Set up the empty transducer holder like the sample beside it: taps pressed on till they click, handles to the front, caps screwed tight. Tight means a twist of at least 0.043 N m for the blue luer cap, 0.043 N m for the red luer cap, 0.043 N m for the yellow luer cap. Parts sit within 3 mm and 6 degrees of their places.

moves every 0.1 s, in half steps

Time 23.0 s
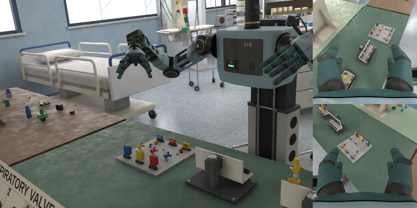C518 R467566579497558419400495500112t519434631i519566631m481566631r481434631e509580669 L569548460421559516525508596111t519566631i519434631m481434631r481566631e660570478

R502500501 L502498501t500499500i500501500m500501500r500499500
Lt500488500i500512500m500512500r500488500
hold
Lt500489500i500511500m500511500r500489500
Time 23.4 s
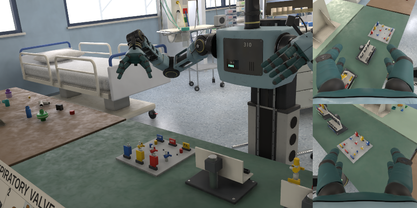C518 R467566579497558419400495500112t519434631i519566631m481566631r481434631e509580669 L569548460421559516525508596095t519555631i519444631m481444631r481556631e660570478

Lt500489500i500511500m500511500r500489500
R501498503 Lt500489500i500511500m500511500r500489500
Lt500489500i500511500m500511500r500489500
Lt500489500i500511500m500511500r500489500
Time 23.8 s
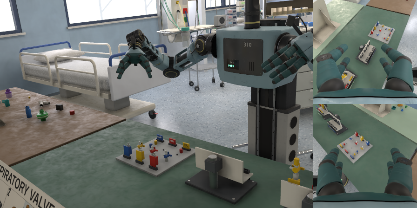C518 R466566579497558419400495500112t519434631i519566631m481566631r481434631e509580669 L569548460421559516525508596071t519543631i519455631m481455631r481545631e660570478

Lt500489500i500511500m500511500r500489500
Lt500489500i500511500m500511500r500489500
Lt500490500i500511500m500511500r500489500
Lt500495500i500505500m500505500r500495500
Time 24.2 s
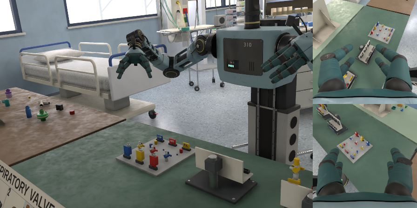C518 R466566579497558419400495500112t519434631i519566631m481566631r481434631e509580669 L569548460421559516525508596047t519530631i519467632m481467632r481533632e660570478

Lt500497500i500505500m500505500r500495500
Lt500495499i500506499m500506499r500494499
Lt500489497i500516496m500516496r500484496
Lt500496499i500507499m500507499r500493499
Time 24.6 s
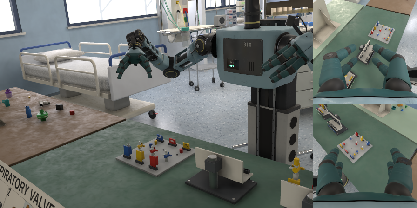C518 R466566579497558419400495500112t519434631i519566631m481566631r481434631e509580669 L569548460421559516525508596029t519523630i519477630m481477630r481523630e660570478

Lt500503500i500498500m500498500r500502500
hold
hold
Lt500502501
hold
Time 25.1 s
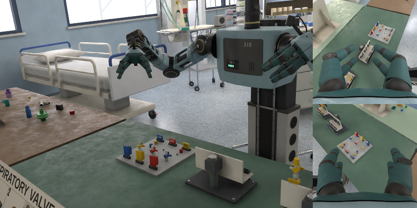C518 R466566579497558419400495500112t519434631i519566631m481566631r481434631e509580669 L569548460421559516525508596040t519528631i519472631m481472631r481528631e660570478

hold
L503498504
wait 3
R502498501 L503498504
R502490501e500492500 L503490504e500492500
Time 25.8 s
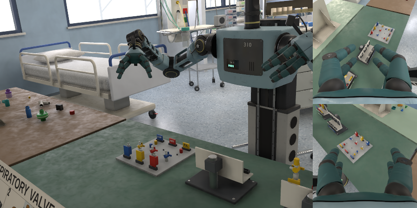C518 R466565579497558419400495500112t519434631i519566631m481566631r481434631e509580669 L569548460421559516525508596040t519528631i519472631m481472631r481528631e660570478

R504476502e500478500 L504476502e500478500
R503458504e500460500 L502458501e500460500
R503444504e497446501 L502444501e501446498
R502436501e496440500 L501436503e500436496
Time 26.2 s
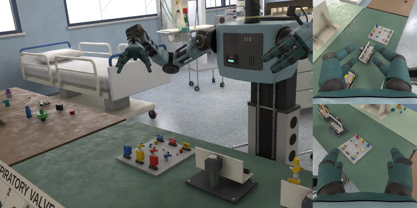C518 R467558579497558419400495500112t519434631i519566631m481566631r481434631e509575669 L569540460421559516525508596040t519528631i519472631m481472631r481528631e660564477

R502440501e496442500 L501438503e501440498
R502444501e498446499 L502444501e500446500
R501446503e500446500 L502446501e500448500
R501444503e500446500 L502446501e500446500
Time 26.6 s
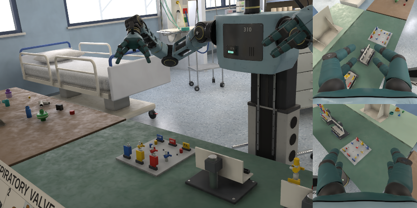C518 R467548579497558419400495500112t519434631i519566631m481566631r481434631e508565669 L569530460421559516525508596040t519528631i519472631m481472631r481528631e660554477

R502446501e500446500 L502446501e500446500
R502446501e500446500 L501446503e500446500
R502448501e500446500 L503446504e500448500
R501452503e502450501 L503452504e501452503
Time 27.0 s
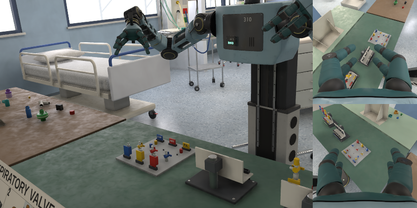C518 R467539579497558419400495500112t519434631i519566631m481566631r481434631e508555669 L569521460421559516525508596040t519528631i519472631m481472631r481528631e660544477

R501464503e504460500 L504464502e500462504
hold
L502492501
hold
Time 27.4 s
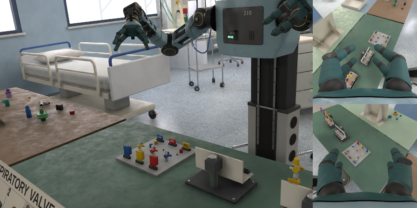C518 R466536579497558419400495500112t519434631i519566631m481566631r481434631e509551669 L570518460421559516525508596040t519528631i519472631m481472631r481528631e660540478

hold
hold
hold
B500499498
B501495488
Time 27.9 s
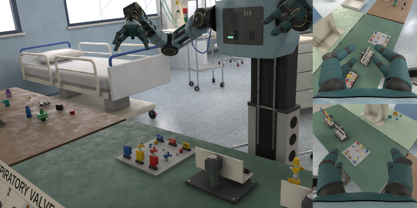C518 R466536580497558419400495500112t519434631i519566631m481566631r481434631e509550669 L569518460421559516525508596040t519528631i519472631m481472631r481528631e660540478

B501487471
B501480454
B502475443
B502474441
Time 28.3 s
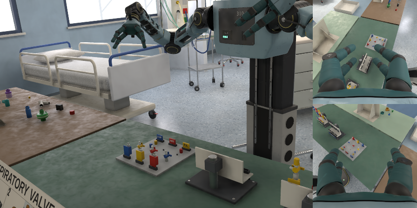C518 R462536601487558420401495512112t519434631i519566631m481566631r481434631e514551685 L550518470423559525537508593040t519528631i519472631m481472631r481528631e641540477

B502476447
B501482460
B501491478
hold
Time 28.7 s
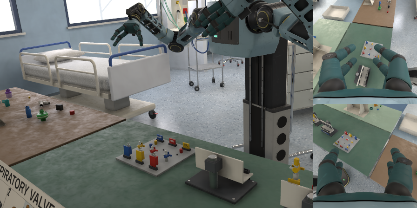C518 R458536625478558421403495523112t519434631i519566631m481566631r481434631e521551700 L530517485427559534547508588040t519528631i519472631m481472631r481528631e623540479

hold
hold
hold
hold
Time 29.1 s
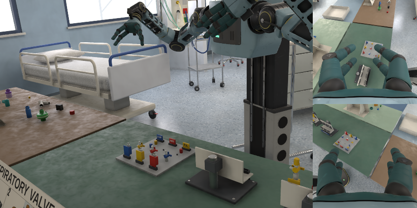C518 R459535622478558422403495523112t519434631i519566631m481566631r481434631e521550700 L531518482427559534547508588040t519528631i519472631m481472631r481528631e623540478

hold
hold
hold
L483494507523496507500
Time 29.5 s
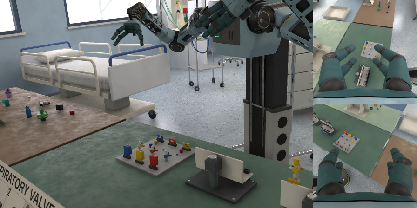C518 R459536623478558421403495523112t519434631i519566631m481566631r481434631e521550700 L531518483427559534547508588040t519528631i519472631m481472631r481528631e623540479

L459488520547494514500
L438480527571490519500
L428474529583488521500
L426470524592486521500
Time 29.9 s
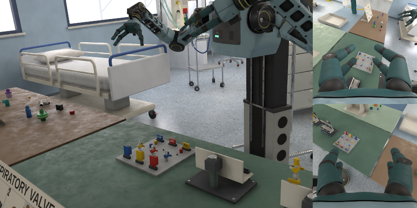C518 R459536623478558422403495523112t519434631i519566631m481566631r481434631e521550700 L521515487420538547543481588040t519528631i519472631m481472631r481528631e621543479

L428468516598486519500
L431470509599488515500
L433474500598488513500
L433478496598490508500
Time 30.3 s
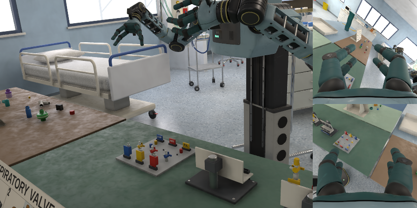C518 R459536623478558422403495523112t519434631i519566631m481566631r481434631e521550700 L508509489415501553541439568040t519528631i519472631m481472631r481528631e616549480

L433484492600492505500
L433492487601494503500
L435500483600494500500
L433510483600496496500
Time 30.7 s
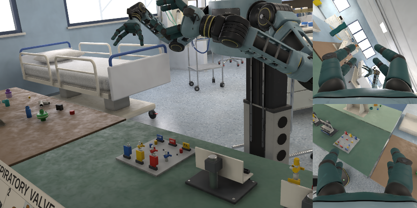C518 R459536623478558422403495523112t519434631i519566631m481566631r481434631e521550700 L496506487413472541540412524040t519528631i519472631m481472631r481528631e609557484

L431520482599496493500
L427534484599498489500
L427546489598498486500
L424560496599498484500
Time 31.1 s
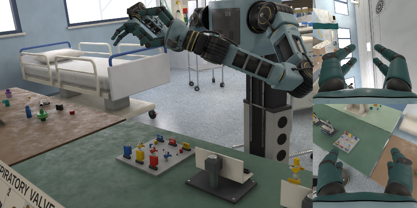C518 R459536623478558422403495523112t519434631i519566631m481566631r481434631e521550700 L484511483411459519535411470040t519528631i519472631m481472631r481528631e602563487

L425570503598498481500
L424584514597498479500
L425596526595498475500
L427610540595496471500e452520525
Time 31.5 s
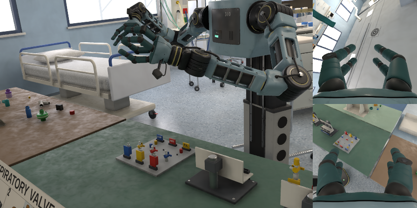C518 R459536623478558422403495523112t519434631i519566631m481566631r481434631e521550700 L470525484406465496526439426040t519528631i519472631m481472631r481528631e595566491

L432620553592496467500
L439626566587496465500
L449626577581494462500
L459628587575492461500
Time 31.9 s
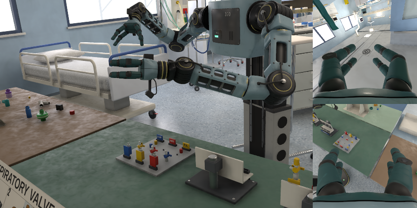C518 R459536623478558422403495523112t519434631i519566631m481566631r481434631e521551700 L458546494402490481520480404040t519528631i519472631m481472631r481528631e586571498

L472626593569492460500
L485624599561490458500
L499622602555488456500
L512620606549486455500
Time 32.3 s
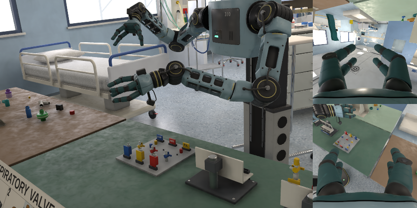C518 R459536623478558422403495523112t519434631i519566631m481566631r481434631e521551700 L454569511405521477525512404040t519528631i519472631m481472631r481528631e580577510

L523618607545484453500
L537614607537482451500
L551610605531478451500
L569606601523476449500
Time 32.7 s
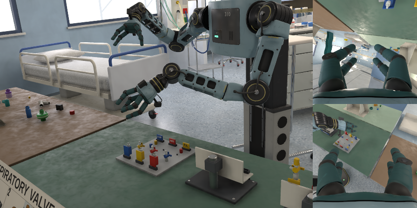C518 R459536624478558422403495523112t519434631i519566631m481566631r481434631e521551700 L460590529418552477541525412040t519528631i519472631m481472631r481528631e577581524

L583600594517472448500
L595590583508470448500
L600578569500470451500
L592560549493472461500
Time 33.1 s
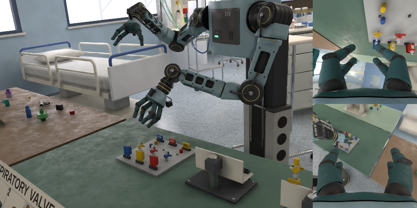C518 R459536624478558421403495523112t519434631i519566631m481566631r481434631e521550700 L475607544442575469561515422040t519528631i519472631m481472631r481528631e578584537

L576542531488478470500
L555524516490484479500
L537514507494490486500
hold
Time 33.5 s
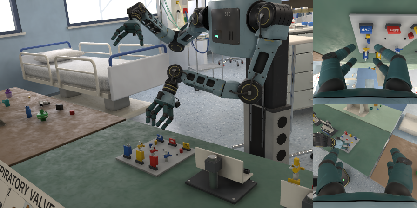C518 R459536624478558421403495523112t519434631i519566631m481566631r481434631e521550700 L486613549457581459570502429040t519528631i519472631m481472631r481528631e579584542

hold
hold
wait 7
L504500497
hold
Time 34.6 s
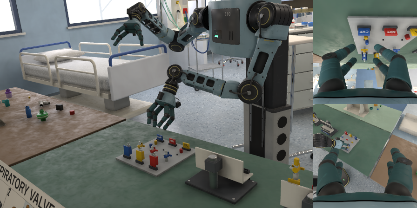C518 R459536624478558421403495523112t519434631i519566631m481566631r481434631e521550700 L487613549459581459571500430040t519528631i519472631m481472631r481528631e579584543

hold
hold
L499512497
L496526498
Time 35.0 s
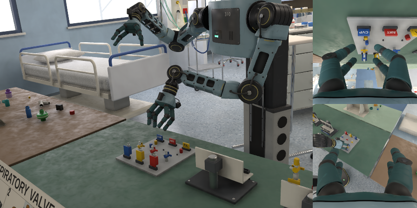C518 R459536624478558421403495523112t519434631i519566631m481566631r481434631e521550700 L487614548459581459571500430040t519528631i519472631m481472631r481528631e579584543

L496538498
L499542497
L501542498
L501538498
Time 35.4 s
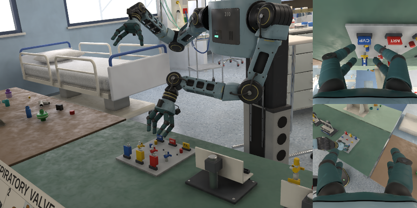C518 R459536624478558421403495523112t519434631i519566631m481566631r481434631e521550700 L486622548459581458571500430040t519528631i519472631m481472631r481528631e580584542

L503526499
hold
hold
Lt500494500i500504501m500504501r500496501
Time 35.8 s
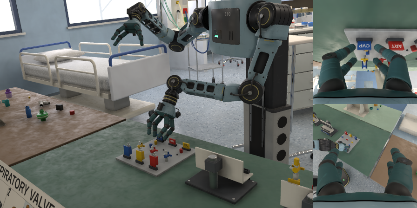C518 R459536624478558421403495523112t519434631i519566631m481566631r481434631e521550700 L486624548459581459571500430040t519528631i519472631m481472631r481528631e580584542

hold
Li500504500m500504500r500496500
Lt500495500i500505500m500505500r500495500
Li500506500m500506500r500494500
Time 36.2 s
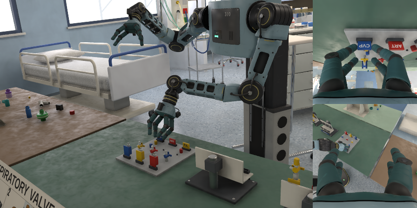C518 R459536624478558421403495523112t519434631i519566631m481566631r481434631e521550700 L486624548459581459571500430028t519521631i519476631m481477631r481523631e580584542

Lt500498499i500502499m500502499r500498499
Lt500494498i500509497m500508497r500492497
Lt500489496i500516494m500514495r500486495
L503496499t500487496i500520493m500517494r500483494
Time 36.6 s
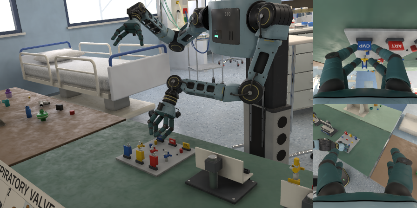C518 R459536624478558421403495523112t519434631i519566631m481566631r481434631e521550700 L486624548459581459571500430025t519519631i519478631m481487628r481513628e580584542

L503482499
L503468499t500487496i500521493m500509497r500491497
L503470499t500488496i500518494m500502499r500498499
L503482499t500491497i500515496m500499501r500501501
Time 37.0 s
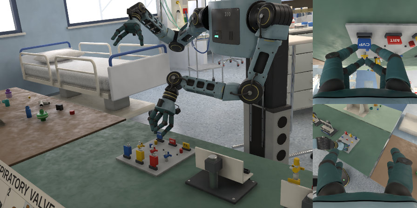C518 R459536624478558421403495523112t519434631i519566631m481566631r481434631e521550700 L486620548459581459571500430024t519519631i519478631m481493626r481507626e580584542

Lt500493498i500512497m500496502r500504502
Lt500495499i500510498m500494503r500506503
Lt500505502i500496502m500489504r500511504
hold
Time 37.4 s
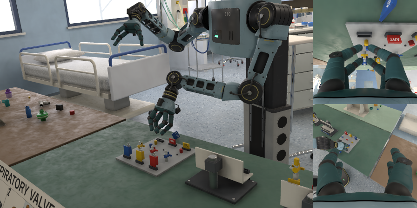C518 R459536624478558421403495523112t519434631i519566631m481566631r481434631e521550700 L486620548459581459571500430014t519516630i519486630m481486630r481514630e580584542

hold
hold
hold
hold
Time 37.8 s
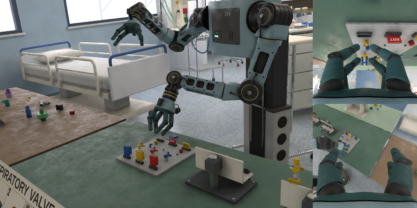C518 R459536624478558421403495523112t519434631i519566631m481566631r481434631e521550700 L486620548459581459571500430021t519519631i519481631m481482631r481518631e580584542

L516490512508500493500t500505500i500495500m500495500r500505500
L532482525518502482500t500509500i500491500m500490500r500510500
L550486543536504464500e493496519
L563498553550506449500i500494500e479492503
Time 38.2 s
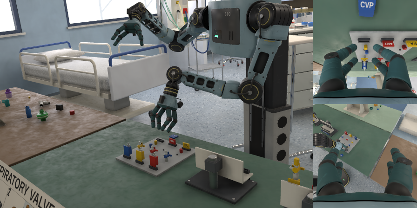C518 R459536624478558421403495523112t519434631i519566631m481566631r481434631e521550700 L492618553469590470570500429036t519527631i519474631m481473631r481526631e580584544

L567514558559506438500t500502500e462488486
L567522555560508436500e458486482
L556528545550506444500e465488485
L543528535539506457500e475490488
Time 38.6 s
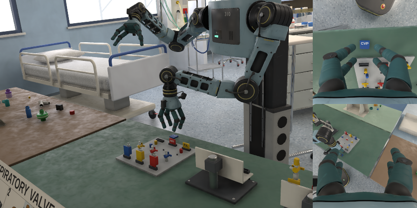C518 R459536623478558421403495523112t519434631i519566631m481566631r481434631e521550700 L503622563502600502567500426039t519528631i519472631m481472631r481528631e575582542

L528526520524502474500e485494490
L517520511
L510512503
hold
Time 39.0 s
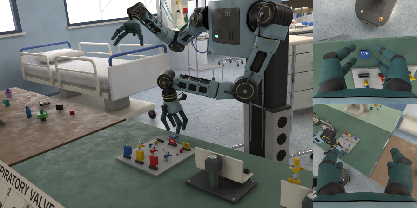C518 R459536624478558421403495523112t519434631i519566631m481566631r481434631e521550700 L506626566510599509567500425039t519528631i519472631m481472631r481528631e573582541

L503502499
hold
hold
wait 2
L502514501500502500500
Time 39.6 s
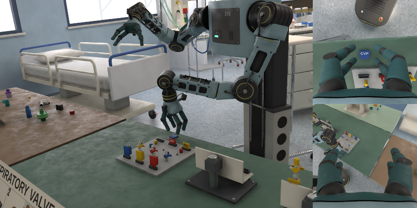C518 R459536624478558421403495523112t519434631i519566631m481566631r481434631e521550700 L505626566510599509567500425039t519528631i519472631m481472631r481528631e573582541

L502526501
L502532501
L502524501t500495500i500505500m500505500r500495500
L503514499m500510500r500490500
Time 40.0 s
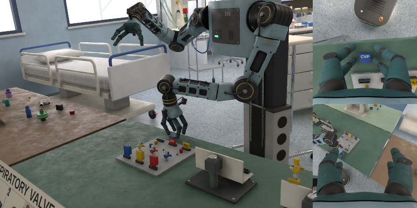C518 R459536624478558421403495523112t519434631i519566631m481566631r481434631e521550700 L505631566511599509566500425035t519526631i519474631m481474631r481526631e573582541

Lt500495500i500505500m500505500r500495500
Lt500495500i500505500m500504500r500496500
Lt500499500i500501500m500501500
Lt500499500i500503500m500503500r500497500
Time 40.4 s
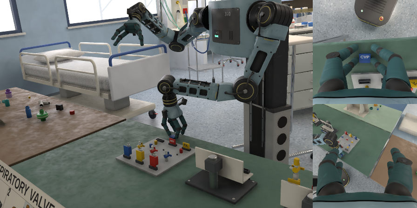C518 R459536624478558421403495523112t519434631i519566631m481566631r481434631e521550700 L505631566510599509566500425026t519521631i519478631m481477631r481522631e574582541

Lt500499500i500503500m500504500
Li500503500r500497500
Li500502499
Lt500498499i500502499m500503499r500497499
L504502500500504500500
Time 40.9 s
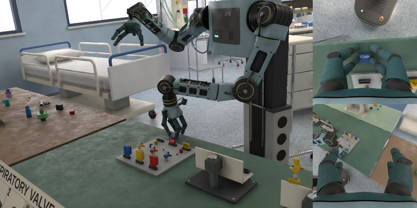C518 R459536624478558421403495523112t519434631i519566631m481566631r481434631e521550700 L505631566510599509566500425021t519519631i519482631m481479631r481520631e574582541

L512502503500518500500t500499500
L517502506500534500500m500503500r500497500
L522502506501546498500
L522502506501552498500
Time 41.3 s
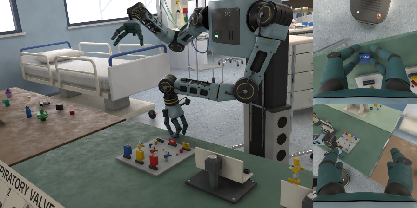C518 R459536623478558421403495523112t519434631i519566631m481566631r481434631e521550700 L507631567511599507550500413020t519519631i519482630m481480631r481520631e574582539

L522502506501556498500
L520502505501556498500
L520502505501556498500
L520502505501554498500
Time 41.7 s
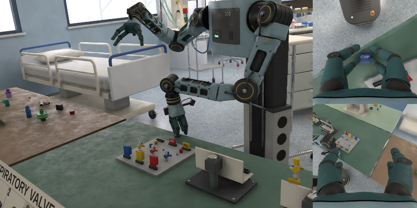C518 R459536623478558421403495523112t519434631i519566631m481566631r481434631e521550700 L510631568513599502519500402020t519519631i519482630m481481631r481520631e573582536

L521502508501544498500
L522502511501532498500
L518502509
L513502509r500497499
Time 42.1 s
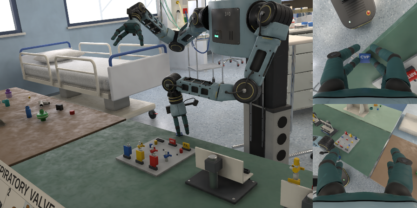C518 R459536624478558421403495523112t519434631i519566631m481566631r481434631e521550700 L513631569513599500502500400020t519519631i519482630m481481631r481520631e574582534

Lt500502500i500498501m500499500r500500499
L507502504t500506500i500493501m500495500r500505500
Lt500509500i500490501m500492500r500507500
Lm500492500r500508500
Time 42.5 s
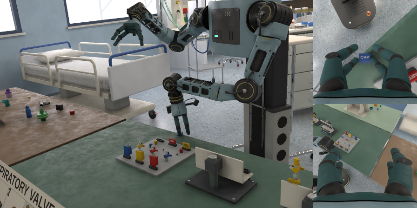C518 R459536624478558421403495523112t519434631i519566631m481566631r481434631e521550700 L514631570514599500501500400033t519525631i519476631m481476631r481522630e574582534

Lr500508501
Lr500508501
Lm500499500r500507501
L501498498
L501486498
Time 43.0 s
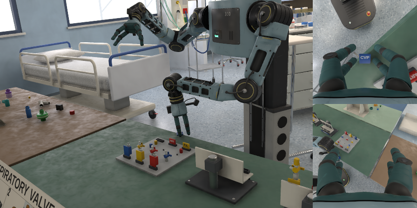C518 R459536624478558421403495523112t519434631i519566631m481566631r481434631e521550700 L514631570514599500501500400039t519528631i519472631m481472631r481529631e574582534

L503474499r500504501
L503468499r500500501
L503472499r500497500
hold
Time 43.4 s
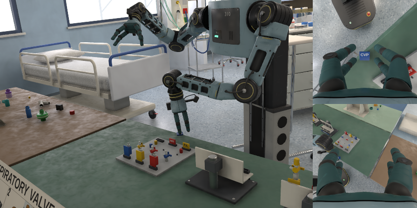C518 R459536623478558421403495523112t519434631i519566631m481566631r481434631e521550700 L514627570514599500501500400039t519528631i519472631m481472631r481531632e574582534

hold
hold
hold
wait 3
L504482502494506504500t500495500i500506500m500505500r500495500
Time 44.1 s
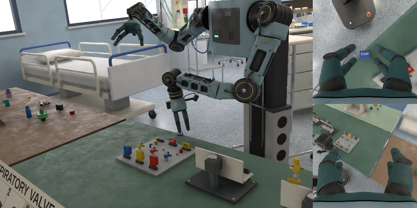C518 R459536624478558421403495523112t519434631i519566631m481566631r481434631e521550700 L514626570514599500501500400039t519528631i519472631m481472631r481529631e573582534

L505468504488512505500
L503460508479524512500m500505500r500495500
L504466511471532517500t500495500i500505500m500505500r500494500
L505472513465538521500m500505500r500495500
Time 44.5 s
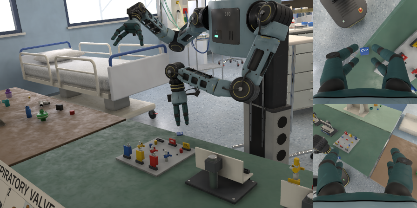C518 R459536624478558421403495523112t519434631i519566631m481566631r481434631e521550700 L514620571505599486487486402026t519522631i519479631m481478631r481522631e571581534

L505476516464538523500t500499500i500503499m500503500r500497499e474486485
L505478516466540523500t500499500i500504499m500503500r500497499e463478475
L505480516465540525500t500499499r500497499e454472471
L505488516467540526500t500498500e461474481
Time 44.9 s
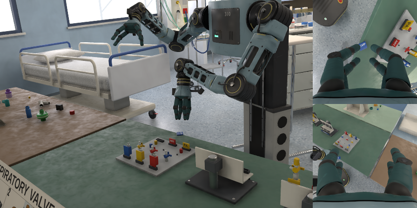C518 R459536624478558421403495523112t519434631i519566631m481566631r481434631e521550700 L514616574485593466469462413021t519520630i519483631m481481631r481519630e566578530

L505496518467538526500
L504504520469538527500
L505508518471538528500i500498500r500501500
L508514515472540531500i500498501r500501501
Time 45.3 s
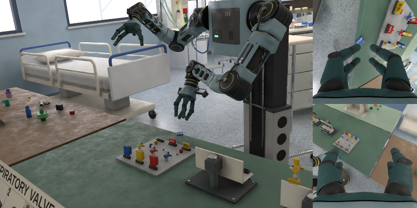C518 R459536624478558421403495523112t519434631i519566631m481566631r481434631e521550700 L513616577461580455459441431020t519519631i519483630m481481631r481518630e562575529

L510516512472540531500
L511518510472540531500
L509518509473540531500
L512520508475540532500
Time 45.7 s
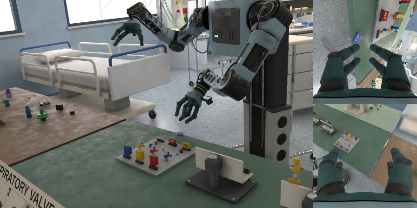C518 R459536623478558421403495523112t519434631i519566631m481566631r481434631e521550700 L514619579436563455458423453021t519519631i519481631m481481631r481519631e561574528

L513520506476540535500
L511522505476540535500
L510522503478540536500e514508489
L510524503478540536500e531518486
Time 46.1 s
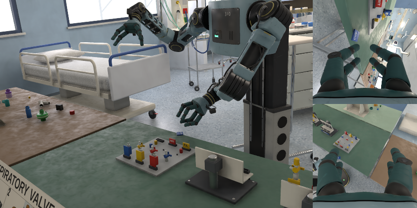C518 R459536624478558421403495523112t519434631i519566631m481566631r481434631e521550700 L515623580415541466467409474021t519519631i519481631m481481631r481519631e561574527

L513524502480540537500e543524481
L513526500480540537500e545522482
L512528499481540538500e545520482
L511532496483540539500e546518484
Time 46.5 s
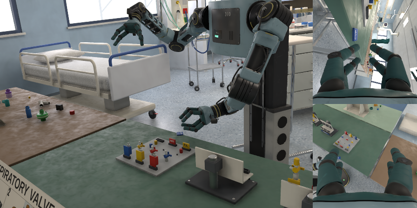C518 R459536623478558421403495523112t519434631i519566631m481566631r481434631e521550700 L516627581403517484484402491021t519519631i519481631m481481631r481519631e568578524

L510534498484538537500e544518493
L510538498489530528500e541518502
L507538499
L504532497497508505500
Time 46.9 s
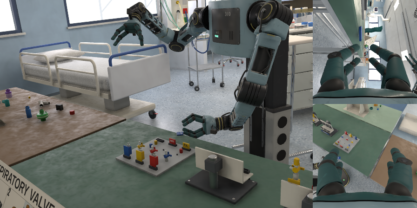C518 R459536623478558421403495523112t519434631i519566631m481566631r481434631e521550700 L517633581400501499499400499021t519519631i519481631m481481631r481519631e575581524

L501520498499502502500
L501510498
L503504499
hold
hold
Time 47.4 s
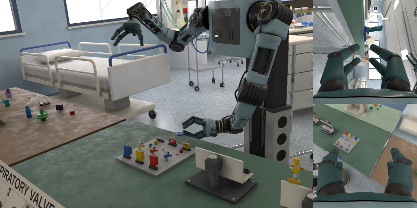C518 R459536623478558421403495523112t519434631i519566631m481566631r481434631e521550700 L517635581400501499499400499021t519519631i519481631m481481631r481519631e576581526

hold
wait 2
L494498490499500502500
L485498481
L482498478497500501500
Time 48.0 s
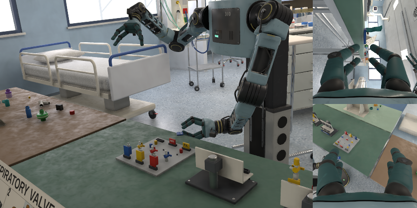C518 R459536624478558421403495523112t519434631i519566631m481566631r481434631e521550700 L515635579400500499500400500021t519519631i519481631m481481631r481519631e575581525

L485500481
L490500488
hold
hold
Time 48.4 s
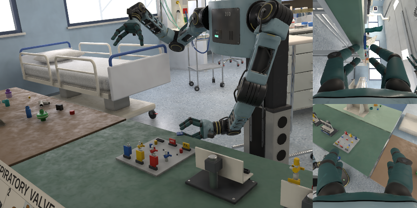C518 R459536624478558421403495523112t519434631i519566631m481566631r481434631e521550700 L513635577400500499500400501021t519519631i519481631m481481631r481519631e575580524

Lt500495500i500506500m500505500r500495500
hold
Lr500495500
Lt500495500i500506500m500505500r500495500
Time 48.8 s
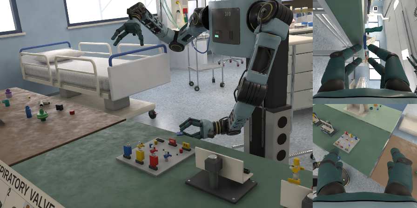C518 R459536624478558421403495523112t519434631i519566631m481566631r481434631e521550700 L513635577400500499500400500012t519514631i519485632m481486631r481514631e575580524

Lt500495500i500506500m500505500r500495500
Li500506500m500505500r500495500
Lt500495500i500506499m500505500r500495500
Lt500495500i500507499m500505500r500495500
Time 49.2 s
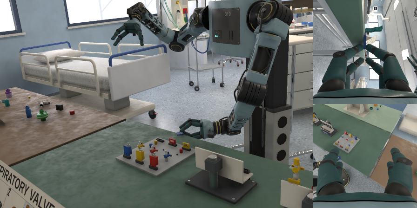C518 R459536624478558421403495523112t519434631i519566631m481566631r481434631e521550700 L513635577400500499500400500002t519509631i519490632m481491631r481509631e575580524

Lt500501500i500502499m500505500r500495500
Lt500498499i500506498m500503499r500496499
Lt500493496i500513494m500509495r500490495
Lt500487494i500519491m500516491r500483491
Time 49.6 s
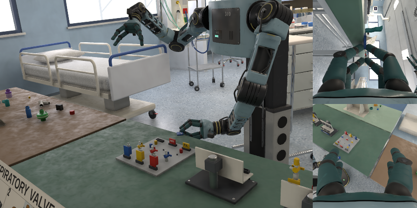C518 R459536624478558421403495523112t519434631i519566631m481566631r481434631e521550700 L513635577400500499500400500001t519508631i519492631m481494631r481506631e575580524

L501496498t500487494i500520490m500517490r500482490
L504484500r500483490
L507472504
L510464507t500490495i500517492m500513493r500486492
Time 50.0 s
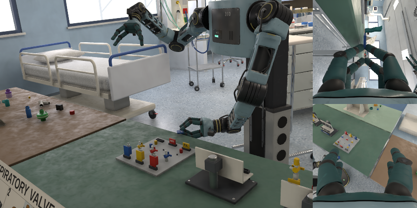C518 R459536623478558421403495523112t519434631i519566631m481566631r481434631e521550700 L514632578400501499499400501000t519507630i519492631m481495630r481505630e574580522

L512460508t500494497i500511495m500508496r500492495
L510460507t500495498i500509496m500506497r500494497
L510464507501500503500t500494498i500510496m500507497r500492497
L507476504t500492497i500512494m500509495r500490495
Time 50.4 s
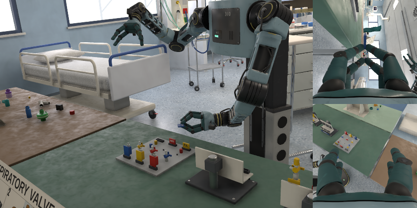C518 R459536624478558421403495523112t519434631i519566631m481566631r481434631e521550700 L515625579400500499499400500000t519508631i519492631m481494630r481506630e574579519

Lt500493497i500510495m500507496r500492496
Lt500494498i500509496m500506497r500493497
L502498501
hold
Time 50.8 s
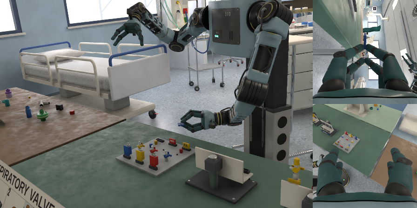C518 R459536623478558421403495523112t519434631i519566631m481566631r481434631e521550700 L515625579400500499500400500000t519508631i519491631m481494630r481506630e574579519

L503496499
L501478498
L497458496496496498500
L492448494487488489500e485486481
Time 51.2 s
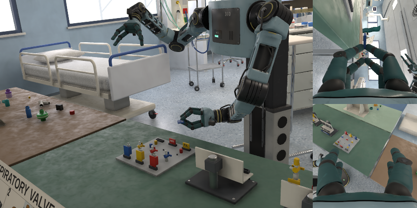C518 R459536623478558421403495523112t519434631i519566631m481566631r481434631e521550700 L515620579400501498499400501000t519508631i519491631m481494630r481506630e574578517

L487450491477478480500t500494497i500511496m500508497r500492496
L480458490472470471500t500492496i500513494m500510496r500490495
L478464491471468464500t500491496i500515493m500512495r500488494
L477470489476468459500t500490495i500516492m500513493r500486493
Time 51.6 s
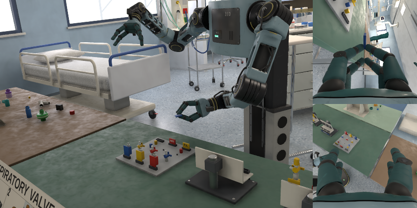C518 R459536624478558421403495523112t519434631i519566631m481566631r481434631e521550700 L511614577404517480479403516000t519507631i519491631m481494630r481506630e571577516

L476474486478468458500t500489495i500518491m500515492r500485492
L474476485484466456500t500488494i500520490m500516491r500483491
L474480485489466454500
L474482485494466453500
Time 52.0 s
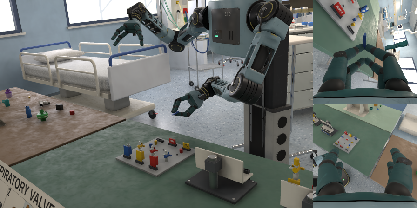C518 R459536623478558421403495523112t519434631i519566631m481566631r481434631e521550700 L507611574417539460451415518000t519507630i519492631m481495630r481506630e569577521

L473486482499466453500
L471488481505466453500
L471490481510468453500
L471490481515468456500
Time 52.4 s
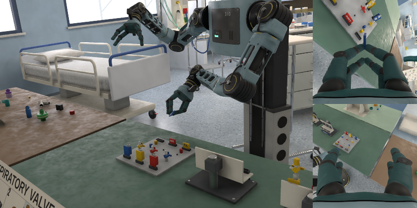C518 R459536624478558421403495523112t519434631i519566631m481566631r481434631e521550700 L502609571441561447427432503000t519507630i519492631m481495630r481506630e565577529

L472492480518468458500t500490495i500518491m500514493r500485492
L472492480524466460500t500491496i500516492m500512494r500487493
L470494479529466463500t500495498i500510495m500507497r500492496
L470496479533468465500i500509496m500506497r500493497
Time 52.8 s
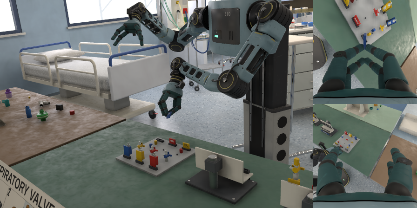C518 R459536624478558421403495523112t519434631i519566631m481566631r481434631e521550700 L497609567469580448414453478000t519508630i519491631m481494630r481506630e561575535

L469498476536468468500t500494498i500512495m500508496r500491496
L470500474539468475500t500492497i500514494m500510495r500489495
L470502474542468478500t500493497i500512495m500508496r500491496
L470504474544468484500t500492497i500514494m500510496r500489495
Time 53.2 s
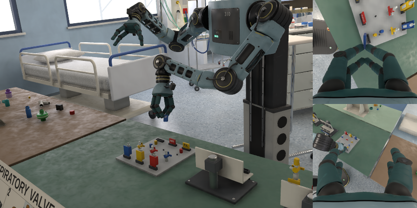C518 R459536623478558421403495523112t519434631i519566631m481566631r481434631e521550700 L492609564492593465415476453000t519508631i519491631m481494630r481506630e557572538

L469508472546468487500t500493497i500512495m500508496r500491496
L470512470546468493500t500492497i500514494m500510495r500489495
L470518470546468498500t500491496i500516493m500512494r500488494
L470528470539472502500t500490495i500517491m500514493r500486492
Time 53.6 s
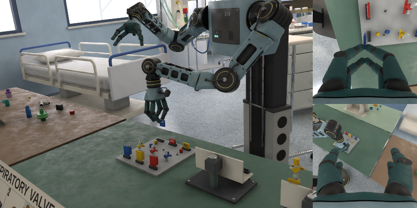C518 R459536623478558421403495523112t519434631i519566631m481566631r481434631e521550700 L486612560502600492425496434000t519508631i519492631m481494630r481506630e556571537

L474538472531478504500t500488494i500519490m500516492r500484491
L480542477518488504500i500520489m500516491r500483491
L487540485
L495532493
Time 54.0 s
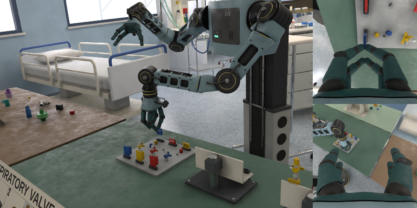C518 R459536623478558421403495523112t519434631i519566631m481566631r481434631e521550700 L482619556501600503430503428000t519507630i519492631m481495630r481505630e556571535

L500520496
L504510497t500490495i500517491m500513493r500486493
Lt500494497i500511494m500508496r500492496
Lt500495498i500509495m500506497r500494497
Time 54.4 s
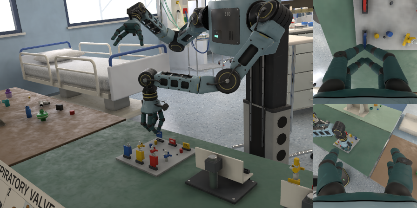C518 R459536624478558421403495523112t519434631i519566631m481566631r481434631e521550700 L482621556500600503430502428000t519508630i519492631m481494630r481506630e556572535

Li500509496
Lr500493497
Li500510496
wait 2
L503508499503498499500
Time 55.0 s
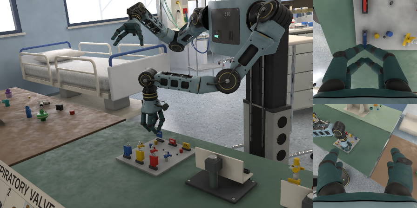C518 R459536624478558421403495523112t519434631i519566631m481566631r481434631e521550700 L482621556500600503430502428000t519508631i519491631m481494630r481506630e556572535

L504516500504498497500
L504522500
L504520497
L504514497
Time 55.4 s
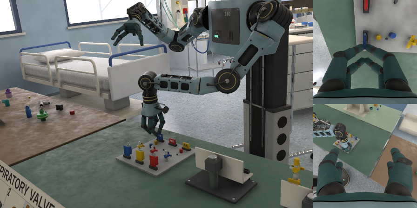C518 R459536623478558421403495523112t519434631i519566631m481566631r481434631e521550700 L482625556502600504431504428000t519508631i519491631m481494630r481506630e556572535

hold
hold
hold
Lt500496499i500508497m500505498r500495498
Lt500499499i500503499m500502499r500498499
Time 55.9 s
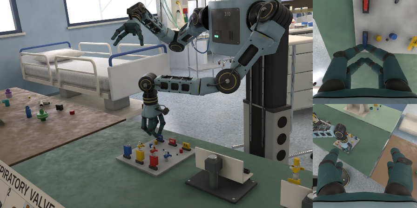C518 R459536623478558421403495523112t519434631i519566631m481566631r481434631e521550700 L482626556502600504431504428001t519508631i519491631m481494630r481506630e556572535

Lt500501500i500499500m500499500r500501500
Lt500503500i500497500m500497500r500503500
Lt500505500i500495500m500495500r500505500
Lt500508500i500492499m500492500r500508500
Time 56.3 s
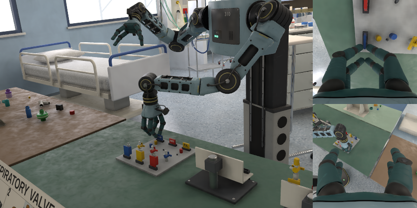C518 R459536623478558421403495523112t519434631i519566631m481566631r481434631e521550700 L482626556502600504431504428006t519511631i519488631m481491630r481509630e556572535

Lt500506500i500495499
Li500497500m500495501
L503498499502496501500r500503500
L503492495505478507500
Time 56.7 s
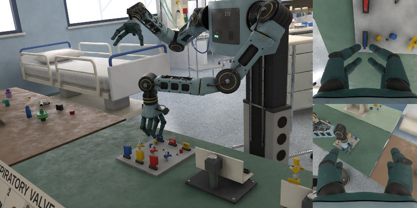C518 R459536624478558421403495523112t519434631i519566631m481566631r481434631e521550700 L482626556501600504431504428017t519517631i519483631m481485631r481515631e557572535

L503486490510454516500m500499500
L503482486513432524500m500499500
L505484485514418531500t500506500i500494500m500493500r500507500e567544513
L508484484510412534500t500511500i500489500m500488500r500512500e575544524
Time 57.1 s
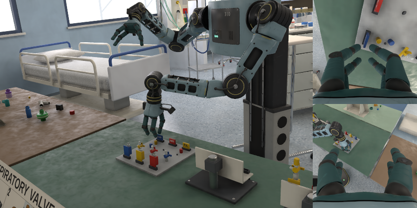C518 R459536623478558421403495523112t519434631i519566631m481566631r481434631e521550700 L482623554487599509459503409019t519518631i519483631m481483631r481517631e564577535

L510486485505410536500e575538533
L512484486500410536500e572530540
L512486488496408536500
L514486489491408536500e553516542
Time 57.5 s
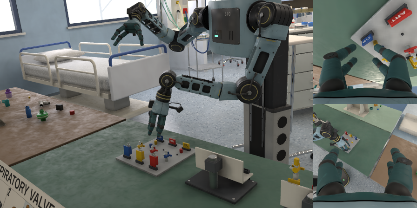C518 R459536624478558421403495523112t519434631i519566631m481566631r481434631e521550700 L483621551465594497512501401038t519528631i519473631m481473631r481528631e577583542

L516486490488410534500e537510529
L517488493485418531500e517504515
L514490494483426525500e500500509
L511496496484446519500e490498506
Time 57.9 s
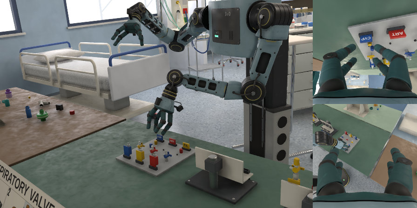C518 R459536624478558421403495523112t519434631i519566631m481566631r481434631e521550700 L485619549457585470558500419039t519528631i519472631m481472631r481528631e582584545

L507500499489464513500e487496503
L504502500495482506500
hold
hold
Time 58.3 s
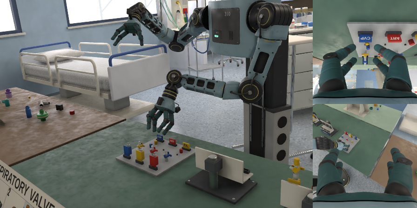C518 R459536624478558421403495523112t519434631i519566631m481566631r481434631e521550700 L486619549459581458571500430039t519528631i519472631m481472631r481528631e581584546

hold
L503500499500500500500
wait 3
L504496497
L502494496
L502494496500498500500
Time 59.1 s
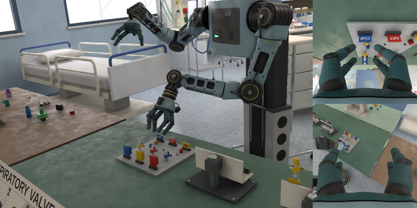C518 R459536624478558421403495523112t519434631i519566631m481566631r481434631e521550700 L486619549459581458571500430039t519528631i519472631m481472631r481528631e581584546

hold
hold
hold
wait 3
L503512499
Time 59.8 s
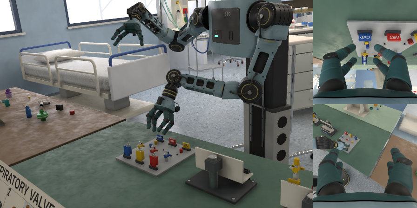C518 R459536623478558421403495523112t519434631i519566631m481566631r481434631e521550700 L486618549459581458572500430039t519528631i519472631m481472631r481528631e580584546

L503526499
L503532499
L503528499502502501500
L503518499
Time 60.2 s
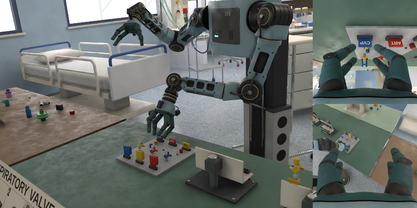C518 R459536624478558421403495523112t519434631i519566631m481566631r481434631e521550700 L486623549459581458572500430039t519528631i519472631m481472631r481528631e581584546

hold
hold
Lt500495500i500506500m500505500r500496500
hold
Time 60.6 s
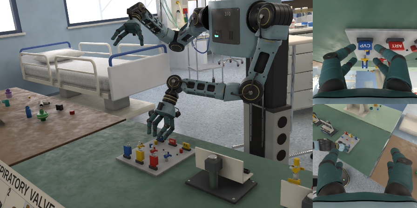C518 R459536624478558421403495523112t519434631i519566631m481566631r481434631e521550700 L486624549459581459571501430038t519527631i519473631m481473631r481528631e581584545

Lm500505500r500496500
Lt500495500i500505500m500505500r500496500
Lm500505500r500496500
Lt500501500i500501499r500496500
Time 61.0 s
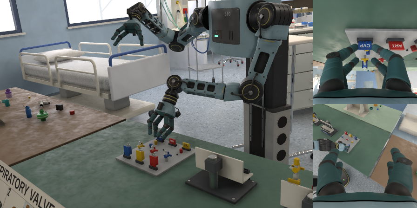C518 R459536624478558421403495523112t519434631i519566631m481566631r481434631e521550700 L486624549459581459571501430027t519522631i519478632m481479631r481523631e581584545

Lt500499500i500503499m500501500r500500501
Lt500494498i500510497m500507498r500494498
Lt500488497i500517495m500514495r500487496
Lt500486495i500521492m500518493r500482493
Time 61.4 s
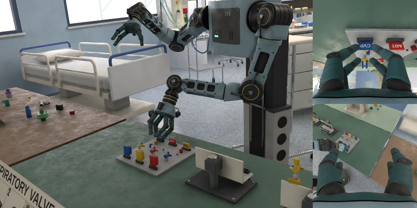C518 R459536624478558421403495523112t519434631i519566631m481566631r481434631e521550700 L486624549459581459571501430025t519521631i519480631m481485630r481517630e581584545

L503496499m500513494
L503482499t500486496m500508497
L503468499t500488496i500519493m500502499r500498499
L503470499t500489497i500518494m500501500r500499500
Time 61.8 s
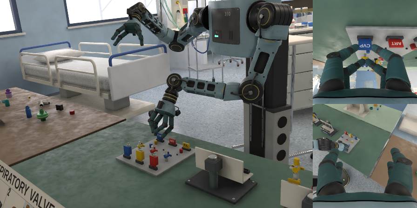C518 R459536623478558421403495523112t519434631i519566631m481566631r481434631e521550700 L486622549459581459571501430024t519520631i519480631m481495626r481508626e581584545

L503482499t500490497i500516495m500499501r500501501
Lt500491497i500515495m500498501r500502501
Lt500492498i500514496m500497501r500502501
Lt500493498i500513496m500496501r500503501
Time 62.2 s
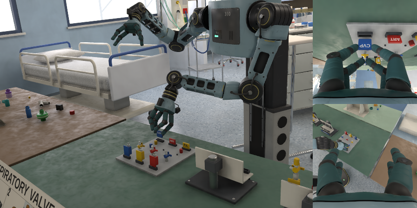C518 R459536624478558421403495523112t519434631i519566631m481566631r481434631e521550700 L486620549459581459571501430025t519520631i519479631m481493627r481510627e581584545

L504496495i500512497r500503502
L514484485m500497501r500503501
L527468469t500492498i500513496m500500501r500501500
L546458438i500514496m500501500r500499500
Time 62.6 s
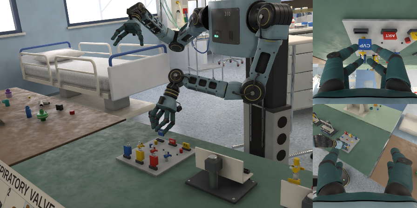C518 R459536624478558421403495523112t519434631i519566631m481566631r481434631e521550700 L488616546458581459571501430025t519520631i519479632m481490628r481512628e582585544

L566458412
L580462392i500513496
L586468384t500493498i500512496m500499500r500501500
L588472380t500494499i500510497m500497501r500503501
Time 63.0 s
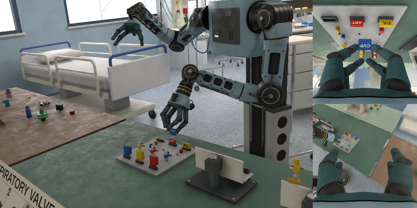C518 R459536623478558421403495523112t519434631i519566631m481566631r481434631e521550700 L501610528458581460571501429025t519521631i519479632m481491628r481511628e594587535

L588476380t500495499i500509497m500496501r500504501
L588480380r500504501
L588482380
L589484379t500494498r500501500
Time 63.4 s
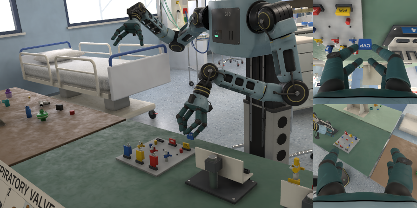C518 R459536624478558421403495523112t519434631i519566631m481566631r481434631e521550700 L516607507458581459571501429025t519521631i519479631m481487629r481515629e610584524

L589486379t500492497i500513496m500503499r500497499
L589490379499500497500t500491497i500515495m500505498r500495498e592456458
L588492380t500490497i500517495m500507498r500493498e588452470
L588496380t500489497i500518494m500506498r500493498e582450478
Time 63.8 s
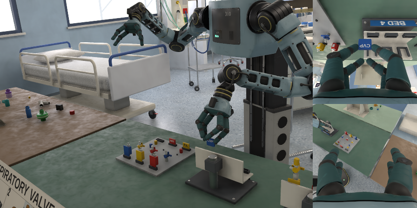C518 R459536623478558421403495523112t519434631i519566631m481566631r481434631e521550700 L531605486459582460571501429024t519520631i519479631m481492627r481510628e627577516

L587500382r500496499e578448482
L585506386t500491497i500515495m500500501r500501500e568452489
L578510396t500493498i500512496m500496501r500504501e554458495
L563514417t500495499i500510497m500494502r500506502
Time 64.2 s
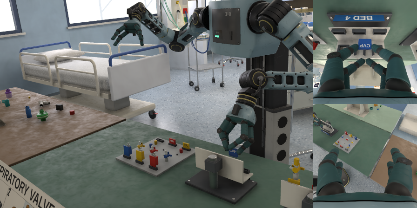C518 R459536623478558421403495523112t519434631i519566631m481566631r481434631e521550700 L545607467459582460571501429025t519520631i519479632m481492627r481510628e639568513

L544518442t500496499i500508498m500493502r500507502
L527518467
L515516483t500494499i500509498m500498501r500502501
L507510495t500492498i500513496m500503499r500497499
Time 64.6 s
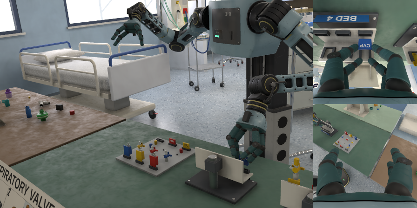C518 R459536623478558421403495523112t519434631i519566631m481566631r481434631e521550700 L550610461459582459571500429025t519521631i519479632m481487629r481516629e642565513

Lt500489497i500517494m500507497r500492497
Lt500490497i500516495m500506498r500494498
L502500501t500492498i500513496m500502500r500498500
Lt500494498i500511496m500497501r500504501
Lt500495498i500509497m500494502r500506502
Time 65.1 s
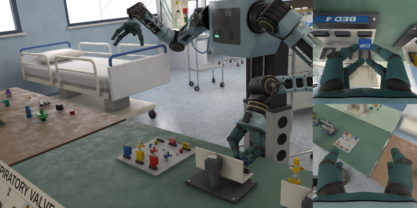C518 R459536623478558422403495523112t519434631i519566631m481566631r481434631e521550700 L550610461459582459571500430025t519520631i519479632m481491628r481511628e642565514

Lt500496499i500507498m500493502r500507502
Lt500497499i500506498
Lt500493499i500511497m500501500r500499500
Lt500490497i500516495m500507498r500493498
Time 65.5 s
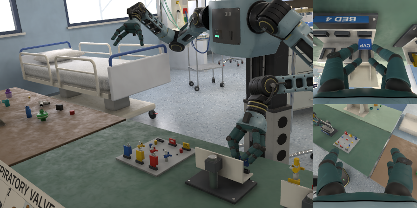C518 R459536623478558422403495523112t519434631i519566631m481566631r481434631e521550700 L550610461459582459571500430026t519521631i519479631m481486629r481517630e642565514

Lt500488496i500519493m500511496r500489496
Lt500489496i500517494m500507497r500493497
Lt500492498i500514496m500500499r500500499
Lt500494499i500511497m500494502r500506502
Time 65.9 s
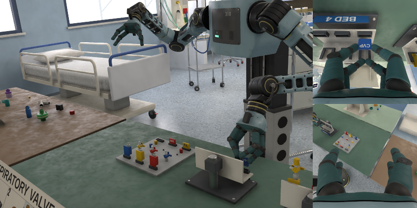C518 R459536623478558422403495523112t519434631i519566631m481566631r481434631e521550700 L550610461459582459571500430024t519520631i519479632m481494627r481509627e642565514

Lt500496499i500509498m500493503r500507503
Lt500496499i500507498m500493503r500507503
Lt500497499i500506498m500494502r500506502
hold
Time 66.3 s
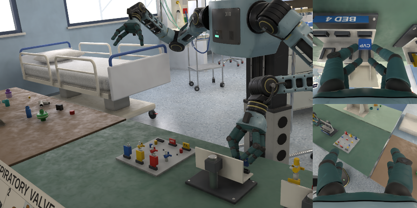C518 R459536623478558422403495523112t519434631i519566631m481566631r481434631e521550700 L550610461459582459571500430026t519521631i519479632m481486630r481516630e642565514

Lt500496499i500507498m500499500r500501500
Lt500493498i500511497m500504499r500496499
L502504501502500501500t500489497i500516495m500509497r500491497
L500512500t500489496i500518494m500510496r500490496
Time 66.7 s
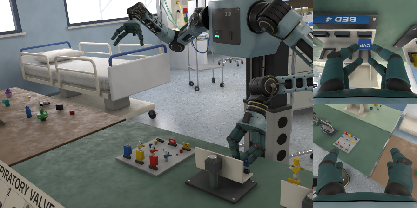C518 R459536623478558421403495523112t519434631i519566631m481566631r481434631e521550700 L550611461459582459571501430025t519520631i519479631m481489628r481513629e642565514

L500518500t500490497i500516495m500506498r500494498
L502518501t500492498i500513496m500499500r500501500
L502518501t500494499i500510497m500495502r500505502
L502518501t500496499i500508498m500493503r500507503
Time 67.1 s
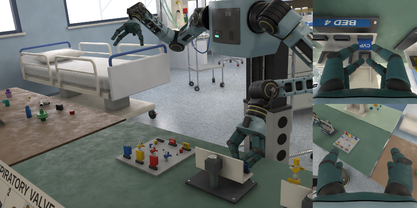C518 R459536623478558422403495523112t519434631i519566631m481566631r481434631e521550700 L549614461459582460571501430025t519521631i519479632m481490628r481512628e642566514

L502514501t500496499i500507498m500493502r500507502
Lt500497499i500506499m500494502r500506502
Li500505499
Lt500495499i500508498m500501500r500499500
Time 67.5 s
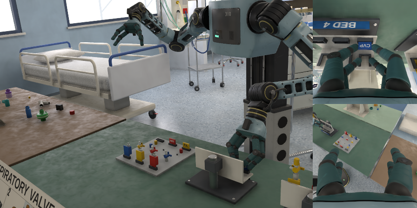C518 R459536623478558422403495523112t519434631i519566631m481566631r481434631e521550700 L549615461459582460571501430026t519521631i519479632m481484630r481518630e642566514

L503500499t500492498i500513496m500506498r500494498
Lt500491497i500515495m500507497r500492497
Lt500496499i500507498m500502499r500498499
Lt500501500i500499500m500496501r500504501
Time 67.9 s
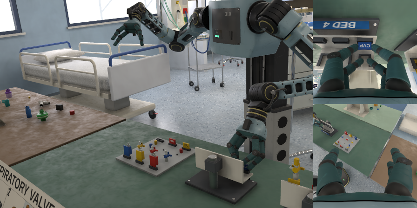C518 R459536623478558421403495523112t519434631i519566631m481566631r481434631e521550700 L549615461459582460571501430025t519521631i519479632m481489628r481513628e642566514

Lt500503500i500497500m500492502r500508502
Lt500505500i500495500m500491502r500509502
Lt500508500i500492500m500488502r500511502
Lt500505500i500494499m500489501r500509501
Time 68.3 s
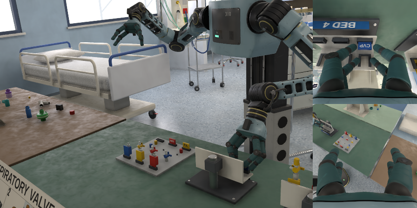C518 R459536623478558421403495523112t519434631i519566631m481566631r481434631e521550700 L549615461459582460571501430038t519527631i519473632m481479630r481523631e642566514

Li500497500
Li500500499
L501488503r500502500
L499466506
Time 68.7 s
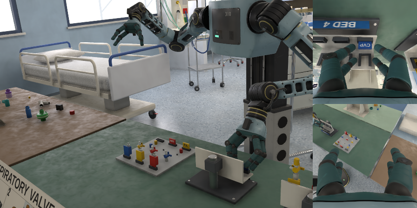C518 R459536623478558422403495523112t519434631i519566631m481566631r481434631e521550700 L549614461459582460571501430040t519528631i519472631m481473631r481527631e642566514

L491438518m500499500
L477416538
L458414562
L442426585
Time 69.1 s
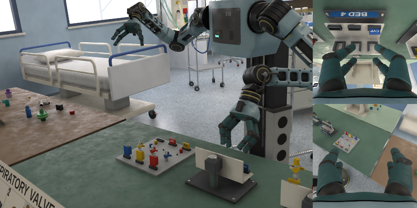C518 R459536623478558422403495523112t519434631i519566631m481566631r481434631e521550700 L545601468459582460571501430040t519528631i519472631m481472631r481528631e641566512

L432446602e443532481
L427466611499500502500e427540484
L423482616e417546493
L423494616e408548502
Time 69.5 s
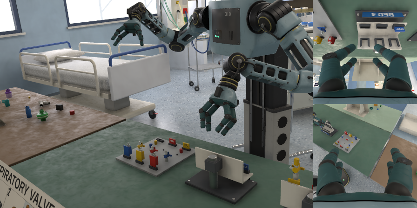C518 R459536623478558422403495523112t519434631i519566631m481566631r481434631e521550700 L532596487459581459571500430040t519528631i519472631m481472631r481528631e630572509

L423506616e403550517
L423516616
L425524617500500500500
L426528615
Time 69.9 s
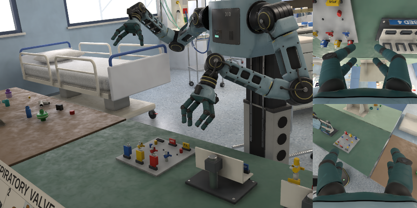C518 R459536623478558422403495523112t519434631i519566631m481566631r481434631e521550700 L518599507460581458572500430040t519528631i519472631m481472631r481528631e612581513

L427536613499502502500
L427544611
L430554606
L435562600
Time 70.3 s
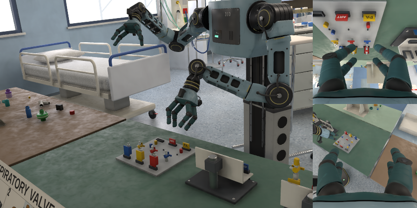C518 R459536624478558422403495523112t519434631i519566631m481566631r481434631e521550700 L505606526459581457572499430040t519528631i519472631m481472631r481528631e598585523

L449564582
L464560560
L481548535502500501500
L492536516
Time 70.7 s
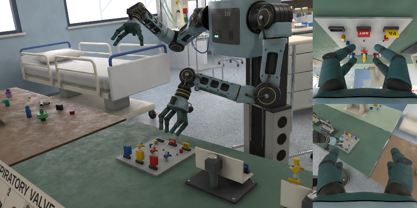C518 R459536624478558422403495523112t519434631i519566631m481566631r481434631e521550700 L499616536459581457572499430040t519528631i519472631m481472631r481528631e591586530

L498524504
L502512501
hold
hold
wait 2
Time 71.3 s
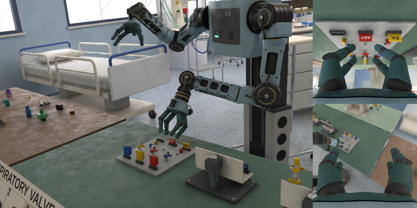C518 R459536624478558421403495523112t519434631i519566631m481566631r481434631e521550700 L498618537459581458571500430040t519528631i519472631m481472631r481528631e591586531

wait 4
L504500497
hold
hold
hold
L504512497
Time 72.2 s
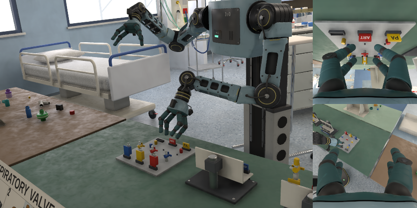C518 R459536623478558421403495523112t519434631i519566631m481566631r481434631e521550700 L498619536459581458571500430040t519528631i519472631m481472631r481528631e591586531

L504524497
L504530497
L503528499
L503518499
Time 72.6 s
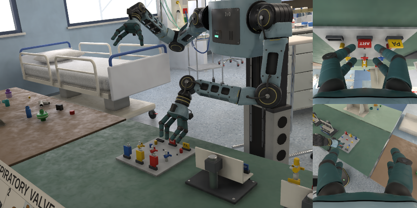C518 R459536623478558421403495523112t519434631i519566631m481566631r481434631e521550700 L498623536459581458572500430040t519528631i519472631m481472631r481528631e592586531

hold
hold
Lt500495500i500505500m500504500r500495500
hold
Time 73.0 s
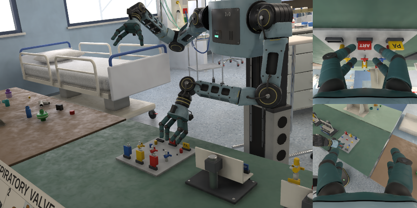C518 R459536624478558421403495523112t519434631i519566631m481566631r481434631e521550700 L498624536459581458572500430036t519526631i519474631m481473631r481526631e592586531

Lt500495500m500504500r500495500
Lt500495500i500504500m500504500r500495500
Lt500495500i500504500m500504500r500495500
Li500504500m500504500
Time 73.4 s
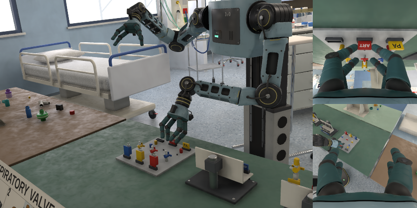C518 R459536624478558421403495523112t519434631i519566631m481566631r481434631e521550700 L498624536459581458572500430027t519521631i519477631m481478631r481520631e592586531

Lt500498499i500503499r500497499
Lt500493498i500511497m500509498r500491497
Lt500488496i500518494m500515495r500484494
Lt500487495i500520492m500516493r500484493
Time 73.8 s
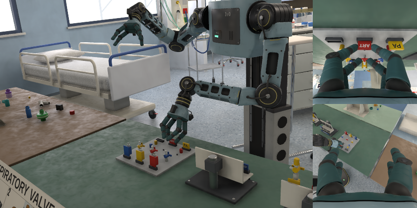C518 R459536624478558421403495523112t519434631i519566631m481566631r481434631e521550700 L498624536459581458572500430025t519520631i519479631m481488628r481510628e592586531

L503496499t500486495i500521493m500513495r500487495
L503482499t500489496i500517494m500504499r500497499
L503468499t500491498i500514496m500498502r500502502
L503470499t500493498i500512497m500496502r500504502
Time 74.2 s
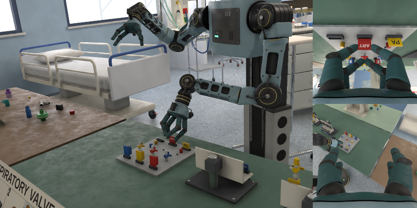C518 R459536623478558421403495523112t519434631i519566631m481566631r481434631e521550700 L499621536459581458571500430025t519519631i519478631m481492627r481507627e592586531

Lt500495499i500509498m500494502r500506503
Lt500496499i500508498m500493502r500506502
Lt500497499i500506498m500494502r500506502
Li500505499m500495502r500505502
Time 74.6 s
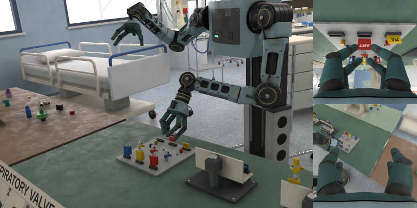C518 R459536624478558421403495523112t519434631i519566631m481566631r481434631e521550700 L499620536459581458571500430026t519520631i519478631m481485629r481513629e592586531

L504496495i500506499m500497501
L512486484t500494498i500510497m500502499r500498499
L524474465t500493498i500512496m500505498r500495498
L540466437i500513496
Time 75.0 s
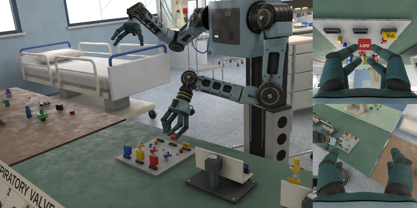C518 R459536624478558421403495523112t519434631i519566631m481566631r481434631e521550700 L501617533459581458571500430025t519520631i519478631m481486629r481512629e593586529

L557464412502502501500t500492498i500513496m500504498r500496498
L568464393m500502499r500498499
L573468384t500493499i500511497r500499500
L573472382t500494499m500499501r500501501
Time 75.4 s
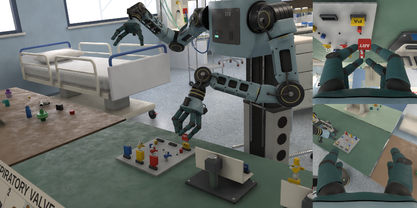C518 R459536623478558421403495523112t519434631i519566631m481566631r481434631e521551700 L512611515458581460571502429025t519520631i519478631m481489628r481509628e605584518

L573474382i500509497m500498501r500503501
L576476381t500496499i500508499m500496502r500504502e586450442
L576480381i500506499m500495502r500505502
L576486381500500500500t500497499i500505499m500495501r500505501
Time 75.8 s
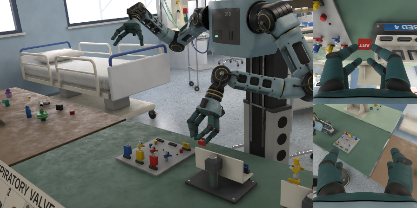C518 R459536623478558421403495523112t519434631i519566631m481566631r481434631e521551700 L525608494458581460571502429026t519520631i519478632m481485630r481513630e621575507

L573490382m500496501r500504501
L570496389i500504499m500497501e573436474
L563502399e560446487
L550512422t500496499i500508498m500501500r500499500e544464497
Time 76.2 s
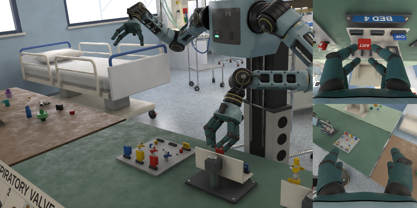C518 R459536623478558421403495523112t519434631i519566631m481566631r481434631e521550700 L536607476457581460570502429026t519520631i519477632m481482631r481516630e635564502

L535518446i500509497m500503499r500497499
L521518470
L512514486i500508498m500502499r500498499
Li500506498m500500499r500501500
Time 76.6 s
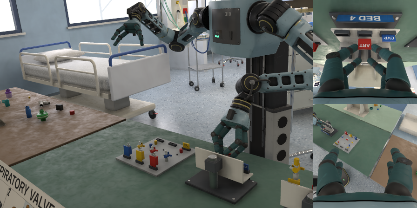C518 R459536623478558421403495523112t519434631i519566631m481566631r481434631e521550700 L539610470458581460571502429026t519520631i519478631m481484630r481514629e638561502

L503504499m500499500
hold
Lt500494499i500509498m500501500r500498500
Lt500493498i500511497m500504499r500496499
Lr500495499
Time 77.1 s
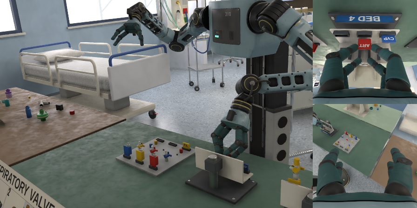C518 R459536623478558422403495523112t519434631i519566631m481566631r481434631e521550700 L539611470458581460571502429025t519520632i519478631m481485629r481513629e638561502

Lt500494498i500509497m500502499r500498499
Lt500496498i500508498m500498500r500502500
Lt500497499i500506498m500496501r500504501
Li500505499r500504502
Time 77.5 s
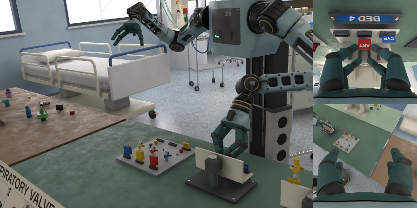C518 R459536623478558422403495523112t519434631i519566631m481566631r481434631e521550700 L539611470458581460571502429026t519520631i519478631m481484629r481513629e638561502

Lt500495499i500509498m500500501r500500501
Lt500491498i500514496m500506499r500494498
Lt500490497i500516495m500508497r500492496
L504500502t500492498i500513496m500505498r500495498
Lt500494498i500510497m500499500r500501500
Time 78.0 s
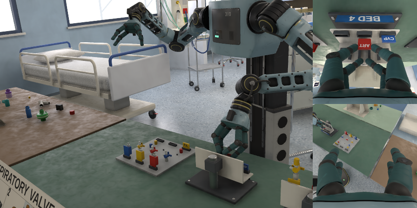C518 R459536623478558422403495523112t519434631i519566631m481566631r481434631e521550700 L539611470458581460571501429025t519520631i519478631m481490628r481508627e638561502

Lt500495499i500508498m500495502r500505502
Lt500496499i500507498m500494502r500506502
Lt500497500i500506499m500494502r500506502
Lt500497499i500505499
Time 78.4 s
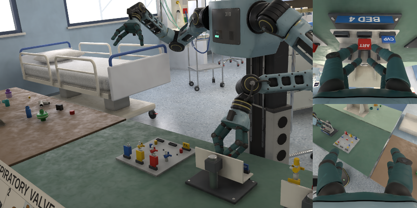C518 R459536623478558422403495523112t519434631i519566631m481566631r481434631e521550700 L540611470458581460571502429026t519520632i519478631m481485630r481513629e638561502

L502498501i500504499m500497501r500503501
L501504503t500497499m500497501r500503501
L501512503498500499500m500499500r500501500
L501520503497498501500t500495499i500509498m500503499r500497499
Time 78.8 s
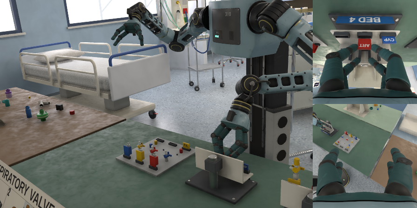C518 R459536623478558422403495523112t519434631i519566631m481566631r481434631e521550700 L539612470458581459571501429026t519520631i519478631m481481631r481517630e638561502

L502524501t500494498i500510497m500505498r500495498
L502520501t500493498i500511497m500506498r500494498
Li500510497m500503499r500497499
L502504501t500494498i500509497
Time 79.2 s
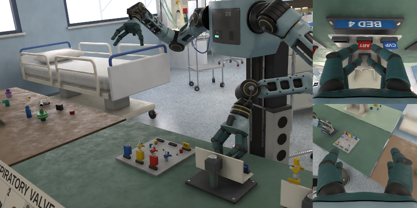C518 R459536623478558422403495523112t519434631i519566631m481566631r481434631e521550700 L539615470458581458571501430025t519520631i519478631m481486629r481512629e638563503

Lt500495499i500508498m500498501r500502501
Lt500496499i500506498m500497501r500503501
Lt500497499m500496501r500504501
Lt500498499i500503499m500499500r500501500
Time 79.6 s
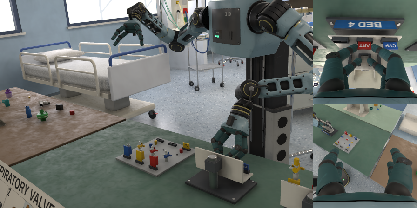C518 R459536623478558422403495523112t519434631i519566631m481566631r481434631e521550700 L539615470458581458571501430026t519520631i519478631m481484630r481514629e638563504

Lt500499500i500501500m500502499r500498499
Lt500502500i500498500m500500499r500500499
Lt500504500i500496500m500498500r500502500
Lt500508500i500491500m500491501r500511501
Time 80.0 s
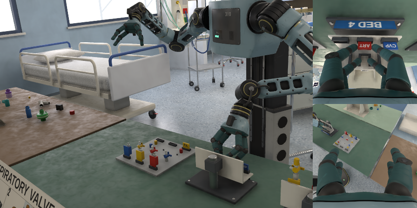C518 R459536623478558421403495523112t519434631i519566631m481566631r481434631e521550700 L539615470458581458571501430031t519523631i519475631m481484629r481515629e638563504

Li500493500m500490502r500512502
Lt500504500i500498500m500491502r500511502
Lm500494501r500507501
L501488503
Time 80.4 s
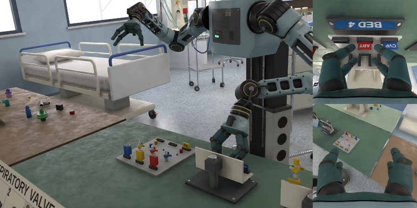C518 R459536623478558422403495523112t519434631i519566631m481566631r481434631e521550700 L539615470458581458571501430041t519528631i519471631m481474631r481526631e638563504

L499468506m500498500
L489448526
L474436554m500499500r500501500
L457444583
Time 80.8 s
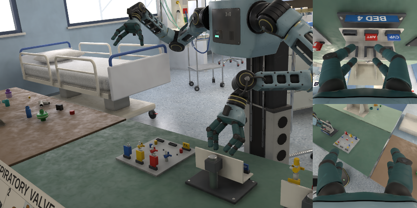C518 R459536623478558422403495523112t519434631i519566631m481566631r481434631e521550700 L536607476458581458571501430040t519529631i519472631m481473631r481528631e637563502

L446466605
L441490616501500498500
L439508619
L436520620e415566550
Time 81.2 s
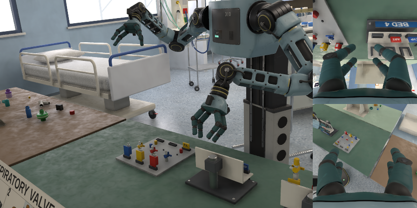C518 R459536623478558422403495523112t519434631i519566631m481566631r481434631e521550700 L526605496459581458572500430040t519528631i519472631m481472631r481528631e625572504

L439530619
L441536616
L444542610
L451542596
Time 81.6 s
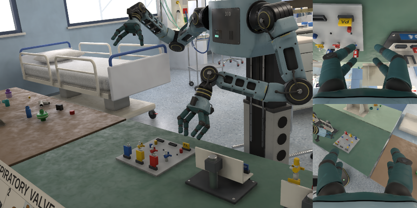C518 R459536624478558422403495523112t519434631i519566631m481566631r481434631e521550700 L515612515459581458572500430040t519528631i519472631m481472631r481528631e611581515

L464540574
L479534548
L489526526
L498516513
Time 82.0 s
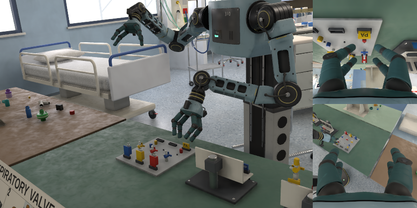C518 R459536624478558421403495523112t519434631i519566631m481566631r481434631e521550700 L511617524459581458571500430040t519528631i519472631m481472631r481528631e605584521

L500508504
hold
hold
hold
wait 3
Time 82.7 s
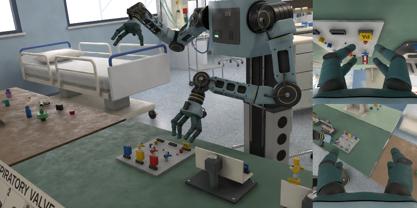C518 R459536624478558421403495523112t519434631i519566631m481566631r481434631e521550700 L511618524459581459571500430040t519529631i519472631m481472631r481528631e605584522

hold
hold
L504500497
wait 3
L504514497
L504526497
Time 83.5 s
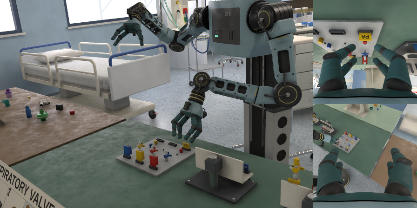C518 R459536624478558421403495523112t519434631i519566631m481566631r481434631e521550700 L511618524459581459571500430040t519528631i519472631m481472631r481528631e605584521

L504534497
L503530499
L503520499
hold
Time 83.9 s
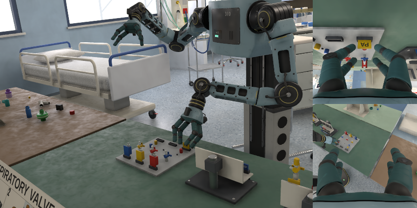C518 R459536623478558421403495523112t519434631i519566631m481566631r481434631e521550700 L511624524459581458571500430040t519528631i519472631m481472631r481528631e606584522

hold
Lt500494500i500505500m500505500r500496500
hold
Lt500494500i500505500r500496500
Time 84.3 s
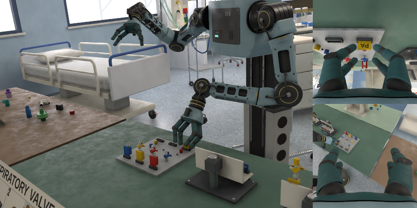C518 R459536624478558421403495523112t519434631i519566631m481566631r481434631e521550700 L511624524459581458571500430033t519524631i519475631m481475631r481526631e606584522

Lt500495500i500505500m500505500r500496500
Li500505500m500504500r500496500
Lt500499499i500501499r500496500
Lt500496498i500505498m500503499
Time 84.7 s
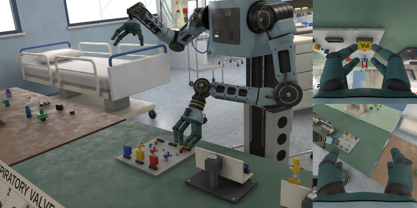C518 R459536624478558421403495523112t519434631i519566631m481566631r481434631e521550700 L511624524459581458571500430027t519521632i519478632m481480631r481521631e606584522

Lt500491497i500512496m500510497r500491497
Lt500487496i500520493m500516494r500485494
Lt500487496i500521493m500516494r500484494
L503496499t500487495i500522492
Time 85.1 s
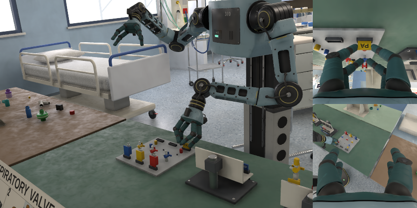C518 R459536623478558421403495523112t519434631i519566631m481566631r481434631e521550700 L511624524459581458571500430024t519519631i519479631m481492626r481509627e606584522

L503482499t500487496i500520493m500505498r500495498
L503468499t500489497i500518494m500501500r500500501
L503470499t500491497i500515495m500498501r500502501
Lt500492498i500514496m500497502r500503502
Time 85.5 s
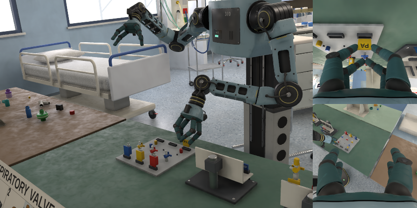C518 R459536624478558421403495523112t519434631i519566631m481566631r481434631e521550700 L511620524459581459571501430024t519519631i519479631m481494626r481508627e606584521

Lt500493498i500511497m500495502r500505502
Lt500494499i500510498m500495502r500505502
Lt500495499i500509498m500494502r500506502
L504496495i500508498r500505501
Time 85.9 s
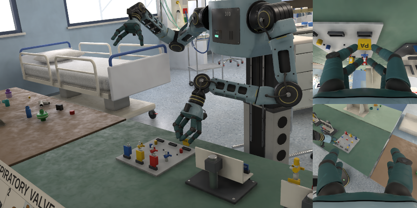C518 R459536623478558421403495523112t519434631i519566631m481566631r481434631e521550700 L511620524459581459571500430025t519520631i519478631m481489628r481513629e606584521

L510484480t500496499m500496501
L519470461i500507498r500503501
L533460425501500498500t500494499i500510498m500501500r500499500
L545458395t500492498i500513496m500504499r500496499
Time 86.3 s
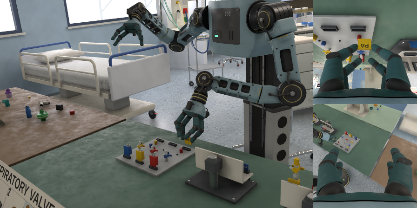C518 R459536624478558421403495523112t519434631i519566631m481566631r481434631e521550700 L513616518459581459571501430025t519520631i519478631m481485629r481516630e609583518

L554462373m500505498r500495498
L557466365502500501500t500493498i500512496m500502499r500497499
L556474367t500495498i500509497m500498500r500502500
L553482374t500496499i500507498m500495502r500505502
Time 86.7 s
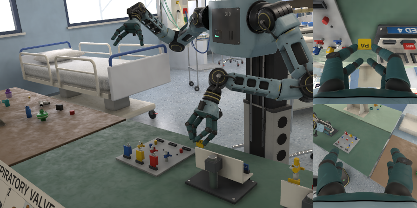C518 R459536623478558421403495523112t519434631i519566631m481566631r481434631e521550700 L523610496459582460571502430025t519520631i519478631m481489628r481513628e620574505

L543494399t500497499i500506499m500494502r500506502e551454465
L532502426t500495499i500508498m500498501r500502501e535468479
L519508456498500499500t500493498i500510497m500502499r500498499e520484492
L511510477i500512497m500504499r500496499
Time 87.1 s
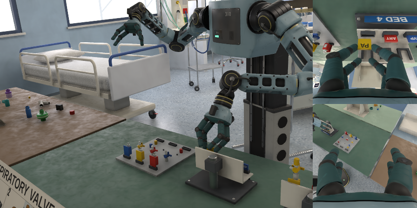C518 R459536623478558421403495523112t519434631i519566631m481566631r481434631e521550700 L529610481459582460571502430025t519520631i519478631m481485630r481517630e628567500

L507508490
Li500511496
Lt500494498i500509497m500499500r500501500
Lt500495499i500508498m500497501r500503501
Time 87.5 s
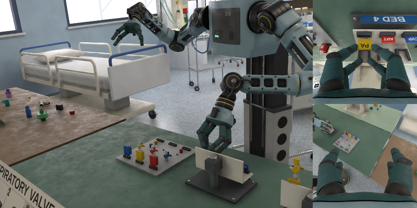C518 R459536623478558421403495523112t519434631i519566631m481566631r481434631e521550700 L529611480459582460571501430025t519520631i519478631m481487629r481514629e628567500

Lt500496499i500506498m500496501r500505501
hold
Li500507498r500502500
Lt500494498i500510497m500502499r500498499
Lt500492497i500514496m500505498r500494498
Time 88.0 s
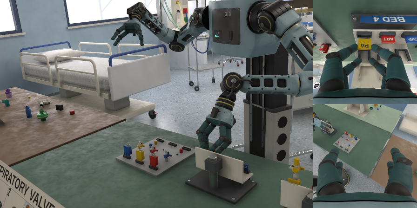C518 R459536623478558421403495523112t519434631i519566631m481566631r481434631e521550700 L529611480459582460571501430026t519520631i519478631m481485630r481517630e628567500

Lt500491497i500515495m500507498r500493498
Lt500491497i500516495m500507498r500493498
Lm500504499
Lt500492498i500514496m500501500r500499500
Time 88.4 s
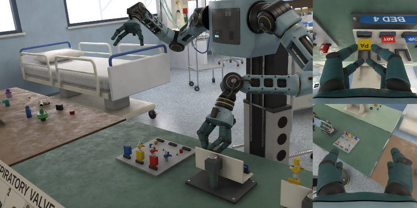C518 R459536623478558421403495523112t519434631i519566631m481566631r481434631e521550700 L529611480459582460571501430025t519519631i519478631m481492627r481510627e628567500

Lt500494499i500512497m500497501r500503501
L502500501t500495499i500509498m500494502r500506502
Lt500496499i500507498m500493502r500507502
Lt500497499i500506498m500493502r500506502
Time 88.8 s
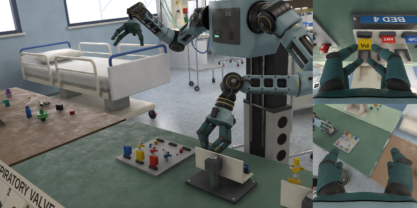C518 R459536623478558421403495523112t519434631i519566631m481566631r481434631e521550700 L529611480459582460571501430025t519520631i519478631m481487629r481514629e628567500

L502498501i500505498r500505501
Lt500496499i500507498m500499500r500501500
Lt500493498i500511497m500504499r500496499
L502504501t500489497i500517495m500510497r500490497
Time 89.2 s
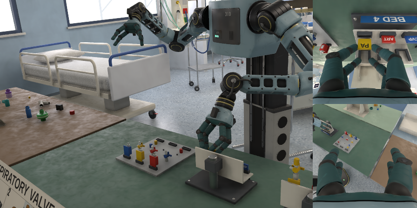C518 R459536623478558421403495523112t519434631i519566631m481566631r481434631e521550700 L529611480459582460571501430026t519520631i519478631m481484630r481517629e628567500

L501512503t500488496i500518494m500511496r500489496
L501520503501500498500t500489496i500517494m500507497r500494497
L502524501t500492497i500513496m500499500r500501500
L502520501t500494498i500510497m500494502r500506502
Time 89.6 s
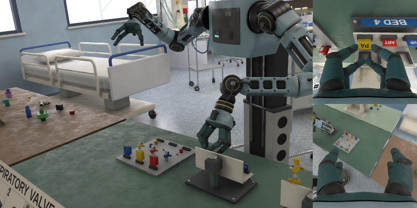C518 R459536623478558421403495523112t519434631i519566631m481566631r481434631e521550700 L529614480460582460571501430024t519520631i519479631m481493627r481509626e628567501

Lt500495499i500508498m500492503r500508503
Lt500496499i500507498
Lt500494499i500510497m500499501r500502501
Lt500492498i500513496m500503499r500497499
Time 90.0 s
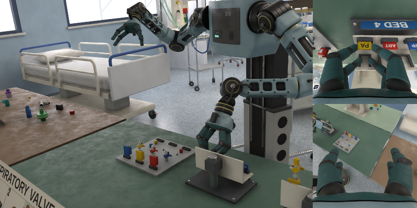C518 R459536623478558421403495523112t519434631i519566631m481566631r481434631e521550700 L529615480460582460571500430025t519520631i519478631m481486629r481515629e628568501

Lt500490497i500515495m500506498r500494498
Lt500495498i500507498m500502499r500498499
Lt500501500i500499500m500497501r500502501
Lt500503500i500498500m500494501r500506501
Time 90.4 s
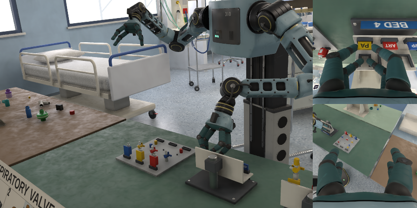C518 R459536623478558421403495523112t519434631i519566631m481566631r481434631e521550700 L529615480460582460571500430026t519520631i519478631m481489628r481512628e628568501

Lt500505500i500496500m500492501r500508501
Lt500508500i500492500m500488501r500511501
Lt500506500i500494500m500489502r500510502
Lt500503500i500497500m500491502r500508502
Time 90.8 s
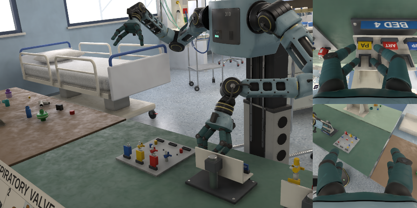C518 R459536623478558421403495523112t519434631i519566631m481566631r481434631e521550700 L529615480460582460571501430039t519528631i519472631m481478630r481522630e628568501

Lm500494501r500505501
L502488501
L499466502r500502500
L488436507
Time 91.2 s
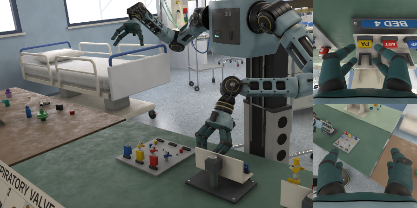C518 R459536623478558421403495523112t519434631i519566631m481566631r481434631e521550700 L529613480460582460571501430041t519528631i519471631m481473631r481527631e628567501

L470408516501498498500m500499500
L446398529t500495500i500505500m500505500r500496500
L424402541504500497500
L406416550504500497500t500495500i500505500
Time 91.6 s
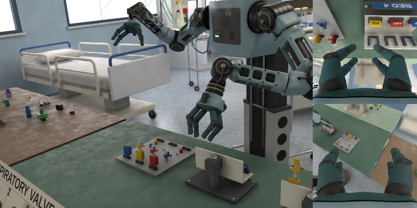C518 R459536623478558422403495523112t519434631i519566631m481566631r481434631e521550700 L521598484461583460572500430034t519525631i519474631m481475631r481525631e616570497

L394432557504500497500t500497499i500504499m500503499r500497499
L385448562504500497500t500493498i500510497m500509498r500490498
L381462564504500497500t500499500i500501500m500500501r500499500
L379474565504502497500t500501501m500499501
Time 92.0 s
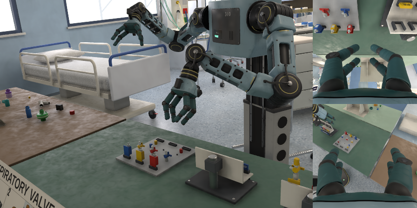C518 R459536623478558422403495523112t519434631i519566631m481566631r481434631e521550700 L501588495463585462572500430022t519519630i519481630m481481630r481519630e589573499

L378488567504502497500
L378504567504502497500r500502501
L379520565
L384536563504500500500m500499500
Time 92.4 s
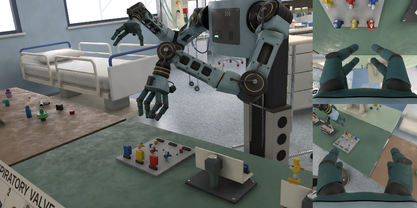C518 R459536623478558422403495523112t519434631i519566631m481566631r481434631e521550700 L480588506466587463572499430028t519522631i519478631m481478631r481522631e567570508

L390554562504500500500
L402572554
L418592544504502500500
L442594532
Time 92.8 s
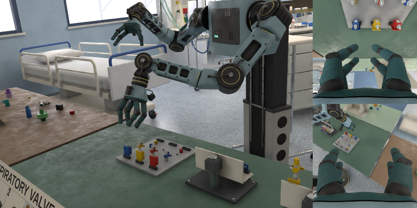C518 R459536624478558422403495523112t519434631i519566631m481566631r481434631e521551700 L461599516468588465572498430028t519522631i519478631m481477631r481522631e553565519

L466586519
L487566509
L498546504
L503530499
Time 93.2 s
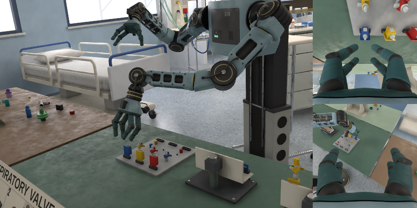C518 R459536623478558422403495523112t519434631i519566631m481566631r481434631e521551700 L456611519467588465571499430028t519522631i519478631m481477631r481522631e550564524

hold
hold
hold
hold
hold
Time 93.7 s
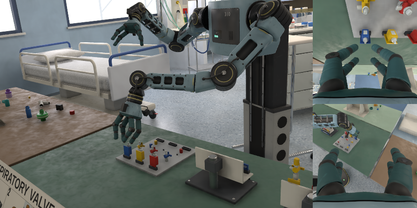C518 R459536624478558421403495523112t519434631i519566631m481566631r481434631e521551700 L456613519467588466571500430028t519522631i519478631m481477631r481522631e551564524

hold
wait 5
L504514500
L506532501499500502500
L506540501
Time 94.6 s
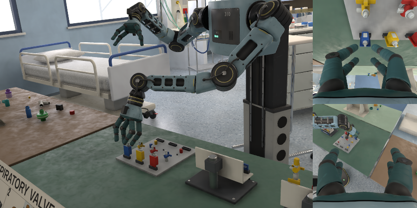C518 R459536623478558421403495523112t519434631i519566631m481566631r481434631e521551700 L457616519466588466571500430028t519522631i519478631m481477631r481522631e551565524

L504536500
L503522499
hold
hold
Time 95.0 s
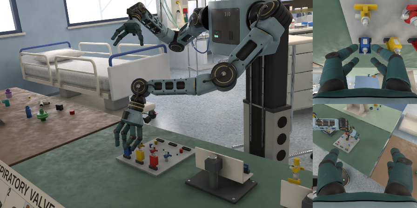C518 R459536623478558421403495523112t519434631i519566631m481566631r481434631e521551700 L457620519466588466571500430028t519522631i519478631m481477631r481522631e551565525

Lt500494500i500505500m500505500r500495500
hold
Lt500494500i500505500m500505500r500495500
Lt500495500i500505500m500505500r500495500
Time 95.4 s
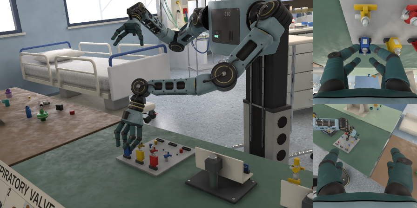C518 R459536623478558421403495523112t519434631i519566631m481566631r481434631e521551700 L457620519466588466571500430017t519516631i519482631m481482631r481518631e551565525

Li500505500m500505500r500495500
Lt500497499i500504499m500504499r500496499
Lt500492497i500511496m500510496r500490496
Lt500488494i500518492m500516492r500484492
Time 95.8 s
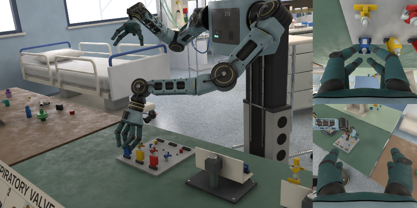C518 R459536623478558421403495523112t519434631i519566631m481566631r481434631e521551700 L457620519466588466571500430013t519514631i519484631m481489629r481511629e551565525

Lt500488495i500519492m500515493r500485493
L504488500t500487495i500520491m500512495r500489495
L504476500
L503468499m500509496
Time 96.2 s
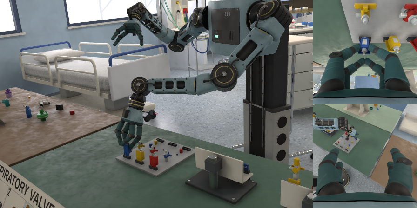C518 R459536623478558421403495523112t519434631i519566631m481566631r481434631e521551700 L457618519466587466571500430012t519513631i519485631m481495627r481506627e551565525

L503470499
L503478499
hold
Lt500488495i500519492m500508496r500492496
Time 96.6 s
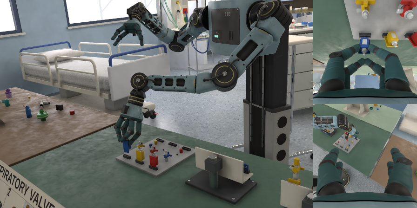C518 R459536623478558421403495523112t519434631i519566631m481566631r481434631e521551700 L457615519466588466571500430012t519513631i519484631m481494628r481506627e551565524

hold
hold
L510476494
L520452487
L542428469
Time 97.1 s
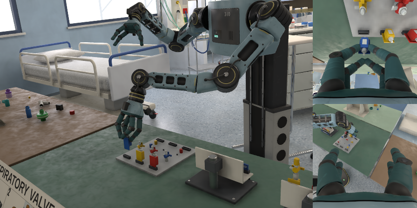C518 R459536624478558421403495523112t519434631i519566631m481566631r481434631e521551700 L458610518466587466571500430012t519513631i519484631m481494628r481506627e552565523

L563418453
L587418436501500498500
L599426426503500499500
L609436420
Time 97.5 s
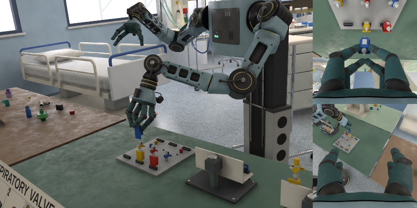C518 R459536623478558421403495523112t519434631i519566631m481566631r481434631e521551700 L472596507465588467571502429012t519513631i519484631m481494628r481506627e562569512

L611444419
L615452416502500496500
L615458416t500489496m500507497r500492497e588504448
L616464414
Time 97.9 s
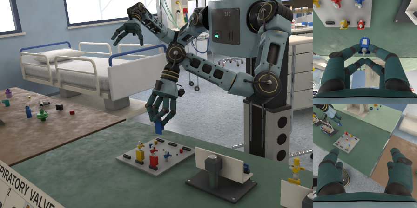C518 R459536623478558421403495523112t519434631i519566631m481566631r481434631e521551700 L491588493465588468570502429012t519513631i519485631m481494628r481506628e578571501

L617468412502498496500
L619474412504498497500i500518493r500493497
L619478412t500490496i500517493m500506497r500494497
L621484412i500516494m500505498r500495498e614482476
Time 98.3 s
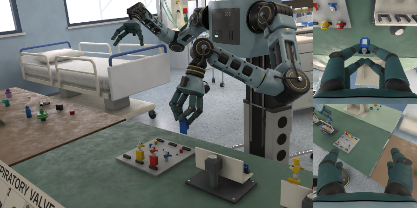C518 R459536623478558421403495523112t519434631i519566631m481566631r481434631e521551700 L511584478466589470571503429012t519513631i519485631m481494628r481506628e596570494

L618490413501500498500t500491497i500515494m500504498r500496498e613482488
L618500413e610484503
L618510413501500498500t500492497i500514494m500504498r500497498e603488517
L611524419m500503498
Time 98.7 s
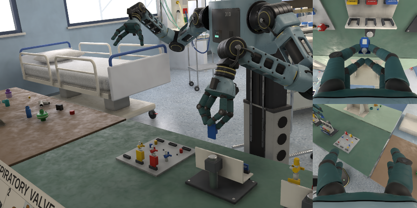C518 R459536623478558421403495523112t519434631i519566631m481566631r481434631e521551700 L531584463466589471570504429013t519514631i519485631m481494628r481506628e616567494

L600538429501498498500i500513495r500497499
L573546447
L547546467t500491497i500515494m500505498r500495498
L524538483t500490496i500516493r500494497
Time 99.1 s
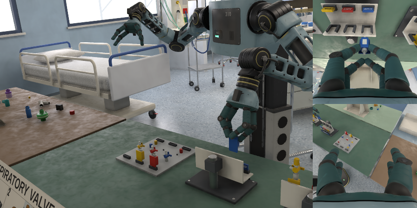C518 R459536623478558421403495523112t519434631i519566631m481566631r481434631e521550700 L543592455466590471571504429012t519514631i519485631m481494628r481506628e627567500

L512528495
Li500515494r500495498
Lt500491497
hold
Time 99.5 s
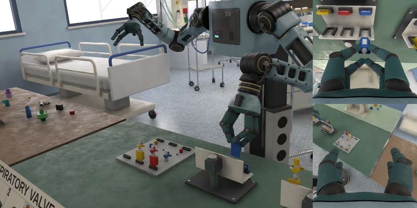C518 R459536623478558422403495523112t519434631i519566631m481566631r481434631e521550700 L544594454467590471571504430012t519514631i519485631m481494628r481506628e628568501

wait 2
Li500514495m500504499r500497499
Lt500492497i500513495m500503499
Lr500498499
Lt500493497i500512495m500502499
Lt500493498i500511496m500501499r500499499
hold
Li500512496m500502499r500498499
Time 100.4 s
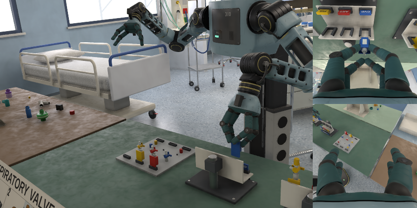C518 R459536623478558422403495523112t519434631i519566631m481566631r481434631e521550700 L544594454467590471571504430013t519514631i519485631m481493628r481507628e628568501

Lt500492497i500513495m500503499r500497499
Li500512495r500498499
L501500503t500493497m500502499
hold
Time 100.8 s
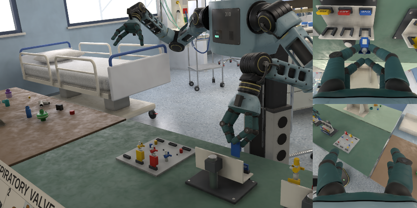C518 R459536623478558422403495523112t519434631i519566631m481566631r481434631e521550700 L544594454467590471571504430013t519514631i519485631m481493628r481507628e628568501

Li500511496m500501500r500499500
Lt500492497i500513495m500503499r500497499
Lt500490497i500515494m500506498r500494498
Lt500490496m500506497r500494497
L500502500498500499500
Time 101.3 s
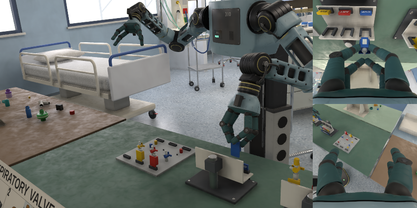C518 R459536623478558422403495523112t519434631i519566631m481566631r481434631e521550700 L543594454467590471571504430012t519514631i519485631m481494628r481506628e628568501

L500510500497500496500t500492497i500514495m500503498r500497498
L500516500497498496500i500513495m500502499r500498499
L500518500
L500522500m500503498r500497498
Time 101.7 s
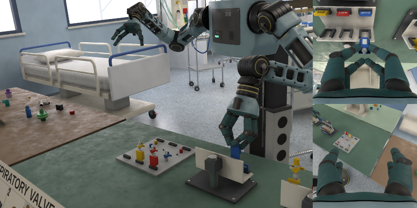C518 R459536623478558422403495523112t519434631i519566631m481566631r481434631e521550700 L543597454468590469572501430013t519514631i519485631m481493628r481507628e628568501

L502530501i500514494m500504498r500496498
L504538502
L504540502t500491497i500516494m500505498r500495498
L502532501t500490496i500517493m500506497r500494497
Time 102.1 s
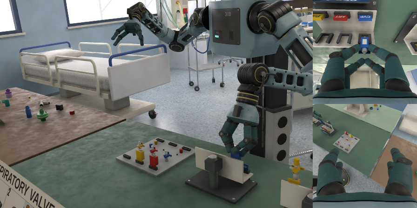C518 R459536623478558422403495523112t519434631i519566631m481566631r481434631e521550700 L543603454469590469572501430012t519514631i519485631m481494628r481506628e628569503

L502518501
Li500516493
hold
hold
Lt500492497i500513495m500504498r500496498
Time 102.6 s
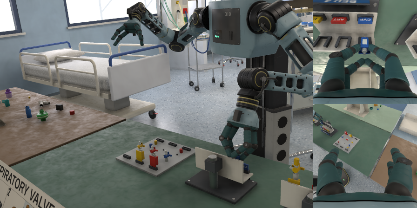C518 R459536623478558422403495523112t519434631i519566631m481566631r481434631e521550700 L543605454469590469572501430012t519514631i519485631m481494628r481506627e628569504

Lt500497499i500504498m500502499r500499499
Lt500501500i500499500m500499500r500501500
Lt500503500i500497500m500497500r500503500
Lt500505500i500495500m500495500r500505500
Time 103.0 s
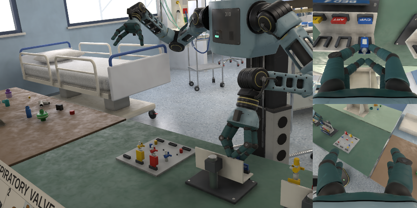C518 R459536623478558422403495523112t519434631i519566631m481566631r481434631e521550700 L543605454469590469572501430017t519516631i519482631m481492628r481508628e628569504

Lt500508500i500493500m500490502r500510502
Lt500506500i500496500m500489503r500511503
Lm500490503r500509503
L502496501m500493502r500506502
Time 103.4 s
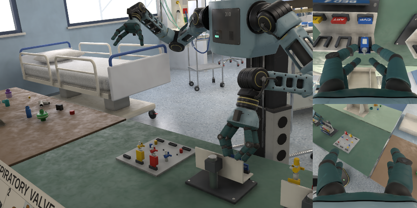C518 R459536623478558422403495523112t519434631i519566631m481566631r481434631e521550700 L543605454469590469572501430028t519522631i519478631m481481630r481519630e628569504

L499474502r500504501
L493448505
L476416517497500501500
L455400532m500498500r500502500e453490459
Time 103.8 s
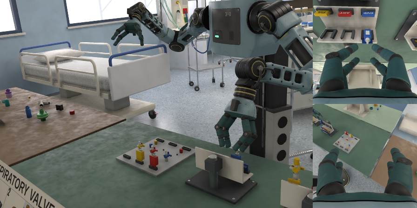C518 R459536623478558422403495523112t519434631i519566631m481566631r481434631e521550700 L541595456468590469572501430028t519523631i519478631m481479631r481521631e627568501

L430402548r500501500
L408416560m500499500
L392442570499500502500
L384464577e383502476
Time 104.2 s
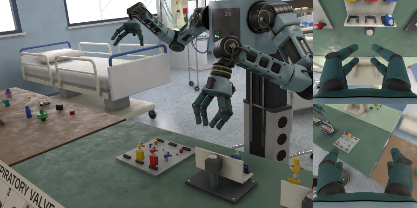C518 R459536623478558422403495523112t519434631i519566631m481566631r481434631e521550700 L525582466469589468572500431029t519523631i519478631m481477631r481522631e613566492

L381486580498502504500e379512496
L380504581e378516513
L380524581e387516527
L382540580498502504500e397516538
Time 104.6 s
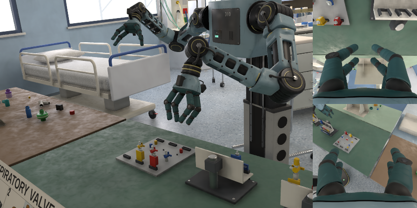C518 R459536623478558422403495523112t519434631i519566631m481566631r481434631e521550700 L504584480468589467572500430028t519523631i519478631m481477631r481522631e592569493

L390560575
L399578569
L414596558498502504500
L431606549
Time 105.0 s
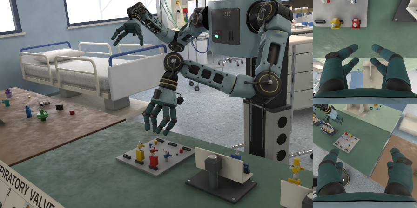C518 R459536623478558422403495523112t519434631i519566631m481566631r481434631e521550700 L486597491468588466572499430028t519523631i519478631m481477631r481522631e578571501

L456602534
L476584522
L491560509
L498540504
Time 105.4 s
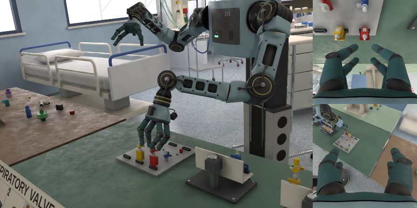C518 R459536623478558421403495523112t519434631i519566631m481566631r481434631e521551700 L482611494467588466571500430028t519523631i519478631m481477631r481522631e576573506

L502522501
hold
hold
hold
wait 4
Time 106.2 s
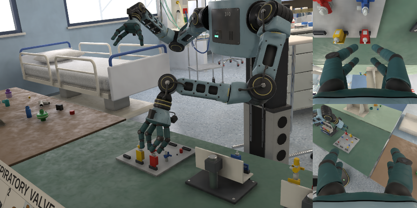C518 R459536623478558421403495523112t519434631i519566631m481566631r481434631e521551700 L482613494466588466571500430028t519523631i519478631m481477631r481522631e576574506

L503516499
L503534499499500502500
L504542500
L504538500
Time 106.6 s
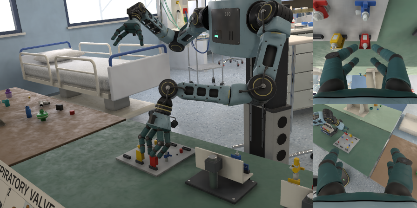C518 R459536623478558421403495523112t519434631i519566631m481566631r481434631e521551700 L482618494466588466571500430028t519523631i519478631m481477631r481522631e577575507

L504524502
hold
L502502501
Lt500495500i500505500m500505500r500495500
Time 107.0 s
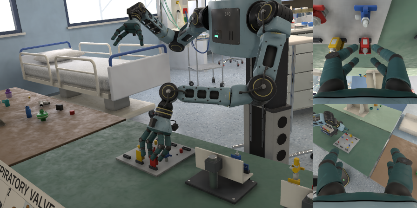C518 R459536623478558421403495523112t519434631i519566631m481566631r481434631e521551700 L482620495466587466571500430028t519522631i519478631m481478631r481522631e577575508

hold
Lt500495500i500505500m500505500
Lt500495500i500505500m500505500r500495500
Lt500495500i500505500m500505500r500495500
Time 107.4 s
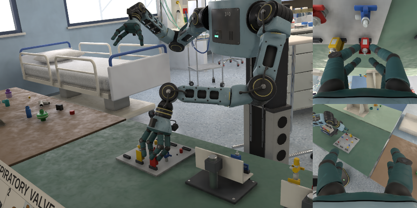C518 R459536623478558421403495523112t519434631i519566631m481566631r481434631e521551700 L482620495466587466571500430016t519516631i519483631m481483631r481517631e577575508

Lt500498500i500502500m500502500r500498500
Lt500495498i500509497m500508497r500492497
Lt500490495i500516493m500514494r500486494
L503498499t500488494i500519491m500517492r500483492
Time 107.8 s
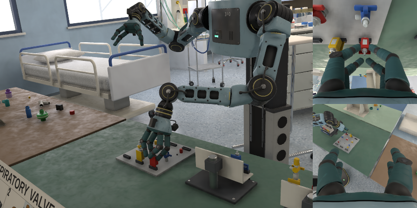C518 R459536623478558421403495523112t519434631i519566631m481566631r481434631e521551700 L482620495466587466571500430013t519514630i519485631m481493628r481507628e577575508

L503488499m500512494r500488494
L503476499t500488495i500520491m500510495r500490495
L503468499r500491496
L503470499i500519492
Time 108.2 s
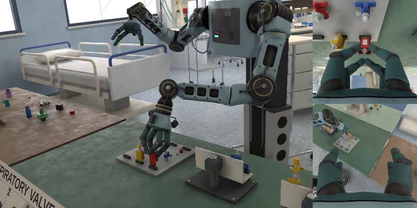C518 R459536623478558421403495523112t519434631i519566631m481566631r481434631e521551700 L482617495466587466571500430012t519514630i519485630m481494627r481506627e577575507

L503480499
hold
hold
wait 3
L512480493
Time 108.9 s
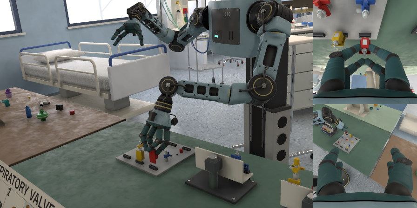C518 R459536623478558421403495523112t519434631i519566631m481566631r481434631e521551700 L482615495466587466571500430012t519514630i519485631m481494627r481506627e577574507

L525460486
L549434473
L570420463503500499500
L584412452
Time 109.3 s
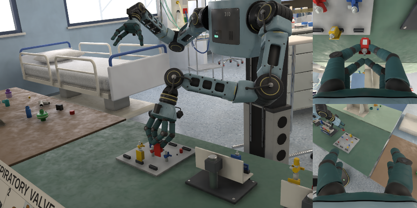C518 R459536624478558421403495523112t519434631i519566631m481566631r481434631e521551700 L488606491466587466571501430012t519514630i519485631m481494627r481506627e582573502

L594412446504500500500
L597414443503500499500
L602418443504502497500
L605426440504502497500e578472465
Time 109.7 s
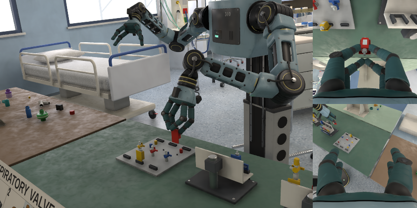C518 R459536623478558421403495523112t519434631i519566631m481566631r481434631e521551700 L504591481465588468571502429012t519514630i519485631m481494627r481506627e595570494

L609436438504500497500
L615454434504500497500
L614476436504500497500
L599516444e596490518
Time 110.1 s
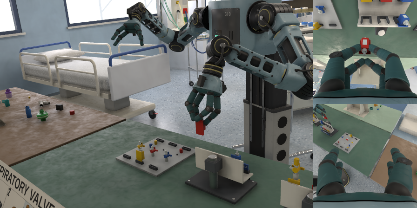C518 R459536623478558421403495523112t519434631i519566631m481566631r481434631e521551700 L523582470465589470570504429012t519514630i519485631m481494627r481506627e612565490

L578550456
L549564473501500498500t500488496i500520491
L527558486
L511540496
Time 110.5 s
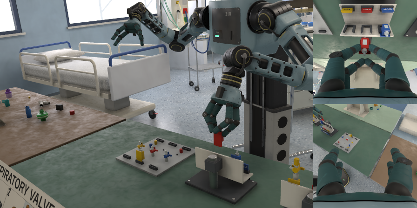C518 R459536623478558421403495523112t519434631i519566631m481566631r481434631e521550700 L533591465466590472570504429012t519514630i519485631m481494627r481506627e623566496

L504524500
L503512499
hold
hold
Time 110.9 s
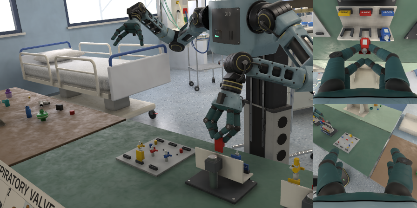C518 R459536623478558422403495523112t519434631i519566631m481566631r481434631e521550700 L533595464466590471570504429012t519514630i519485631m481494627r481506627e624566497

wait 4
L502506501500498500500
L500512500
L500516500498498499500
L500518500
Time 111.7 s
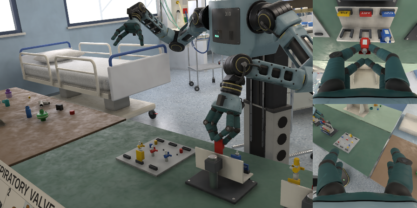C518 R459536623478558422403495523112t519434631i519566631m481566631r481434631e521550700 L533596464467590471571503429012t519514630i519485631m481494627r481506627e624566497

L502528501
L502536501
L502540501
L502536501
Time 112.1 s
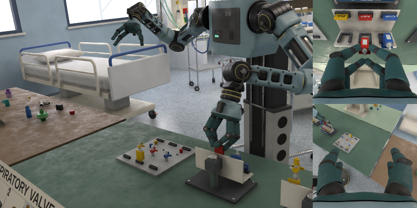C518 R459536623478558422403495523112t519434631i519566631m481566631r481434631e521550700 L533602464467590470571503430012t519514630i519485631m481494627r481506627e624567498

L502526501
hold
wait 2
Lt500491497i500516494m500507497r500493497
Lt500497499i500505498m500502499r500498499
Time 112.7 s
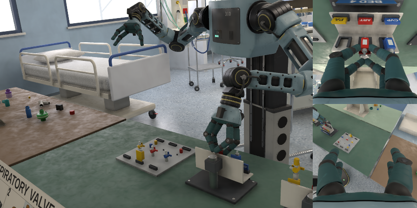C518 R459536623478558421403495523112t519434631i519566631m481566631r481434631e521550700 L533605464467590470571503430013t519514631i519485631m481494628r481506628e625568499

Lt500501500i500499500m500499500r500501500
Lt500503500i500497500m500497500r500503500
Lt500505500i500495500m500495500r500505500
Lt500507500i500493500m500490502r500510502
Lt500508500i500495500m500489503r500511503
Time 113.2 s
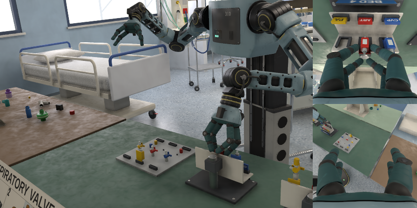C518 R459536623478558421403495523112t519434631i519566631m481566631r481434631e521550700 L533605464467590470571503430025t519520631i519479631m481487628r481513629e625568499

Lt500503500i500498500m500490503r500510503
L502494501
L501474503m500496501r500504501
L495446506
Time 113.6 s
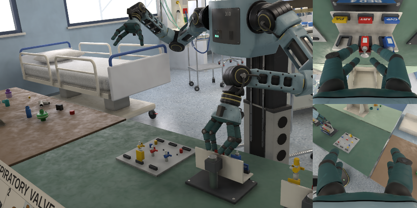C518 R459536623478558422403495523112t519434631i519566631m481566631r481434631e521550700 L533603464467590470571503430028t519522631i519478631m481479631r481521631e624568499

L475416519
L453398533i500499500m500498500r500502500e432496462
L424402550e401500460
L404416564498500499500e376504470
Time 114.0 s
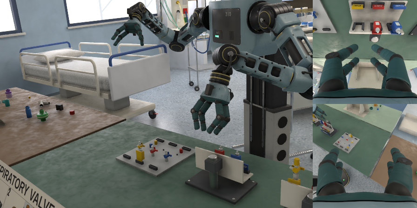C518 R459536623478558422403495523112t519434631i519566631m481566631r481434631e521550700 L524587470467590470571502430028t519522631i519477631m481478631r481522631e615567493

L390442575497500501500
L382462580
L379486583
L376504584498500504500
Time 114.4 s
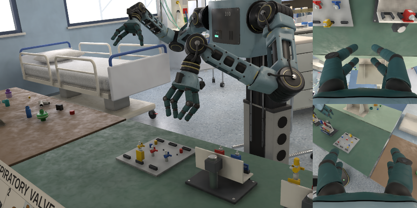C518 R459536623478558422403495523112t519434631i519566631m481566631r481434631e521550700 L503581484468589468571501430029t519522631i519477631m481477631r481523631e591567492

L379522583
L380538581496500503500
L388558579
L396576571
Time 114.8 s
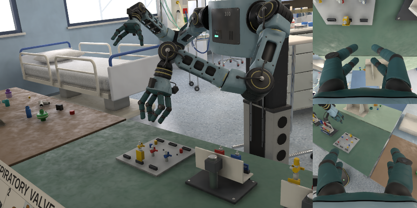C518 R459536623478558422403495523112t519434631i519566631m481566631r481434631e521550700 L482588498468589467572500431029t519522631i519477631m481477631r481523631e572568501

L412596561498502504500
L429608550
L454604535
L474588521
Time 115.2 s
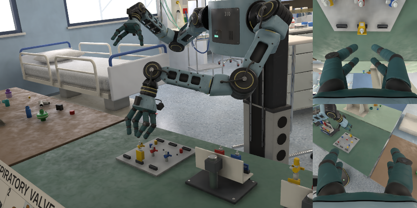C518 R459536624478558422403495523112t519434631i519566631m481566631r481434631e522550700 L470605506468588466572499430029t519522631i519477631m481477631r481523631e563569510

L490564511
L500544504
L504524502
hold
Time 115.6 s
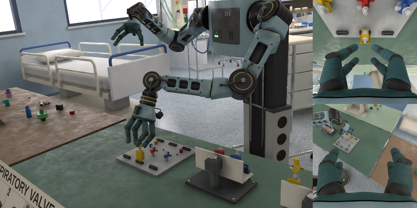C518 R459536623478558421403495523112t519434631i519566631m481566631r481434631e522550700 L469613507467588466571500430029t519522631i519477631m481477631r481523631e563570513

hold
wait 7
L504498497
hold
hold
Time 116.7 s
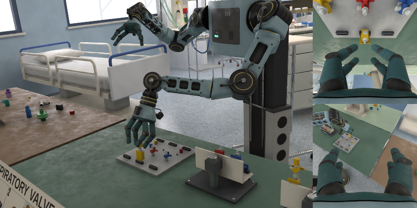C518 R459536623478558421403495523112t519434631i519566631m481566631r481434631e521551700 L469613506466588466571500430029t519522631i519477631m481477631r481523631e563570512

hold
L503516499
L503532499499500502500
L503542499
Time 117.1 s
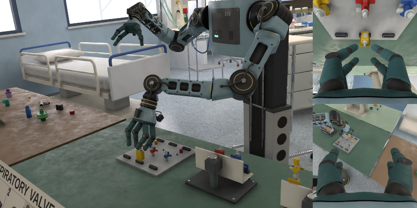C518 R459536624478558421403495523112t519434631i519566631m481566631r481434631e521551700 L469616506466588466571500430029t519522631i519477631m481477631r481523631e564570513

L505538498
L505524498
hold
hold
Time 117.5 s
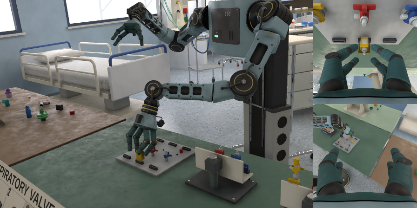C518 R459536623478558421403495523112t519434631i519566631m481566631r481434631e521550700 L469620506466588466571500430029t519522631i519477631m481477631r481523631e564571514

Lt500496500i500506500m500506500r500495500
Li500510500m500510500
Lt500496500i500505500m500505500r500495500
Lt500496500i500505500m500505500r500495500
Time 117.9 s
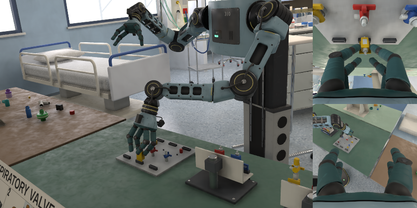C518 R459536623478558421403495523112t519434631i519566631m481566631r481434631e521551700 L469620506466588466571500430018t519518631i519484631m481484631r481518631e564571514

Lt500496500i500503500m500503500r500495500
Lt500496500
Lt500499500i500505499m500504499r500497499
Lt500494498i500512495m500510496r500490496
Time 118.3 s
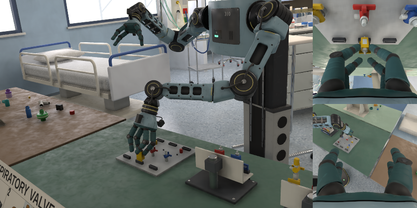C518 R459536624478558421403495523112t519434631i519566631m481566631r481434631e521550700 L469620506466588466571500430015t519516631i519485632m481487631r481514631e564571514

Lt500490495i500519491m500516492r500484492
Lt500489495i500519491m500515493r500485493
L503496499t500487495i500520492m500512495r500488495
L503488499
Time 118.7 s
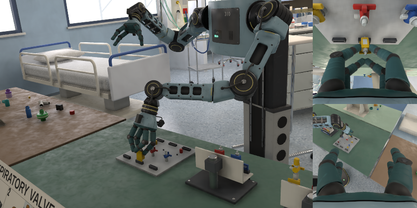C518 R459536623478558421403495523112t519434631i519566631m481566631r481434631e521550700 L469620506466588466571500430012t519515630i519486631m481495628r481506628e564571514

L503476499
L503470499i500520491
L503470499
L503478499
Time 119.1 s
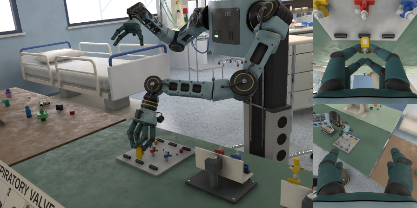C518 R459536623478558421403495523112t519434631i519566631m481566631r481434631e521551700 L469615506466588466571500430012t519515630i519486631m481495628r481506628e564571513

hold
hold
hold
L514480494
L528460485
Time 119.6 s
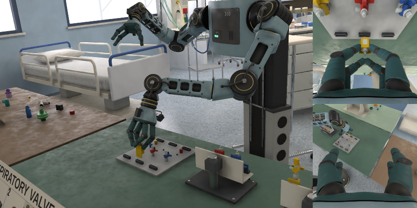C518 R459536624478558421403495523112t519434631i519566631m481566631r481434631e521551700 L470614506466588466571500430012t519515630i519486631m481495628r481506628e564571512

L550434471501500498500
L572420457
L588412448
L597412443500500496500
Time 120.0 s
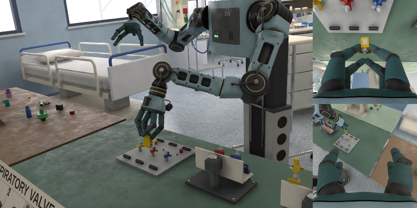C518 R459536623478558421403495523112t519434631i519566631m481566631r481434631e522551700 L480602500466588466571501430012t519515630i519486631m481495628r481506628e572571505

L601416440
L602420438500500496500
L608428435502500496500e575486452
L611436432503500495500
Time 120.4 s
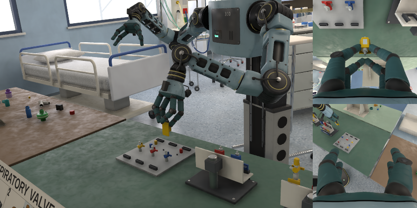C518 R459536623478558421403495523112t519434631i519566631m481566631r481434631e521551700 L497588490467588467571500429012t519515630i519486631m481495628r481506628e585569495

L617454430
L617476430
L603516439500500496500
L584548452
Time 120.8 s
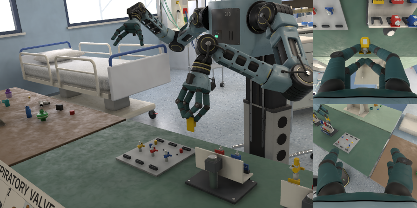C518 R459536623478558421403495523112t519434631i519566631m481566631r481434631e521551700 L516583478468589468571500429012t519515630i519486631m481495628r481506628e603565489

L553562470
L528556485
L512540495
L505526498
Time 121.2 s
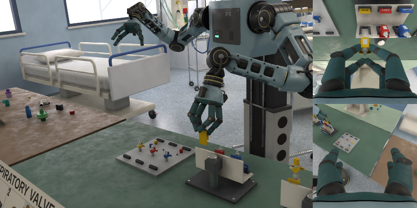C518 R459536623478558421403495523112t519434631i519566631m481566631r481434631e521550700 L523593474469590468571499429012t519515630i519486631m481495628r481506628e613565491

hold
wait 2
L502500501
hold
hold
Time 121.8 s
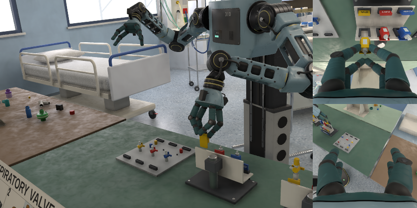C518 R459536623478558421403495523112t519434631i519566631m481566631r481434631e521551700 L523595474470590468571499429012t519515630i519486631m481495628r481506628e614565491

hold
L502506501
L500512500
L501518498e500508509
L501520498
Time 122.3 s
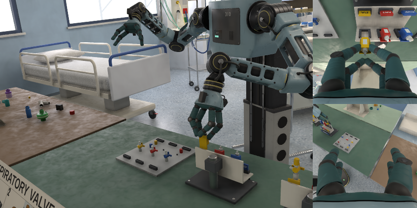C518 R459536623478558422403495523112t519434631i519566631m481566631r481434631e521550700 L523596474470590468571499429012t519515630i519486631m481495628r481506628e614566492

L503528499
L502534501
L502540501
L502538501
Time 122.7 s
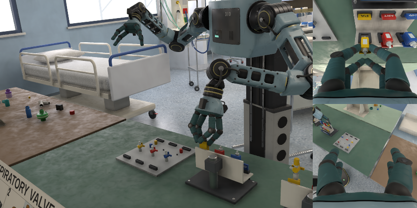C518 R459536623478558421403495523112t519434631i519566631m481566631r481434631e521550700 L523602474470590468571499429012t519515630i519486631m481495628r481506628e615567493

L502526501
hold
hold
hold
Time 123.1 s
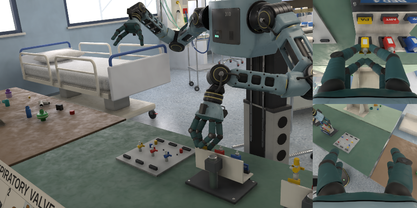C518 R459536623478558421403495523112t519434631i519566631m481566631r481434631e521550700 L523605474470590468571499429012t519515630i519486631m481495628r481506628e615567494

hold
L503500499
Lt500494498i500511495m500505497r500495497
Lt500501500i500501500m500499500r500499500
Lt500502500i500498500m500498500r500502500
Lt500504500i500496500m500496500r500504500
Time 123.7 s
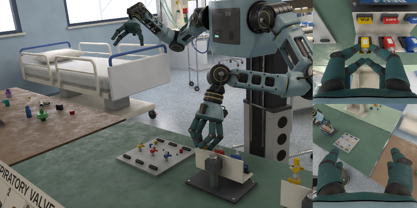C518 R459536623478558421403495523112t519434631i519566631m481566631r481434631e521550700 L523605474470590468571499429015t519517631i519485631m481493629r481507629e615567494

Lt500507500i500492500m500489501r500510501
Lt500507501i500492500m500488502r500511502
Lt500503500m500489502r500510502
Li500498499m500493501r500507501
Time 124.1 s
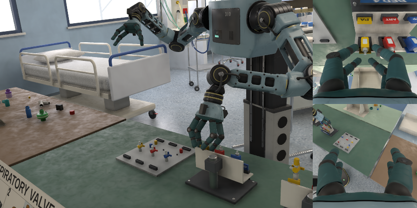C518 R459536623478558422403495523112t519434631i519566631m481566631r481434631e521550700 L523605474470590468571499429029t519523631i519478631m481483630r481517630e615567494

L501486503502506501500t500499500m500496501r500505501
L498462504502514501500i500501500
L488436512504532497500
L471414528505556494500m500499500
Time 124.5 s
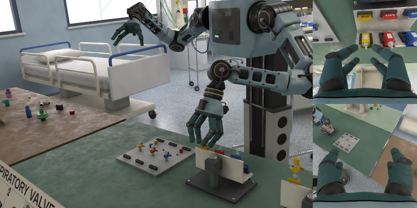C518 R459536623478558421403495523112t519434631i519566631m481566631r481434631e521550700 L522600475467590471565499424028t519522631i519478631m481479631r481522631e615565492

L450422551504576491500t500501500i500499500m500498500r500502500e449474464
L433452569505590489500e430486475
L423492580503596488500m500498500e419500489
L422522582503598488500e416506499
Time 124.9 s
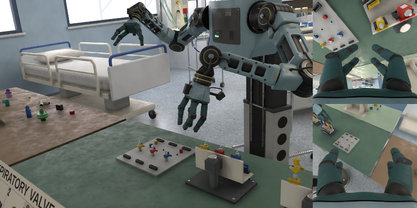C518 R459536623478558422403495523112t519434631i519566631m481566631r481434631e521550700 L511591485464593490522498402030t519523631i519477631m481477631r481523631e604562487

L427544580503598488500e416510508
L433560578501598489500
L438574576499596488500
L441586574496594489500
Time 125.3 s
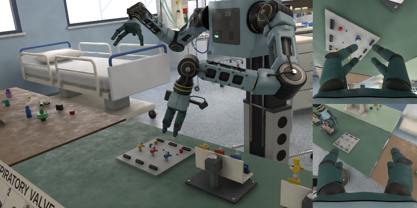C518 R459536623478558422403495523112t519434631i519566631m481566631r481434631e521551700 L499600499472595510465500406030t519523631i519477631m481476631r481524631e590564489

L450586565495580493500
L463578549495558496500
L478560531496536498500
L489542517
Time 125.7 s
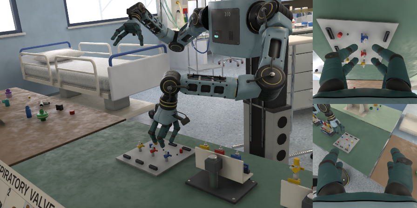C518 R459536623478558422403495523112t519434631i519566631m481566631r481434631e521551700 L492614509482597518432501427030t519523631i519477631m481476631r481524631e579565494

L497526505
hold
hold
hold
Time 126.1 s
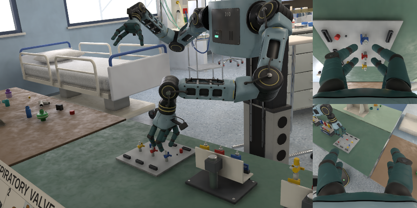C518 R459536623478558421403495523112t519434631i519566631m481566631r481434631e521551700 L491617510482597518430500429030t519523631i519477631m481476631r481524631e578566495

hold
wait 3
L502518501502500501500
L503534504
L503544504
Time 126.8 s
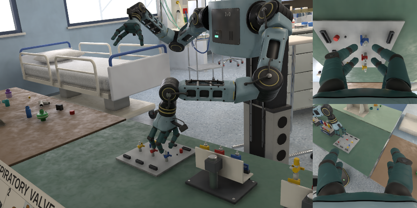C518 R459536623478558421403495523112t519434631i519566631m481566631r481434631e521551700 L491620510482597518430500429030t519523631i519477631m481476631r481524631e578567495

L504538502
L502524501
hold
L503502499
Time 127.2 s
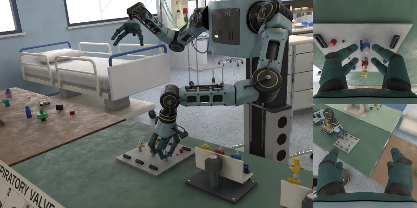C518 R459536623478558421403495523112t519434631i519566631m481566631r481434631e521551700 L491625510482597519430500429030t519523631i519477631m481476631r481524631e578568497

L503500499t500495500i500505500m500505500r500495500
hold
Lt500495500
Lt500495500i500505500m500505500r500495500
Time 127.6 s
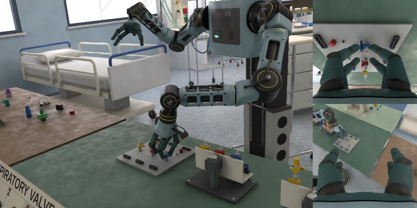C518 R459536623478558421403495523112t519434631i519566631m481566631r481434631e521551700 L491625510482597518430500429021t519519631i519481631m481481631r481519631e578568497

Lt500496500i500505500m500505500r500495500
Lt500497499i500505499m500505499r500495499
Lt500491496i500515494m500513495r500487495
Lt500485493i500523489m500521490r500479490
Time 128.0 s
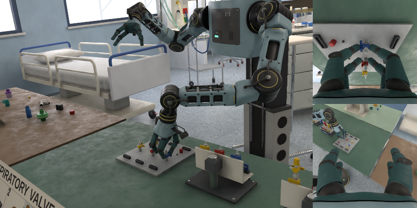C518 R459536623478558421403495523112t519434631i519566631m481566631r481434631e521551700 L491625510482597518430500429017t519516631i519483631m481487630r481513630e578568497

L503496499t500484493i500525488m500520490r500480490
L503482499t500483493i500526487m500515492r500485492
L503468499r500487493
L503470499
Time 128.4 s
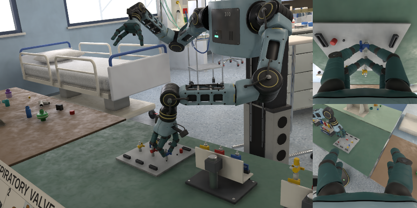C518 R459536623478558421403495523112t519434631i519566631m481566631r481434631e521551700 L491623510482597518430500429015t519515630i519484631m481494627r481505627e578567496

Lt500484494i500526488
hold
Lt500485494i500525488m500512494r500488494
L502498501i500524489m500511494r500489494
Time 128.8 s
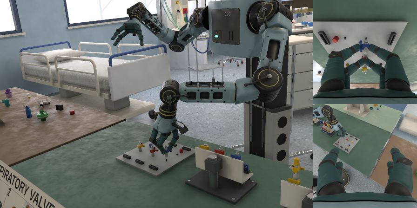C518 R459536623478558421403495523112t519434631i519566631m481566631r481434631e521551700 L491621510482597518430500429015t519515630i519484631m481494627r481506627e578567496

Lt500486494i500522490m500510495r500490495
Lt500487495m500509496r500491496
Li500521491r500492496
L502498501t500488495m500508496
Li500520491r500492496
Li500520492
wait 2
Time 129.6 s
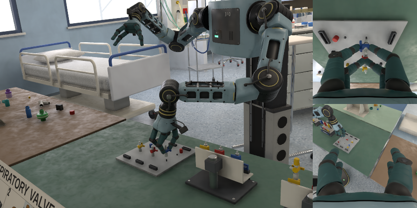C518 R459536623478558421403495523112t519434631i519566631m481566631r481434631e521551700 L491621510482597518430500429015t519515630i519483631m481494627r481506627e578567496

L511478492
L523456480
L544430459
L565418441503500499500
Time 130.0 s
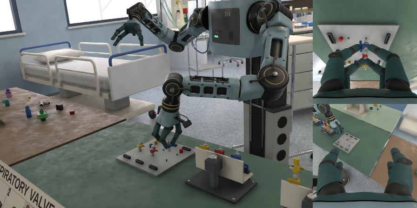C518 R459536623478558421403495523112t519434631i519566631m481566631r481434631e521551700 L495613506481597518430500429015t519515630i519483631m481494627r481506627e581565493

L580414423
L588416416e575460452
L592422412
L595428411502500496500
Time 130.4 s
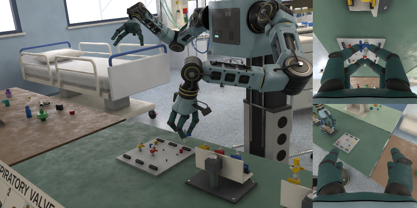C518 R459536623478558421403495523112t519434631i519566631m481566631r481434631e521551700 L510599492481596519430501429015t519515630i519483631m481494627r481506627e594558484

L599434408
L600438406
L603446404
L604458402e585420482
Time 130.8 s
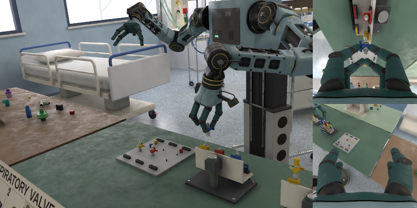C518 R459536623478558421403495523112t519434631i519566631m481566631r481434631e521551700 L527589476482596520430501428015t519515630i519483631m481494627r481506627e610546478

L600480404e578426491
L592504413t500489496i500521490e562448501
L568524438
L544536461499500497500
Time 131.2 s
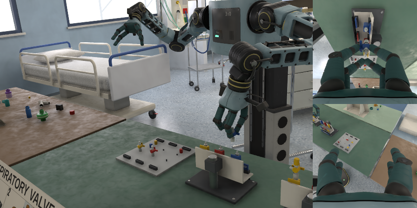C518 R459535623478558421403495523112t519434631i519566631m481566631r481434631e521550700 L541590462482596520430502428015t519515630i519484631m481494627r481506627e622537477

L522534482
L510526494499500497500
L505514498
hold
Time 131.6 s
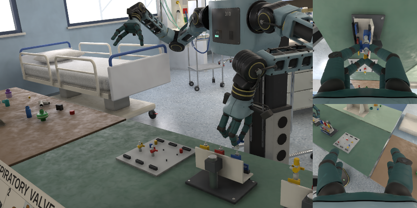C518 R459536623478558422403495523112t519434631i519566631m481566631r481434631e521550700 L542594460483597520430503428015t519515631i519484631m481494627r481506627e623538478

hold
hold
Li500520492m500507497r500493497
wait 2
L503504504502502501500
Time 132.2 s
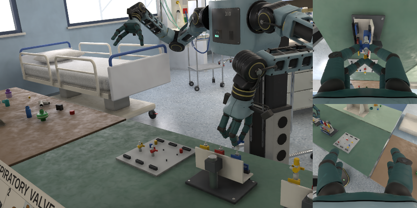C518 R459536623478558422403495523112t519434631i519566631m481566631r481434631e521550700 L543594460483597520430503428015t519515631i519484631m481494627r481506627e623538478

L503510504503502504500t500489496i500519492
L504516502m500506497r500494497
L504516502t500490496
L502516501i500518492
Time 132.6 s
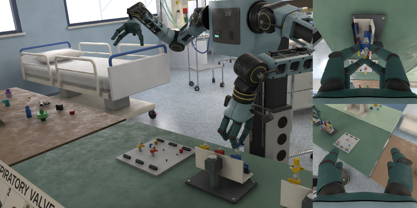C518 R459536623478558422403495523112t519434631i519566631m481566631r481434631e521550700 L543596460482596521430503429015t519515631i519484631m481494627r481506627e623539478

L502514501
L502510501
Lt500489496i500520491m500507496r500493496
L502498501t500488496i500522491m500509496r500491496
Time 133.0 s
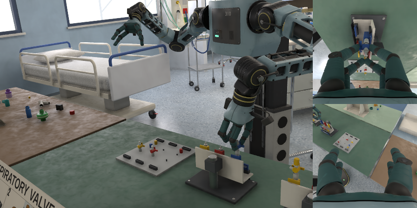C518 R459536623478558421403495523112t519434631i519566631m481566631r481434631e521550700 L543598461482596521430502429015t519515630i519483631m481494627r481506627e623540479

L502492501i500523490m500510495r500490495
L502490501t500487495i500523489
Lt500487495i500522490m500509495r500491495
L504496502500502500500t500488495i500520491m500508496r500492496
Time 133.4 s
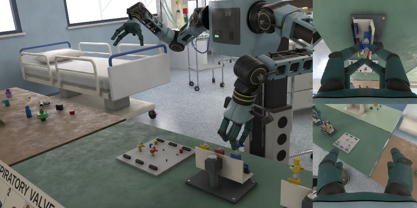C518 R459536623478558422403495523112t519434631i519566631m481566631r481434631e521550700 L543597460482596521430503429015t519516631i519484631m481494627r481506627e623539479

Lt500488496i500519492m500507497r500493497
Lt500489496
Lr500494497
L502502501i500518492m500506497
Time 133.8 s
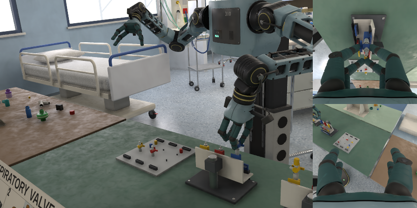C518 R459536623478558422403495523112t519434631i519566631m481566631r481434631e521550700 L543597460482596521429503430015t519516631i519484631m481494628r481506627e623539478

L502504501t500492497i500514495m500504498r500496498
Lt500497499i500505498m500501499r500498499
Lt500501500i500499500m500499500r500501500
Lt500503500i500497500m500497500r500503500
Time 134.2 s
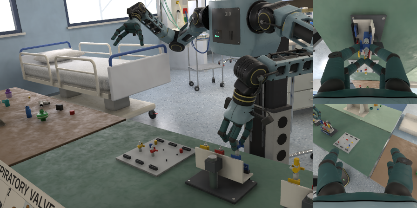C518 R459536623478558422403495523112t519434631i519566631m481566631r481434631e521550700 L543597460482596521429503430017t519516631i519483631m481493628r481507628e623540479

Lt500505500i500495500m500495500r500505500
Lt500508500i500493500m500488502r500512502
Lt500505500i500495500m500488503r500512503
Lm500489503r500511503
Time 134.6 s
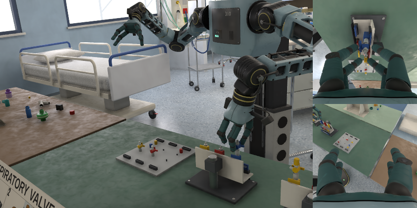C518 R459536623478558422403495523112t519434631i519566631m481566631r481434631e521550700 L543598460482596521429503430030t519524631i519477631m481484629r481516629e623540479

L500498504r500507502
L484494519m500496501
L465490539
L437492565r500502500
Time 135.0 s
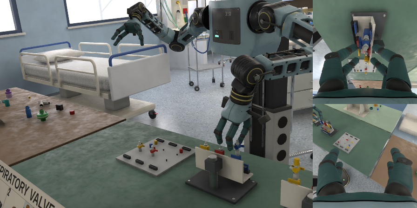C518 R459536623478558422403495523112t519434631i519566631m481566631r481434631e521550700 L540597463483596521429503430031t519524631i519476631m481478631r481522631e621540478

L416500586m500499500
L398510599499500502500
L393516605
L392520607
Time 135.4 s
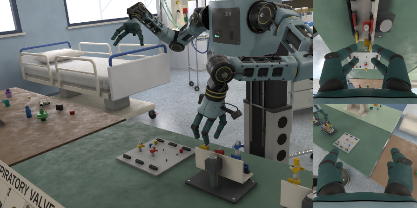C518 R459536623478558422403495523112t519434631i519566631m481566631r481434631e521550700 L524598478483596521429503430031t519524631i519476631m481477631r481524631e609550479

L393522608497500501500
L394526606
L394530606496500503500
L395534604
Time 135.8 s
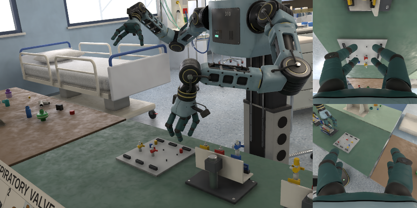C518 R459536623478558422403495523112t519434631i519566631m481566631r481434631e521550700 L505603497483597520429502430031t519524631i519476631m481477631r481524631e591560485

L395538604
L399542602
L404546595
L423548580
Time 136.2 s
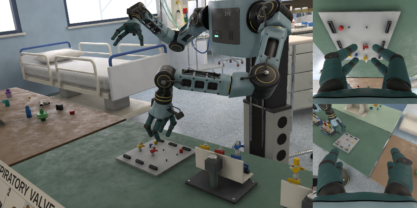C518 R459536623478558422403495523112t519434631i519566631m481566631r481434631e521550700 L487610514483597519428501430031t519524631i519476631m481477631r481524631e573564496

L442546559498498504500
L467538535
L485530517
L497518505
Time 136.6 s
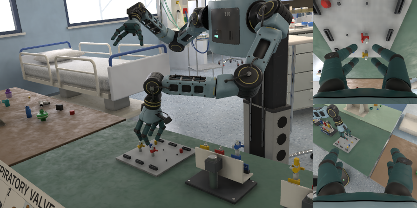C518 R459536624478558421403495523112t519434631i519566631m481566631r481434631e522550700 L479616523482597518429500430031t519524631i519476631m481477631r481524631e565565503

hold
hold
hold
hold
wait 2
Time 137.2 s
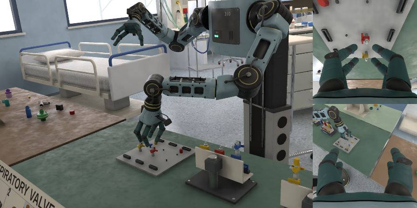C518 R459536623478558421403495523112t519434631i519566631m481566631r481434631e522551700 L479618523482597518429500430031t519524631i519476631m481477631r481524631e565565503

hold
hold
L504500497
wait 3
L504516497
L504532497502498501500
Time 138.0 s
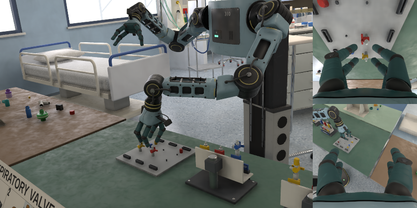C518 R459536623478558421403495523112t519434631i519566631m481566631r481434631e522551700 L479618522482597518429500429031t519524631i519476631m481477631r481524631e565565503

L504542497
L504538497
L503524499500500500500
hold
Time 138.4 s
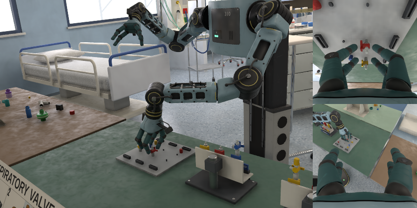C518 R459536623478558421403495523112t519434631i519566631m481566631r481434631e522551700 L479625522482596519430501429031t519524631i519476631m481477631r481524631e566567505

hold
Lt500495500i500505500m500505500r500495500
hold
Li500505500m500505500
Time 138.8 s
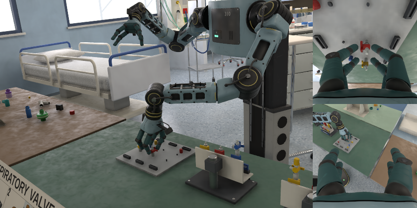C518 R459536623478558421403495523112t519434631i519566631m481566631r481434631e522551700 L479625522482596519430501429025t519520631i519479631m481480631r481521631e565567505

Lt500495500i500505500m500505500r500496500
Lt500495500i500505500m500505500r500496500
Lt500499500i500501500m500501500r500499500
Lt500494498i500510497m500509497r500491497
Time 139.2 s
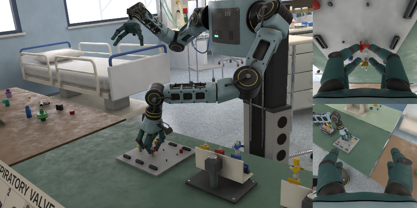C518 R459536623478558421403495523112t519434631i519566631m481566631r481434631e522551700 L479625522482596519430500429018t519517631i519482631m481484631r481517631e565567505

Lt500488495i500520491m500518492r500482492
L503496499t500484493i500526488m500523488r500477489
L503482499i500524488m500517491
L503468499t500483493i500525488m500514493r500486493
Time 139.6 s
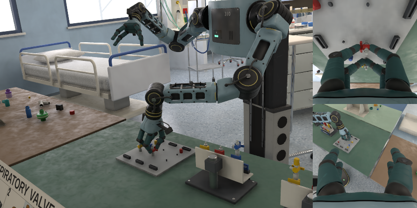C518 R459536623478558421403495523112t519434631i519566631m481566631r481434631e522551700 L479625522482596519430500429015t519515630i519484631m481495627r481506627e565567505

L503470499
hold
Lt500484493
hold
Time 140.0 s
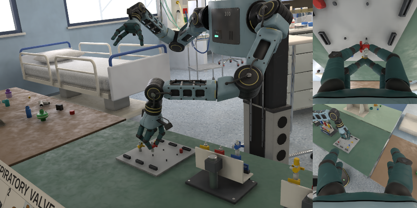C518 R459536623478558421403495523112t519434631i519566631m481566631r481434631e522551700 L479621522482596519430500429015t519515630i519484631m481495627r481506627e565566504

L503498499
L504494497t500485494i500524489m500513493r500487494
L512476490
L524454478
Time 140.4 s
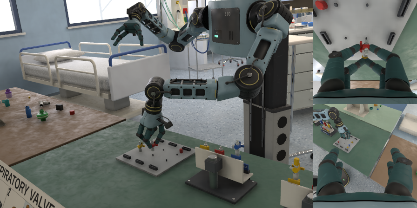C518 R459536624478558421403495523112t519434631i519566631m481566631r481434631e522551700 L479619521482596519430500429015t519515630i519484631m481495627r481506627e566566503

L548432457e539496461
L568418438i500523490m500512494r500488494
L585416422t500486495m500511494r500489494
L593418414i500522490
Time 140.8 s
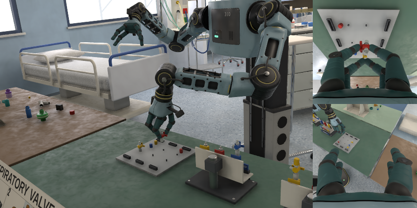C518 R459536623478558421403495523112t519434631i519566631m481566631r481434631e521551700 L491605511481596518430500429015t519515630i519484631m481495627r481506627e575564495

L599424408t500487495r500490495
L600428406502502496500i500521491m500510495r500491495
L602432405t500488496i500520492m500509496r500492496
L605438404i500519492m500508496
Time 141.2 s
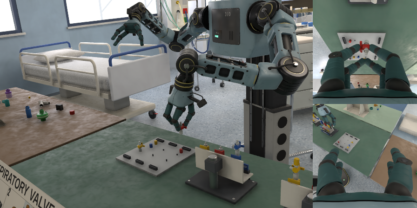C518 R459536623478558421403495523112t519434631i519566631m481566631r481434631e521551700 L507593495481596519430500429015t519515631i519484631m481495628r481506627e591558484

L608448402t500489496r500493496
L609458400i500518493m500507497r500494497e597442470
L606480403t500490496i500517493m500506497
L598502410t500491497i500516494m500505498r500495498
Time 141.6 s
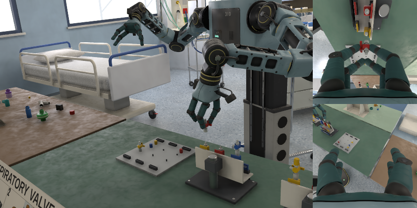C518 R459536623478558421403495523112t519434631i519566631m481566631r481434631e521551700 L526587478482596520429501429015t519515631i519484631m481494628r481506627e608548478

L574524432499502497500i500515494m500504498r500496498
L547536459
L522534482
L510526494t500492497i500514495m500504498r500496499
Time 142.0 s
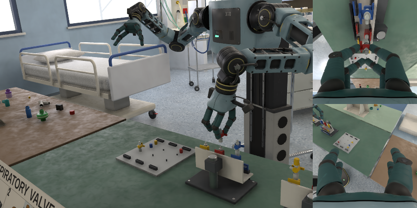C518 R459536623478558422403495523112t519434631i519566631m481566631r481434631e521550700 L533593470482596520429501430015t519516631i519484631m481494628r481507628e617543478

Lm500503498r500497499
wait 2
Lm500504498r500496498
L502500501t500491497i500515494m500505498
Li500516494r500495498
hold
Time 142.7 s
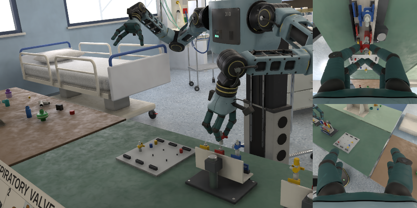C518 R459536623478558422403495523112t519434631i519566631m481566631r481434631e521550700 L533594470483597519429501430015t519516631i519484631m481494628r481507628e617544478

hold
Li500515494
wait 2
L501498503
Li500514495m500504499r500497499
Lt500492497
hold
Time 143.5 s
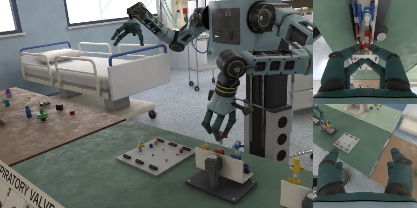C518 R459536623478558422403495523112t519434631i519566631m481566631r481434631e521550700 L533594471483597519429501430016t519516631i519484631m481494628r481507628e617544478

Lm500503498
Lt500493497i500513495r500498498
L502502501t500493498i500512496m500502499r500498499
L502508501499500502500
L502514501500500504500t500490496i500517493m500506497r500494497
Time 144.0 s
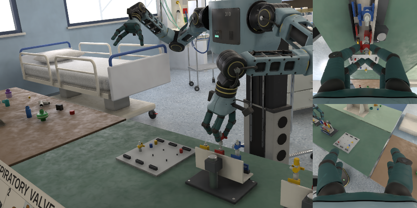C518 R459536623478558422403495523112t519434631i519566631m481566631r481434631e521550700 L533595471482597519429501430016t519516631i519484631m481494628r481507628e617544478

L502516501t500489496m500507497r500493497
L502516501t500490496i500516493m500506497r500494497
L502516501r500495498
L502514501
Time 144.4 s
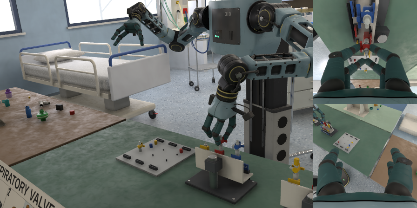C518 R459536623478558422403495523112t519434631i519566631m481566631r481434631e521550700 L533598471481596519429500430015t519515630i519484631m481495628r481507628e618545479

hold
L502502501t500489497i500518493m500507497r500493497
L502494501t500488495i500520491m500509495r500490495
L502490501t500487495i500521491m500510495r500489495
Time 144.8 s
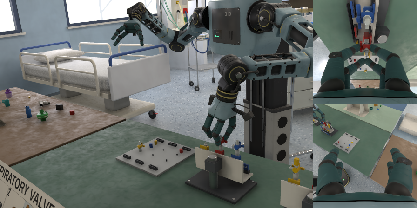C518 R459536623478558422403495523112t519434631i519566631m481566631r481434631e521550700 L533598471481596519429500430015t519516631i519484631m481495628r481506628e618545479

Lr500490495
Lt500488496i500520492m500509496r500491496
Li500519492m500508496r500492496
hold
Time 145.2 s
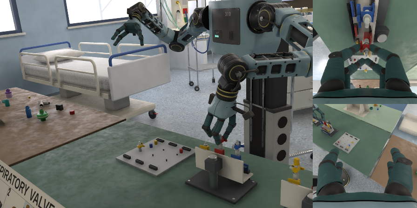C518 R459536623478558422403495523112t519434631i519566631m481566631r481434631e521550700 L533597471481596519429500430015t519516631i519484631m481495628r481506628e618544479

Lt500489496i500518493m500507497r500493497
L502500501t500490496i500517493m500506497r500494497
L502502501i500516494m500505498r500495498
L502504501t500495499i500508498m500503499r500497499
Lt500500501i500501500m500501500r500499500
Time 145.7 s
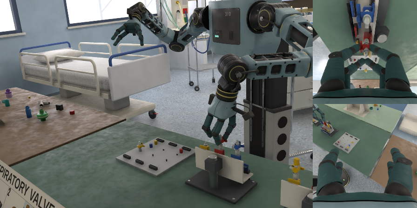C518 R459536623478558422403495523112t519434631i519566631m481566631r481434631e521550700 L533597471481596519429500430016t519516631i519484631m481494628r481507628e618545479

Lt500502500i500498500m500498500r500502500
Lt500504500i500496500m500496500r500504500
Lt500508499i500493499m500488501r500510501
Li500493500m500487502r500512502
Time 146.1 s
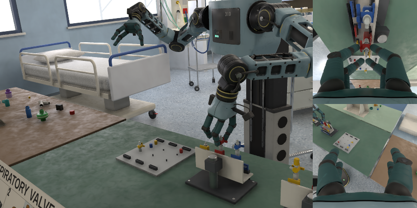C518 R459536623478558422403495523112t519434631i519566631m481566631r481434631e521550700 L533598471481596519429500430024t519520631i519480631m481490628r481511628e618545479

Lt500504500i500497500m500488502r500511502
Li500499500m500492502r500508502
L494496508t500499500m500495501r500505501
L480492523t500499500
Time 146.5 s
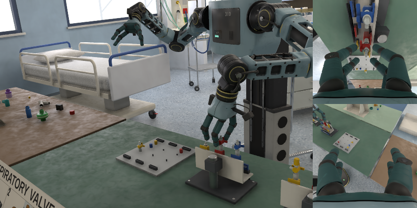C518 R459536623478558422403495523112t519434631i519566631m481566631r481434631e521550700 L533598471481596519429500430031t519524631i519476631m481478631r481521631e618545479

L458494544
L433500568
L415508583
L405514594r500501500
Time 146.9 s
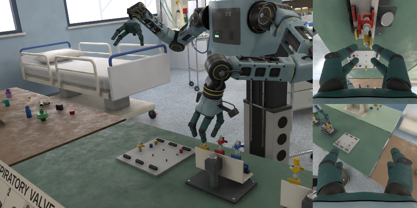C518 R459536623478558422403495523112t519434631i519566631m481566631r481434631e521550700 L523598480481596519429500430031t519523631i519476631m481477631r481523631e609551480

L403520597
L403522597
L403526597
L403526597499498502500
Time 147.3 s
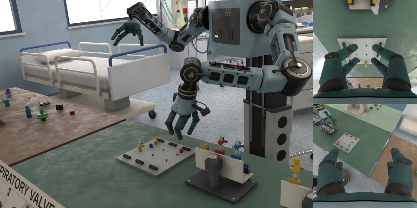C518 R459536623478558422403495523112t519434631i519566631m481566631r481434631e521550700 L505601497482596519429501430031t519523631i519476631m481477631r481524631e591560486

L403528597
L404530595
L404532595
L405536594499500502500
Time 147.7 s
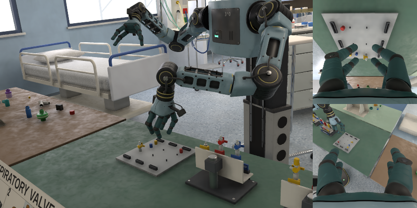C518 R459536623478558422403495523112t519434631i519566631m481566631r481434631e521550700 L488607514482597519429501430031t519523631i519476631m481477631r481524631e574564495

L406538592
L410538587
L424536578
L441534560
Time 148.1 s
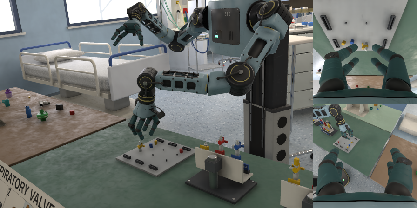C518 R459536624478558422403495523112t519434631i519566631m481566631r481434631e521551700 L472613529482597519429501430031t519523631i519476631m481477631r481524631e558563508

L462528541
L480522523
L491516509
hold
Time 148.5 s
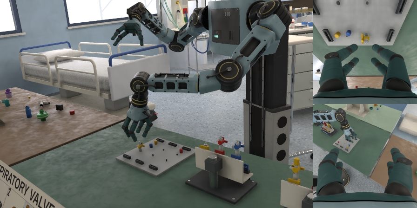C518 R459536624478558421403495523112t519434631i519566631m481566631r481434631e521551700 L466617535482597518429500430031t519523631i519476631m481477631r481524631e553561514

hold
hold
hold
hold
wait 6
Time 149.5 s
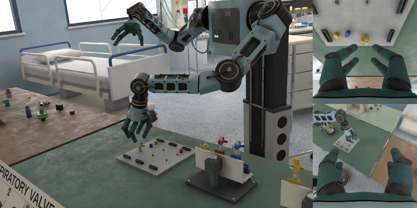C518 R459536623478558421403495523112t519434631i519566631m481566631r481434631e521551700 L466618535481597518429500430031t519523631i519476631m481477631r481524631e553562514

L504516497501500498500
L504532497501498498500
L504540497
L503536499
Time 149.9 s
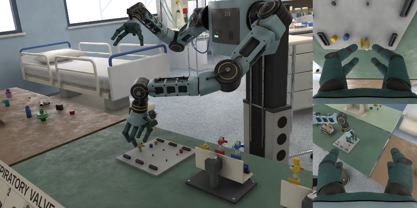C518 R459536623478558421403495523112t519434631i519566631m481566631r481434631e521551700 L466623535482597519430501429031t519523631i519476631m481477631r481524631e552562515

L503522499
L503510499
hold
Lt500495500i500505500m500504500r500496500
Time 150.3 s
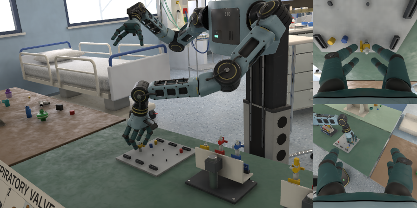C518 R459536623478558421403495523112t519434631i519566631m481566631r481434631e521551700 L466625535482597519430501429030t519523631i519476631m481477631r481524631e552562516

hold
Lm500504500r500496500
Lt500495500i500505500m500504500r500496500
Li500505500m500504500r500496500
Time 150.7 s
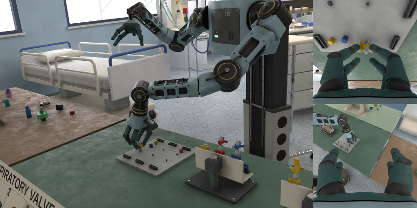C518 R459536623478558421403495523112t519434631i519566631m481566631r481434631e521551700 L466625535482597519430501429019t519517631i519482631m481482631r481519631e552562516

Lm500504500r500496500
Lt500499500i500502500m500501500r500499500
Lt500493497i500511496m500509497r500491497
Lt500487494i500520491m500518492r500483492
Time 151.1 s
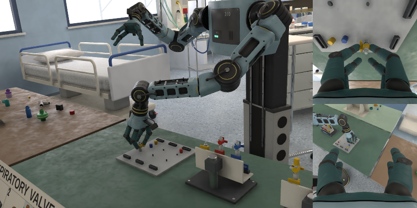C518 R459536623478558421403495523112t519434631i519566631m481566631r481434631e521551700 L466625535482597519430501429016t519516631i519483631m481487630r481513630e552562516

Lt500483492i500526487m500523488r500477489
L503496499m500517491r500483491
L503482499t500484493i500526487
L503468499t500484494r500487494
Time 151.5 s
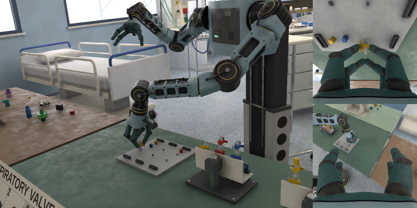C518 R459536623478558421403495523112t519434631i519566631m481566631r481434631e521551700 L466624535482597519430501429015t519515630i519484631m481495626r481506626e552562516

L503468499
hold
hold
Lt500485494i500525488m500511494r500489494
Lt500486494i500524489m500510495r500490495
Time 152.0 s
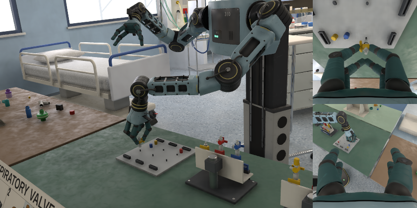C518 R459536623478558421403495523112t519434631i519566631m481566631r481434631e521551700 L466621535482597518430501429015t519515630i519484631m481495627r481506627e552562515

L505496498t500487495i500522490m500509496r500492496
L510478494m500508496
L519456485
L536430467t500488495i500521491m500508496r500493496
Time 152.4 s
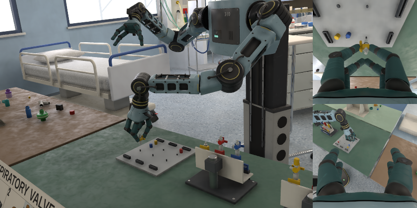C518 R459536624478558421403495523112t519434631i519566631m481566631r481434631e521551700 L468616533482597518430500429015t519515630i519484631m481494627r481506627e553562513

L557416448
L574414432t500488496r500493497e557506434
L585418422
L591424415502500496500
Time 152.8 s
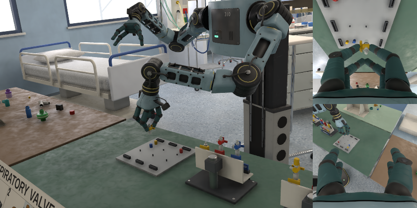C518 R459536623478558421403495523112t519434631i519566631m481566631r481434631e521551700 L480602522481596518430500429015t519515631i519484631m481494627r481506627e563563502

L592430412
L595438411i500519492m500507497r500494497
L599444408502502496500t500489496i500518493m500505498r500495498
L601450407t500490496i500517493r500496498
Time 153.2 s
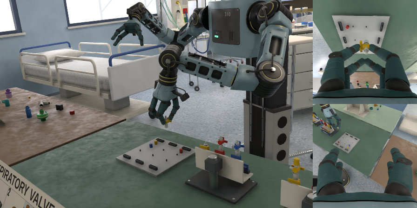C518 R459536623478558421403495523112t519434631i519566631m481566631r481434631e521551700 L495591506482596519430501429015t519515631i519484631m481494627r481506627e577561490

L602456405m500504498
L603466404i500516493r500497498e592472458
L603478404t500491497i500516494e595470466
L598502410502500496500
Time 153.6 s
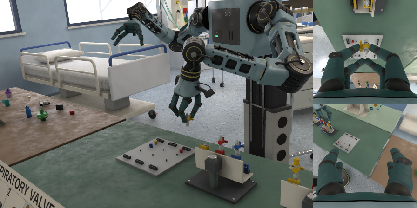C518 R459536623478558421403495523112t519434631i519566631m481566631r481434631e521551700 L513586490482596520430501429015t519515631i519484631m481494627r481507627e594556483

L586522420t500490496i500517493m500505498r500495498
L562536441
L537540465
L519534485t500489496i500518492
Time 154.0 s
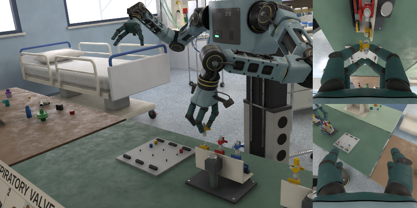C518 R459536623478558421403495523112t519434631i519566631m481566631r481434631e521551700 L523592480483596521430503429015t519515631i519484631m481494627r481507627e606553480

L509524495
L504512500
hold
hold
hold
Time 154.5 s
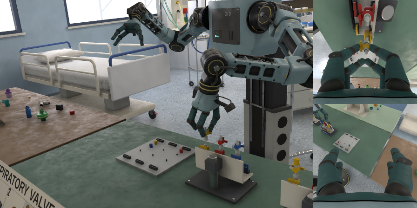C518 R459536623478558422403495523112t519434631i519566631m481566631r481434631e521550700 L523594480483597520430503429015t519515631i519484631m481494627r481507627e607553481

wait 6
L501498503
hold
hold
L502500501
hold
hold
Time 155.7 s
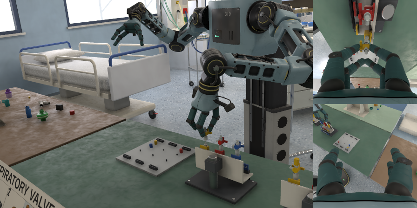C518 R459536623478558422403495523112t519434631i519566631m481566631r481434631e521550700 L523594480483597520430503429015t519515631i519484631m481494627r481507627e607553481

L502506501499500502500
L502510501498500504500
L504516502
L504516502
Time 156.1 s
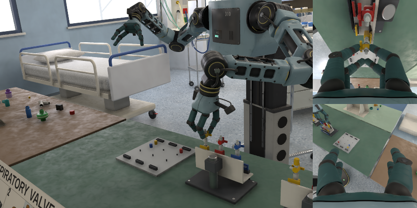C518 R459536623478558422403495523112t519434631i519566631m481566631r481434631e521550700 L523596480482596519430501429015t519515631i519484631m481494627r481507627e608553481

L502516501499500502500
L502516501
L502512501
L502506501
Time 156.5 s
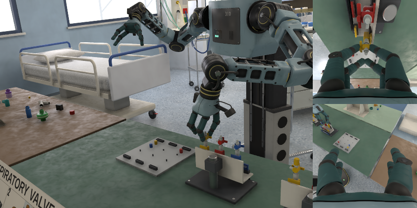C518 R459536623478558421403495523112t519434631i519566631m481566631r481434631e521550700 L523598480481596519430500429015t518515631i519484631m481494627r481507627e608554481

L502498501
L502492501i500519492m500506497r500494497
L502492501
hold
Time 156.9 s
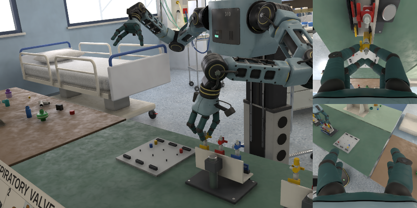C518 R459536623478558422403495523112t519434631i519566631m481566631r481434631e521550700 L523597480482596519430501429015t518515631i519484631m481494627r481506627e608554481

hold
hold
hold
L502502501
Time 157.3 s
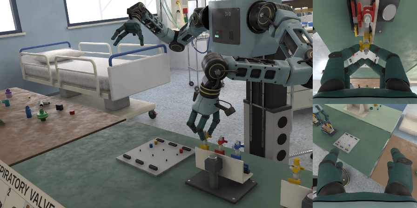C518 R459536623478558422403495523112t519434631i519566631m481566631r481434631e521550700 L523597480482596519430501429015t518515631i519484631m481494627r481506627e608554481

L502504501t500492497i500514495m500505498r500495498
Lt500497499i500505498m500502499r500498499
Lt500501500i500499500m500499500r500501500
Lt500503500i500497500m500497500r500503500
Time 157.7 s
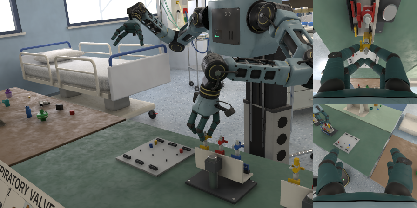C518 R459536623478558422403495523112t519434631i519566631m481566631r481434631e521550700 L523598480482596519430501429018t518517631i519482631m481493628r481508627e608554481

Lt500505500i500495500m500495500r500505500
Lt500508500i500493500m500488502r500511502
Lt500506500i500496500m500487503r500512503
Lt500503500m500489503r500511503
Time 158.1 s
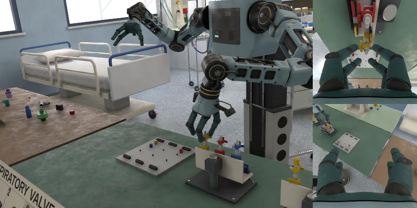C518 R459536623478558422403495523112t519434631i519566631m481566631r481434631e521550700 L523598480482596519430501429031t518524631i519477631m481482629r481517629e608554481

L501498503m500493502
L489496517500492500500m500496501r500504501
L472496535500480500500
L452504557499454497500
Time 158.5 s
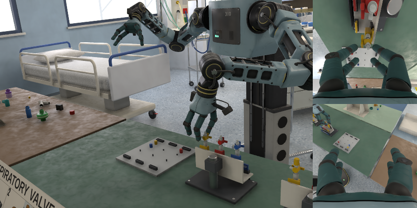C518 R459536623478558422403495523112t519434631i519566631m481566631r481434631e521550700 L520597484481596518435501424031t518524631i519477631m481478631r481522631e607555482

L436512571497430496500t500495500i500505500m500504500r500496500
L432520576495414496500
L433524572495406496500e429558550
L439524566498404495500t500497499i500506498m500506499r500494499e425556557
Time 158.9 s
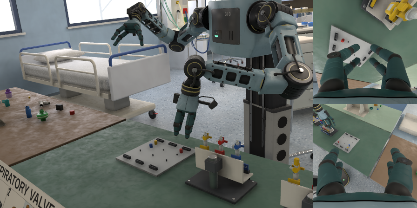C518 R459536623478558422403495523112t519434631i519566631m481566631r481434631e521550700 L508601496479598505480501402022t518519631i519481631m481481631r481519631e596563488

L446524560500402496500t500499500i500501500m500500501r500500501
L450524556501404494500t500494498i500509497m500508497r500492497
L454528553501404494500t500500501i500498501m500498501r500502501
L456528554503404495500
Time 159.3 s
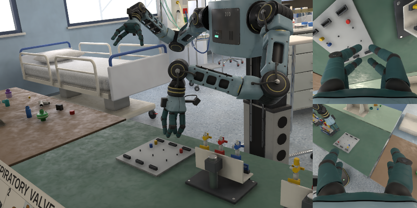C518 R459536623478558422403495523112t519434631i519566631m481566631r481434631e521550700 L499606505483598494537501407015t518516630i519485630m481485630r481515630e583571498

L457528555503404495500
L459528556504404495500
L461530557504404495500m500499500
L462532559504404495500
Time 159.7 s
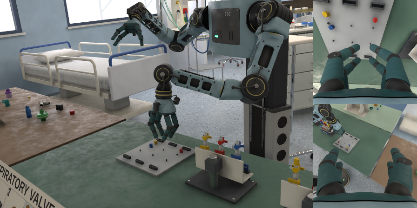C518 R459536623478558422403495523112t519434631i519566631m481566631r481434631e521551700 L492611515492599489582500442020t518518631i519482631m481482631r481518631e572574511

L459534565505404498500
L457540570505406498500
L455544574506410501500
L460544567506430501500
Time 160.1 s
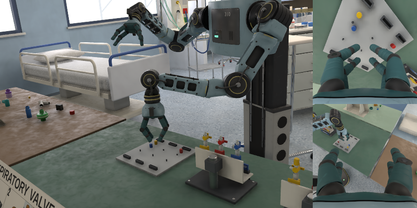C518 R459536624478558422403495523112t519434631i519566631m481566631r481434631e521551700 L484618527500600490600499494020t518518631i519481631m481482631r481518631e561573525

L466538555504454502500
L478530536501478503500
L489522519501490503500
L496512507
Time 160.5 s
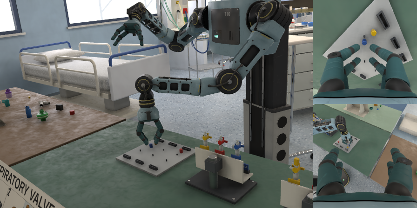C518 R459536624478558421403495523112t519434631i519566631m481566631r481434631e521551700 L480623534501600491600499509020t518518631i519481631m481482631r481518631e556571532

hold
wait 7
L504500497
hold
hold
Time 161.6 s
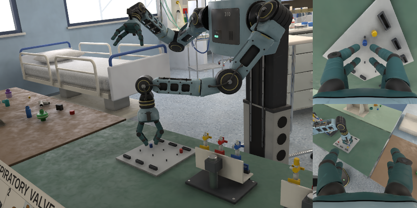C518 R459536624478558421403495523112t519434631i519566631m481566631r481434631e521551700 L479624533501600492600500509020t518518631i519481631m481482631r481518631e556571532

hold
L504512497
L504524497500502500500
L504530497
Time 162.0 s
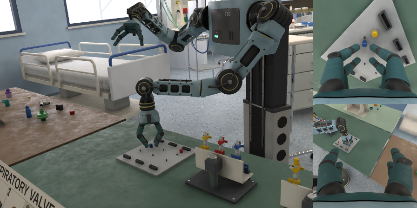C518 R459536624478558421403495523112t519434631i519566631m481566631r481434631e521551700 L480626533501600492600500509020t518518631i519481631m481482631r481518631e556571532

L504526497
L503516499
hold
hold
Lt500494500i500505500m500505500r500494500
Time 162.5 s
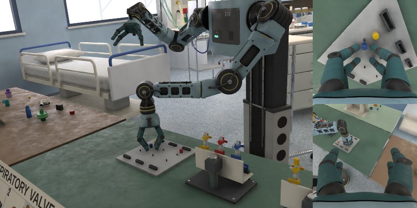C518 R459536623478558421403495523112t519434631i519566631m481566631r481434631e521551700 L480629533501600492600500509020t518518631i519481631m481482631r481518631e556571532

hold
Li500505500m500505500
Lt500496500i500505500m500505500r500495500
Lt500497499i500504499m500504499r500496499
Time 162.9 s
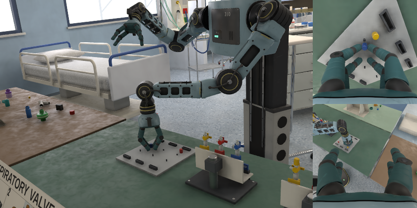C518 R459536624478558421403495523112t519434631i519566631m481566631r481434631e521551700 L480629533501600492600500509010t518513631i519486631m481487631r481513631e556571532

Lt500494498i500508497m500508497r500492497
Lt500491496i500513494m500511495r500488494
Lm500510495
L503496499t500491496i500513494m500508496r500492496
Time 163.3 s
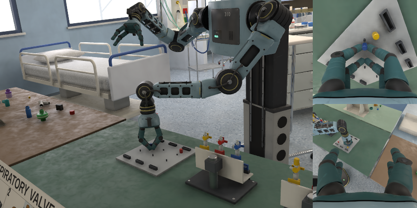C518 R459536623478558421403495523112t519434631i519566631m481566631r481434631e521551700 L480629533501600492600500509006t518510631i519488631m481493629r481506628e556571532

L503478499t500492497i500513495m500507497r500493497
L503464499
L503466499
hold
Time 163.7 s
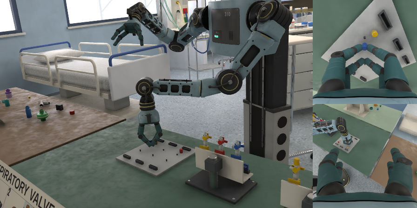C518 R459536624478558421403495523112t519434631i519566631m481566631r481434631e521551700 L480625533501600492600500509006t518510631i519488631m481493629r481506628e556571532

hold
hold
hold
L514482485500494500500
L531464468500484500500
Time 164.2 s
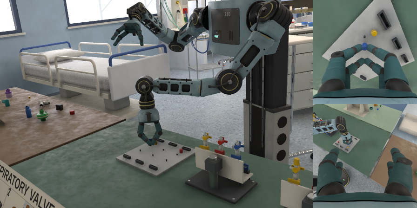C518 R459536624478558421403495523112t519434631i519566631m481566631r481434631e521551700 L480624533501600492600500509006t518510631i519488631m481493629r481506629e556571532

L555444447500458500500
L571438432500436500500
L567446437500434500500
L552462452501444498500
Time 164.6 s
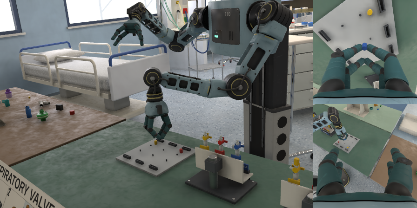C518 R459536623478558421403495523112t519434631i519566631m481566631r481434631e521551700 L490614523502600493593501538006t518510631i519488631m481493629r481506629e563576528

L539474466499456497500
L532478471499460497500
L525474472499462502500e516488421
L540470464500448500500e530474372
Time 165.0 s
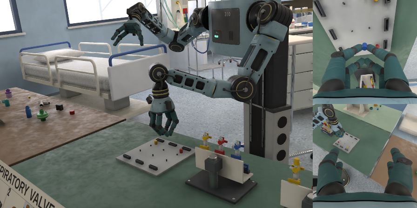C518 R459536624478558421403495523112t519434631i519566631m481566631r481434631e521551700 L495609518504600493580501560006t518510631i519488631m481493629r481506629e566577526

L560466449501428498500e545458346
L574462440504410497500e550452366
L574456440504404497500e553452388
L568456444503402499500e551454409
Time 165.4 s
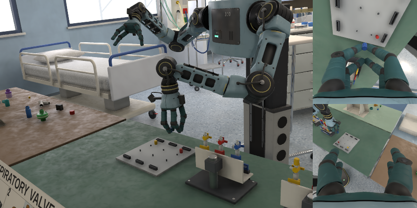C518 R459536623478558421403495523112t519434631i519566631m481566631r481434631e521551700 L505603509507600495544501590006t518510631i519488631m481493629r481506629e575570501

L564456447503400499500e551460427
L560458447503400499500e553464441
L560460447503400499500e552466448
L556462445503400499500e556456445
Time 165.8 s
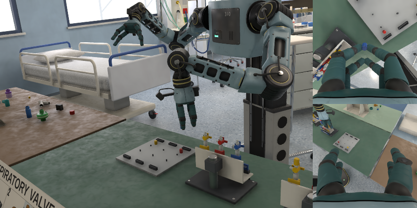C518 R459536623478558421403495523112t519434631i519566631m481566631r481434631e521551700 L515596500508600501487500599006t518510631i519488631m481493629r481506629e584564490

L554464444503400499500e560440441
L553464441503402499500e567422437
L554464440501402498500e568414442
L555464438501402498500e570426457
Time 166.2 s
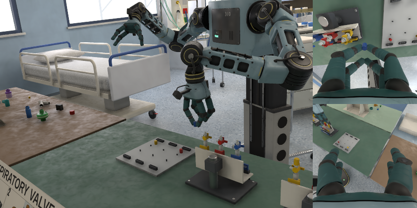C518 R459536623478558421403495523112t519434631i519566631m481566631r481434631e521551700 L524590490506600505434500575006t518510631i519488631m481493629r481506629e596552480

L555466433500402500500
L550472435500412500500
L543478441500426500500
L534480450500442500500e527524513
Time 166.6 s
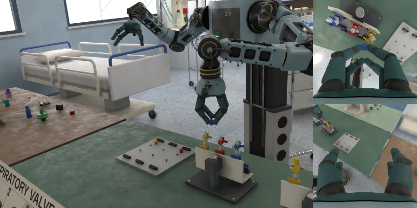C518 R459536623478558421403495523112t519434631i519566631m481566631r481434631e521551700 L533585479502600508405500530006t518510631i519488631m481493629r481506629e607542476

L535484448500446500500e503588544
L540496446500450500500e495608555
L535506460501464498500e495576542
L523508480
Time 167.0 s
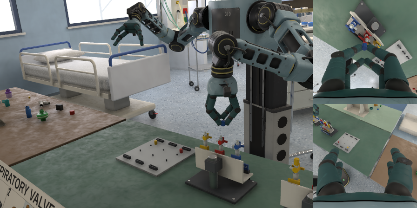C518 R459536623478558421403495523112t519434631i519566631m481566631r481434631e521550700 L538583470499600509400498501006t518510631i519488631m481493629r481506629e608556483

hold
hold
hold
hold
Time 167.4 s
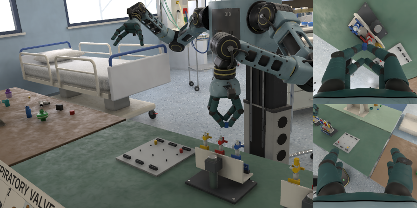C518 R459536623478558422403495523112t519434631i519566631m481566631r481434631e521551700 L539584469499600509400499499006t518510631i519488631m481493629r481506629e608557483

hold
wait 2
L501500503
hold
hold
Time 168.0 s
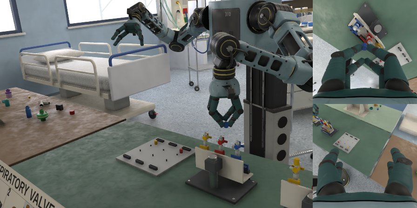C518 R459536623478558422403495523112t519434631i519566631m481566631r481434631e521551700 L539584469500600509400500499006t518510631i519488631m481493629r481506629e608557483

hold
hold
L504474500500506500500e503478486
L511452496500514500500e509454473
L520438487500532500500e520430463
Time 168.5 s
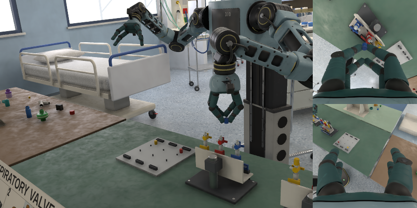C518 R459536623478558421403495523112t519434631i519566631m481566631r481434631e521551700 L540579469500600508400500504006t518510631i519488631m481493629r481506629e609554481

L528446478500546500500e533418465
L536478471500556500500e545416473
L537514469500558500500e549420482
L534548472500558500500e546428489
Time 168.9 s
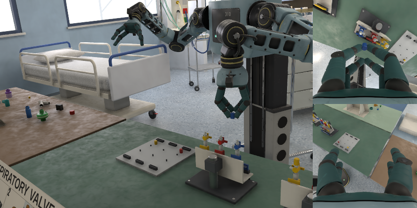C518 R459536623478558421403495523112t519434631i519566631m481566631r481434631e521551700 L545577464503600508407500536006t518510631i519488631m481493629r481506629e616540476

L528564478500554500500e531452495
L518562486500538500500e518480500
L510552494500522500500
L505534498
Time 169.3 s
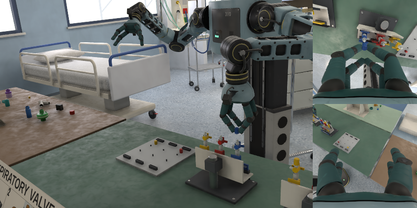C518 R459536623478558422403495523112t519434631i519566631m481566631r481434631e521551700 L548587462505600507417500555006t518510631i519488631m481493629r481506629e620534476

L503522499
L502510501
hold
hold
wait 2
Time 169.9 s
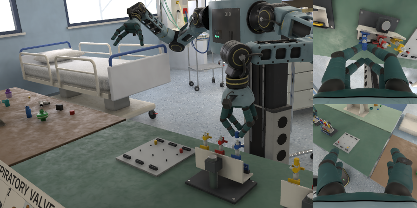C518 R459536623478558422403495523112t519434631i519566631m481566631r481434631e521551700 L548589462505600507417500556006t518510631i519488631m481493629r481506629e620536476

hold
hold
L501500503499472502500
L496502505499446502500
L493504505500426500500
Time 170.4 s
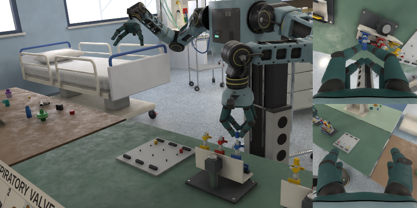C518 R459536623478558422403495523112t519434631i519566631m481566631r481434631e521551700 L547590462503600508408500539006t518510631i519488631m481493629r481506629e620536476

L492506503500428500500i500514494
L495510502500448500500
L499514502500478500500
L506512501500520500500
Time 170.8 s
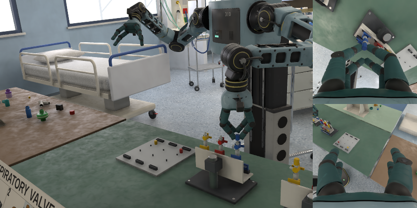C518 R459536623478558422403495523112t519434631i519566631m481566631r481434631e521551700 L546592462501600508401500513006t518510631i519488631m481493629r481506629e620539477

L512506499500554500500
L513500495500586500500
L516498495500606500500
L516498490500616500500
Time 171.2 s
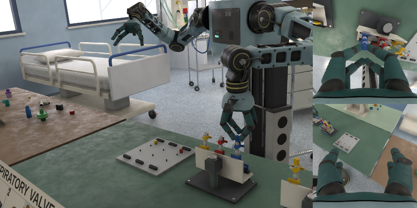C518 R459536623478558422403495523112t519434631i519566631m481566631r481434631e521551700 L548592461505600507420500560006t518510631i519488631m481493629r481506629e620537476

L515498487500618500500
L512498486500618500500
L510498485500620500500
L508498484500620500500
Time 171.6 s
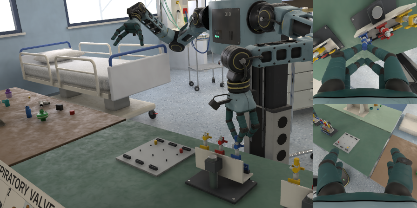C518 R459536623478558422403495523112t519434631i519566631m481566631r481434631e521551700 L550592458508600502478500598006t518510631i519488631m481493629r481506629e620533476

L503498484500620500500
L502498483500618500500
L497498483500620500500
L495498484498620499500
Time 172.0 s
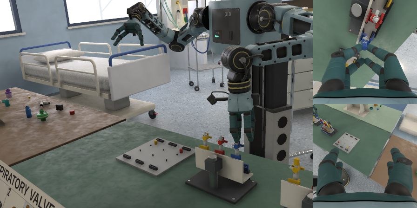C518 R459536623478558422403495523112t519434631i519566631m481566631r481434631e521551700 L550592455507600496548500588006t518510631i519488631m481493629r481506629e620531475

L491498487498620499500
L489498490500620500500
L488500492500620500500
L485498495500620500500
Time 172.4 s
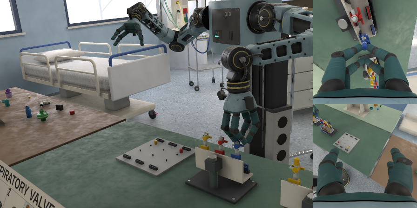C518 R459536623478558422403495523112t519434631i519566631m481566631r481434631e521551700 L547592453503600492594500535006t518510631i519488631m481493629r481506629e620529475

L484498497500618500500
L484498501500618500500
L485500504500620500500
L485500508500620500500
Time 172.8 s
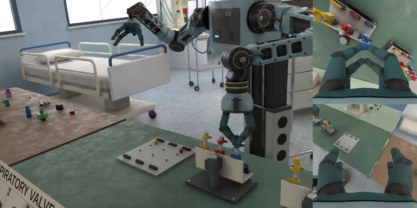C518 R459536623478558422403495523112t519434631i519566631m481566631r481434631e521551700 L544592453497600492594500465006t518510631i519488631m481493629r481506629e620528475

L486498511500620500500
L489498513500620500500
L490498515500620500500
L494500517500620500500
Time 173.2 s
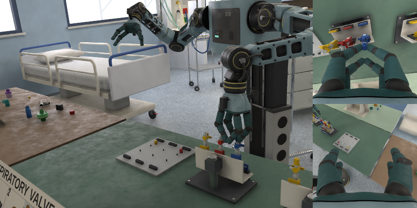C518 R459536623478558422403495523112t519434631i519566631m481566631r481434631e521551700 L541592455493600496547500412006t518510631i519488631m481493629r481506629e620528474

L496500518500620500500
L499498520500620500500
L504498520500620500500
L506498519500620500500
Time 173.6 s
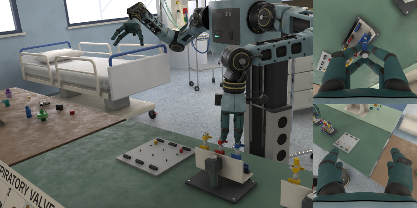C518 R459536623478558422403495523112t519434631i519566631m481566631r481434631e521551700 L541592458492600502477500403006t518510631i519488631m481493629r481506629e619528474

L509500518500618500500
L512500517500616500500
L513500515500612500500
L513498511500592500500
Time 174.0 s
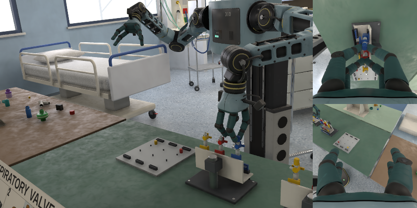C518 R459536623478558422403495523112t519434631i519566631m481566631r481434631e521551700 L542592461495600507421500439006t518510631i519488631m481493629r481506629e619528474

L510498507500570500500
L509498504500540500500
hold
hold
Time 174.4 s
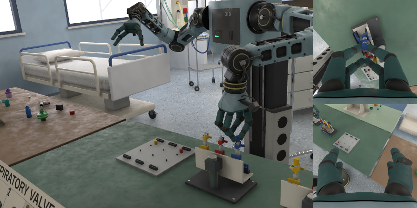C518 R459536623478558422403495523112t519434631i519566631m481566631r481434631e521551700 L543592461497600508408500460006t518510631i519488631m481493629r481506629e619527474

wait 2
Lt500496499i500507497m500504499r500496499
Lt500501500i500499500m500499500r500499500
Lt500502500i500498500m500498500r500502500
Lt500504500i500496500m500496500r500504500
Lt500506500i500494500m500494501r500508501
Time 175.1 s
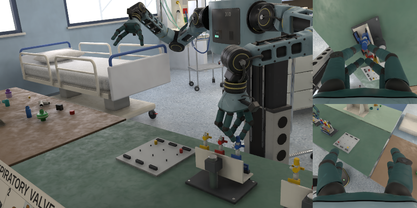C518 R459536623478558422403495523112t519434631i519566631m481566631r481434631e521551700 L543592461497600508408500460012t518514631i519485631m481491629r481508629e619527474

Lt500506500m500492501r500509501
Lt500504500i500497500m500493501r500508501
Lm500495501r500506501
L500498500500486500500m500497501
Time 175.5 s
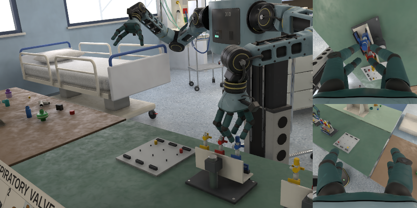C518 R459536623478558422403495523112t519434631i519566631m481566631r481434631e521551700 L543592461497600508409500459021t519518631i519481631m481483630r481517630e619527474

L496498498500460500500m500498501
L494498495499424502500
L493500492499394502500
L495500488499374502500
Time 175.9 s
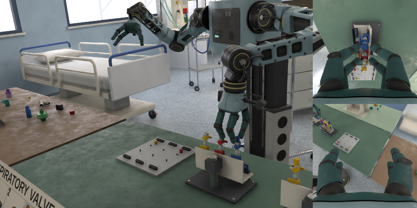C518 R459536623478558422403495523112t519434631i519566631m481566631r481434631e521551700 L542592460493600505436500423021t519519631i519481631m481482631r481518631e620527474

L496498485500366500500
L497498483502364501500
L500498482502362501500
L504500482499362502500
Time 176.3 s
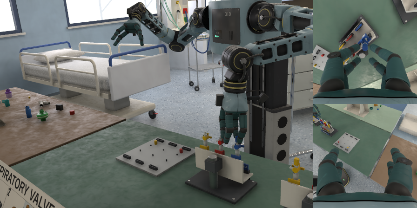C518 R459536623478558422403495523112t519434631i519566631m481566631r481434631e521551700 L541592457492600499513500401021t519519631i519481631m481482631r481518631e620526474

L509500482500362500500
L512498484500362500500
L516498486499362502500
L519498489499362502500
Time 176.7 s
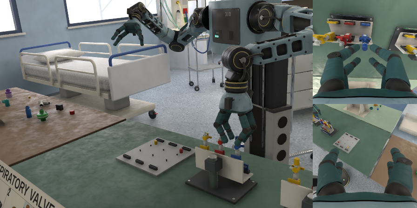C518 R459536623478558422403495523112t519434631i519566631m481566631r481434631e521551700 L543592454495600493582500442021t519519631i519481631m481482631r481518631e620526474

L521498493499362502500
L521498497502362501500
L523500503502362501500
L522500506500362500500
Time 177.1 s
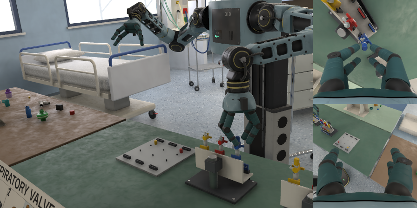C518 R459536623478558422403495523112t519434631i519566631m481566631r481434631e521551700 L547592453501600492598500521021t519519631i519481631m481482631r481518631e620526474

L522500509500362500500
L519498511500362500500
L517498515500364500500e501516503
L513498520500364500500
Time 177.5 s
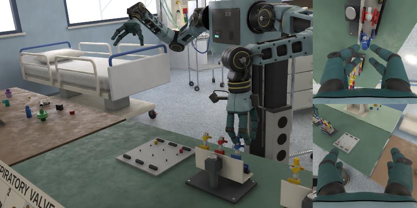C518 R459536623478558422403495523112t519434631i519566631m481566631r481434631e521551700 L550592455507600496551500586021t519519631i519481631m481482631r481518631e620528475

L509500522500362500500
L505500522500362500500
L501500521500362500500
L497498519499362502500
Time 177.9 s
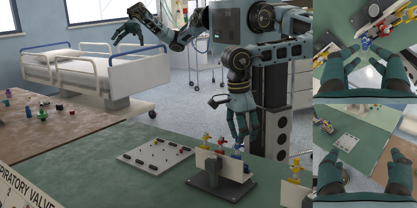C518 R459536623478558422403495523112t519434631i519566631m481566631r481434631e521550700 L550592459508600503471500596021t519519631i519481631m481482631r481518631e620531475

L493500519499362502500
L491500518500364500500
L488500514500370500500
L488498510500386500500
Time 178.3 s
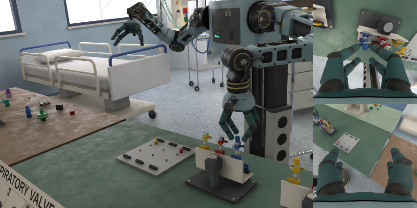C518 R459536623478558422403495523112t519434631i519566631m481566631r481434631e521550700 L548592461504600507411500546021t519519631i519481631m481482631r481518631e620534476

L490500506500412500500
L494498504500444500500
L498498504500472500500
hold
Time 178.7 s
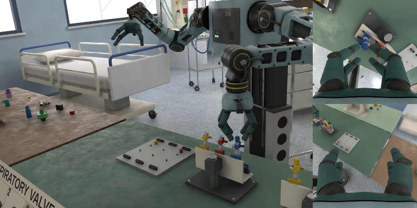C518 R459536623478558422403495523112t519434631i519566631m481566631r481434631e521550700 L546592462502600508401500514021t519519631i519481631m481482631r481518631e620536476

hold
L502500501
hold
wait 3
L502500501499500502500t500495500i500505500m500505500r500496500
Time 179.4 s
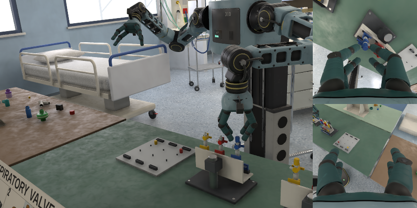C518 R459536623478558422403495523112t519434631i519566631m481566631r481434631e521550700 L546592462502600508401500514021t519519631i519481631m481482631r481518631e620536476

hold
Lt500495500i500505500m500505500
Lt500495500i500505500m500505500r500496500
L502498501t500496500i500505500m500504500r500496500
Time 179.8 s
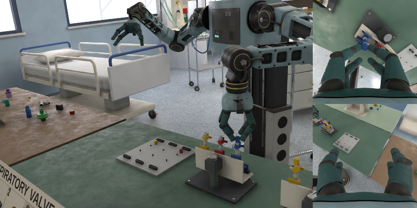C518 R459536623478558422403495523112t519434631i519566631m481566631r481434631e521550700 L546592462501600508401500514010t518513631i519486631m481487631r481514631e620536476

Lt500499500r500496500
Lt500498499i500503499m500503499r500499500
Lt500495498i500508497m500507497r500495498
Lt500491496i500512494m500511495r500491496
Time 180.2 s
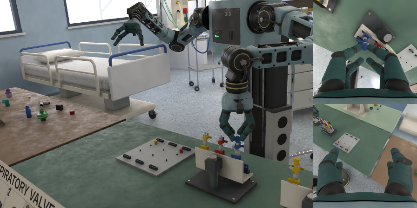C518 R459536623478558422403495523112t519434631i519566631m481566631r481434631e521550700 L546592462501600508401500514008t518512631i519488631m481491630r481511630e620536476

Lt500491496i500513494m500510495r500490495
L504498502500504500500t500491496i500514494m500508496r500492496
L506500501500526500500t500491497
L510500498500554500500
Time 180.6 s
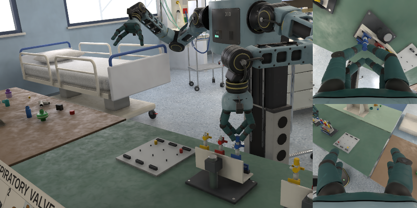C518 R459536623478558422403495523112t519434631i519566631m481566631r481434631e521550700 L546592462501600508402500518006t519511631i519488631m481495629r481507629e620536476

L513500495500584500500
L514500494500604500500
L514498489500614500500
L513498486498618499500
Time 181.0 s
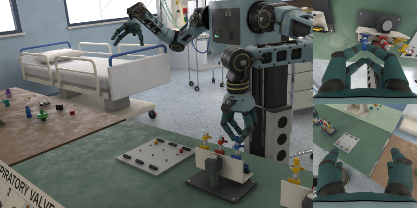C518 R459536623478558422403495523112t519434631i519566631m481566631r481434631e521550700 L548593460505600506427500568006t519511631i519488631m481495629r481507629e620534476

L512498486498618499500
L510500485500620500500
L506498483500620500500
L503498484500620500500
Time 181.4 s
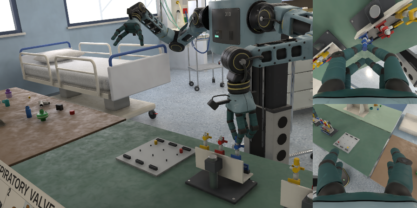C518 R459536623478558422403495523112t519434631i519566631m481566631r481434631e521551700 L550593457508600501489500599006t519511631i519488631m481495629r481507629e620531475

L499498484498618499500
L496500485498618499500
L494500486500618500500
L491498487500620500500
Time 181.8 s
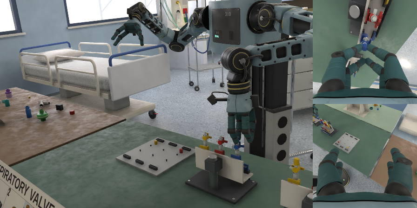C518 R459536623478558422403495523112t519434631i519566631m481566631r481434631e521551700 L549593454507600495557500583006t519511631i519488631m481495629r481507629e620530475

L489498490500620500500
L488498492498620499500
L487498496498618499500
L485500499498618499500
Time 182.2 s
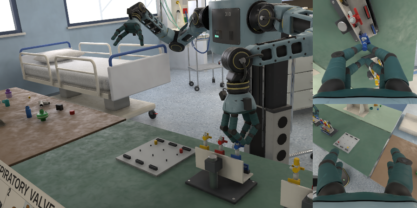C518 R459536623478558422403495523112t519434631i519566631m481566631r481434631e521550700 L546593453502600492597500525006t519511631i519488631m481495629r481507629e620528475

L484500501500618500500
L485500504500620500500
L486498506500620500500
L486498511500618500500
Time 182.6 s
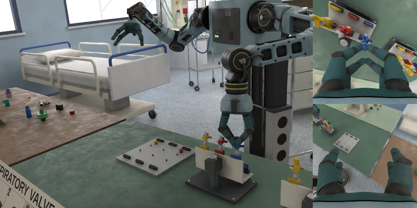C518 R459536623478558422403495523112t519434631i519566631m481566631r481434631e521550700 L543593453496600493590500455006t519511631i519488631m481495629r481507629e620528474

L488498514498618499500
L492500516498618499500
L494500517500620500500
L497500519500620500500
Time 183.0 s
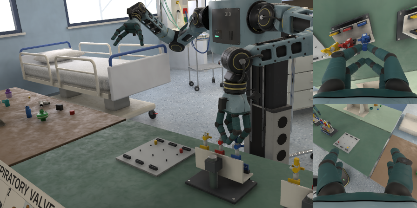C518 R459536623478558422403495523112t519434631i519566631m481566631r481434631e521550700 L541593455492600496539500408006t519511631i519488631m481495629r481507629e620527474

L499498520500620500500
L504498520498618499500
L506498519500618500500
L509498518500618500500
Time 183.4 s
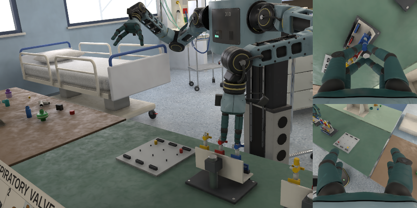C518 R459536623478558422403495523112t519434631i519566631m481566631r481434631e521551700 L541593459492600502469500405006t519511631i519488631m481495629r481507629e620527474

L513498515500616500500
L514500513498612499500
L513500511500592500500
L510500507500568500500
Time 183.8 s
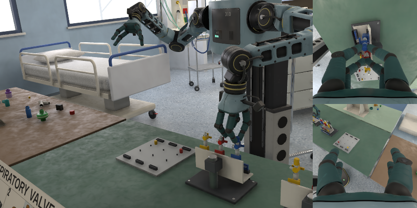C518 R459536623478558422403495523112t519434631i519566631m481566631r481434631e521551700 L543593461495600507417500444006t519511631i519488631m481495629r481507629e619527474

L507498504500540500500
hold
hold
hold
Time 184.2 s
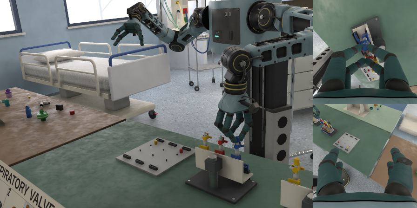C518 R459536623478558422403495523112t519434631i519566631m481566631r481434631e521551700 L543593461496600508409500459006t519511631i519488631m481495629r481507629e619527474

hold
Lt500496498i500507497m500503498r500496498
Lt501500500i500501500m500501500r500501500
Lt500502500i500498500m500498500r500502500
Lt500504500i500496500m500496500r500504500
Lt499507500i500494500m500491501r500506501
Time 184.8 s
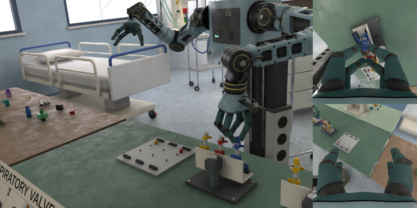C518 R459536623478558422403495523112t519434631i519566631m481566631r481434631e521551700 L543593461496600508409500459011t519513631i519486631m481493629r481510629e619527474

Li500494500m500490502r500507502
Li500497500m500491502r500506502
Lt500501500r500505501
L502500501500486500500m500496501
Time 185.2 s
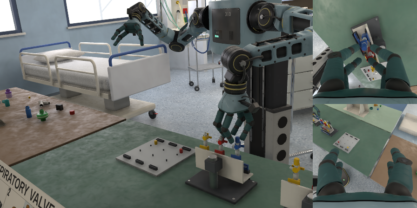C518 R459536623478558422403495523112t519434631i519566631m481566631r481434631e521550700 L543593461496600508409500459021t518519631i519481631m481484631r481516631e619527474

L498498499500460500500
L494498495500428500500
L491496491500398500500
L492498489500378500500
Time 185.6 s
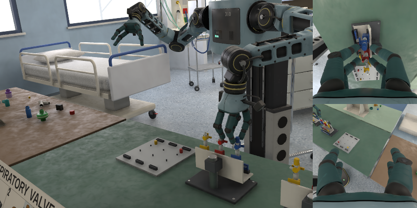C518 R459536623478558422403495523112t519434631i519566631m481566631r481434631e521550700 L542593460494600506429500430021t518519631i519481631m481482631r481518631e619527474

L494498486500370500500
L497498483499368502500
L500498482499368502500
L504498482501370503500
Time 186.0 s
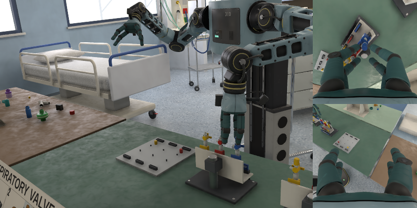C518 R459536623478558422403495523112t519434631i519566631m481566631r481434631e521550700 L541593457492600500499500400021t518519631i519481631m481482631r481518631e620527474

L506498483501374503500
L509498487500392500500
L509500491500416500500
L506500496500446500500
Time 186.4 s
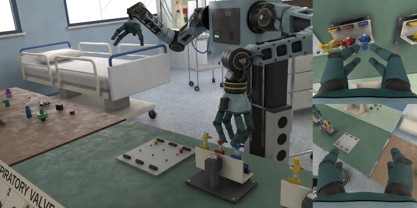C518 R459536623478558422403495523112t519434631i519566631m481566631r481434631e521551700 L542593454493600495561500421021t518519631i519481631m481482631r481518631e620527474

hold
L502498501500490500500
hold
hold
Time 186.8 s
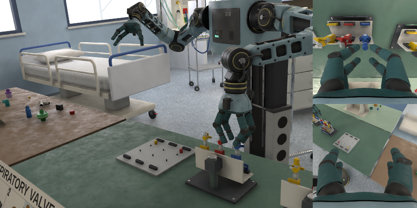C518 R459536623478558422403495523112t519434631i519566631m481566631r481434631e521550700 L542593454494600494571500429021t518519631i519481631m481482631r481518631e620527474

hold
hold
L503498499t500495500i500506500m500505500r500496500
hold
Lt500495500i500506500m500505500r500496500
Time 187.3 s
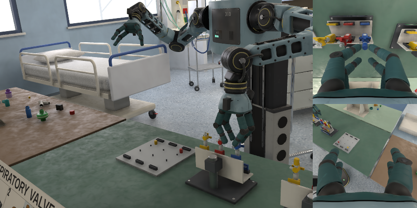C518 R459536623478558422403495523112t519434631i519566631m481566631r481434631e521550700 L542593454494600494570500429013t518515631i519486631m481485631r481515631e619527474

Lt500495500i500506500m500505500r500496500
Lt500495500m500505500r500496500
Lt500499500i500501500r500496501
Lt500496498i500508497m500505498r500495498
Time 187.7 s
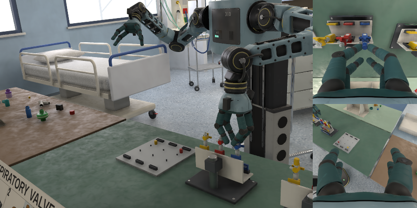C518 R459536623478558422403495523112t519434631i519566631m481566631r481434631e521550700 L542592454494600494570500429009t518512632i519487632m481490631r481511631e619527474

Lt500490495i500518491m500514493r500487493
L502500501500504500500t500484492i500525486m500521488r500480488
L500500504500522500500i500525486r500482490
L498498508500542500500t500484492i500526485m500518489r500482490
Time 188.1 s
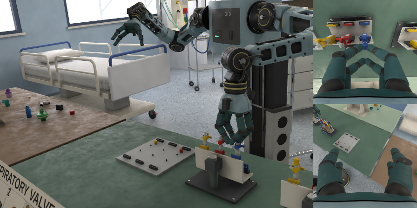C518 R459536623478558422403495523112t519434631i519566631m481566631r481434631e521551700 L542593454494600495565500424005t518511630i519489631m481495628r481506628e619527474

L497498510500560500500
L499498511500568500500
L499498511500570500500
L500498513500570500500
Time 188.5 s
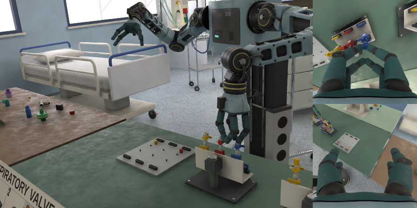C518 R459536623478558422403495523112t519434631i519566631m481566631r481434631e521551700 L541593456492600498531500405005t518511630i519489631m481495628r481506628e620527474

L500498513500572500500
L503498513500572500500
L503498513500572500500
L503498513500570500500
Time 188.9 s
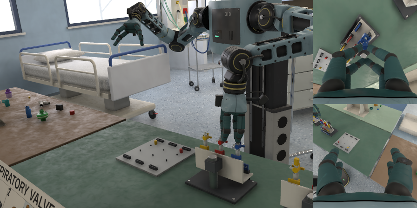C518 R459536623478558422403495523112t519434631i519566631m481566631r481434631e521551700 L541593458492600501488500401005t518511630i519489631m481495628r481506628e620527474

L505498513500572500500
L505500512500570500500
L506500510498564499500
L507500508500554500500
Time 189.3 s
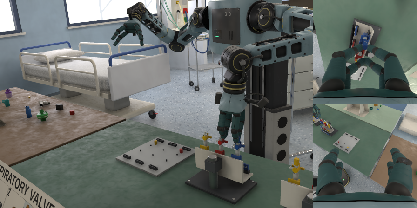C518 R459536623478558422403495523112t519434631i519566631m481566631r481434631e521551700 L541593459493600504450500413004t518510630i519490631m481495628r481506628e619527474

L506500505500534500500
hold
L504498502t500490496i500518491m500511494r500489495
Lt500495498i500512495m500504498r500496498
hold
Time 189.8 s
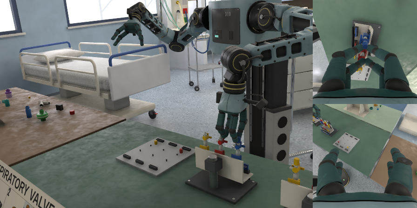C518 R459536623478558422403495523112t519434631i519566631m481566631r481434631e521551700 L542593460493600505441500419005t518511630i519490631m481495628r481507628e619527474

Lt500495498i500509496m500504498r500496498
Lt500498499i500503498m500502499r500498499
Lt500501500i500499500m500499500r500501500
Lt500503500i500497500m500497500r500503500
Lt500504500i500496500m500496500r500505500
Lt500506500i500493500m500492501r500507501
Lm500491502r500507502
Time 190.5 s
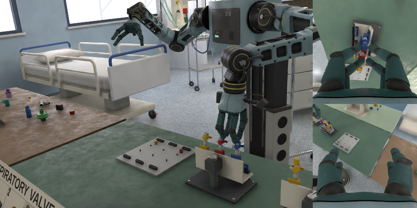C518 R459536623478558422403495523112t519434631i519566631m481566631r481434631e521551700 L542593460493600505441500419014t518516630i519485631m481490629r481511629e619527474

Lt500503501i500496500m500492502r500506502
L502500501500496500500
L500500496499470502500m500497501r500503501
L499500493499440502500
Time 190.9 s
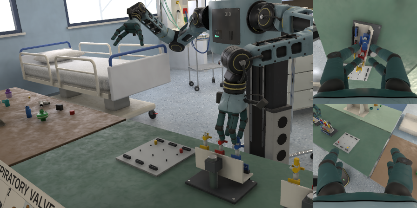C518 R459536623478558422403495523112t519434631i519566631m481566631r481434631e521550700 L542593460493600505445500417021t518519631i519481631m481483631r481517631e619527474

L498498490500426500500
L499498493500430500500m500499500
L500498496500454500500
hold
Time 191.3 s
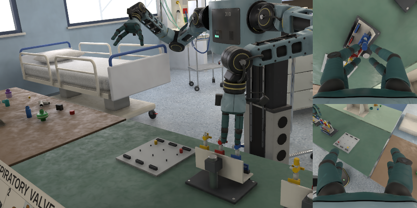C518 R459536623478558422403495523112t519434631i519566631m481566631r481434631e521550700 L541593458492600501482500402021t518519631i519481631m481482631r481518631e620527474

hold
hold
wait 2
L501500503t500494500i500504500m500505500r500495500
hold
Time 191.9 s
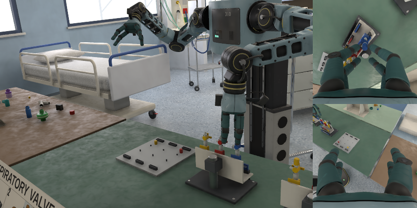C518 R459536623478558422403495523112t519434631i519566631m481566631r481434631e521550700 L541593458492600501484500401017t518516631i519483631m481483631r481516631e620527474

Li500504500
Lt500495500i500504500m500505500r500495500
Li500504500m500505500r500496500
Lt500499500i500504500
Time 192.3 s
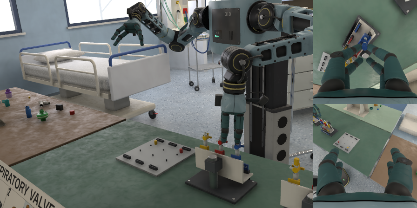C518 R459536623478558422403495523112t519434631i519566631m481566631r481434631e521550700 L541593458492600501484500401009t518512632i519486631m481489631r481511631e619527474

Lt500495498i500505498m500505498r500495498
Lt501487494i500517492m500515492r500484492
L504500502500502500500t501481490i500525486m500523486r500476486
L503498504500518500500t500483491i500524487m500519488r500480488
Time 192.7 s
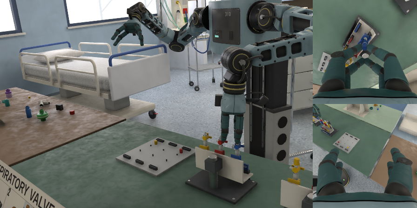C518 R459536623478558422403495523112t519434631i519566631m481566631r481434631e521551700 L541593458492600501483500401005t519510630i519488630m481494628r481505628e619527474

L505498507500538500500t500483491i500524487m500519489
L506498510500554500500t500482491i500527485m500521487r500479487
L506498510500560500500t500480490i500529483m500523486r500477486
L506498510500556500500m500523485r500477485
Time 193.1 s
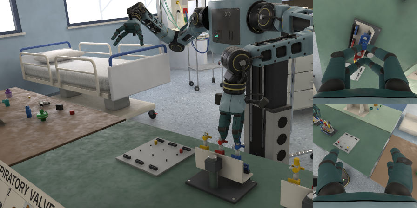C518 R459536623478558422403495523112t519434631i519566631m481566631r481434631e521551700 L541593459492600504454500411005t519509630i519488630m481495628r481505628e619527474

L507498508500546500500
L506498505500530500500t499483492i500526486m500520489r500480489
L505498504t499489495i500517492m500511494r500489494
Lt499492497i501513494m500507497r500493497
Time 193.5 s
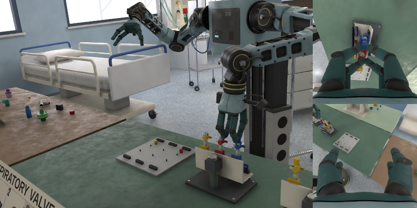C518 R459536623478558422403495523112t519434631i519566631m481566631r481434631e521551700 L542593460493600505440500420004t518509630i519489630m481494629r481505629e619527474

Li501514494m500509496r500492496
Li501512495m500507497r500493497
Lt500494498i500509497m500506498r500495498
Lt500498499i500503499m500502499r500498499
Lt500501500i500499500m500499500r500501500
Lt500503500i500497500m500497500r500503500
Lt500504500i500495500m500495500r500505500
Lt500507500i500493500m500492501r500509501
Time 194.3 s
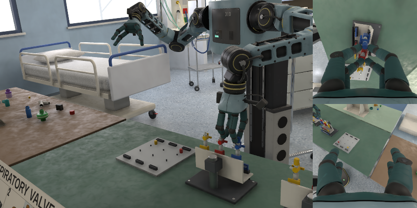C518 R459536623478558422403495523112t519434631i519566631m481566631r481434631e521551700 L542593460493600505440500420011t518513631i519486631m481491629r481508629e619527474

Lt500507500i500496500m500492501r500509501
Lt500504500m500493501r500507501
L502496501r500504501
L498476508500494500500m500497501
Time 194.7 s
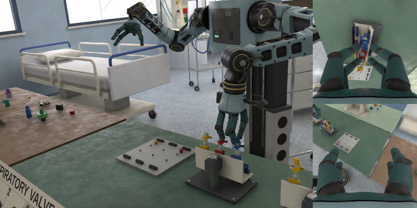C518 R459536623478558422403495523112t519434631i519566631m481566631r481434631e521550700 L542593460493600505440500420021t518519631i519482631m481483630r481517630e619527474

L489456519500484500500
L467452549500460500500r500501500
L449464577500436500500
L435490595499418502500r500501500
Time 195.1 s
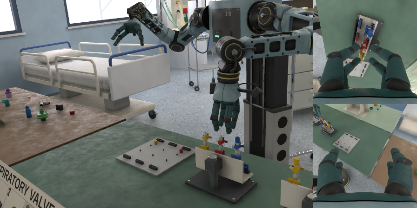C518 R459536623478558422403495523112t519434631i519566631m481566631r481434631e521550700 L537586467493600504457500410021t518519631i519482631m481481631r481518631e617531474

L432512598499408502500
L434528593499404502500
L442538587502402501500
L449544582502402501500
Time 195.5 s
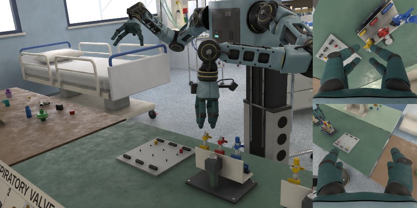C518 R459536623478558422403495523112t519434631i519566631m481566631r481434631e521550700 L525590483492600498511499401021t518519631i519482631m481481631r481519631e605547477

L452548579501400503500
L455552578501400503500
L458558577501400503500
L459564580501402503500
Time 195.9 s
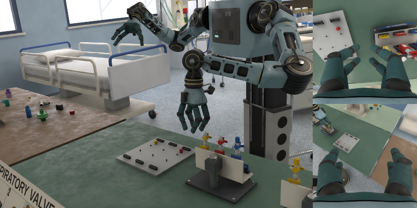C518 R459536623478558422403495523112t519434631i519566631m481566631r481434631e521550700 L517599496494600495565500424021t518519631i519482631m481481631r481519631e594559484

L460570581499404502500
L461580583499408502500
L465588581499416502500
L473584565501436503500
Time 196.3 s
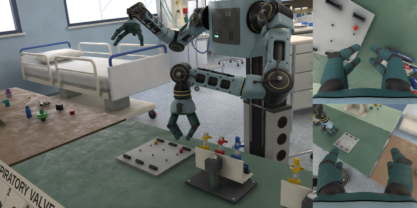C518 R459536623478558422403495523112t519434631i519566631m481566631r481434631e521550700 L510612510498600492595499470021t518519631i519482631m481481631r481519631e585570497

L482572545501460503500
L493552523
L497536510
hold
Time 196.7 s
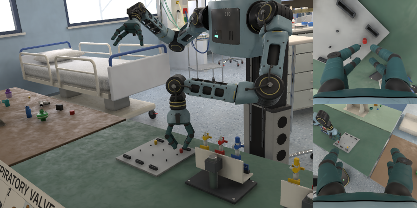C518 R459536624478558421403495523112t519434631i519566631m481566631r481434631e521551700 L507622516499600491599500487021t518519631i519482631m481481631r481519631e582574503

L503508499500500500500
hold
hold
hold
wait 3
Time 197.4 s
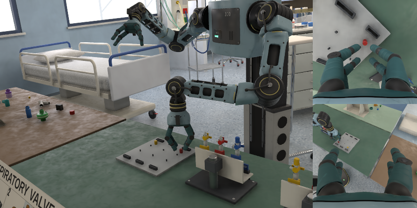C518 R459536623478558421403495523112t519434631i519566631m481566631r481434631e521551700 L507623516499600491599500487021t518519631i519482631m481481631r481519631e582574503

hold
L502498496
hold
hold
L503500499
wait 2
L504512502
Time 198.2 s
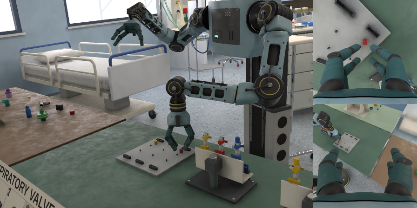C518 R459536623478558421403495523112t519434631i519566631m481566631r481434631e521551700 L507623516499600491599500487021t518519631i519482631m481481631r481519631e582574503

L504524502500498500500
L504530502
L502528501
L502518501
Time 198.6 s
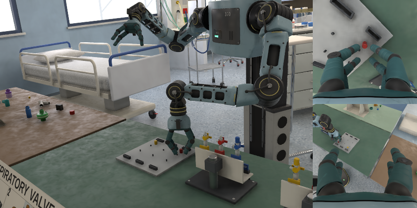C518 R459536623478558421403495523112t519434631i519566631m481566631r481434631e521551700 L507628516499600491599500488021t518519631i519482631m481481631r481519631e583575504

hold
hold
Lt501495500i500504500m500505500r500496500
hold
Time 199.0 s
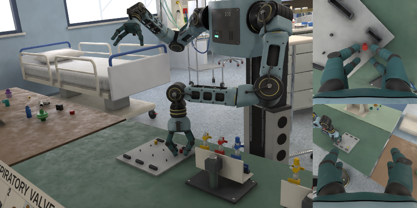C518 R459536623478558421403495523112t519434631i519566631m481566631r481434631e521551700 L507629516499600491599500488020t518518631i519482631m481482631r481518631e583575504

Lt500495500i500504500m500505500r500496500
Lt500495500i500504500m500505500r500496500
Lt500496500i500504500m500504500r500496500
Li500504500r500496500
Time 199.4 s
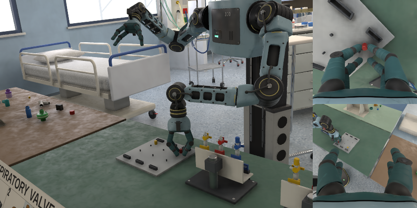C518 R459536623478558421403495523112t519434631i519566631m481566631r481434631e521551700 L507629516499600491599500488010t519512631i519486631m481488631r481513631e583575504

Lt500498499i500504499m500504499r500497499
Lt500495497i500509496m500508496r500493497
L503496499t500492496i500513494m500511494r500490495
L503480499
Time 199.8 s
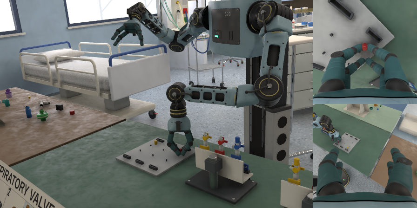C518 R459536623478558421403495523112t519434631i519566631m481566631r481434631e521551700 L507629516499600491599500488007t519511630i519488631m481494629r481508629e583575504

L503464499t500492497m500507497r500493497
L503466499i500512495
hold
hold
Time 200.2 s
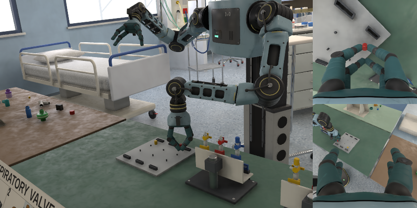C518 R459536623478558421403495523112t519434631i519566631m481566631r481434631e521551700 L507624516499600491599500488007t519511630i519488631m481495628r481507629e582574503

hold
hold
L511480487500490500500
L519458476502474501500
L531440460502448501500
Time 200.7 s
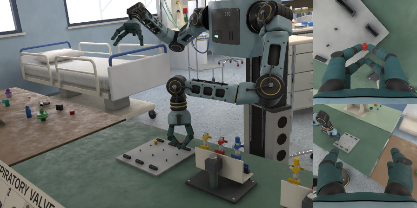C518 R459536624478558421403495523112t519434631i519566631m481566631r481434631e521551700 L508621515500600491600500494007t519511630i519488631m481495628r481507629e583574503

L540434451500426500500
L543436448500410500500
L544442450500404500500e518488478
L543446454500404500500e518470455
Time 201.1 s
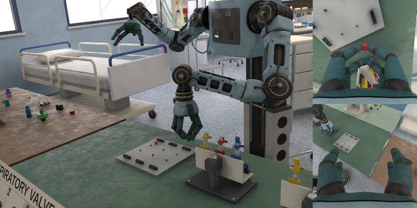C518 R459536623478558421403495523112t519434631i519566631m481566631r481434631e521551700 L515610507502600493591501541007t519511630i519488631m481495628r481507629e587574501

L540450455499404497500e519454438
L538452459501404498500e520446436
L536454462501402498500e522442437
L536456464500402500500e526436439
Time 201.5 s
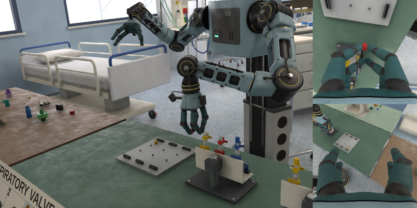C518 R459536623478558421403495523112t519434631i519566631m481566631r481434631e521551700 L521602499506600495555500584007t519511630i519488631m481495628r481507629e591566490

L533456465500402500500e527432440
L530458466502404501500e528426443
L530458466503404499500e528420447
L528460465503404499500e531430460
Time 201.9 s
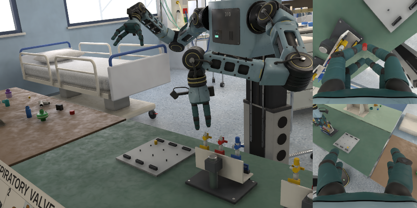C518 R459536623478558421403495523112t519434631i519566631m481566631r481434631e521551700 L526595494508600500500500600007t519511630i519488631m481495628r481507629e597553480

L527460462503402499500e531448473
L527462460502404501500
L524462456500404500500
L524464452500404500500
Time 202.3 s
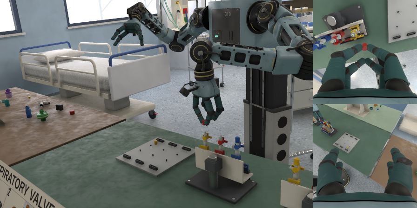C518 R459536623478558421403495523112t519434631i519566631m481566631r481434631e521551700 L530588487506600505445499584007t519511630i519488631m481495628r481507629e603545476

L525468445501404498500
L529480436500406500500
L531494433500412500500
L525514445500434500500
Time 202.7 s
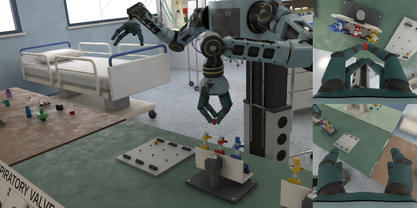C518 R459536623478558421403495523112t519434631i519566631m481566631r481434631e521551700 L535584476503600508409499541007t519511630i519488631m481495628r481507629e609540475

L517528466500460500500
L508530484
L505524494498494499500
hold
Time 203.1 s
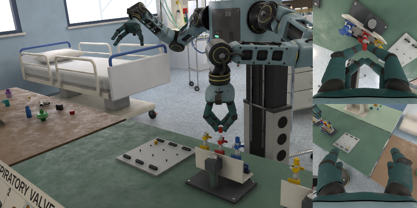C518 R459536623478558422403495523112t519434631i519566631m481566631r481434631e521551700 L537589471502600509403500524007t519511630i519488631m481495628r481507629e612540475

hold
hold
L502500501
hold
Li501513494
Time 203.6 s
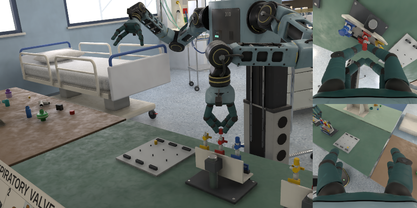C518 R459536623478558422403495523112t519434631i519566631m481566631r481434631e521551700 L537590471502600508403500524007t519511630i519488631m481495628r481507629e612540475

hold
hold
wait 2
L503498504
hold
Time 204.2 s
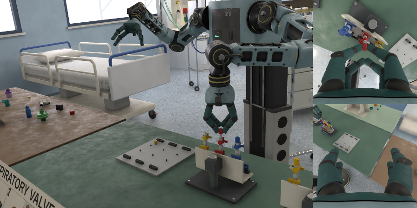C518 R459536623478558422403495523112t519434631i519566631m481566631r481434631e521551700 L537590472502600508403500524006t519511630i519488630m481495628r481507629e612540475

hold
hold
L502504501500502500500
L502510501500504500500
L502514501
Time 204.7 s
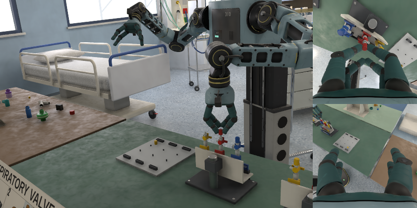C518 R459536623478558422403495523112t519434631i519566631m481566631r481434631e521551700 L537591472502600508403500525006t519511630i519488630m481495628r481507629e612540475

L504514500500506500500
L507508499500528500500
L510502498500556500500
L512500495500586500500
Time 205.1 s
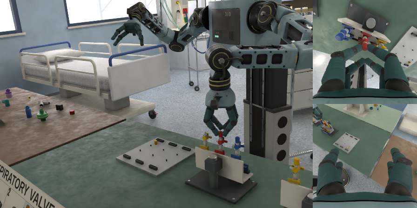C518 R459536623478558422403495523112t519434631i519566631m481566631r481434631e521551700 L537592471504600508410500544006t519511630i519488630m481495628r481507629e612540475

L513498491500604500500
L512498488500614500500
L512498486500618500500
L510500485500620500500
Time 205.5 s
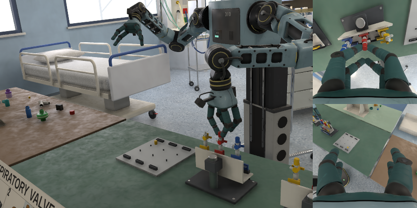C518 R459536623478558422403495523112t519434631i519566631m481566631r481434631e521551700 L539592469508600504458500591006t519511630i519488630m481495628r481507629e611539475

L508498484500620500500
L505498485500620500500
L501498485500620500500
L496498485500620500500
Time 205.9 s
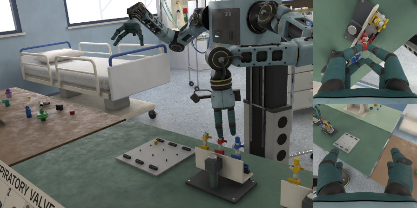C518 R459536623478558422403495523112t519434631i519566631m481566631r481434631e521551700 L540592466508600498528500596006t519511630i519488630m481495628r481507629e612537474

L496500485500620500500
L494500486500618500500
L490500488500618500500
L488498492500620500500
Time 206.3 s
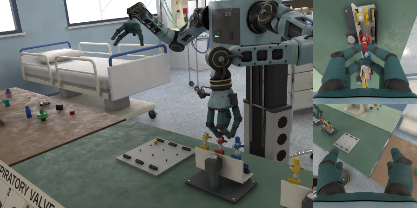C518 R459536623478558422403495523112t519434631i519566631m481566631r481434631e521551700 L538592463505600493584500554006t519511630i519488630m481495628r481507629e612536474

L486498493499620502500
L486498497500620500500
L485498499500620500500
L485498504500620500500
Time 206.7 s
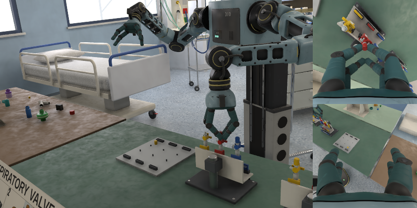C518 R459536623478558422403495523112t519434631i519566631m481566631r481434631e521551700 L535592463499600492599500485006t519511630i519488630m481495628r481507629e612535474

L486498506499620502500i501513494
L487498509499620502500i501513494
L489498513498620499500i501513494
L490500515498620499500i501513494
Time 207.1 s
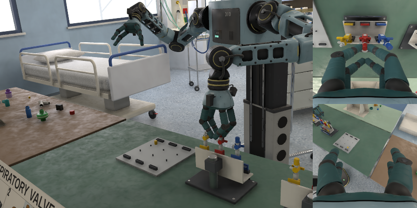C518 R459536623478558422403495523112t519434631i519566631m481566631r481434631e521551700 L532592464493600495565500424006t519511630i519488630m481495628r481507629e612534474

L492500516500620500500i501513494
L496500518500620500500i501513494
L498498517500618500500i501513494
L502498519500618500500i501513494
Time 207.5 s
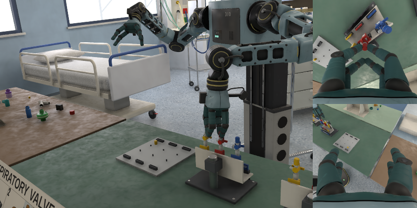C518 R459536623478558422403495523112t519434631i519566631m481566631r481434631e521551700 L531592467492600500499500400006t519511630i519488630m481495628r481507629e612534474

L505498518500620500500i501513494
L509500518500620500500i501513494
L512500517500620500500i502513494
L513500515500618500500i502513494
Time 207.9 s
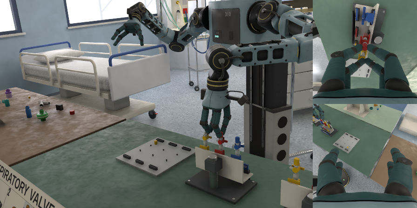C518 R459536623478558422403495523112t519434631i519566631m481566631r481434631e521551700 L532592470494600506433500425006t519511630i519488630m481495628r481507629e612533474

L514498512500612500500i502513494
L513498509500592500500i502513494
L511500505500568500500i502513494
L507500504500540500500i502513494
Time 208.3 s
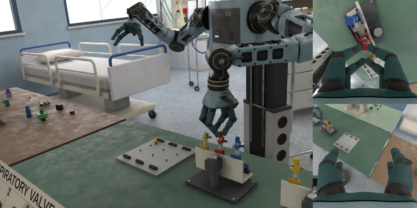C518 R459536623478558422403495523112t519434631i519566631m481566631r481434631e521551700 L534592471497600508405500469006t519511630i519488630m481495628r481507629e612533474

Li502513494
Li502513494
Li502513494
Li502513494
Lt500495498i501510496m500505498r500495498
Lt500498500i500503499m500502500r500498500
Lt500501500i500499500m500499500r500501500
Lt500503500i500497500m500497500r500503500
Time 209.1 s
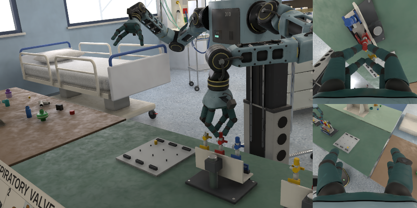C518 R459536623478558422403495523112t519434631i519566631m481566631r481434631e521551700 L534592471498600508404500473009t519512631i519487631m481494629r481508629e612533474

Lt500505500i500495500m500495500r500505500
Lt500506500i500494500m500491501r500507501
Lt500504500i500496500m500491501r500507501
Lm500492501r500506501
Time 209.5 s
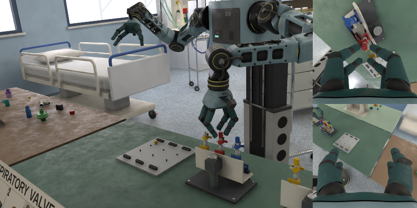C518 R459536623478558422403495523112t519434631i519566631m481566631r481434631e521551700 L534592471498600508404500473020t519518631i519482631m481486630r481515630e612533474

L502498501500496500500m500495501r500504501
L498498499500472500500r500503501
L495498497500442500500
L489500495500408500500
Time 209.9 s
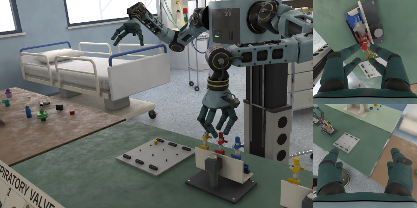C518 R459536623478558422403495523112t519434631i519566631m481566631r481434631e521551700 L533592471496600508411500454020t519518631i519482631m481482631r481518631e612534474

L488500492499384502500
L489500486499370502500e498496499
L493500483499364502500
L495498482502362501500
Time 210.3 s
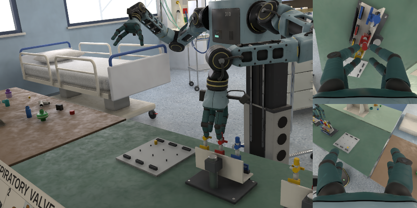C518 R459536623478558422403495523112t519434631i519566631m481566631r481434631e521551700 L531592468492600503468500405020t519518631i519482631m481482631r481518631e612533474

L500498482502362501500
L504498482500362500500
L507500481500362500500
L511500483500362500500
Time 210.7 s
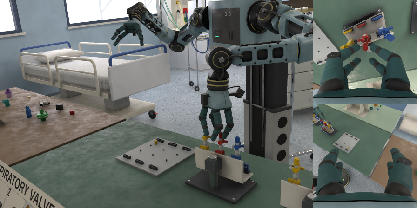C518 R459536623478558422403495523112t519434631i519566631m481566631r481434631e521551700 L531592465493600496548500412020t519518631i519482631m481482631r481518631e612534474

L514500485500362500500
L519498489500362500500
L520498492499362502500
L521498497499362502500
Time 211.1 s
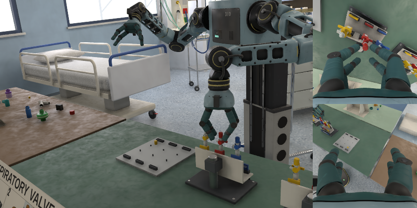C518 R459536623478558422403495523112t519434631i519566631m481566631r481434631e521551700 L534592463498600492597500476020t519518631i519482631m481482631r481518631e612534474

L522500500500362500500
L522500504500364500500
L522500506500364500500
L519500511500362500500
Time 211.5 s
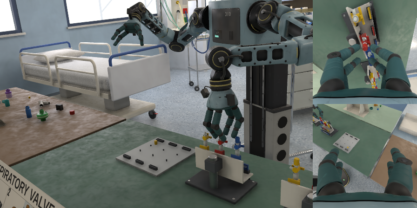C518 R459536623478558422403495523112t519434631i519566631m481566631r481434631e521551700 L538592463504600493584500555020t519518631i519482631m481482631r481518631e612536474

L517500515500362500500
L514498518500362500500
L510498521500362500500e497506501
L506498521499362502500
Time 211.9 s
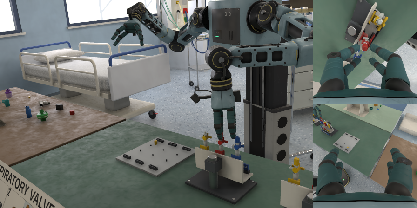C518 R459536623478558422403495523112t519434631i519566631m481566631r481434631e521551700 L540592466508600499516500599020t519518631i519482631m481482631r481518631e612537475

L501500521500362500500
L498500521500362500500
L495500520502364501500
L491500518500368500500
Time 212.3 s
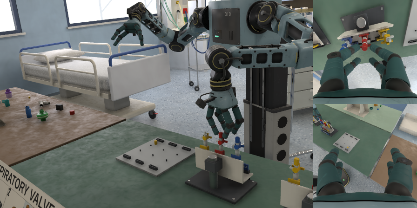C518 R459536623478558422403495523112t519434631i519566631m481566631r481434631e521551700 L539592470507600505439500579020t519518631i519481631m481482631r481518631e612539475

L488498514500376500500
L490498511500398500500
L493498505499426502500
L496500503499458502500
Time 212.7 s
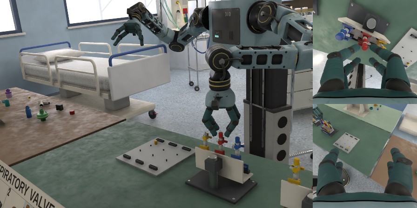C518 R459536623478558422403495523112t519434631i519566631m481566631r481434631e521551700 L537592471503600508405500533020t519518631i519481631m481482631r481518631e612540476

hold
hold
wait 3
Lt500496500i500504500m500504500r500496500
hold
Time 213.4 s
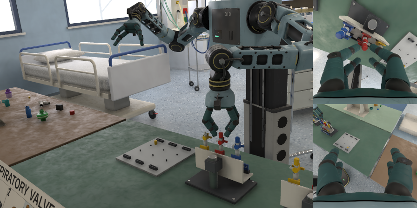C518 R459536623478558422403495523112t519434631i519566631m481566631r481434631e521551700 L537592471502600508404500528017t519517631i519483631m481483631r481517631e612541476

Lt500496500r500496500
Lt500496500i500504500m500504500r500496500
Lt500496500i500504500m500504500r500496500
Lt500496500i500504500r500496500
Lt499500500i500501500m500501500r500499500
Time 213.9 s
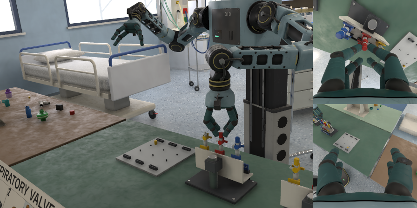C518 R459536623478558422403495523112t519434631i519566631m481566631r481434631e521551700 L537592471502600508404500528009t519512631i519487631m481489631r481511631e612541476

Lt500497499i500506498m500504499r500495498
Lt500494497i500511495m500508496r500491496
Lt500492496i500513494m500511495r500489495
L502498501500504500500i500511495m500508496r500492496
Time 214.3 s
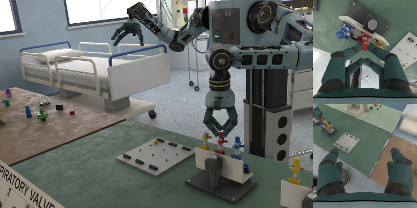C518 R459536623478558422403495523112t519434631i519566631m481566631r481434631e521551700 L537592471502600508404500528007t519511630i519488630m481493628r481506628e612541476

L504498500501526498500t500492497i500512495m500507497r500493497
L510498498500556500500
L512500493500586500500
L514500489500604500500
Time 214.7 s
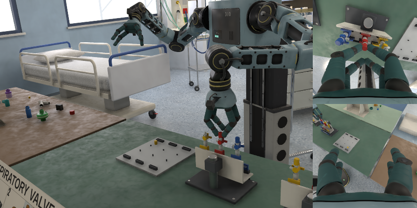C518 R459536623478558422403495523112t519434631i519566631m481566631r481434631e521551700 L538592471505600507420500560007t519511630i519488630m481493628r481506628e612540475

L513500486500614500500
L512500486500618500500
L510500485500618500500
L506500483500618500500
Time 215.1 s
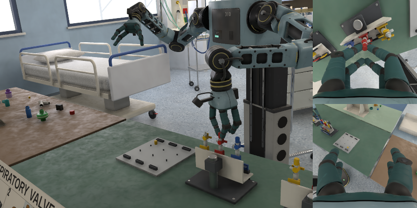C518 R459536623478558422403495523112t519434631i519566631m481566631r481434631e521551700 L540593468508600502477500597007t519511630i519488630m481493628r481506628e612538475

L503500484500618500500
L501500485500620500500
L496498485500620500500
L495498484498620499500
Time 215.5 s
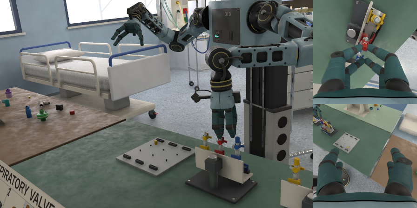C518 R459536623478558422403495523112t519434631i519566631m481566631r481434631e521551700 L539593465507600497546500589007t519511630i519488630m481493628r481506628e612537474

L491498487500618500500
L490500488500618500500
L487500491500618500500
L486500493499618502500
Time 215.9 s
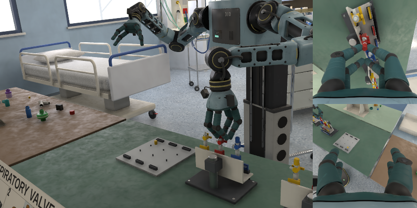C518 R459536623478558422403495523112t519434631i519566631m481566631r481434631e521551700 L537593463503600493593500537007t519511630i519488630m481493628r481506628e612536474

L486500497500620500500
L484500501500620500500
L484498505500620500500
L485498508500618500500
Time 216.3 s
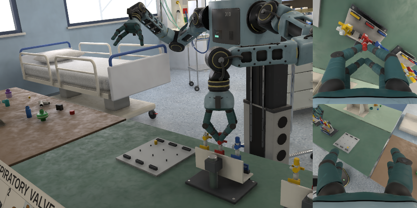C518 R459536623478558422403495523112t519434631i519566631m481566631r481434631e521551700 L534593463497600493594500467007t519511630i519488630m481493628r481506628e612535474

L487498509499618502500
L488500512499618502500
L491500513500620500500
L494500517500620500500
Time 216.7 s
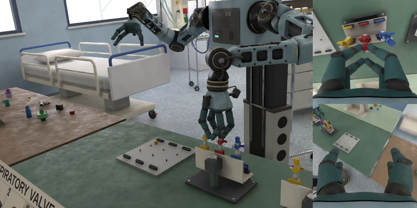C518 R459536623478558422403495523112t519434631i519566631m481566631r481434631e521551700 L531593465493600496550500413007t519511630i519488630m481493628r481506628e612535474

L496498518500618500500
L498498517500618500500
L502498519500618500500
L506500519500620500500
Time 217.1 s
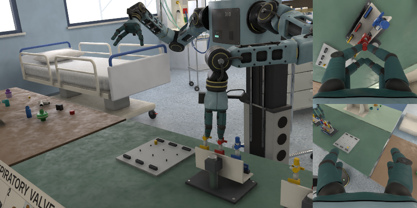C518 R459536623478558422403495523112t519434631i519566631m481566631r481434631e521551700 L531593468492600502481501402007t519511630i519488630m481493628r481506628e611534474

L509500518499620502500
L512500517499618502500
L514498513500616500500
L514498512500610500500
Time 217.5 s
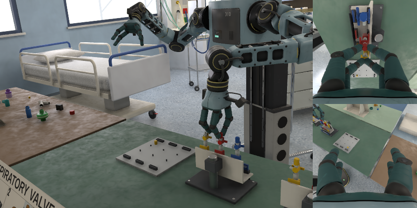C518 R459536623478558422403495523112t519434631i519566631m481566631r481434631e521551700 L532593470495600507422500438007t519511630i519488630m481493628r481506628e612534474

L513500509500592500500
L511500505500568500500
L507500504500540500500
hold
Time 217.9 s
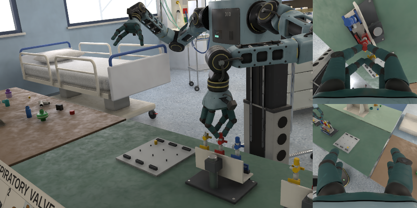C518 R459536623478558422403495523112t519434631i519566631m481566631r481434631e521551700 L534593471498600508404500472007t519511630i519488630m481493628r481506628e612534474

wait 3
Lt500496499i500506498m500503499r500497499
Lt500501500i500501500m500499500r500499500
Lt500502500i500498500m500498500r500502500
Lt500504500i500496500m500496500r500504500
Lt500504500i500495500m500496500r500505500
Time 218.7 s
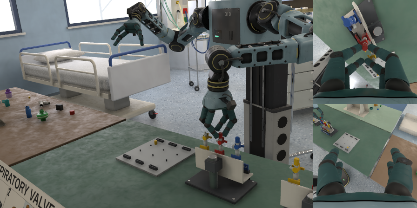C518 R459536623478558422403495523112t519434631i519566631m481566631r481434631e521551700 L534593471498600508404500473012t519514631i519485631m481491629r481508629e612534474

hold
Lt500502500i500498500m500495501r500507501
L504498502t500502500i500499500m500494501r500507501
L502498501500484500500i500499500m500494502r500506502
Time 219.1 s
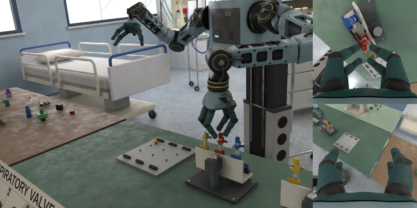C518 R459536623478558422403495523112t519434631i519566631m481566631r481434631e521551700 L534593471498600508404500472018t519517631i519483631m481485630r481515630e612534474

L496498498500456500500r500504501
L491498496500420500500
L488498492500388500500e498496499
L488498488500368500500
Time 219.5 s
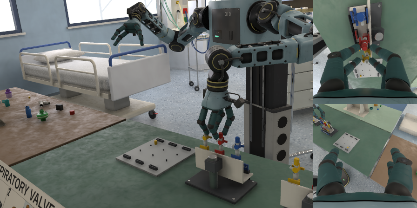C518 R459536623478558422403495523112t519434631i519566631m481566631r481434631e521551700 L532593470494600506428500430020t519518631i519482631m481482631r481518631e612534474

L492498485500360500500m500499500
L495498482499356502500
L498500481499356502500
L503500481500358500500
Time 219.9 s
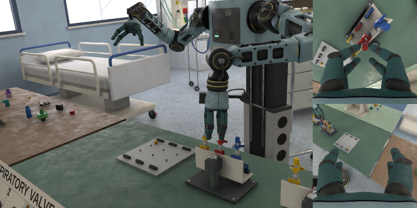C518 R459536623478558421403495523112t519434631i519566631m481566631r481434631e521550700 L531593467491600500506500400020t519518631i519482631m481481631r481518631e612533474

L506500483500362500500
L510498485500380500500
L508498488500406500500
L508498493500438500500r500501500
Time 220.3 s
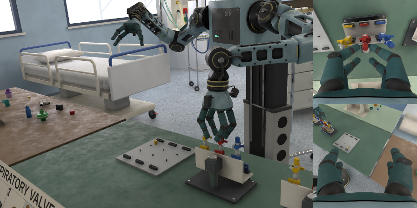C518 R459536623478558422403495523112t519434631i519566631m481566631r481434631e521550700 L532593464494600495567500426020t519518631i519482631m481481631r481518631e612534474

hold
L504500500500488500500
hold
hold
L502498501
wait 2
Lt500496500i500504500m500505500r500496500
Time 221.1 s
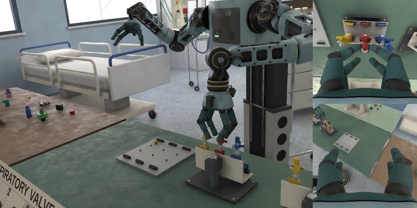C518 R459536623478558422403495523112t519434631i519566631m481566631r481434631e521550700 L532593464495600494574500433020t519518631i519482631m481481631r481519631e612534474

L503500499
Lt500496500i500504500
Lt500496500i500504500m500505500r500496500
L502498501t500496500i500504500m500505500r500496500
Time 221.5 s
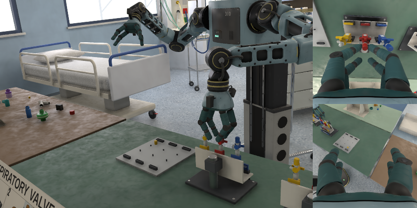C518 R459536623478558422403495523112t519434631i519566631m481566631r481434631e521550700 L532593464495600494574500433011t519514631i519486631m481486631r481515631e612534474

Lt500496500i500504500
Lt500501500i500499500r500496500
Lt500495498i500510496m500508497r500493497
Lt500488494i500520490m500517491r500484492
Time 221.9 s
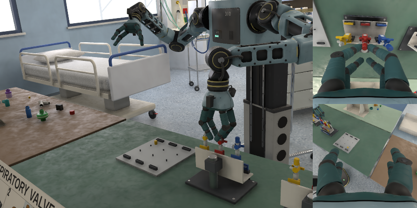C518 R459536623478558422403495523112t519434631i519566631m481566631r481434631e521550700 L532593464495600494574500433009t519512631i519487631m481491631r481510630e612534474

Lt500482491i500527485m500524486r500477487
L501500503499512502500m500520488r500481489
L500498504499532502500r500481489
L498498508500552500500
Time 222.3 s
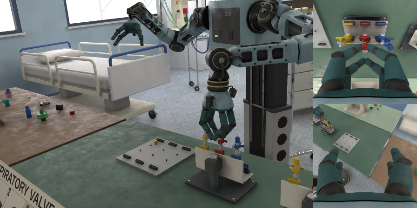C518 R459536623478558422403495523112t519434631i519566631m481566631r481434631e521550700 L532593464494600494569500428005t519510630i519489630m481496628r481506628e612534474

L496498509500564500500
L497498512500568500500
L497498512500570500500
L499498511500570500500
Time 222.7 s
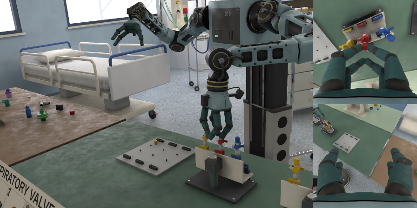C518 R459536623478558422403495523112t519434631i519566631m481566631r481434631e521550700 L531593465492600497536500407005t519511630i519489630m481496628r481506628e612534474

L501498512500570500500
L501498512500570500500
L503498513500572500500
L503500513500572500500
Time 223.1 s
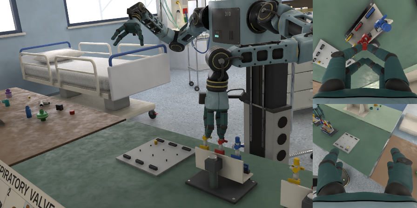C518 R459536623478558422403495523112t519434631i519566631m481566631r481434631e521550700 L531593467492600501494500400005t519511630i519489630m481496628r481506628e612534474

L505500512500570500500
L505500512500570500500
L506498510500570500500
L506498510500566500500
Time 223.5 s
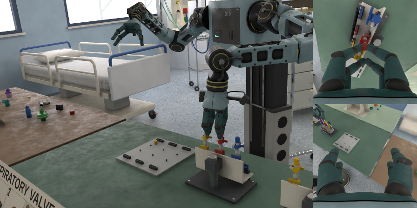C518 R459536623478558422403495523112t519434631i519566631m481566631r481434631e521550700 L531593469493600504454500411005t519511630i519489630m481496628r481506628e612533474

L507498508500560500500
L507500508500544500500t499486494i500522489m500516491r500485492
L506500505499526502500t499487494
hold
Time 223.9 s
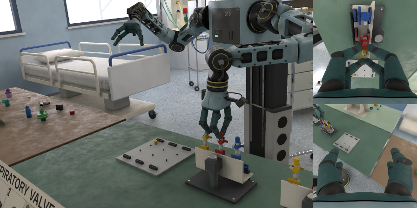C518 R459536623478558422403495523112t519434631i519566631m481566631r481434631e521550700 L532593470494600506430500428005t519510630i519489630m481496628r481506628e612533474

L502498501
Lt500489496i500518492m500512494r500488495
Lt500494498i500511496m500506497r500495498
Li500510496
Lt500497499i500506498m500503499r500497499
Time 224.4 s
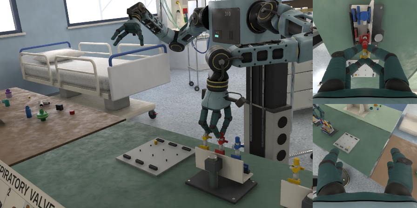C518 R459536623478558422403495523112t519434631i519566631m481566631r481434631e521550700 L532593470494600506429500429006t518511630i519489631m481495629r481507629e612533474

Lt500500499i500501500m500501500r500499500
Lt500502500i500498500m500498500r500502500
Lt500503499i500497499m500496499r500504499
Lt500505500i500495499m500492500r500506500
Lt500506500i500494499m500491501r500507501
Lt500504501i500496500m500492502r500507502
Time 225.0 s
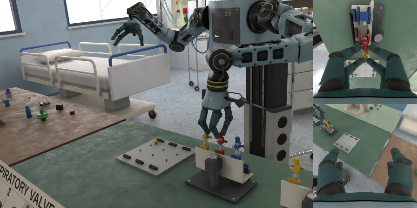C518 R459536623478558422403495523112t519434631i519566631m481566631r481434631e521550700 L532593470494600506429500429016t518516630i519484630m481488629r481513629e612533474

Li500498501m500494502
L499488506500496500500i500499501r500504501
L494468513500492500500
L476458535500478500500
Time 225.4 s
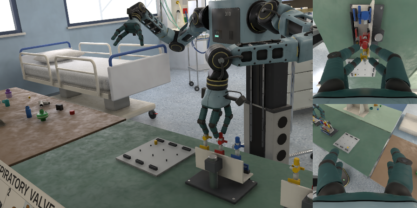C518 R459536623478558422403495523112t519434631i519566631m481566631r481434631e521550700 L532591471493600506431500428020t518518631i519482631m481483631r481518631e612533474

L450464565500456500500m500499500
L432484589500434500500
L421506602500418500500
L422524600500408500500
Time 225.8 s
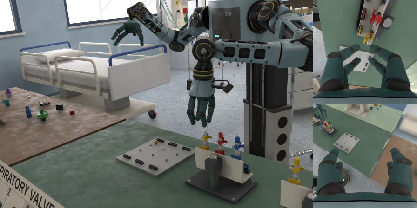C518 R459536623478558422403495523112t519434631i519566631m481566631r481434631e521550700 L521587484492600503458500409020t518518631i519481631m481482631r481518631e601541475

L426534595502404501500
L432540589501402503500
L438542585501402503500
L442544581499402502500
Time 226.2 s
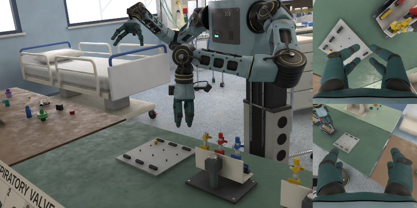C518 R459536623478558422403495523112t519434631i519566631m481566631r481434631e521550700 L509594499492600499515500401020t518518631i519481631m481482631r481518631e586553482

L445546580499404502500
L447550581500404500500
L450554584501404503500
L451558587501402503500
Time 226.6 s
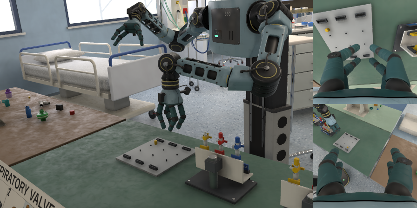C518 R459536623478558422403495523112t519434631i519566631m481566631r481434631e521550700 L499602513495600494566499425020t518518631i519481631m481482631r481518631e574561493

L449562591501404503500
L448566592499408502500
L449570595499416502500
L454566584499434502500
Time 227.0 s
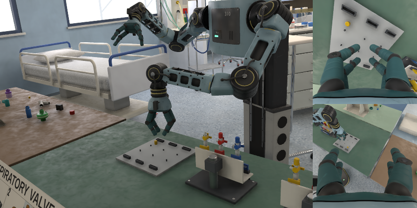C518 R459536623478558422403495523112t519434631i519566631m481566631r481434631e521550700 L489614529499600492596499472020t518518631i519481631m481482631r481518631e563567509

L464558569501456503500
L475544546501478503500
L487532527
L495520511501498503500
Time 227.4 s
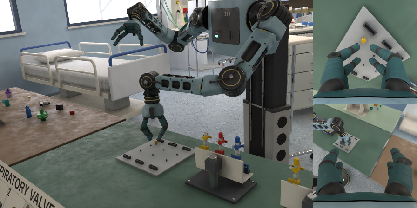C518 R459536624478558421403495523112t519434631i519566631m481566631r481434631e521550700 L484622539500600492600499491020t518518631i519481631m481482631r481518631e557568519

hold
hold
hold
hold
hold
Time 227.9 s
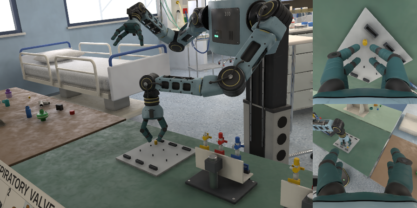C518 R459536624478558421403495523112t519434631i519566631m481566631r481434631e521550700 L483623540499600492600500491020t518518631i519481631m481482631r481518631e557568520

hold
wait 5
L503512499
L503524499
L502530501
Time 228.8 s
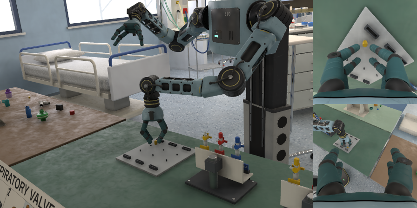C518 R459536623478558421403495523112t519434631i519566631m481566631r481434631e521550700 L483626540499600492600500491020t518518631i519481631m481482631r481518631e557569520

L502526501
L503516499
hold
hold
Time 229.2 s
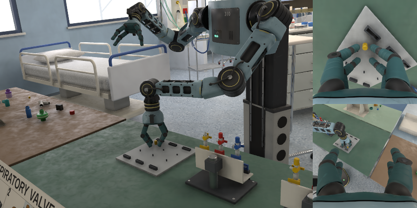C518 R459536623478558421403495523112t519434631i519566631m481566631r481434631e521550700 L483629540499600492600500491020t518518631i519481631m481482631r481518631e557569521

Lt500496500i500505500m500505500r500496500
hold
Li500505500m500505500
Lt500496500i500505500m500505500r500496500
Lt500496500i500504500m500504500r500496500
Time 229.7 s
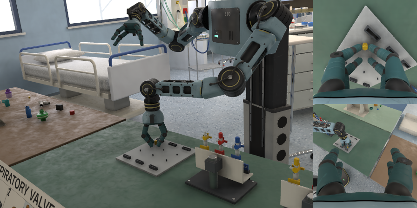C518 R459536624478558421403495523112t519434631i519566631m481566631r481434631e521550700 L483629540499600492600500491011t518514631i519487631m481487631r481514631e557569521

hold
Lt500499500i500503499m500502499r500499500
Lt500497498i500509496m500506497r500495498
Lt500493497i500513494m500511495r500490496
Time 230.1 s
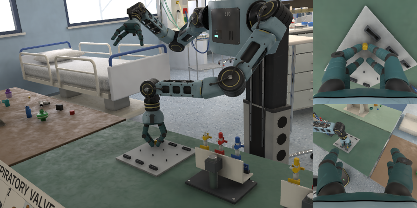C518 R459536623478558421403495523112t519434631i519566631m481566631r481434631e521550700 L483629540499600492600500491008t518513631i519488631m481491630r481511630e557569521

Li500513494r500490495
L502496501t500492497i500513495m500508497
L502480501r500493497
L503464499t500492497
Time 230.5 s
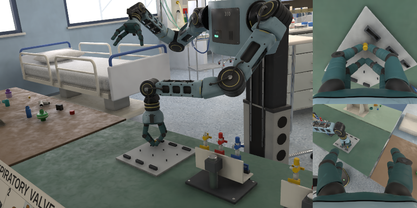C518 R459536623478558421403495523112t519434631i519566631m481566631r481434631e521550700 L483628540499600492600500491007t518512631i519489631m481495629r481507629e557569521

L504466497e495492488
Le494494490
hold
hold
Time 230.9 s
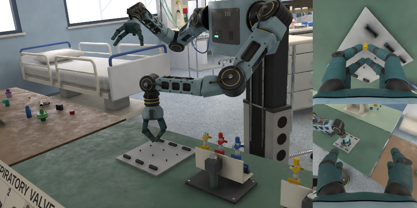C518 R459536623478558421403495523112t519434631i519566631m481566631r481434631e521551700 L483624540499600492600500491007t518512630i519489631m481495629r481507629e557568519

hold
L511478492500494500500
L520456478500482500500
L536436458500458500500
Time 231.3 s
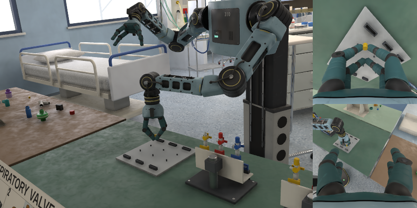C518 R459536624478558421403495523112t519434631i519566631m481566631r481434631e521551700 L484621539499600492600500495007t518512630i519489631m481495629r481507629e558568518

L550426440500432500500
L559426431500414500500
L560432432500406500500
L559440435499404497500e530504470
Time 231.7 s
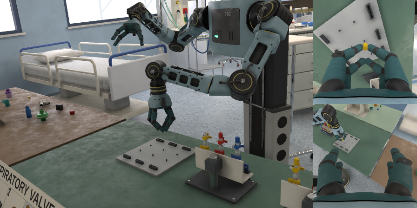C518 R459536623478558421403495523112t519434631i519566631m481566631r481434631e521551700 L493609528502600493592501538007t518512630i519489631m481495629r481507629e564571512

L557444439499404497500e526482442
L553448441499404497500e526462419
L552452443499404497500e527452413
L550454444501404498500e532454422
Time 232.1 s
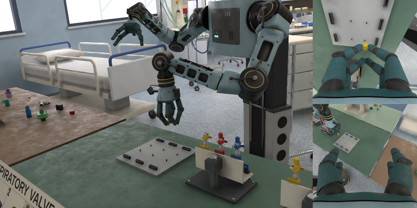C518 R459536624478558421403495523112t519434631i519566631m481566631r481434631e521551700 L502600518506600495557501582007t518512630i519489631m481495629r481507629e570567501

L549456446501404498500e534458432
L546456447501404498500e535462442
L545458449501404498500e539464448
L543458448500404500500e543454445
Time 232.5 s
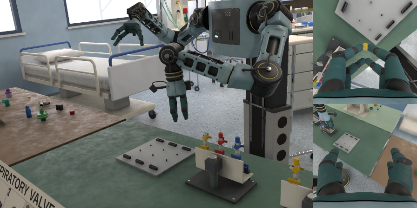C518 R459536623478558421403495523112t519434631i519566631m481566631r481434631e521551700 L510592509508600499504500600007t518512630i519489631m481495629r481507629e576560490

L543460445500404500500e548440439
L543462441500404500500e553426437
L542464438503404499500e558420441
L545468431503404499500e563432453
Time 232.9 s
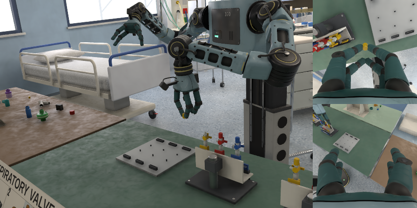C518 R459536623478558421403495523112t519434631i519566631m481566631r481434631e521551700 L517586500507600504449500586007t518512630i519489631m481495629r481507629e585549480

L546474425503406499500
L549488419500410500500
L546504420500420500500
L535522437500446500500
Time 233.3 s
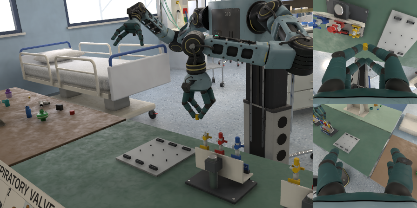C518 R459536623478558421403495523112t519434631i519566631m481566631r481434631e521551700 L524583486504600508412500547007t518512630i519489631m481495629r481507629e598541475

L524532460500470500500
L511530481
L505522494
L503512499
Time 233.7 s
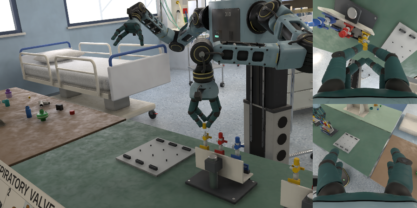C518 R459536623478558422403495523112t519434631i519566631m481566631r481434631e521551700 L527588481503600508406500535007t518512630i519489631m481495629r481507629e602540474

hold
hold
hold
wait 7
L504506502500504500500
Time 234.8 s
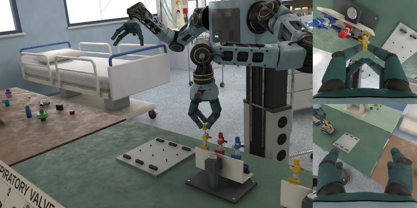C518 R459536623478558422403495523112t519434631i519566631m481566631r481434631e521551700 L527589481503600508406500535007t518512630i519489631m481495629r481507629e602541474

L505510503500508500500
L505514503
L504514500500508500500
L506510496498528499500
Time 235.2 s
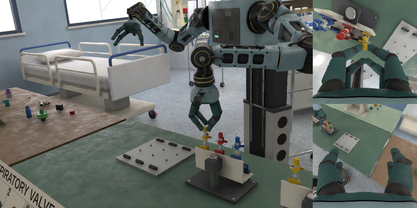C518 R459536623478558422403495523112t519434631i519566631m481566631r481434631e521551700 L527591481503600508408500540007t518512630i519489631m481495629r481507629e602541475

L509504495498556499500
L511500492500586500500
L512500488500604500500
L512498486500614500500
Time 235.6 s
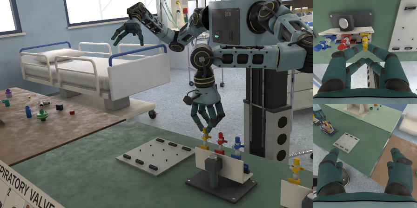C518 R459536623478558421403495523112t519434631i519566631m481566631r481434631e521551700 L529592480507600505439500579006t518512630i519489631m481495629r481507629e602540474

L510498485500618500500
L506500483500620500500
L504500482500620500500
L500498482500620500500
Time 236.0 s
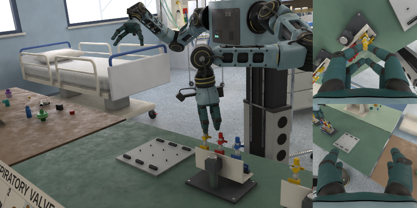C518 R459536623478558422403495523112t519434631i519566631m481566631r481434631e521551700 L530592476508600499506500600007t518512630i519489631m481495629r481507629e602539474

L497498483498620499500e497488496
L494500486498620499500
L491500487500620500500
L490500488501618498500
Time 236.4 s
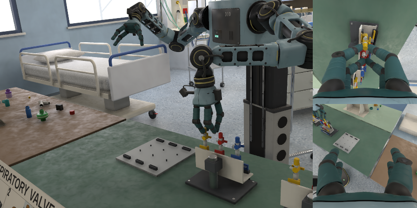C518 R459536623478558421403495523112t519434631i519566631m481566631r481434631e521551700 L528592474506600494570500571007t518512630i519489631m481495629r481507629e602537474

L487498489501618498500
L486500493500620500500
L484500497500620500500
L484500501500620500500
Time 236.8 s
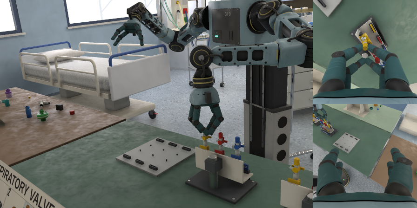C518 R459536623478558422403495523112t519434631i519566631m481566631r481434631e521551700 L525592472501600492600500508007t518512630i519489631m481495629r481507629e602537473

L485498504498620499500
L486500506500620500500
L487500509500620500500
L488500512500620500500
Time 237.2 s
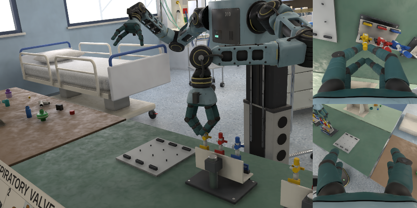C518 R459536623478558422403495523112t519434631i519566631m481566631r481434631e521551700 L522592473495600493580500440007t518512630i519489631m481495629r481507629e602536473

L490500515500620500500
L494500517500620500500
L496500518500620500500e499490497
L500498518500618500500
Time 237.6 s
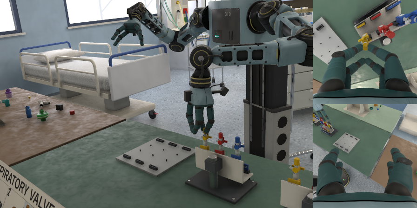C518 R459536623478558422403495523112t519434631i519566631m481566631r481434631e521551700 L521592476492600498520500402007t518512630i519489631m481495629r481507629e602536473

L502498519500618500500
L506500519500620500500
L507500517500620500500
L512500517500620500500
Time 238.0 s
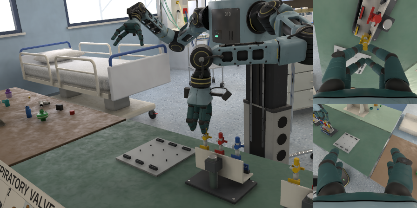C518 R459536623478558422403495523112t519434631i519566631m481566631r481434631e521551700 L521592479493600504451500413007t518512630i519489631m481495629r481507629e602535473

L514498513500618500500
L516500512500618500500
L516500508500612500500
L515500505500592500500
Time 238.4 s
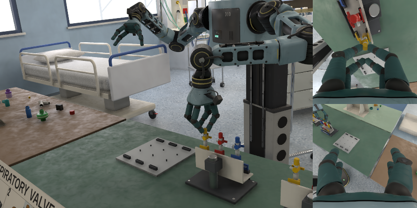C518 R459536623478558422403495523112t519434631i519566631m481566631r481434631e521551700 L524592481497600508407500464007t518512630i519489631m481495629r481507629e602534473

L512498503500568500500
L508498502500540500500
hold
L504500502500506500500
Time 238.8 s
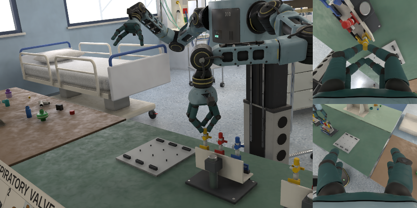C518 R459536623478558422403495523112t519434631i519566631m481566631r481434631e521551700 L525592481499600508401500487007t518512630i519489631m481495629r481507629e602534473

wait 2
Lt500494498i500509496m500505498r500495498
Lt500498499i500503499m500502499r500498499
Lt500501500i500499500m500499500r500501500
Lt500503500i500497500m500497500r500503500
Lt500505500i500495500m500495500r500505500
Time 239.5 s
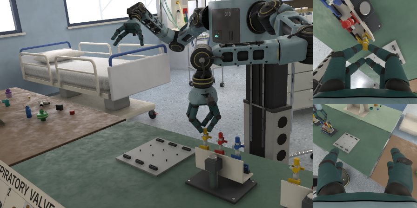C518 R459536623478558422403495523112t519434631i519566631m481566631r481434631e521551700 L525592482499600508401500487010t519514631i519487631m481494629r481509629e602534473

Lt500506500i500493500m500491501r500507501
Lt500504501i500495500m500490502r500507502
Lr500506502
L500498500500496500500m500495501r500504501
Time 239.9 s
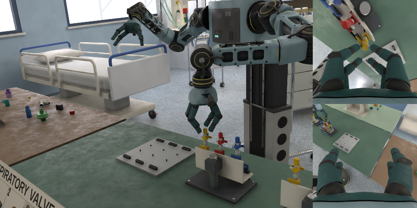C518 R459536623478558422403495523112t519434631i519566631m481566631r481434631e521551700 L525592482499600508401500487021t519519631i519481631m481485630r481516631e602534473

L498498499500472500500
L494500499500442500500m500498500
L489500495500408500500r500501500
L487500494500384500500
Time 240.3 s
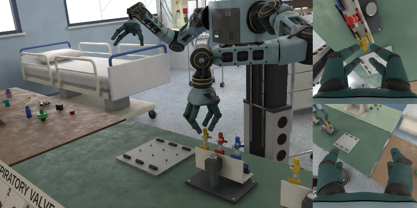C518 R459536623478558422403495523112t519434631i519566631m481566631r481434631e521551700 L524592481497600508408500460021t519519632i519481631m481482631r481518631e602535473

L487498489499370502500
L489500486499364502500e500498500
L493500483499362502500
L496500480500362500500
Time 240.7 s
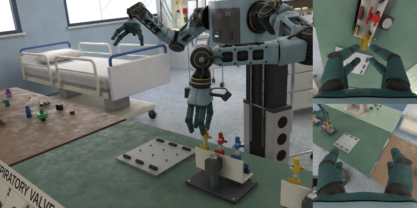C518 R459536623478558421403495523112t519434631i519566631m481566631r481434631e521550700 L521592479492600503465500406021t519519632i519481631m481482631r481519631e602535473

L501498480499362502500
L505498480499362502500
L509498482499362502500
L512498484502362501500
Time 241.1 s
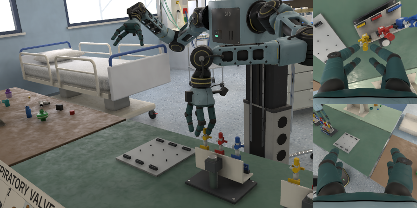C518 R459536623478558421403495523112t519434631i519566631m481566631r481434631e521550700 L521592475493600496545499411021t519519632i519481631m481482631r481519631e602535473

L515500487502362501500
L519500489499362502500
L521500493499364502500
L521498497500364500500e498500499
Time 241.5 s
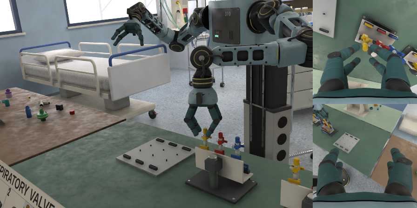C518 R459536623478558422403495523112t519434631i519566631m481566631r481434631e521550700 L524592473498600492596500472021t519519632i519481631m481482631r481519631e602536473

L521498502500364500500
L522500504500362500500
L520500510499362502500
L518500513499362502500
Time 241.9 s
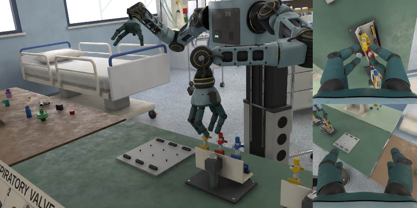C518 R459536623478558422403495523112t519434631i519566631m481566631r481434631e521551700 L528592473504600493586500552021t519519632i519481631m481482631r481519631e602537473

L514498516500362500500
L514500518502362501500
L508498520500362500500
L506500521500364500500
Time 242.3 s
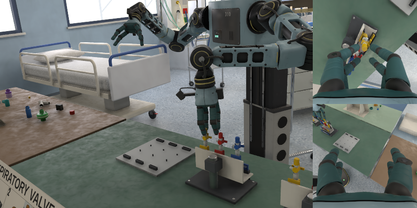C518 R459536623478558422403495523112t519434631i519566631m481566631r481434631e521551700 L530592476508600498520500598021t519519632i519481631m481482631r481519631e602539474

L501500521500364500500
L497500519499364502500e499506502
L493500519499366502500e499504502
L490498515499374502500
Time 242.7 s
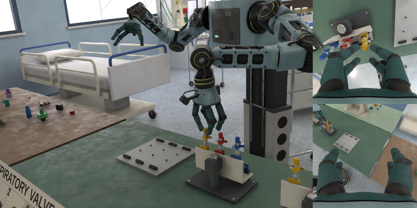C518 R459536623478558422403495523112t519434631i519566631m481566631r481434631e521551700 L529592480507600504443500582021t519519632i519481631m481482631r481519631e602540474

L490498511500398500500
L494500508500426500500
L498500504500458500500
hold
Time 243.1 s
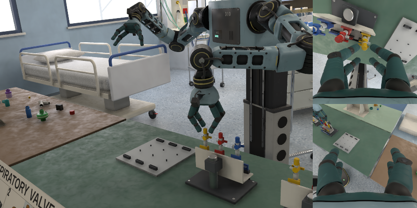C518 R459536623478558421403495523112t519434631i519566631m481566631r481434631e521551700 L527592481504600507410500544021t519519632i519481631m481482631r481519631e602541475

L502498501
hold
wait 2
L503498499t500494499i500505500m500504500r500495500
hold
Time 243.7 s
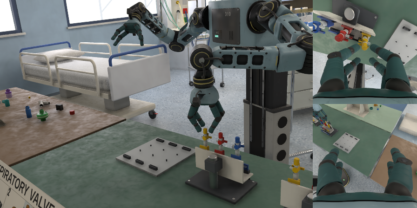C518 R459536623478558422403495523112t519434631i519566631m481566631r481434631e521551700 L527592481504600507409500542020t519518631i519482631m481482631r481518631e602541475

Lt500494500i500505500m500504500
Lt500495500i500505500m500504500r500495500
Lt500496500i500505500m500504500r500495500
Lt500499500i500501500m500504500
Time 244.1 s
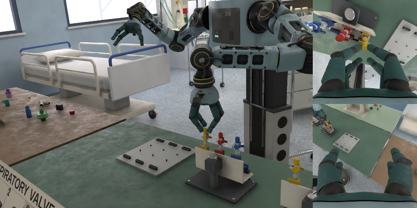C518 R459536623478558422403495523112t519434631i519566631m481566631r481434631e521551700 L527592481504600507409500542009t519512631i519486632m481487631r481512631e602541475

Lt500498499i500504498m500501499r500498499
Lt500495498i500509497m500505498r500495498
Lt500491496i500513494m500509496r500491495
Lt500491496i500514494m500510496r500490495
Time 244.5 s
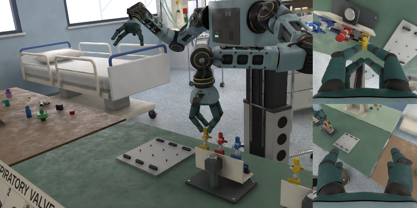C518 R459536623478558422403495523112t519434631i519566631m481566631r481434631e521551700 L527592481504600507409500542007t519511631i519488631m481493629r481506629e602541475

L504500500500504500500t500491496i500514494
L505500498500528500500
L509500495500556500500
L511500492500586500500
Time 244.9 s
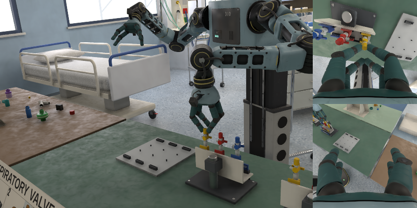C518 R459536623478558421403495523112t519434631i519566631m481566631r481434631e521551700 L528592481505600506419500559006t519511630i519488631m481493629r481505628e602541475

L512500488500604500500
L512500486500614500500
L508500484500618500500
L506500483500618500500
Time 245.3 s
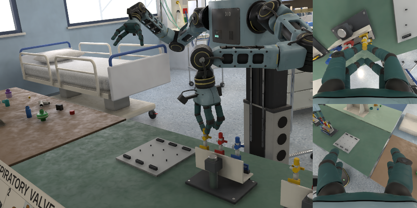C518 R459536623478558421403495523112t519434631i519566631m481566631r481434631e521551700 L530592478508600502474500597006t519511630i519488631m481493629r481505628e602540474

L504500482500618500500
L500500482501618498500
L497500483501620498500
L494500486500620500500
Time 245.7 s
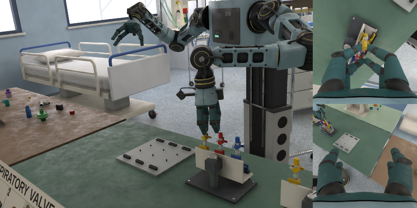C518 R459536623478558422403495523112t519434631i519566631m481566631r481434631e521551700 L529592475508600497543500590006t519511630i519488631m481493629r481506628e602539474

L491500487500620500500
L490500488500620500500
L487500489500618500500e497488496
L486500493500618500500
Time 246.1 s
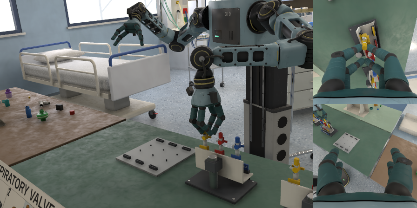C518 R459536623478558422403495523112t519434631i519566631m481566631r481434631e521551700 L527592473503600493592500540006t519511630i519488631m481493629r481505628e602537474

L484500497498618499500
L484500501498620499500
L485500504500620500500
L486500506500620500500
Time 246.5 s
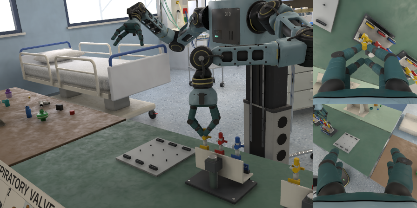C518 R459536623478558422403495523112t519434631i519566631m481566631r481434631e521551700 L524592473498600492595500470006t519511630i519488631m481493629r481506628e602536473

L487500509500618500500
L488500512500618500500
L491500513500618500500
L493500514500620500500
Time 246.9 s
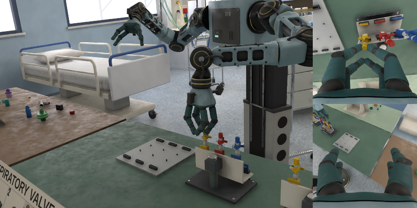C518 R459536623478558422403495523112t519434631i519566631m481566631r481434631e521551700 L521593474493600496552500415006t519511630i519488631m481493629r481505628e602536473

L497500516500620500500
L500500518500620500500
L502500519500618500500
L505500518500618500500
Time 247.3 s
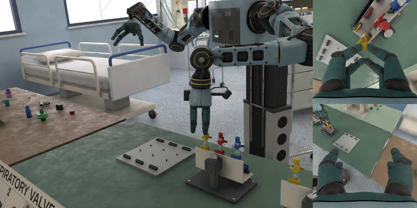C518 R459536623478558422403495523112t519434631i519566631m481566631r481434631e521551700 L521593478492600501484500401006t519511630i519488631m481493629r481505628e602535473

L507500517500618500500
L512500517500620500500
L514500513500620500500
L516500512500618500500e499490497
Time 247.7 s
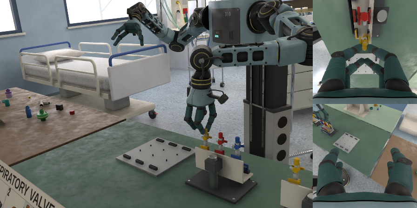C518 R459536623478558421403495523112t519434631i519566631m481566631r481434631e521551700 L522593480495600506423500436006t519511630i519488631m481493629r481505628e602535473

L516500508500610500500
L514498507500592500500
L512498503500568500500
L508500502500540500500
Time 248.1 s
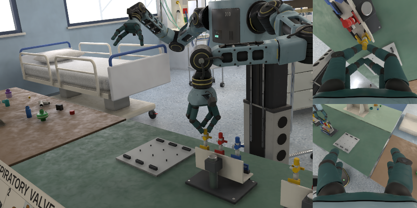C518 R459536623478558422403495523112t519434631i519566631m481566631r481434631e521551700 L524593481499600508401500483006t519511630i519488631m481493629r481505628e602534473

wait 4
Lt500496499i500507498m500503499r500497499
Lt500501500i500501500m500499500r500499500
Lt500502500i500498500m500498500r500502500
Lt500504500i500496500m500496500r500504500
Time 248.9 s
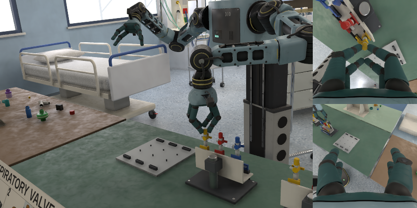C518 R459536623478558421403495523112t519434631i519566631m481566631r481434631e521551700 L525593481499600508401500488009t519512631i519487631m481492629r481506629e602534473

Lt500506500i500494500m500494501r500508501
Lm500493501r500509501
L502498501m500493502r500508502
Lr500506501
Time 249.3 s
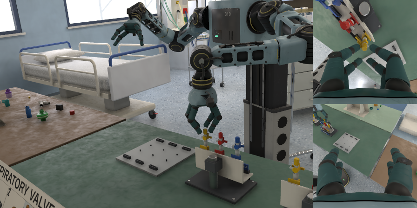C518 R459536623478558422403495523112t519434631i519566631m481566631r481434631e521551700 L525593481499600508401500488020t519518631i519482632m481485630r481515630e602534473

L500498500500486500500m500496501r500504501
L496498500500462500500
L492500498499428502500
L489500495499400502500
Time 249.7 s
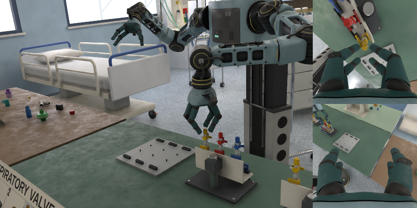C518 R459536623478558422403495523112t519434631i519566631m481566631r481434631e521551700 L524593481498600508405500469021t519518631i519481632m481482631r481518631e602534473

L489498490499380502500
L490498488502372501500
L491498487502370501500
L495500484500370500500
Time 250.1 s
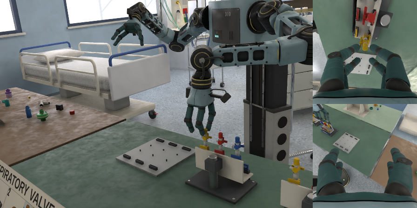C518 R459536623478558422403495523112t519434631i519566631m481566631r481434631e521551700 L522593479493600504450500413021t519518631i519481632m481481631r481518631e602535473

L497498483499372502500
L502500483499376502500
L503498486499394502500
L503498488500418500500
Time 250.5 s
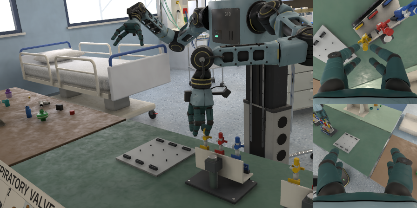C518 R459536623478558422403495523112t519434631i519566631m481566631r481434631e521551700 L521593476492600498521500402021t519518631i519481632m481481631r481518631e602535473

L504498493500448500500
L504500497500472500500
L503500499
hold
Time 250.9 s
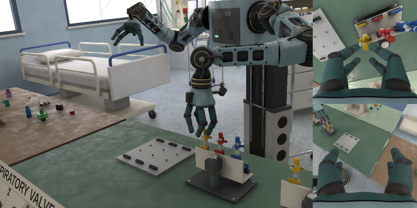C518 R459536623478558422403495523112t519434631i519566631m481566631r481434631e521551700 L521593475493600496544500410021t519518631i519481632m481481631r481518631e602536473

hold
hold
Lt500495500i500506499m500505500r500496500
hold
hold
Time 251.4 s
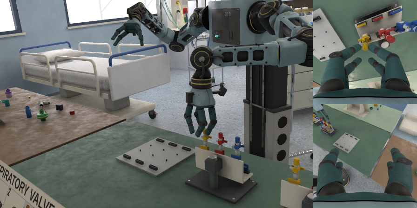C518 R459536623478558422403495523112t519434631i519566631m481566631r481434631e521551700 L521593475493600496544500410013t519514631i519485631m481485631r481515631e602536473

Lt500495500i500505500m500505500r500496500
Li500504500m500505500r500496500
Lt500500501i500504500
Lt500497499i500504498m500503499r500497499
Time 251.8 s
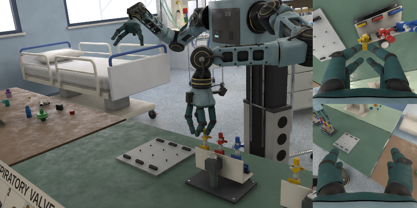C518 R459536623478558422403495523112t519434631i519566631m481566631r481434631e521551700 L521593475493600496544500410009t519513632i519487631m481490631r481512631e602536473

Lt500490495i500514493m500512494r500488494
Lt500483491i500523488m500521488r500479489
Lt500482491i500526486m500522487r500478488
L502500501500504500500
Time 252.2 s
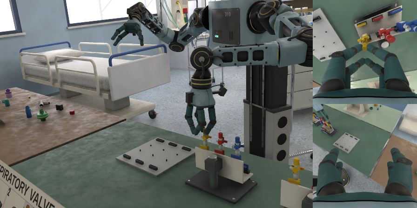C518 R459536623478558422403495523112t519434631i519566631m481566631r481434631e521551700 L521593475493600496544500410005t518510630i519489631m481495628r481506628e602536473

L501500503500522500500i500526486r500482490
L499500506500542500500
L500498509500558500500
L499498511500566500500
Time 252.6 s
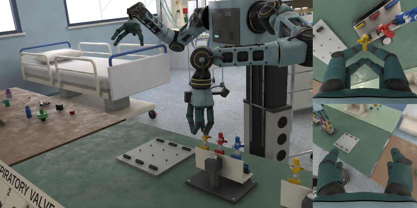C518 R459536623478558422403495523112t519434631i519566631m481566631r481434631e521551700 L521593476492600498520500402005t519510630i519489631m481495628r481506628e602536473

L502498510500568500500e499490497
L504498511500570500500
L504498511500570500500
L504500511500570500500
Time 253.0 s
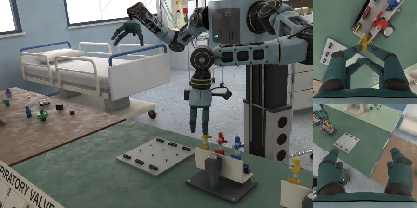C518 R459536623478558422403495523112t519434631i519566631m481566631r481434631e521551700 L521593478492600502479500402005t519510630i519489631m481495628r481506628e602534473

L505500512500570500500
L505500512500570500500
L508498511500570500500
L509498509500568500500
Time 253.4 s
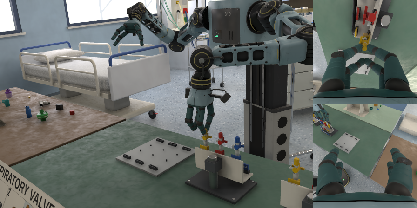C518 R459536623478558422403495523112t519434631i519566631m481566631r481434631e521551700 L522593480493600505441500420005t519510630i519489630m481495628r481506628e602534473

L509500509500562500500
L508500506500552500500
L506500505500534500500
hold
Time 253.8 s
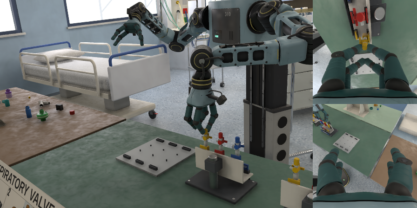C518 R459536623478558422403495523112t519434631i519566631m481566631r481434631e521551700 L522593481495600507420500440005t519510630i519489630m481495628r481506628e602534473

hold
Lt500489495i500519491m500512494r500489494
Lt500493498i500512495m500505498r500496498
Lt500495499i500509497m500504499r500497499
Lt500498499i500503498m500502499r500498499
Lt500500499i500499500m500500499r500500499
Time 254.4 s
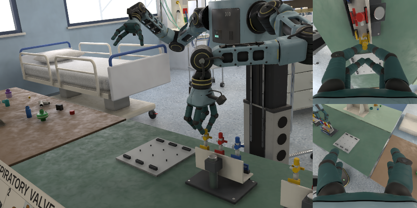C518 R459536623478558421403495523112t519434631i519566631m481566631r481434631e521551700 L523593481495600507420500440007t519512631i519488631m481494629r481507629e602534473

Lt500502500i500497500m500497500r500502500
Lt500505500i500496500m500495500r500504500
Lt499506500i500495500m500492501r500507501
Lm500491502r500508502
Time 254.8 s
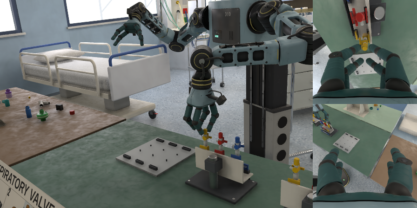C518 R459536623478558422403495523112t519434631i519566631m481566631r481434631e521551700 L523593481495600507420500440017t519517631i519483631m481488629r481512629e602534473

Lr500507502
L502494501m500495502r500505502
L505474503t500500501m500497501
L511452505500496500500
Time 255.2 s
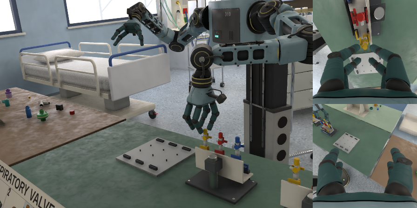C518 R459536623478558422403495523112t519434631i519566631m481566631r481434631e521551700 L523591481495600507420500440020t518518631i519482631m481483631r481517631e602534473

L519434511502478501500
L526430515503456504500t500506500i500494500m500493500r500507500
L532438516505432504500t500518500i500482500m500482500r500518500
L534450512505416504500t500524500i500476500m500476500r500524500
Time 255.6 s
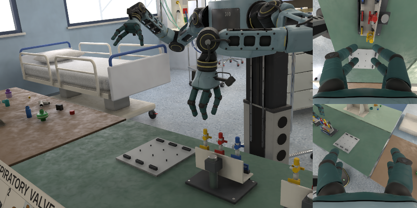C518 R459536623478558421403495523112t519434631i519566631m481566631r481434631e521551700 L527580483491599506439499420039t518529632i519473631m481473631r481527631e607529472

L533460510505406504500r500520500
L535468510505404504500
L537472511504404506500
L541474511501404507500
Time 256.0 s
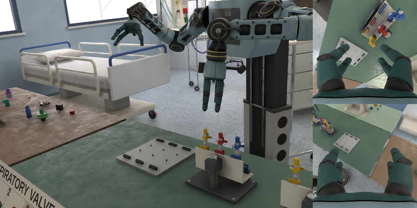C518 R459536623478558421403495523112t519434631i519566631m481566631r481434631e521551700 L533574484486599501492500400069t518543631i519458631m481458631r481542631e615523473

L545476513501404507500
L548478515501406507500m500499500
L548480517500420504500
L541486516500438504500
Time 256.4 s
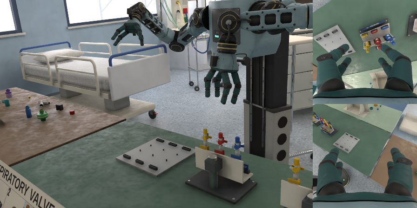C518 R459536623478558421403495523112t519434631i519566631m481566631r481434631e521551700 L540570487484598492544500410069t518543631i519457631m481457631r481543631e624515475

L528492511501464503500
hold
hold
L502498501
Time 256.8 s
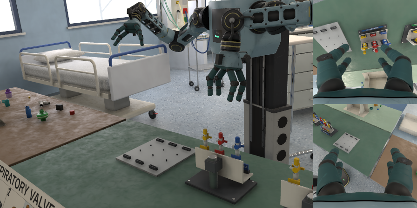C518 R459536623478558422403495523112t519434631i519566631m481566631r481434631e521550700 L543570488484598490554501416069t518543631i519457631m481457631r481543631e627512477

hold
hold
hold
hold
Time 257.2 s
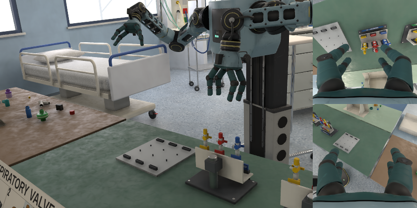C518 R459536623478558422403495523112t519434631i519566631m481566631r481434631e521550700 L543569488484598490554501416069t518543631i519457631m481457631r481543631e627512477

hold
hold
hold
hold
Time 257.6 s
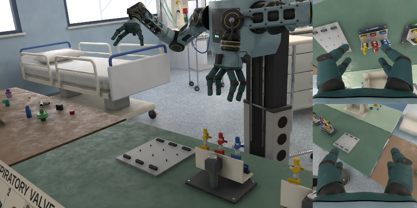C518 R459536623478558422403495523112t519434631i519566631m481566631r481434631e521550700 L543569488484598490554501416069t518543631i519457631m481457631r481543631e627512477

done
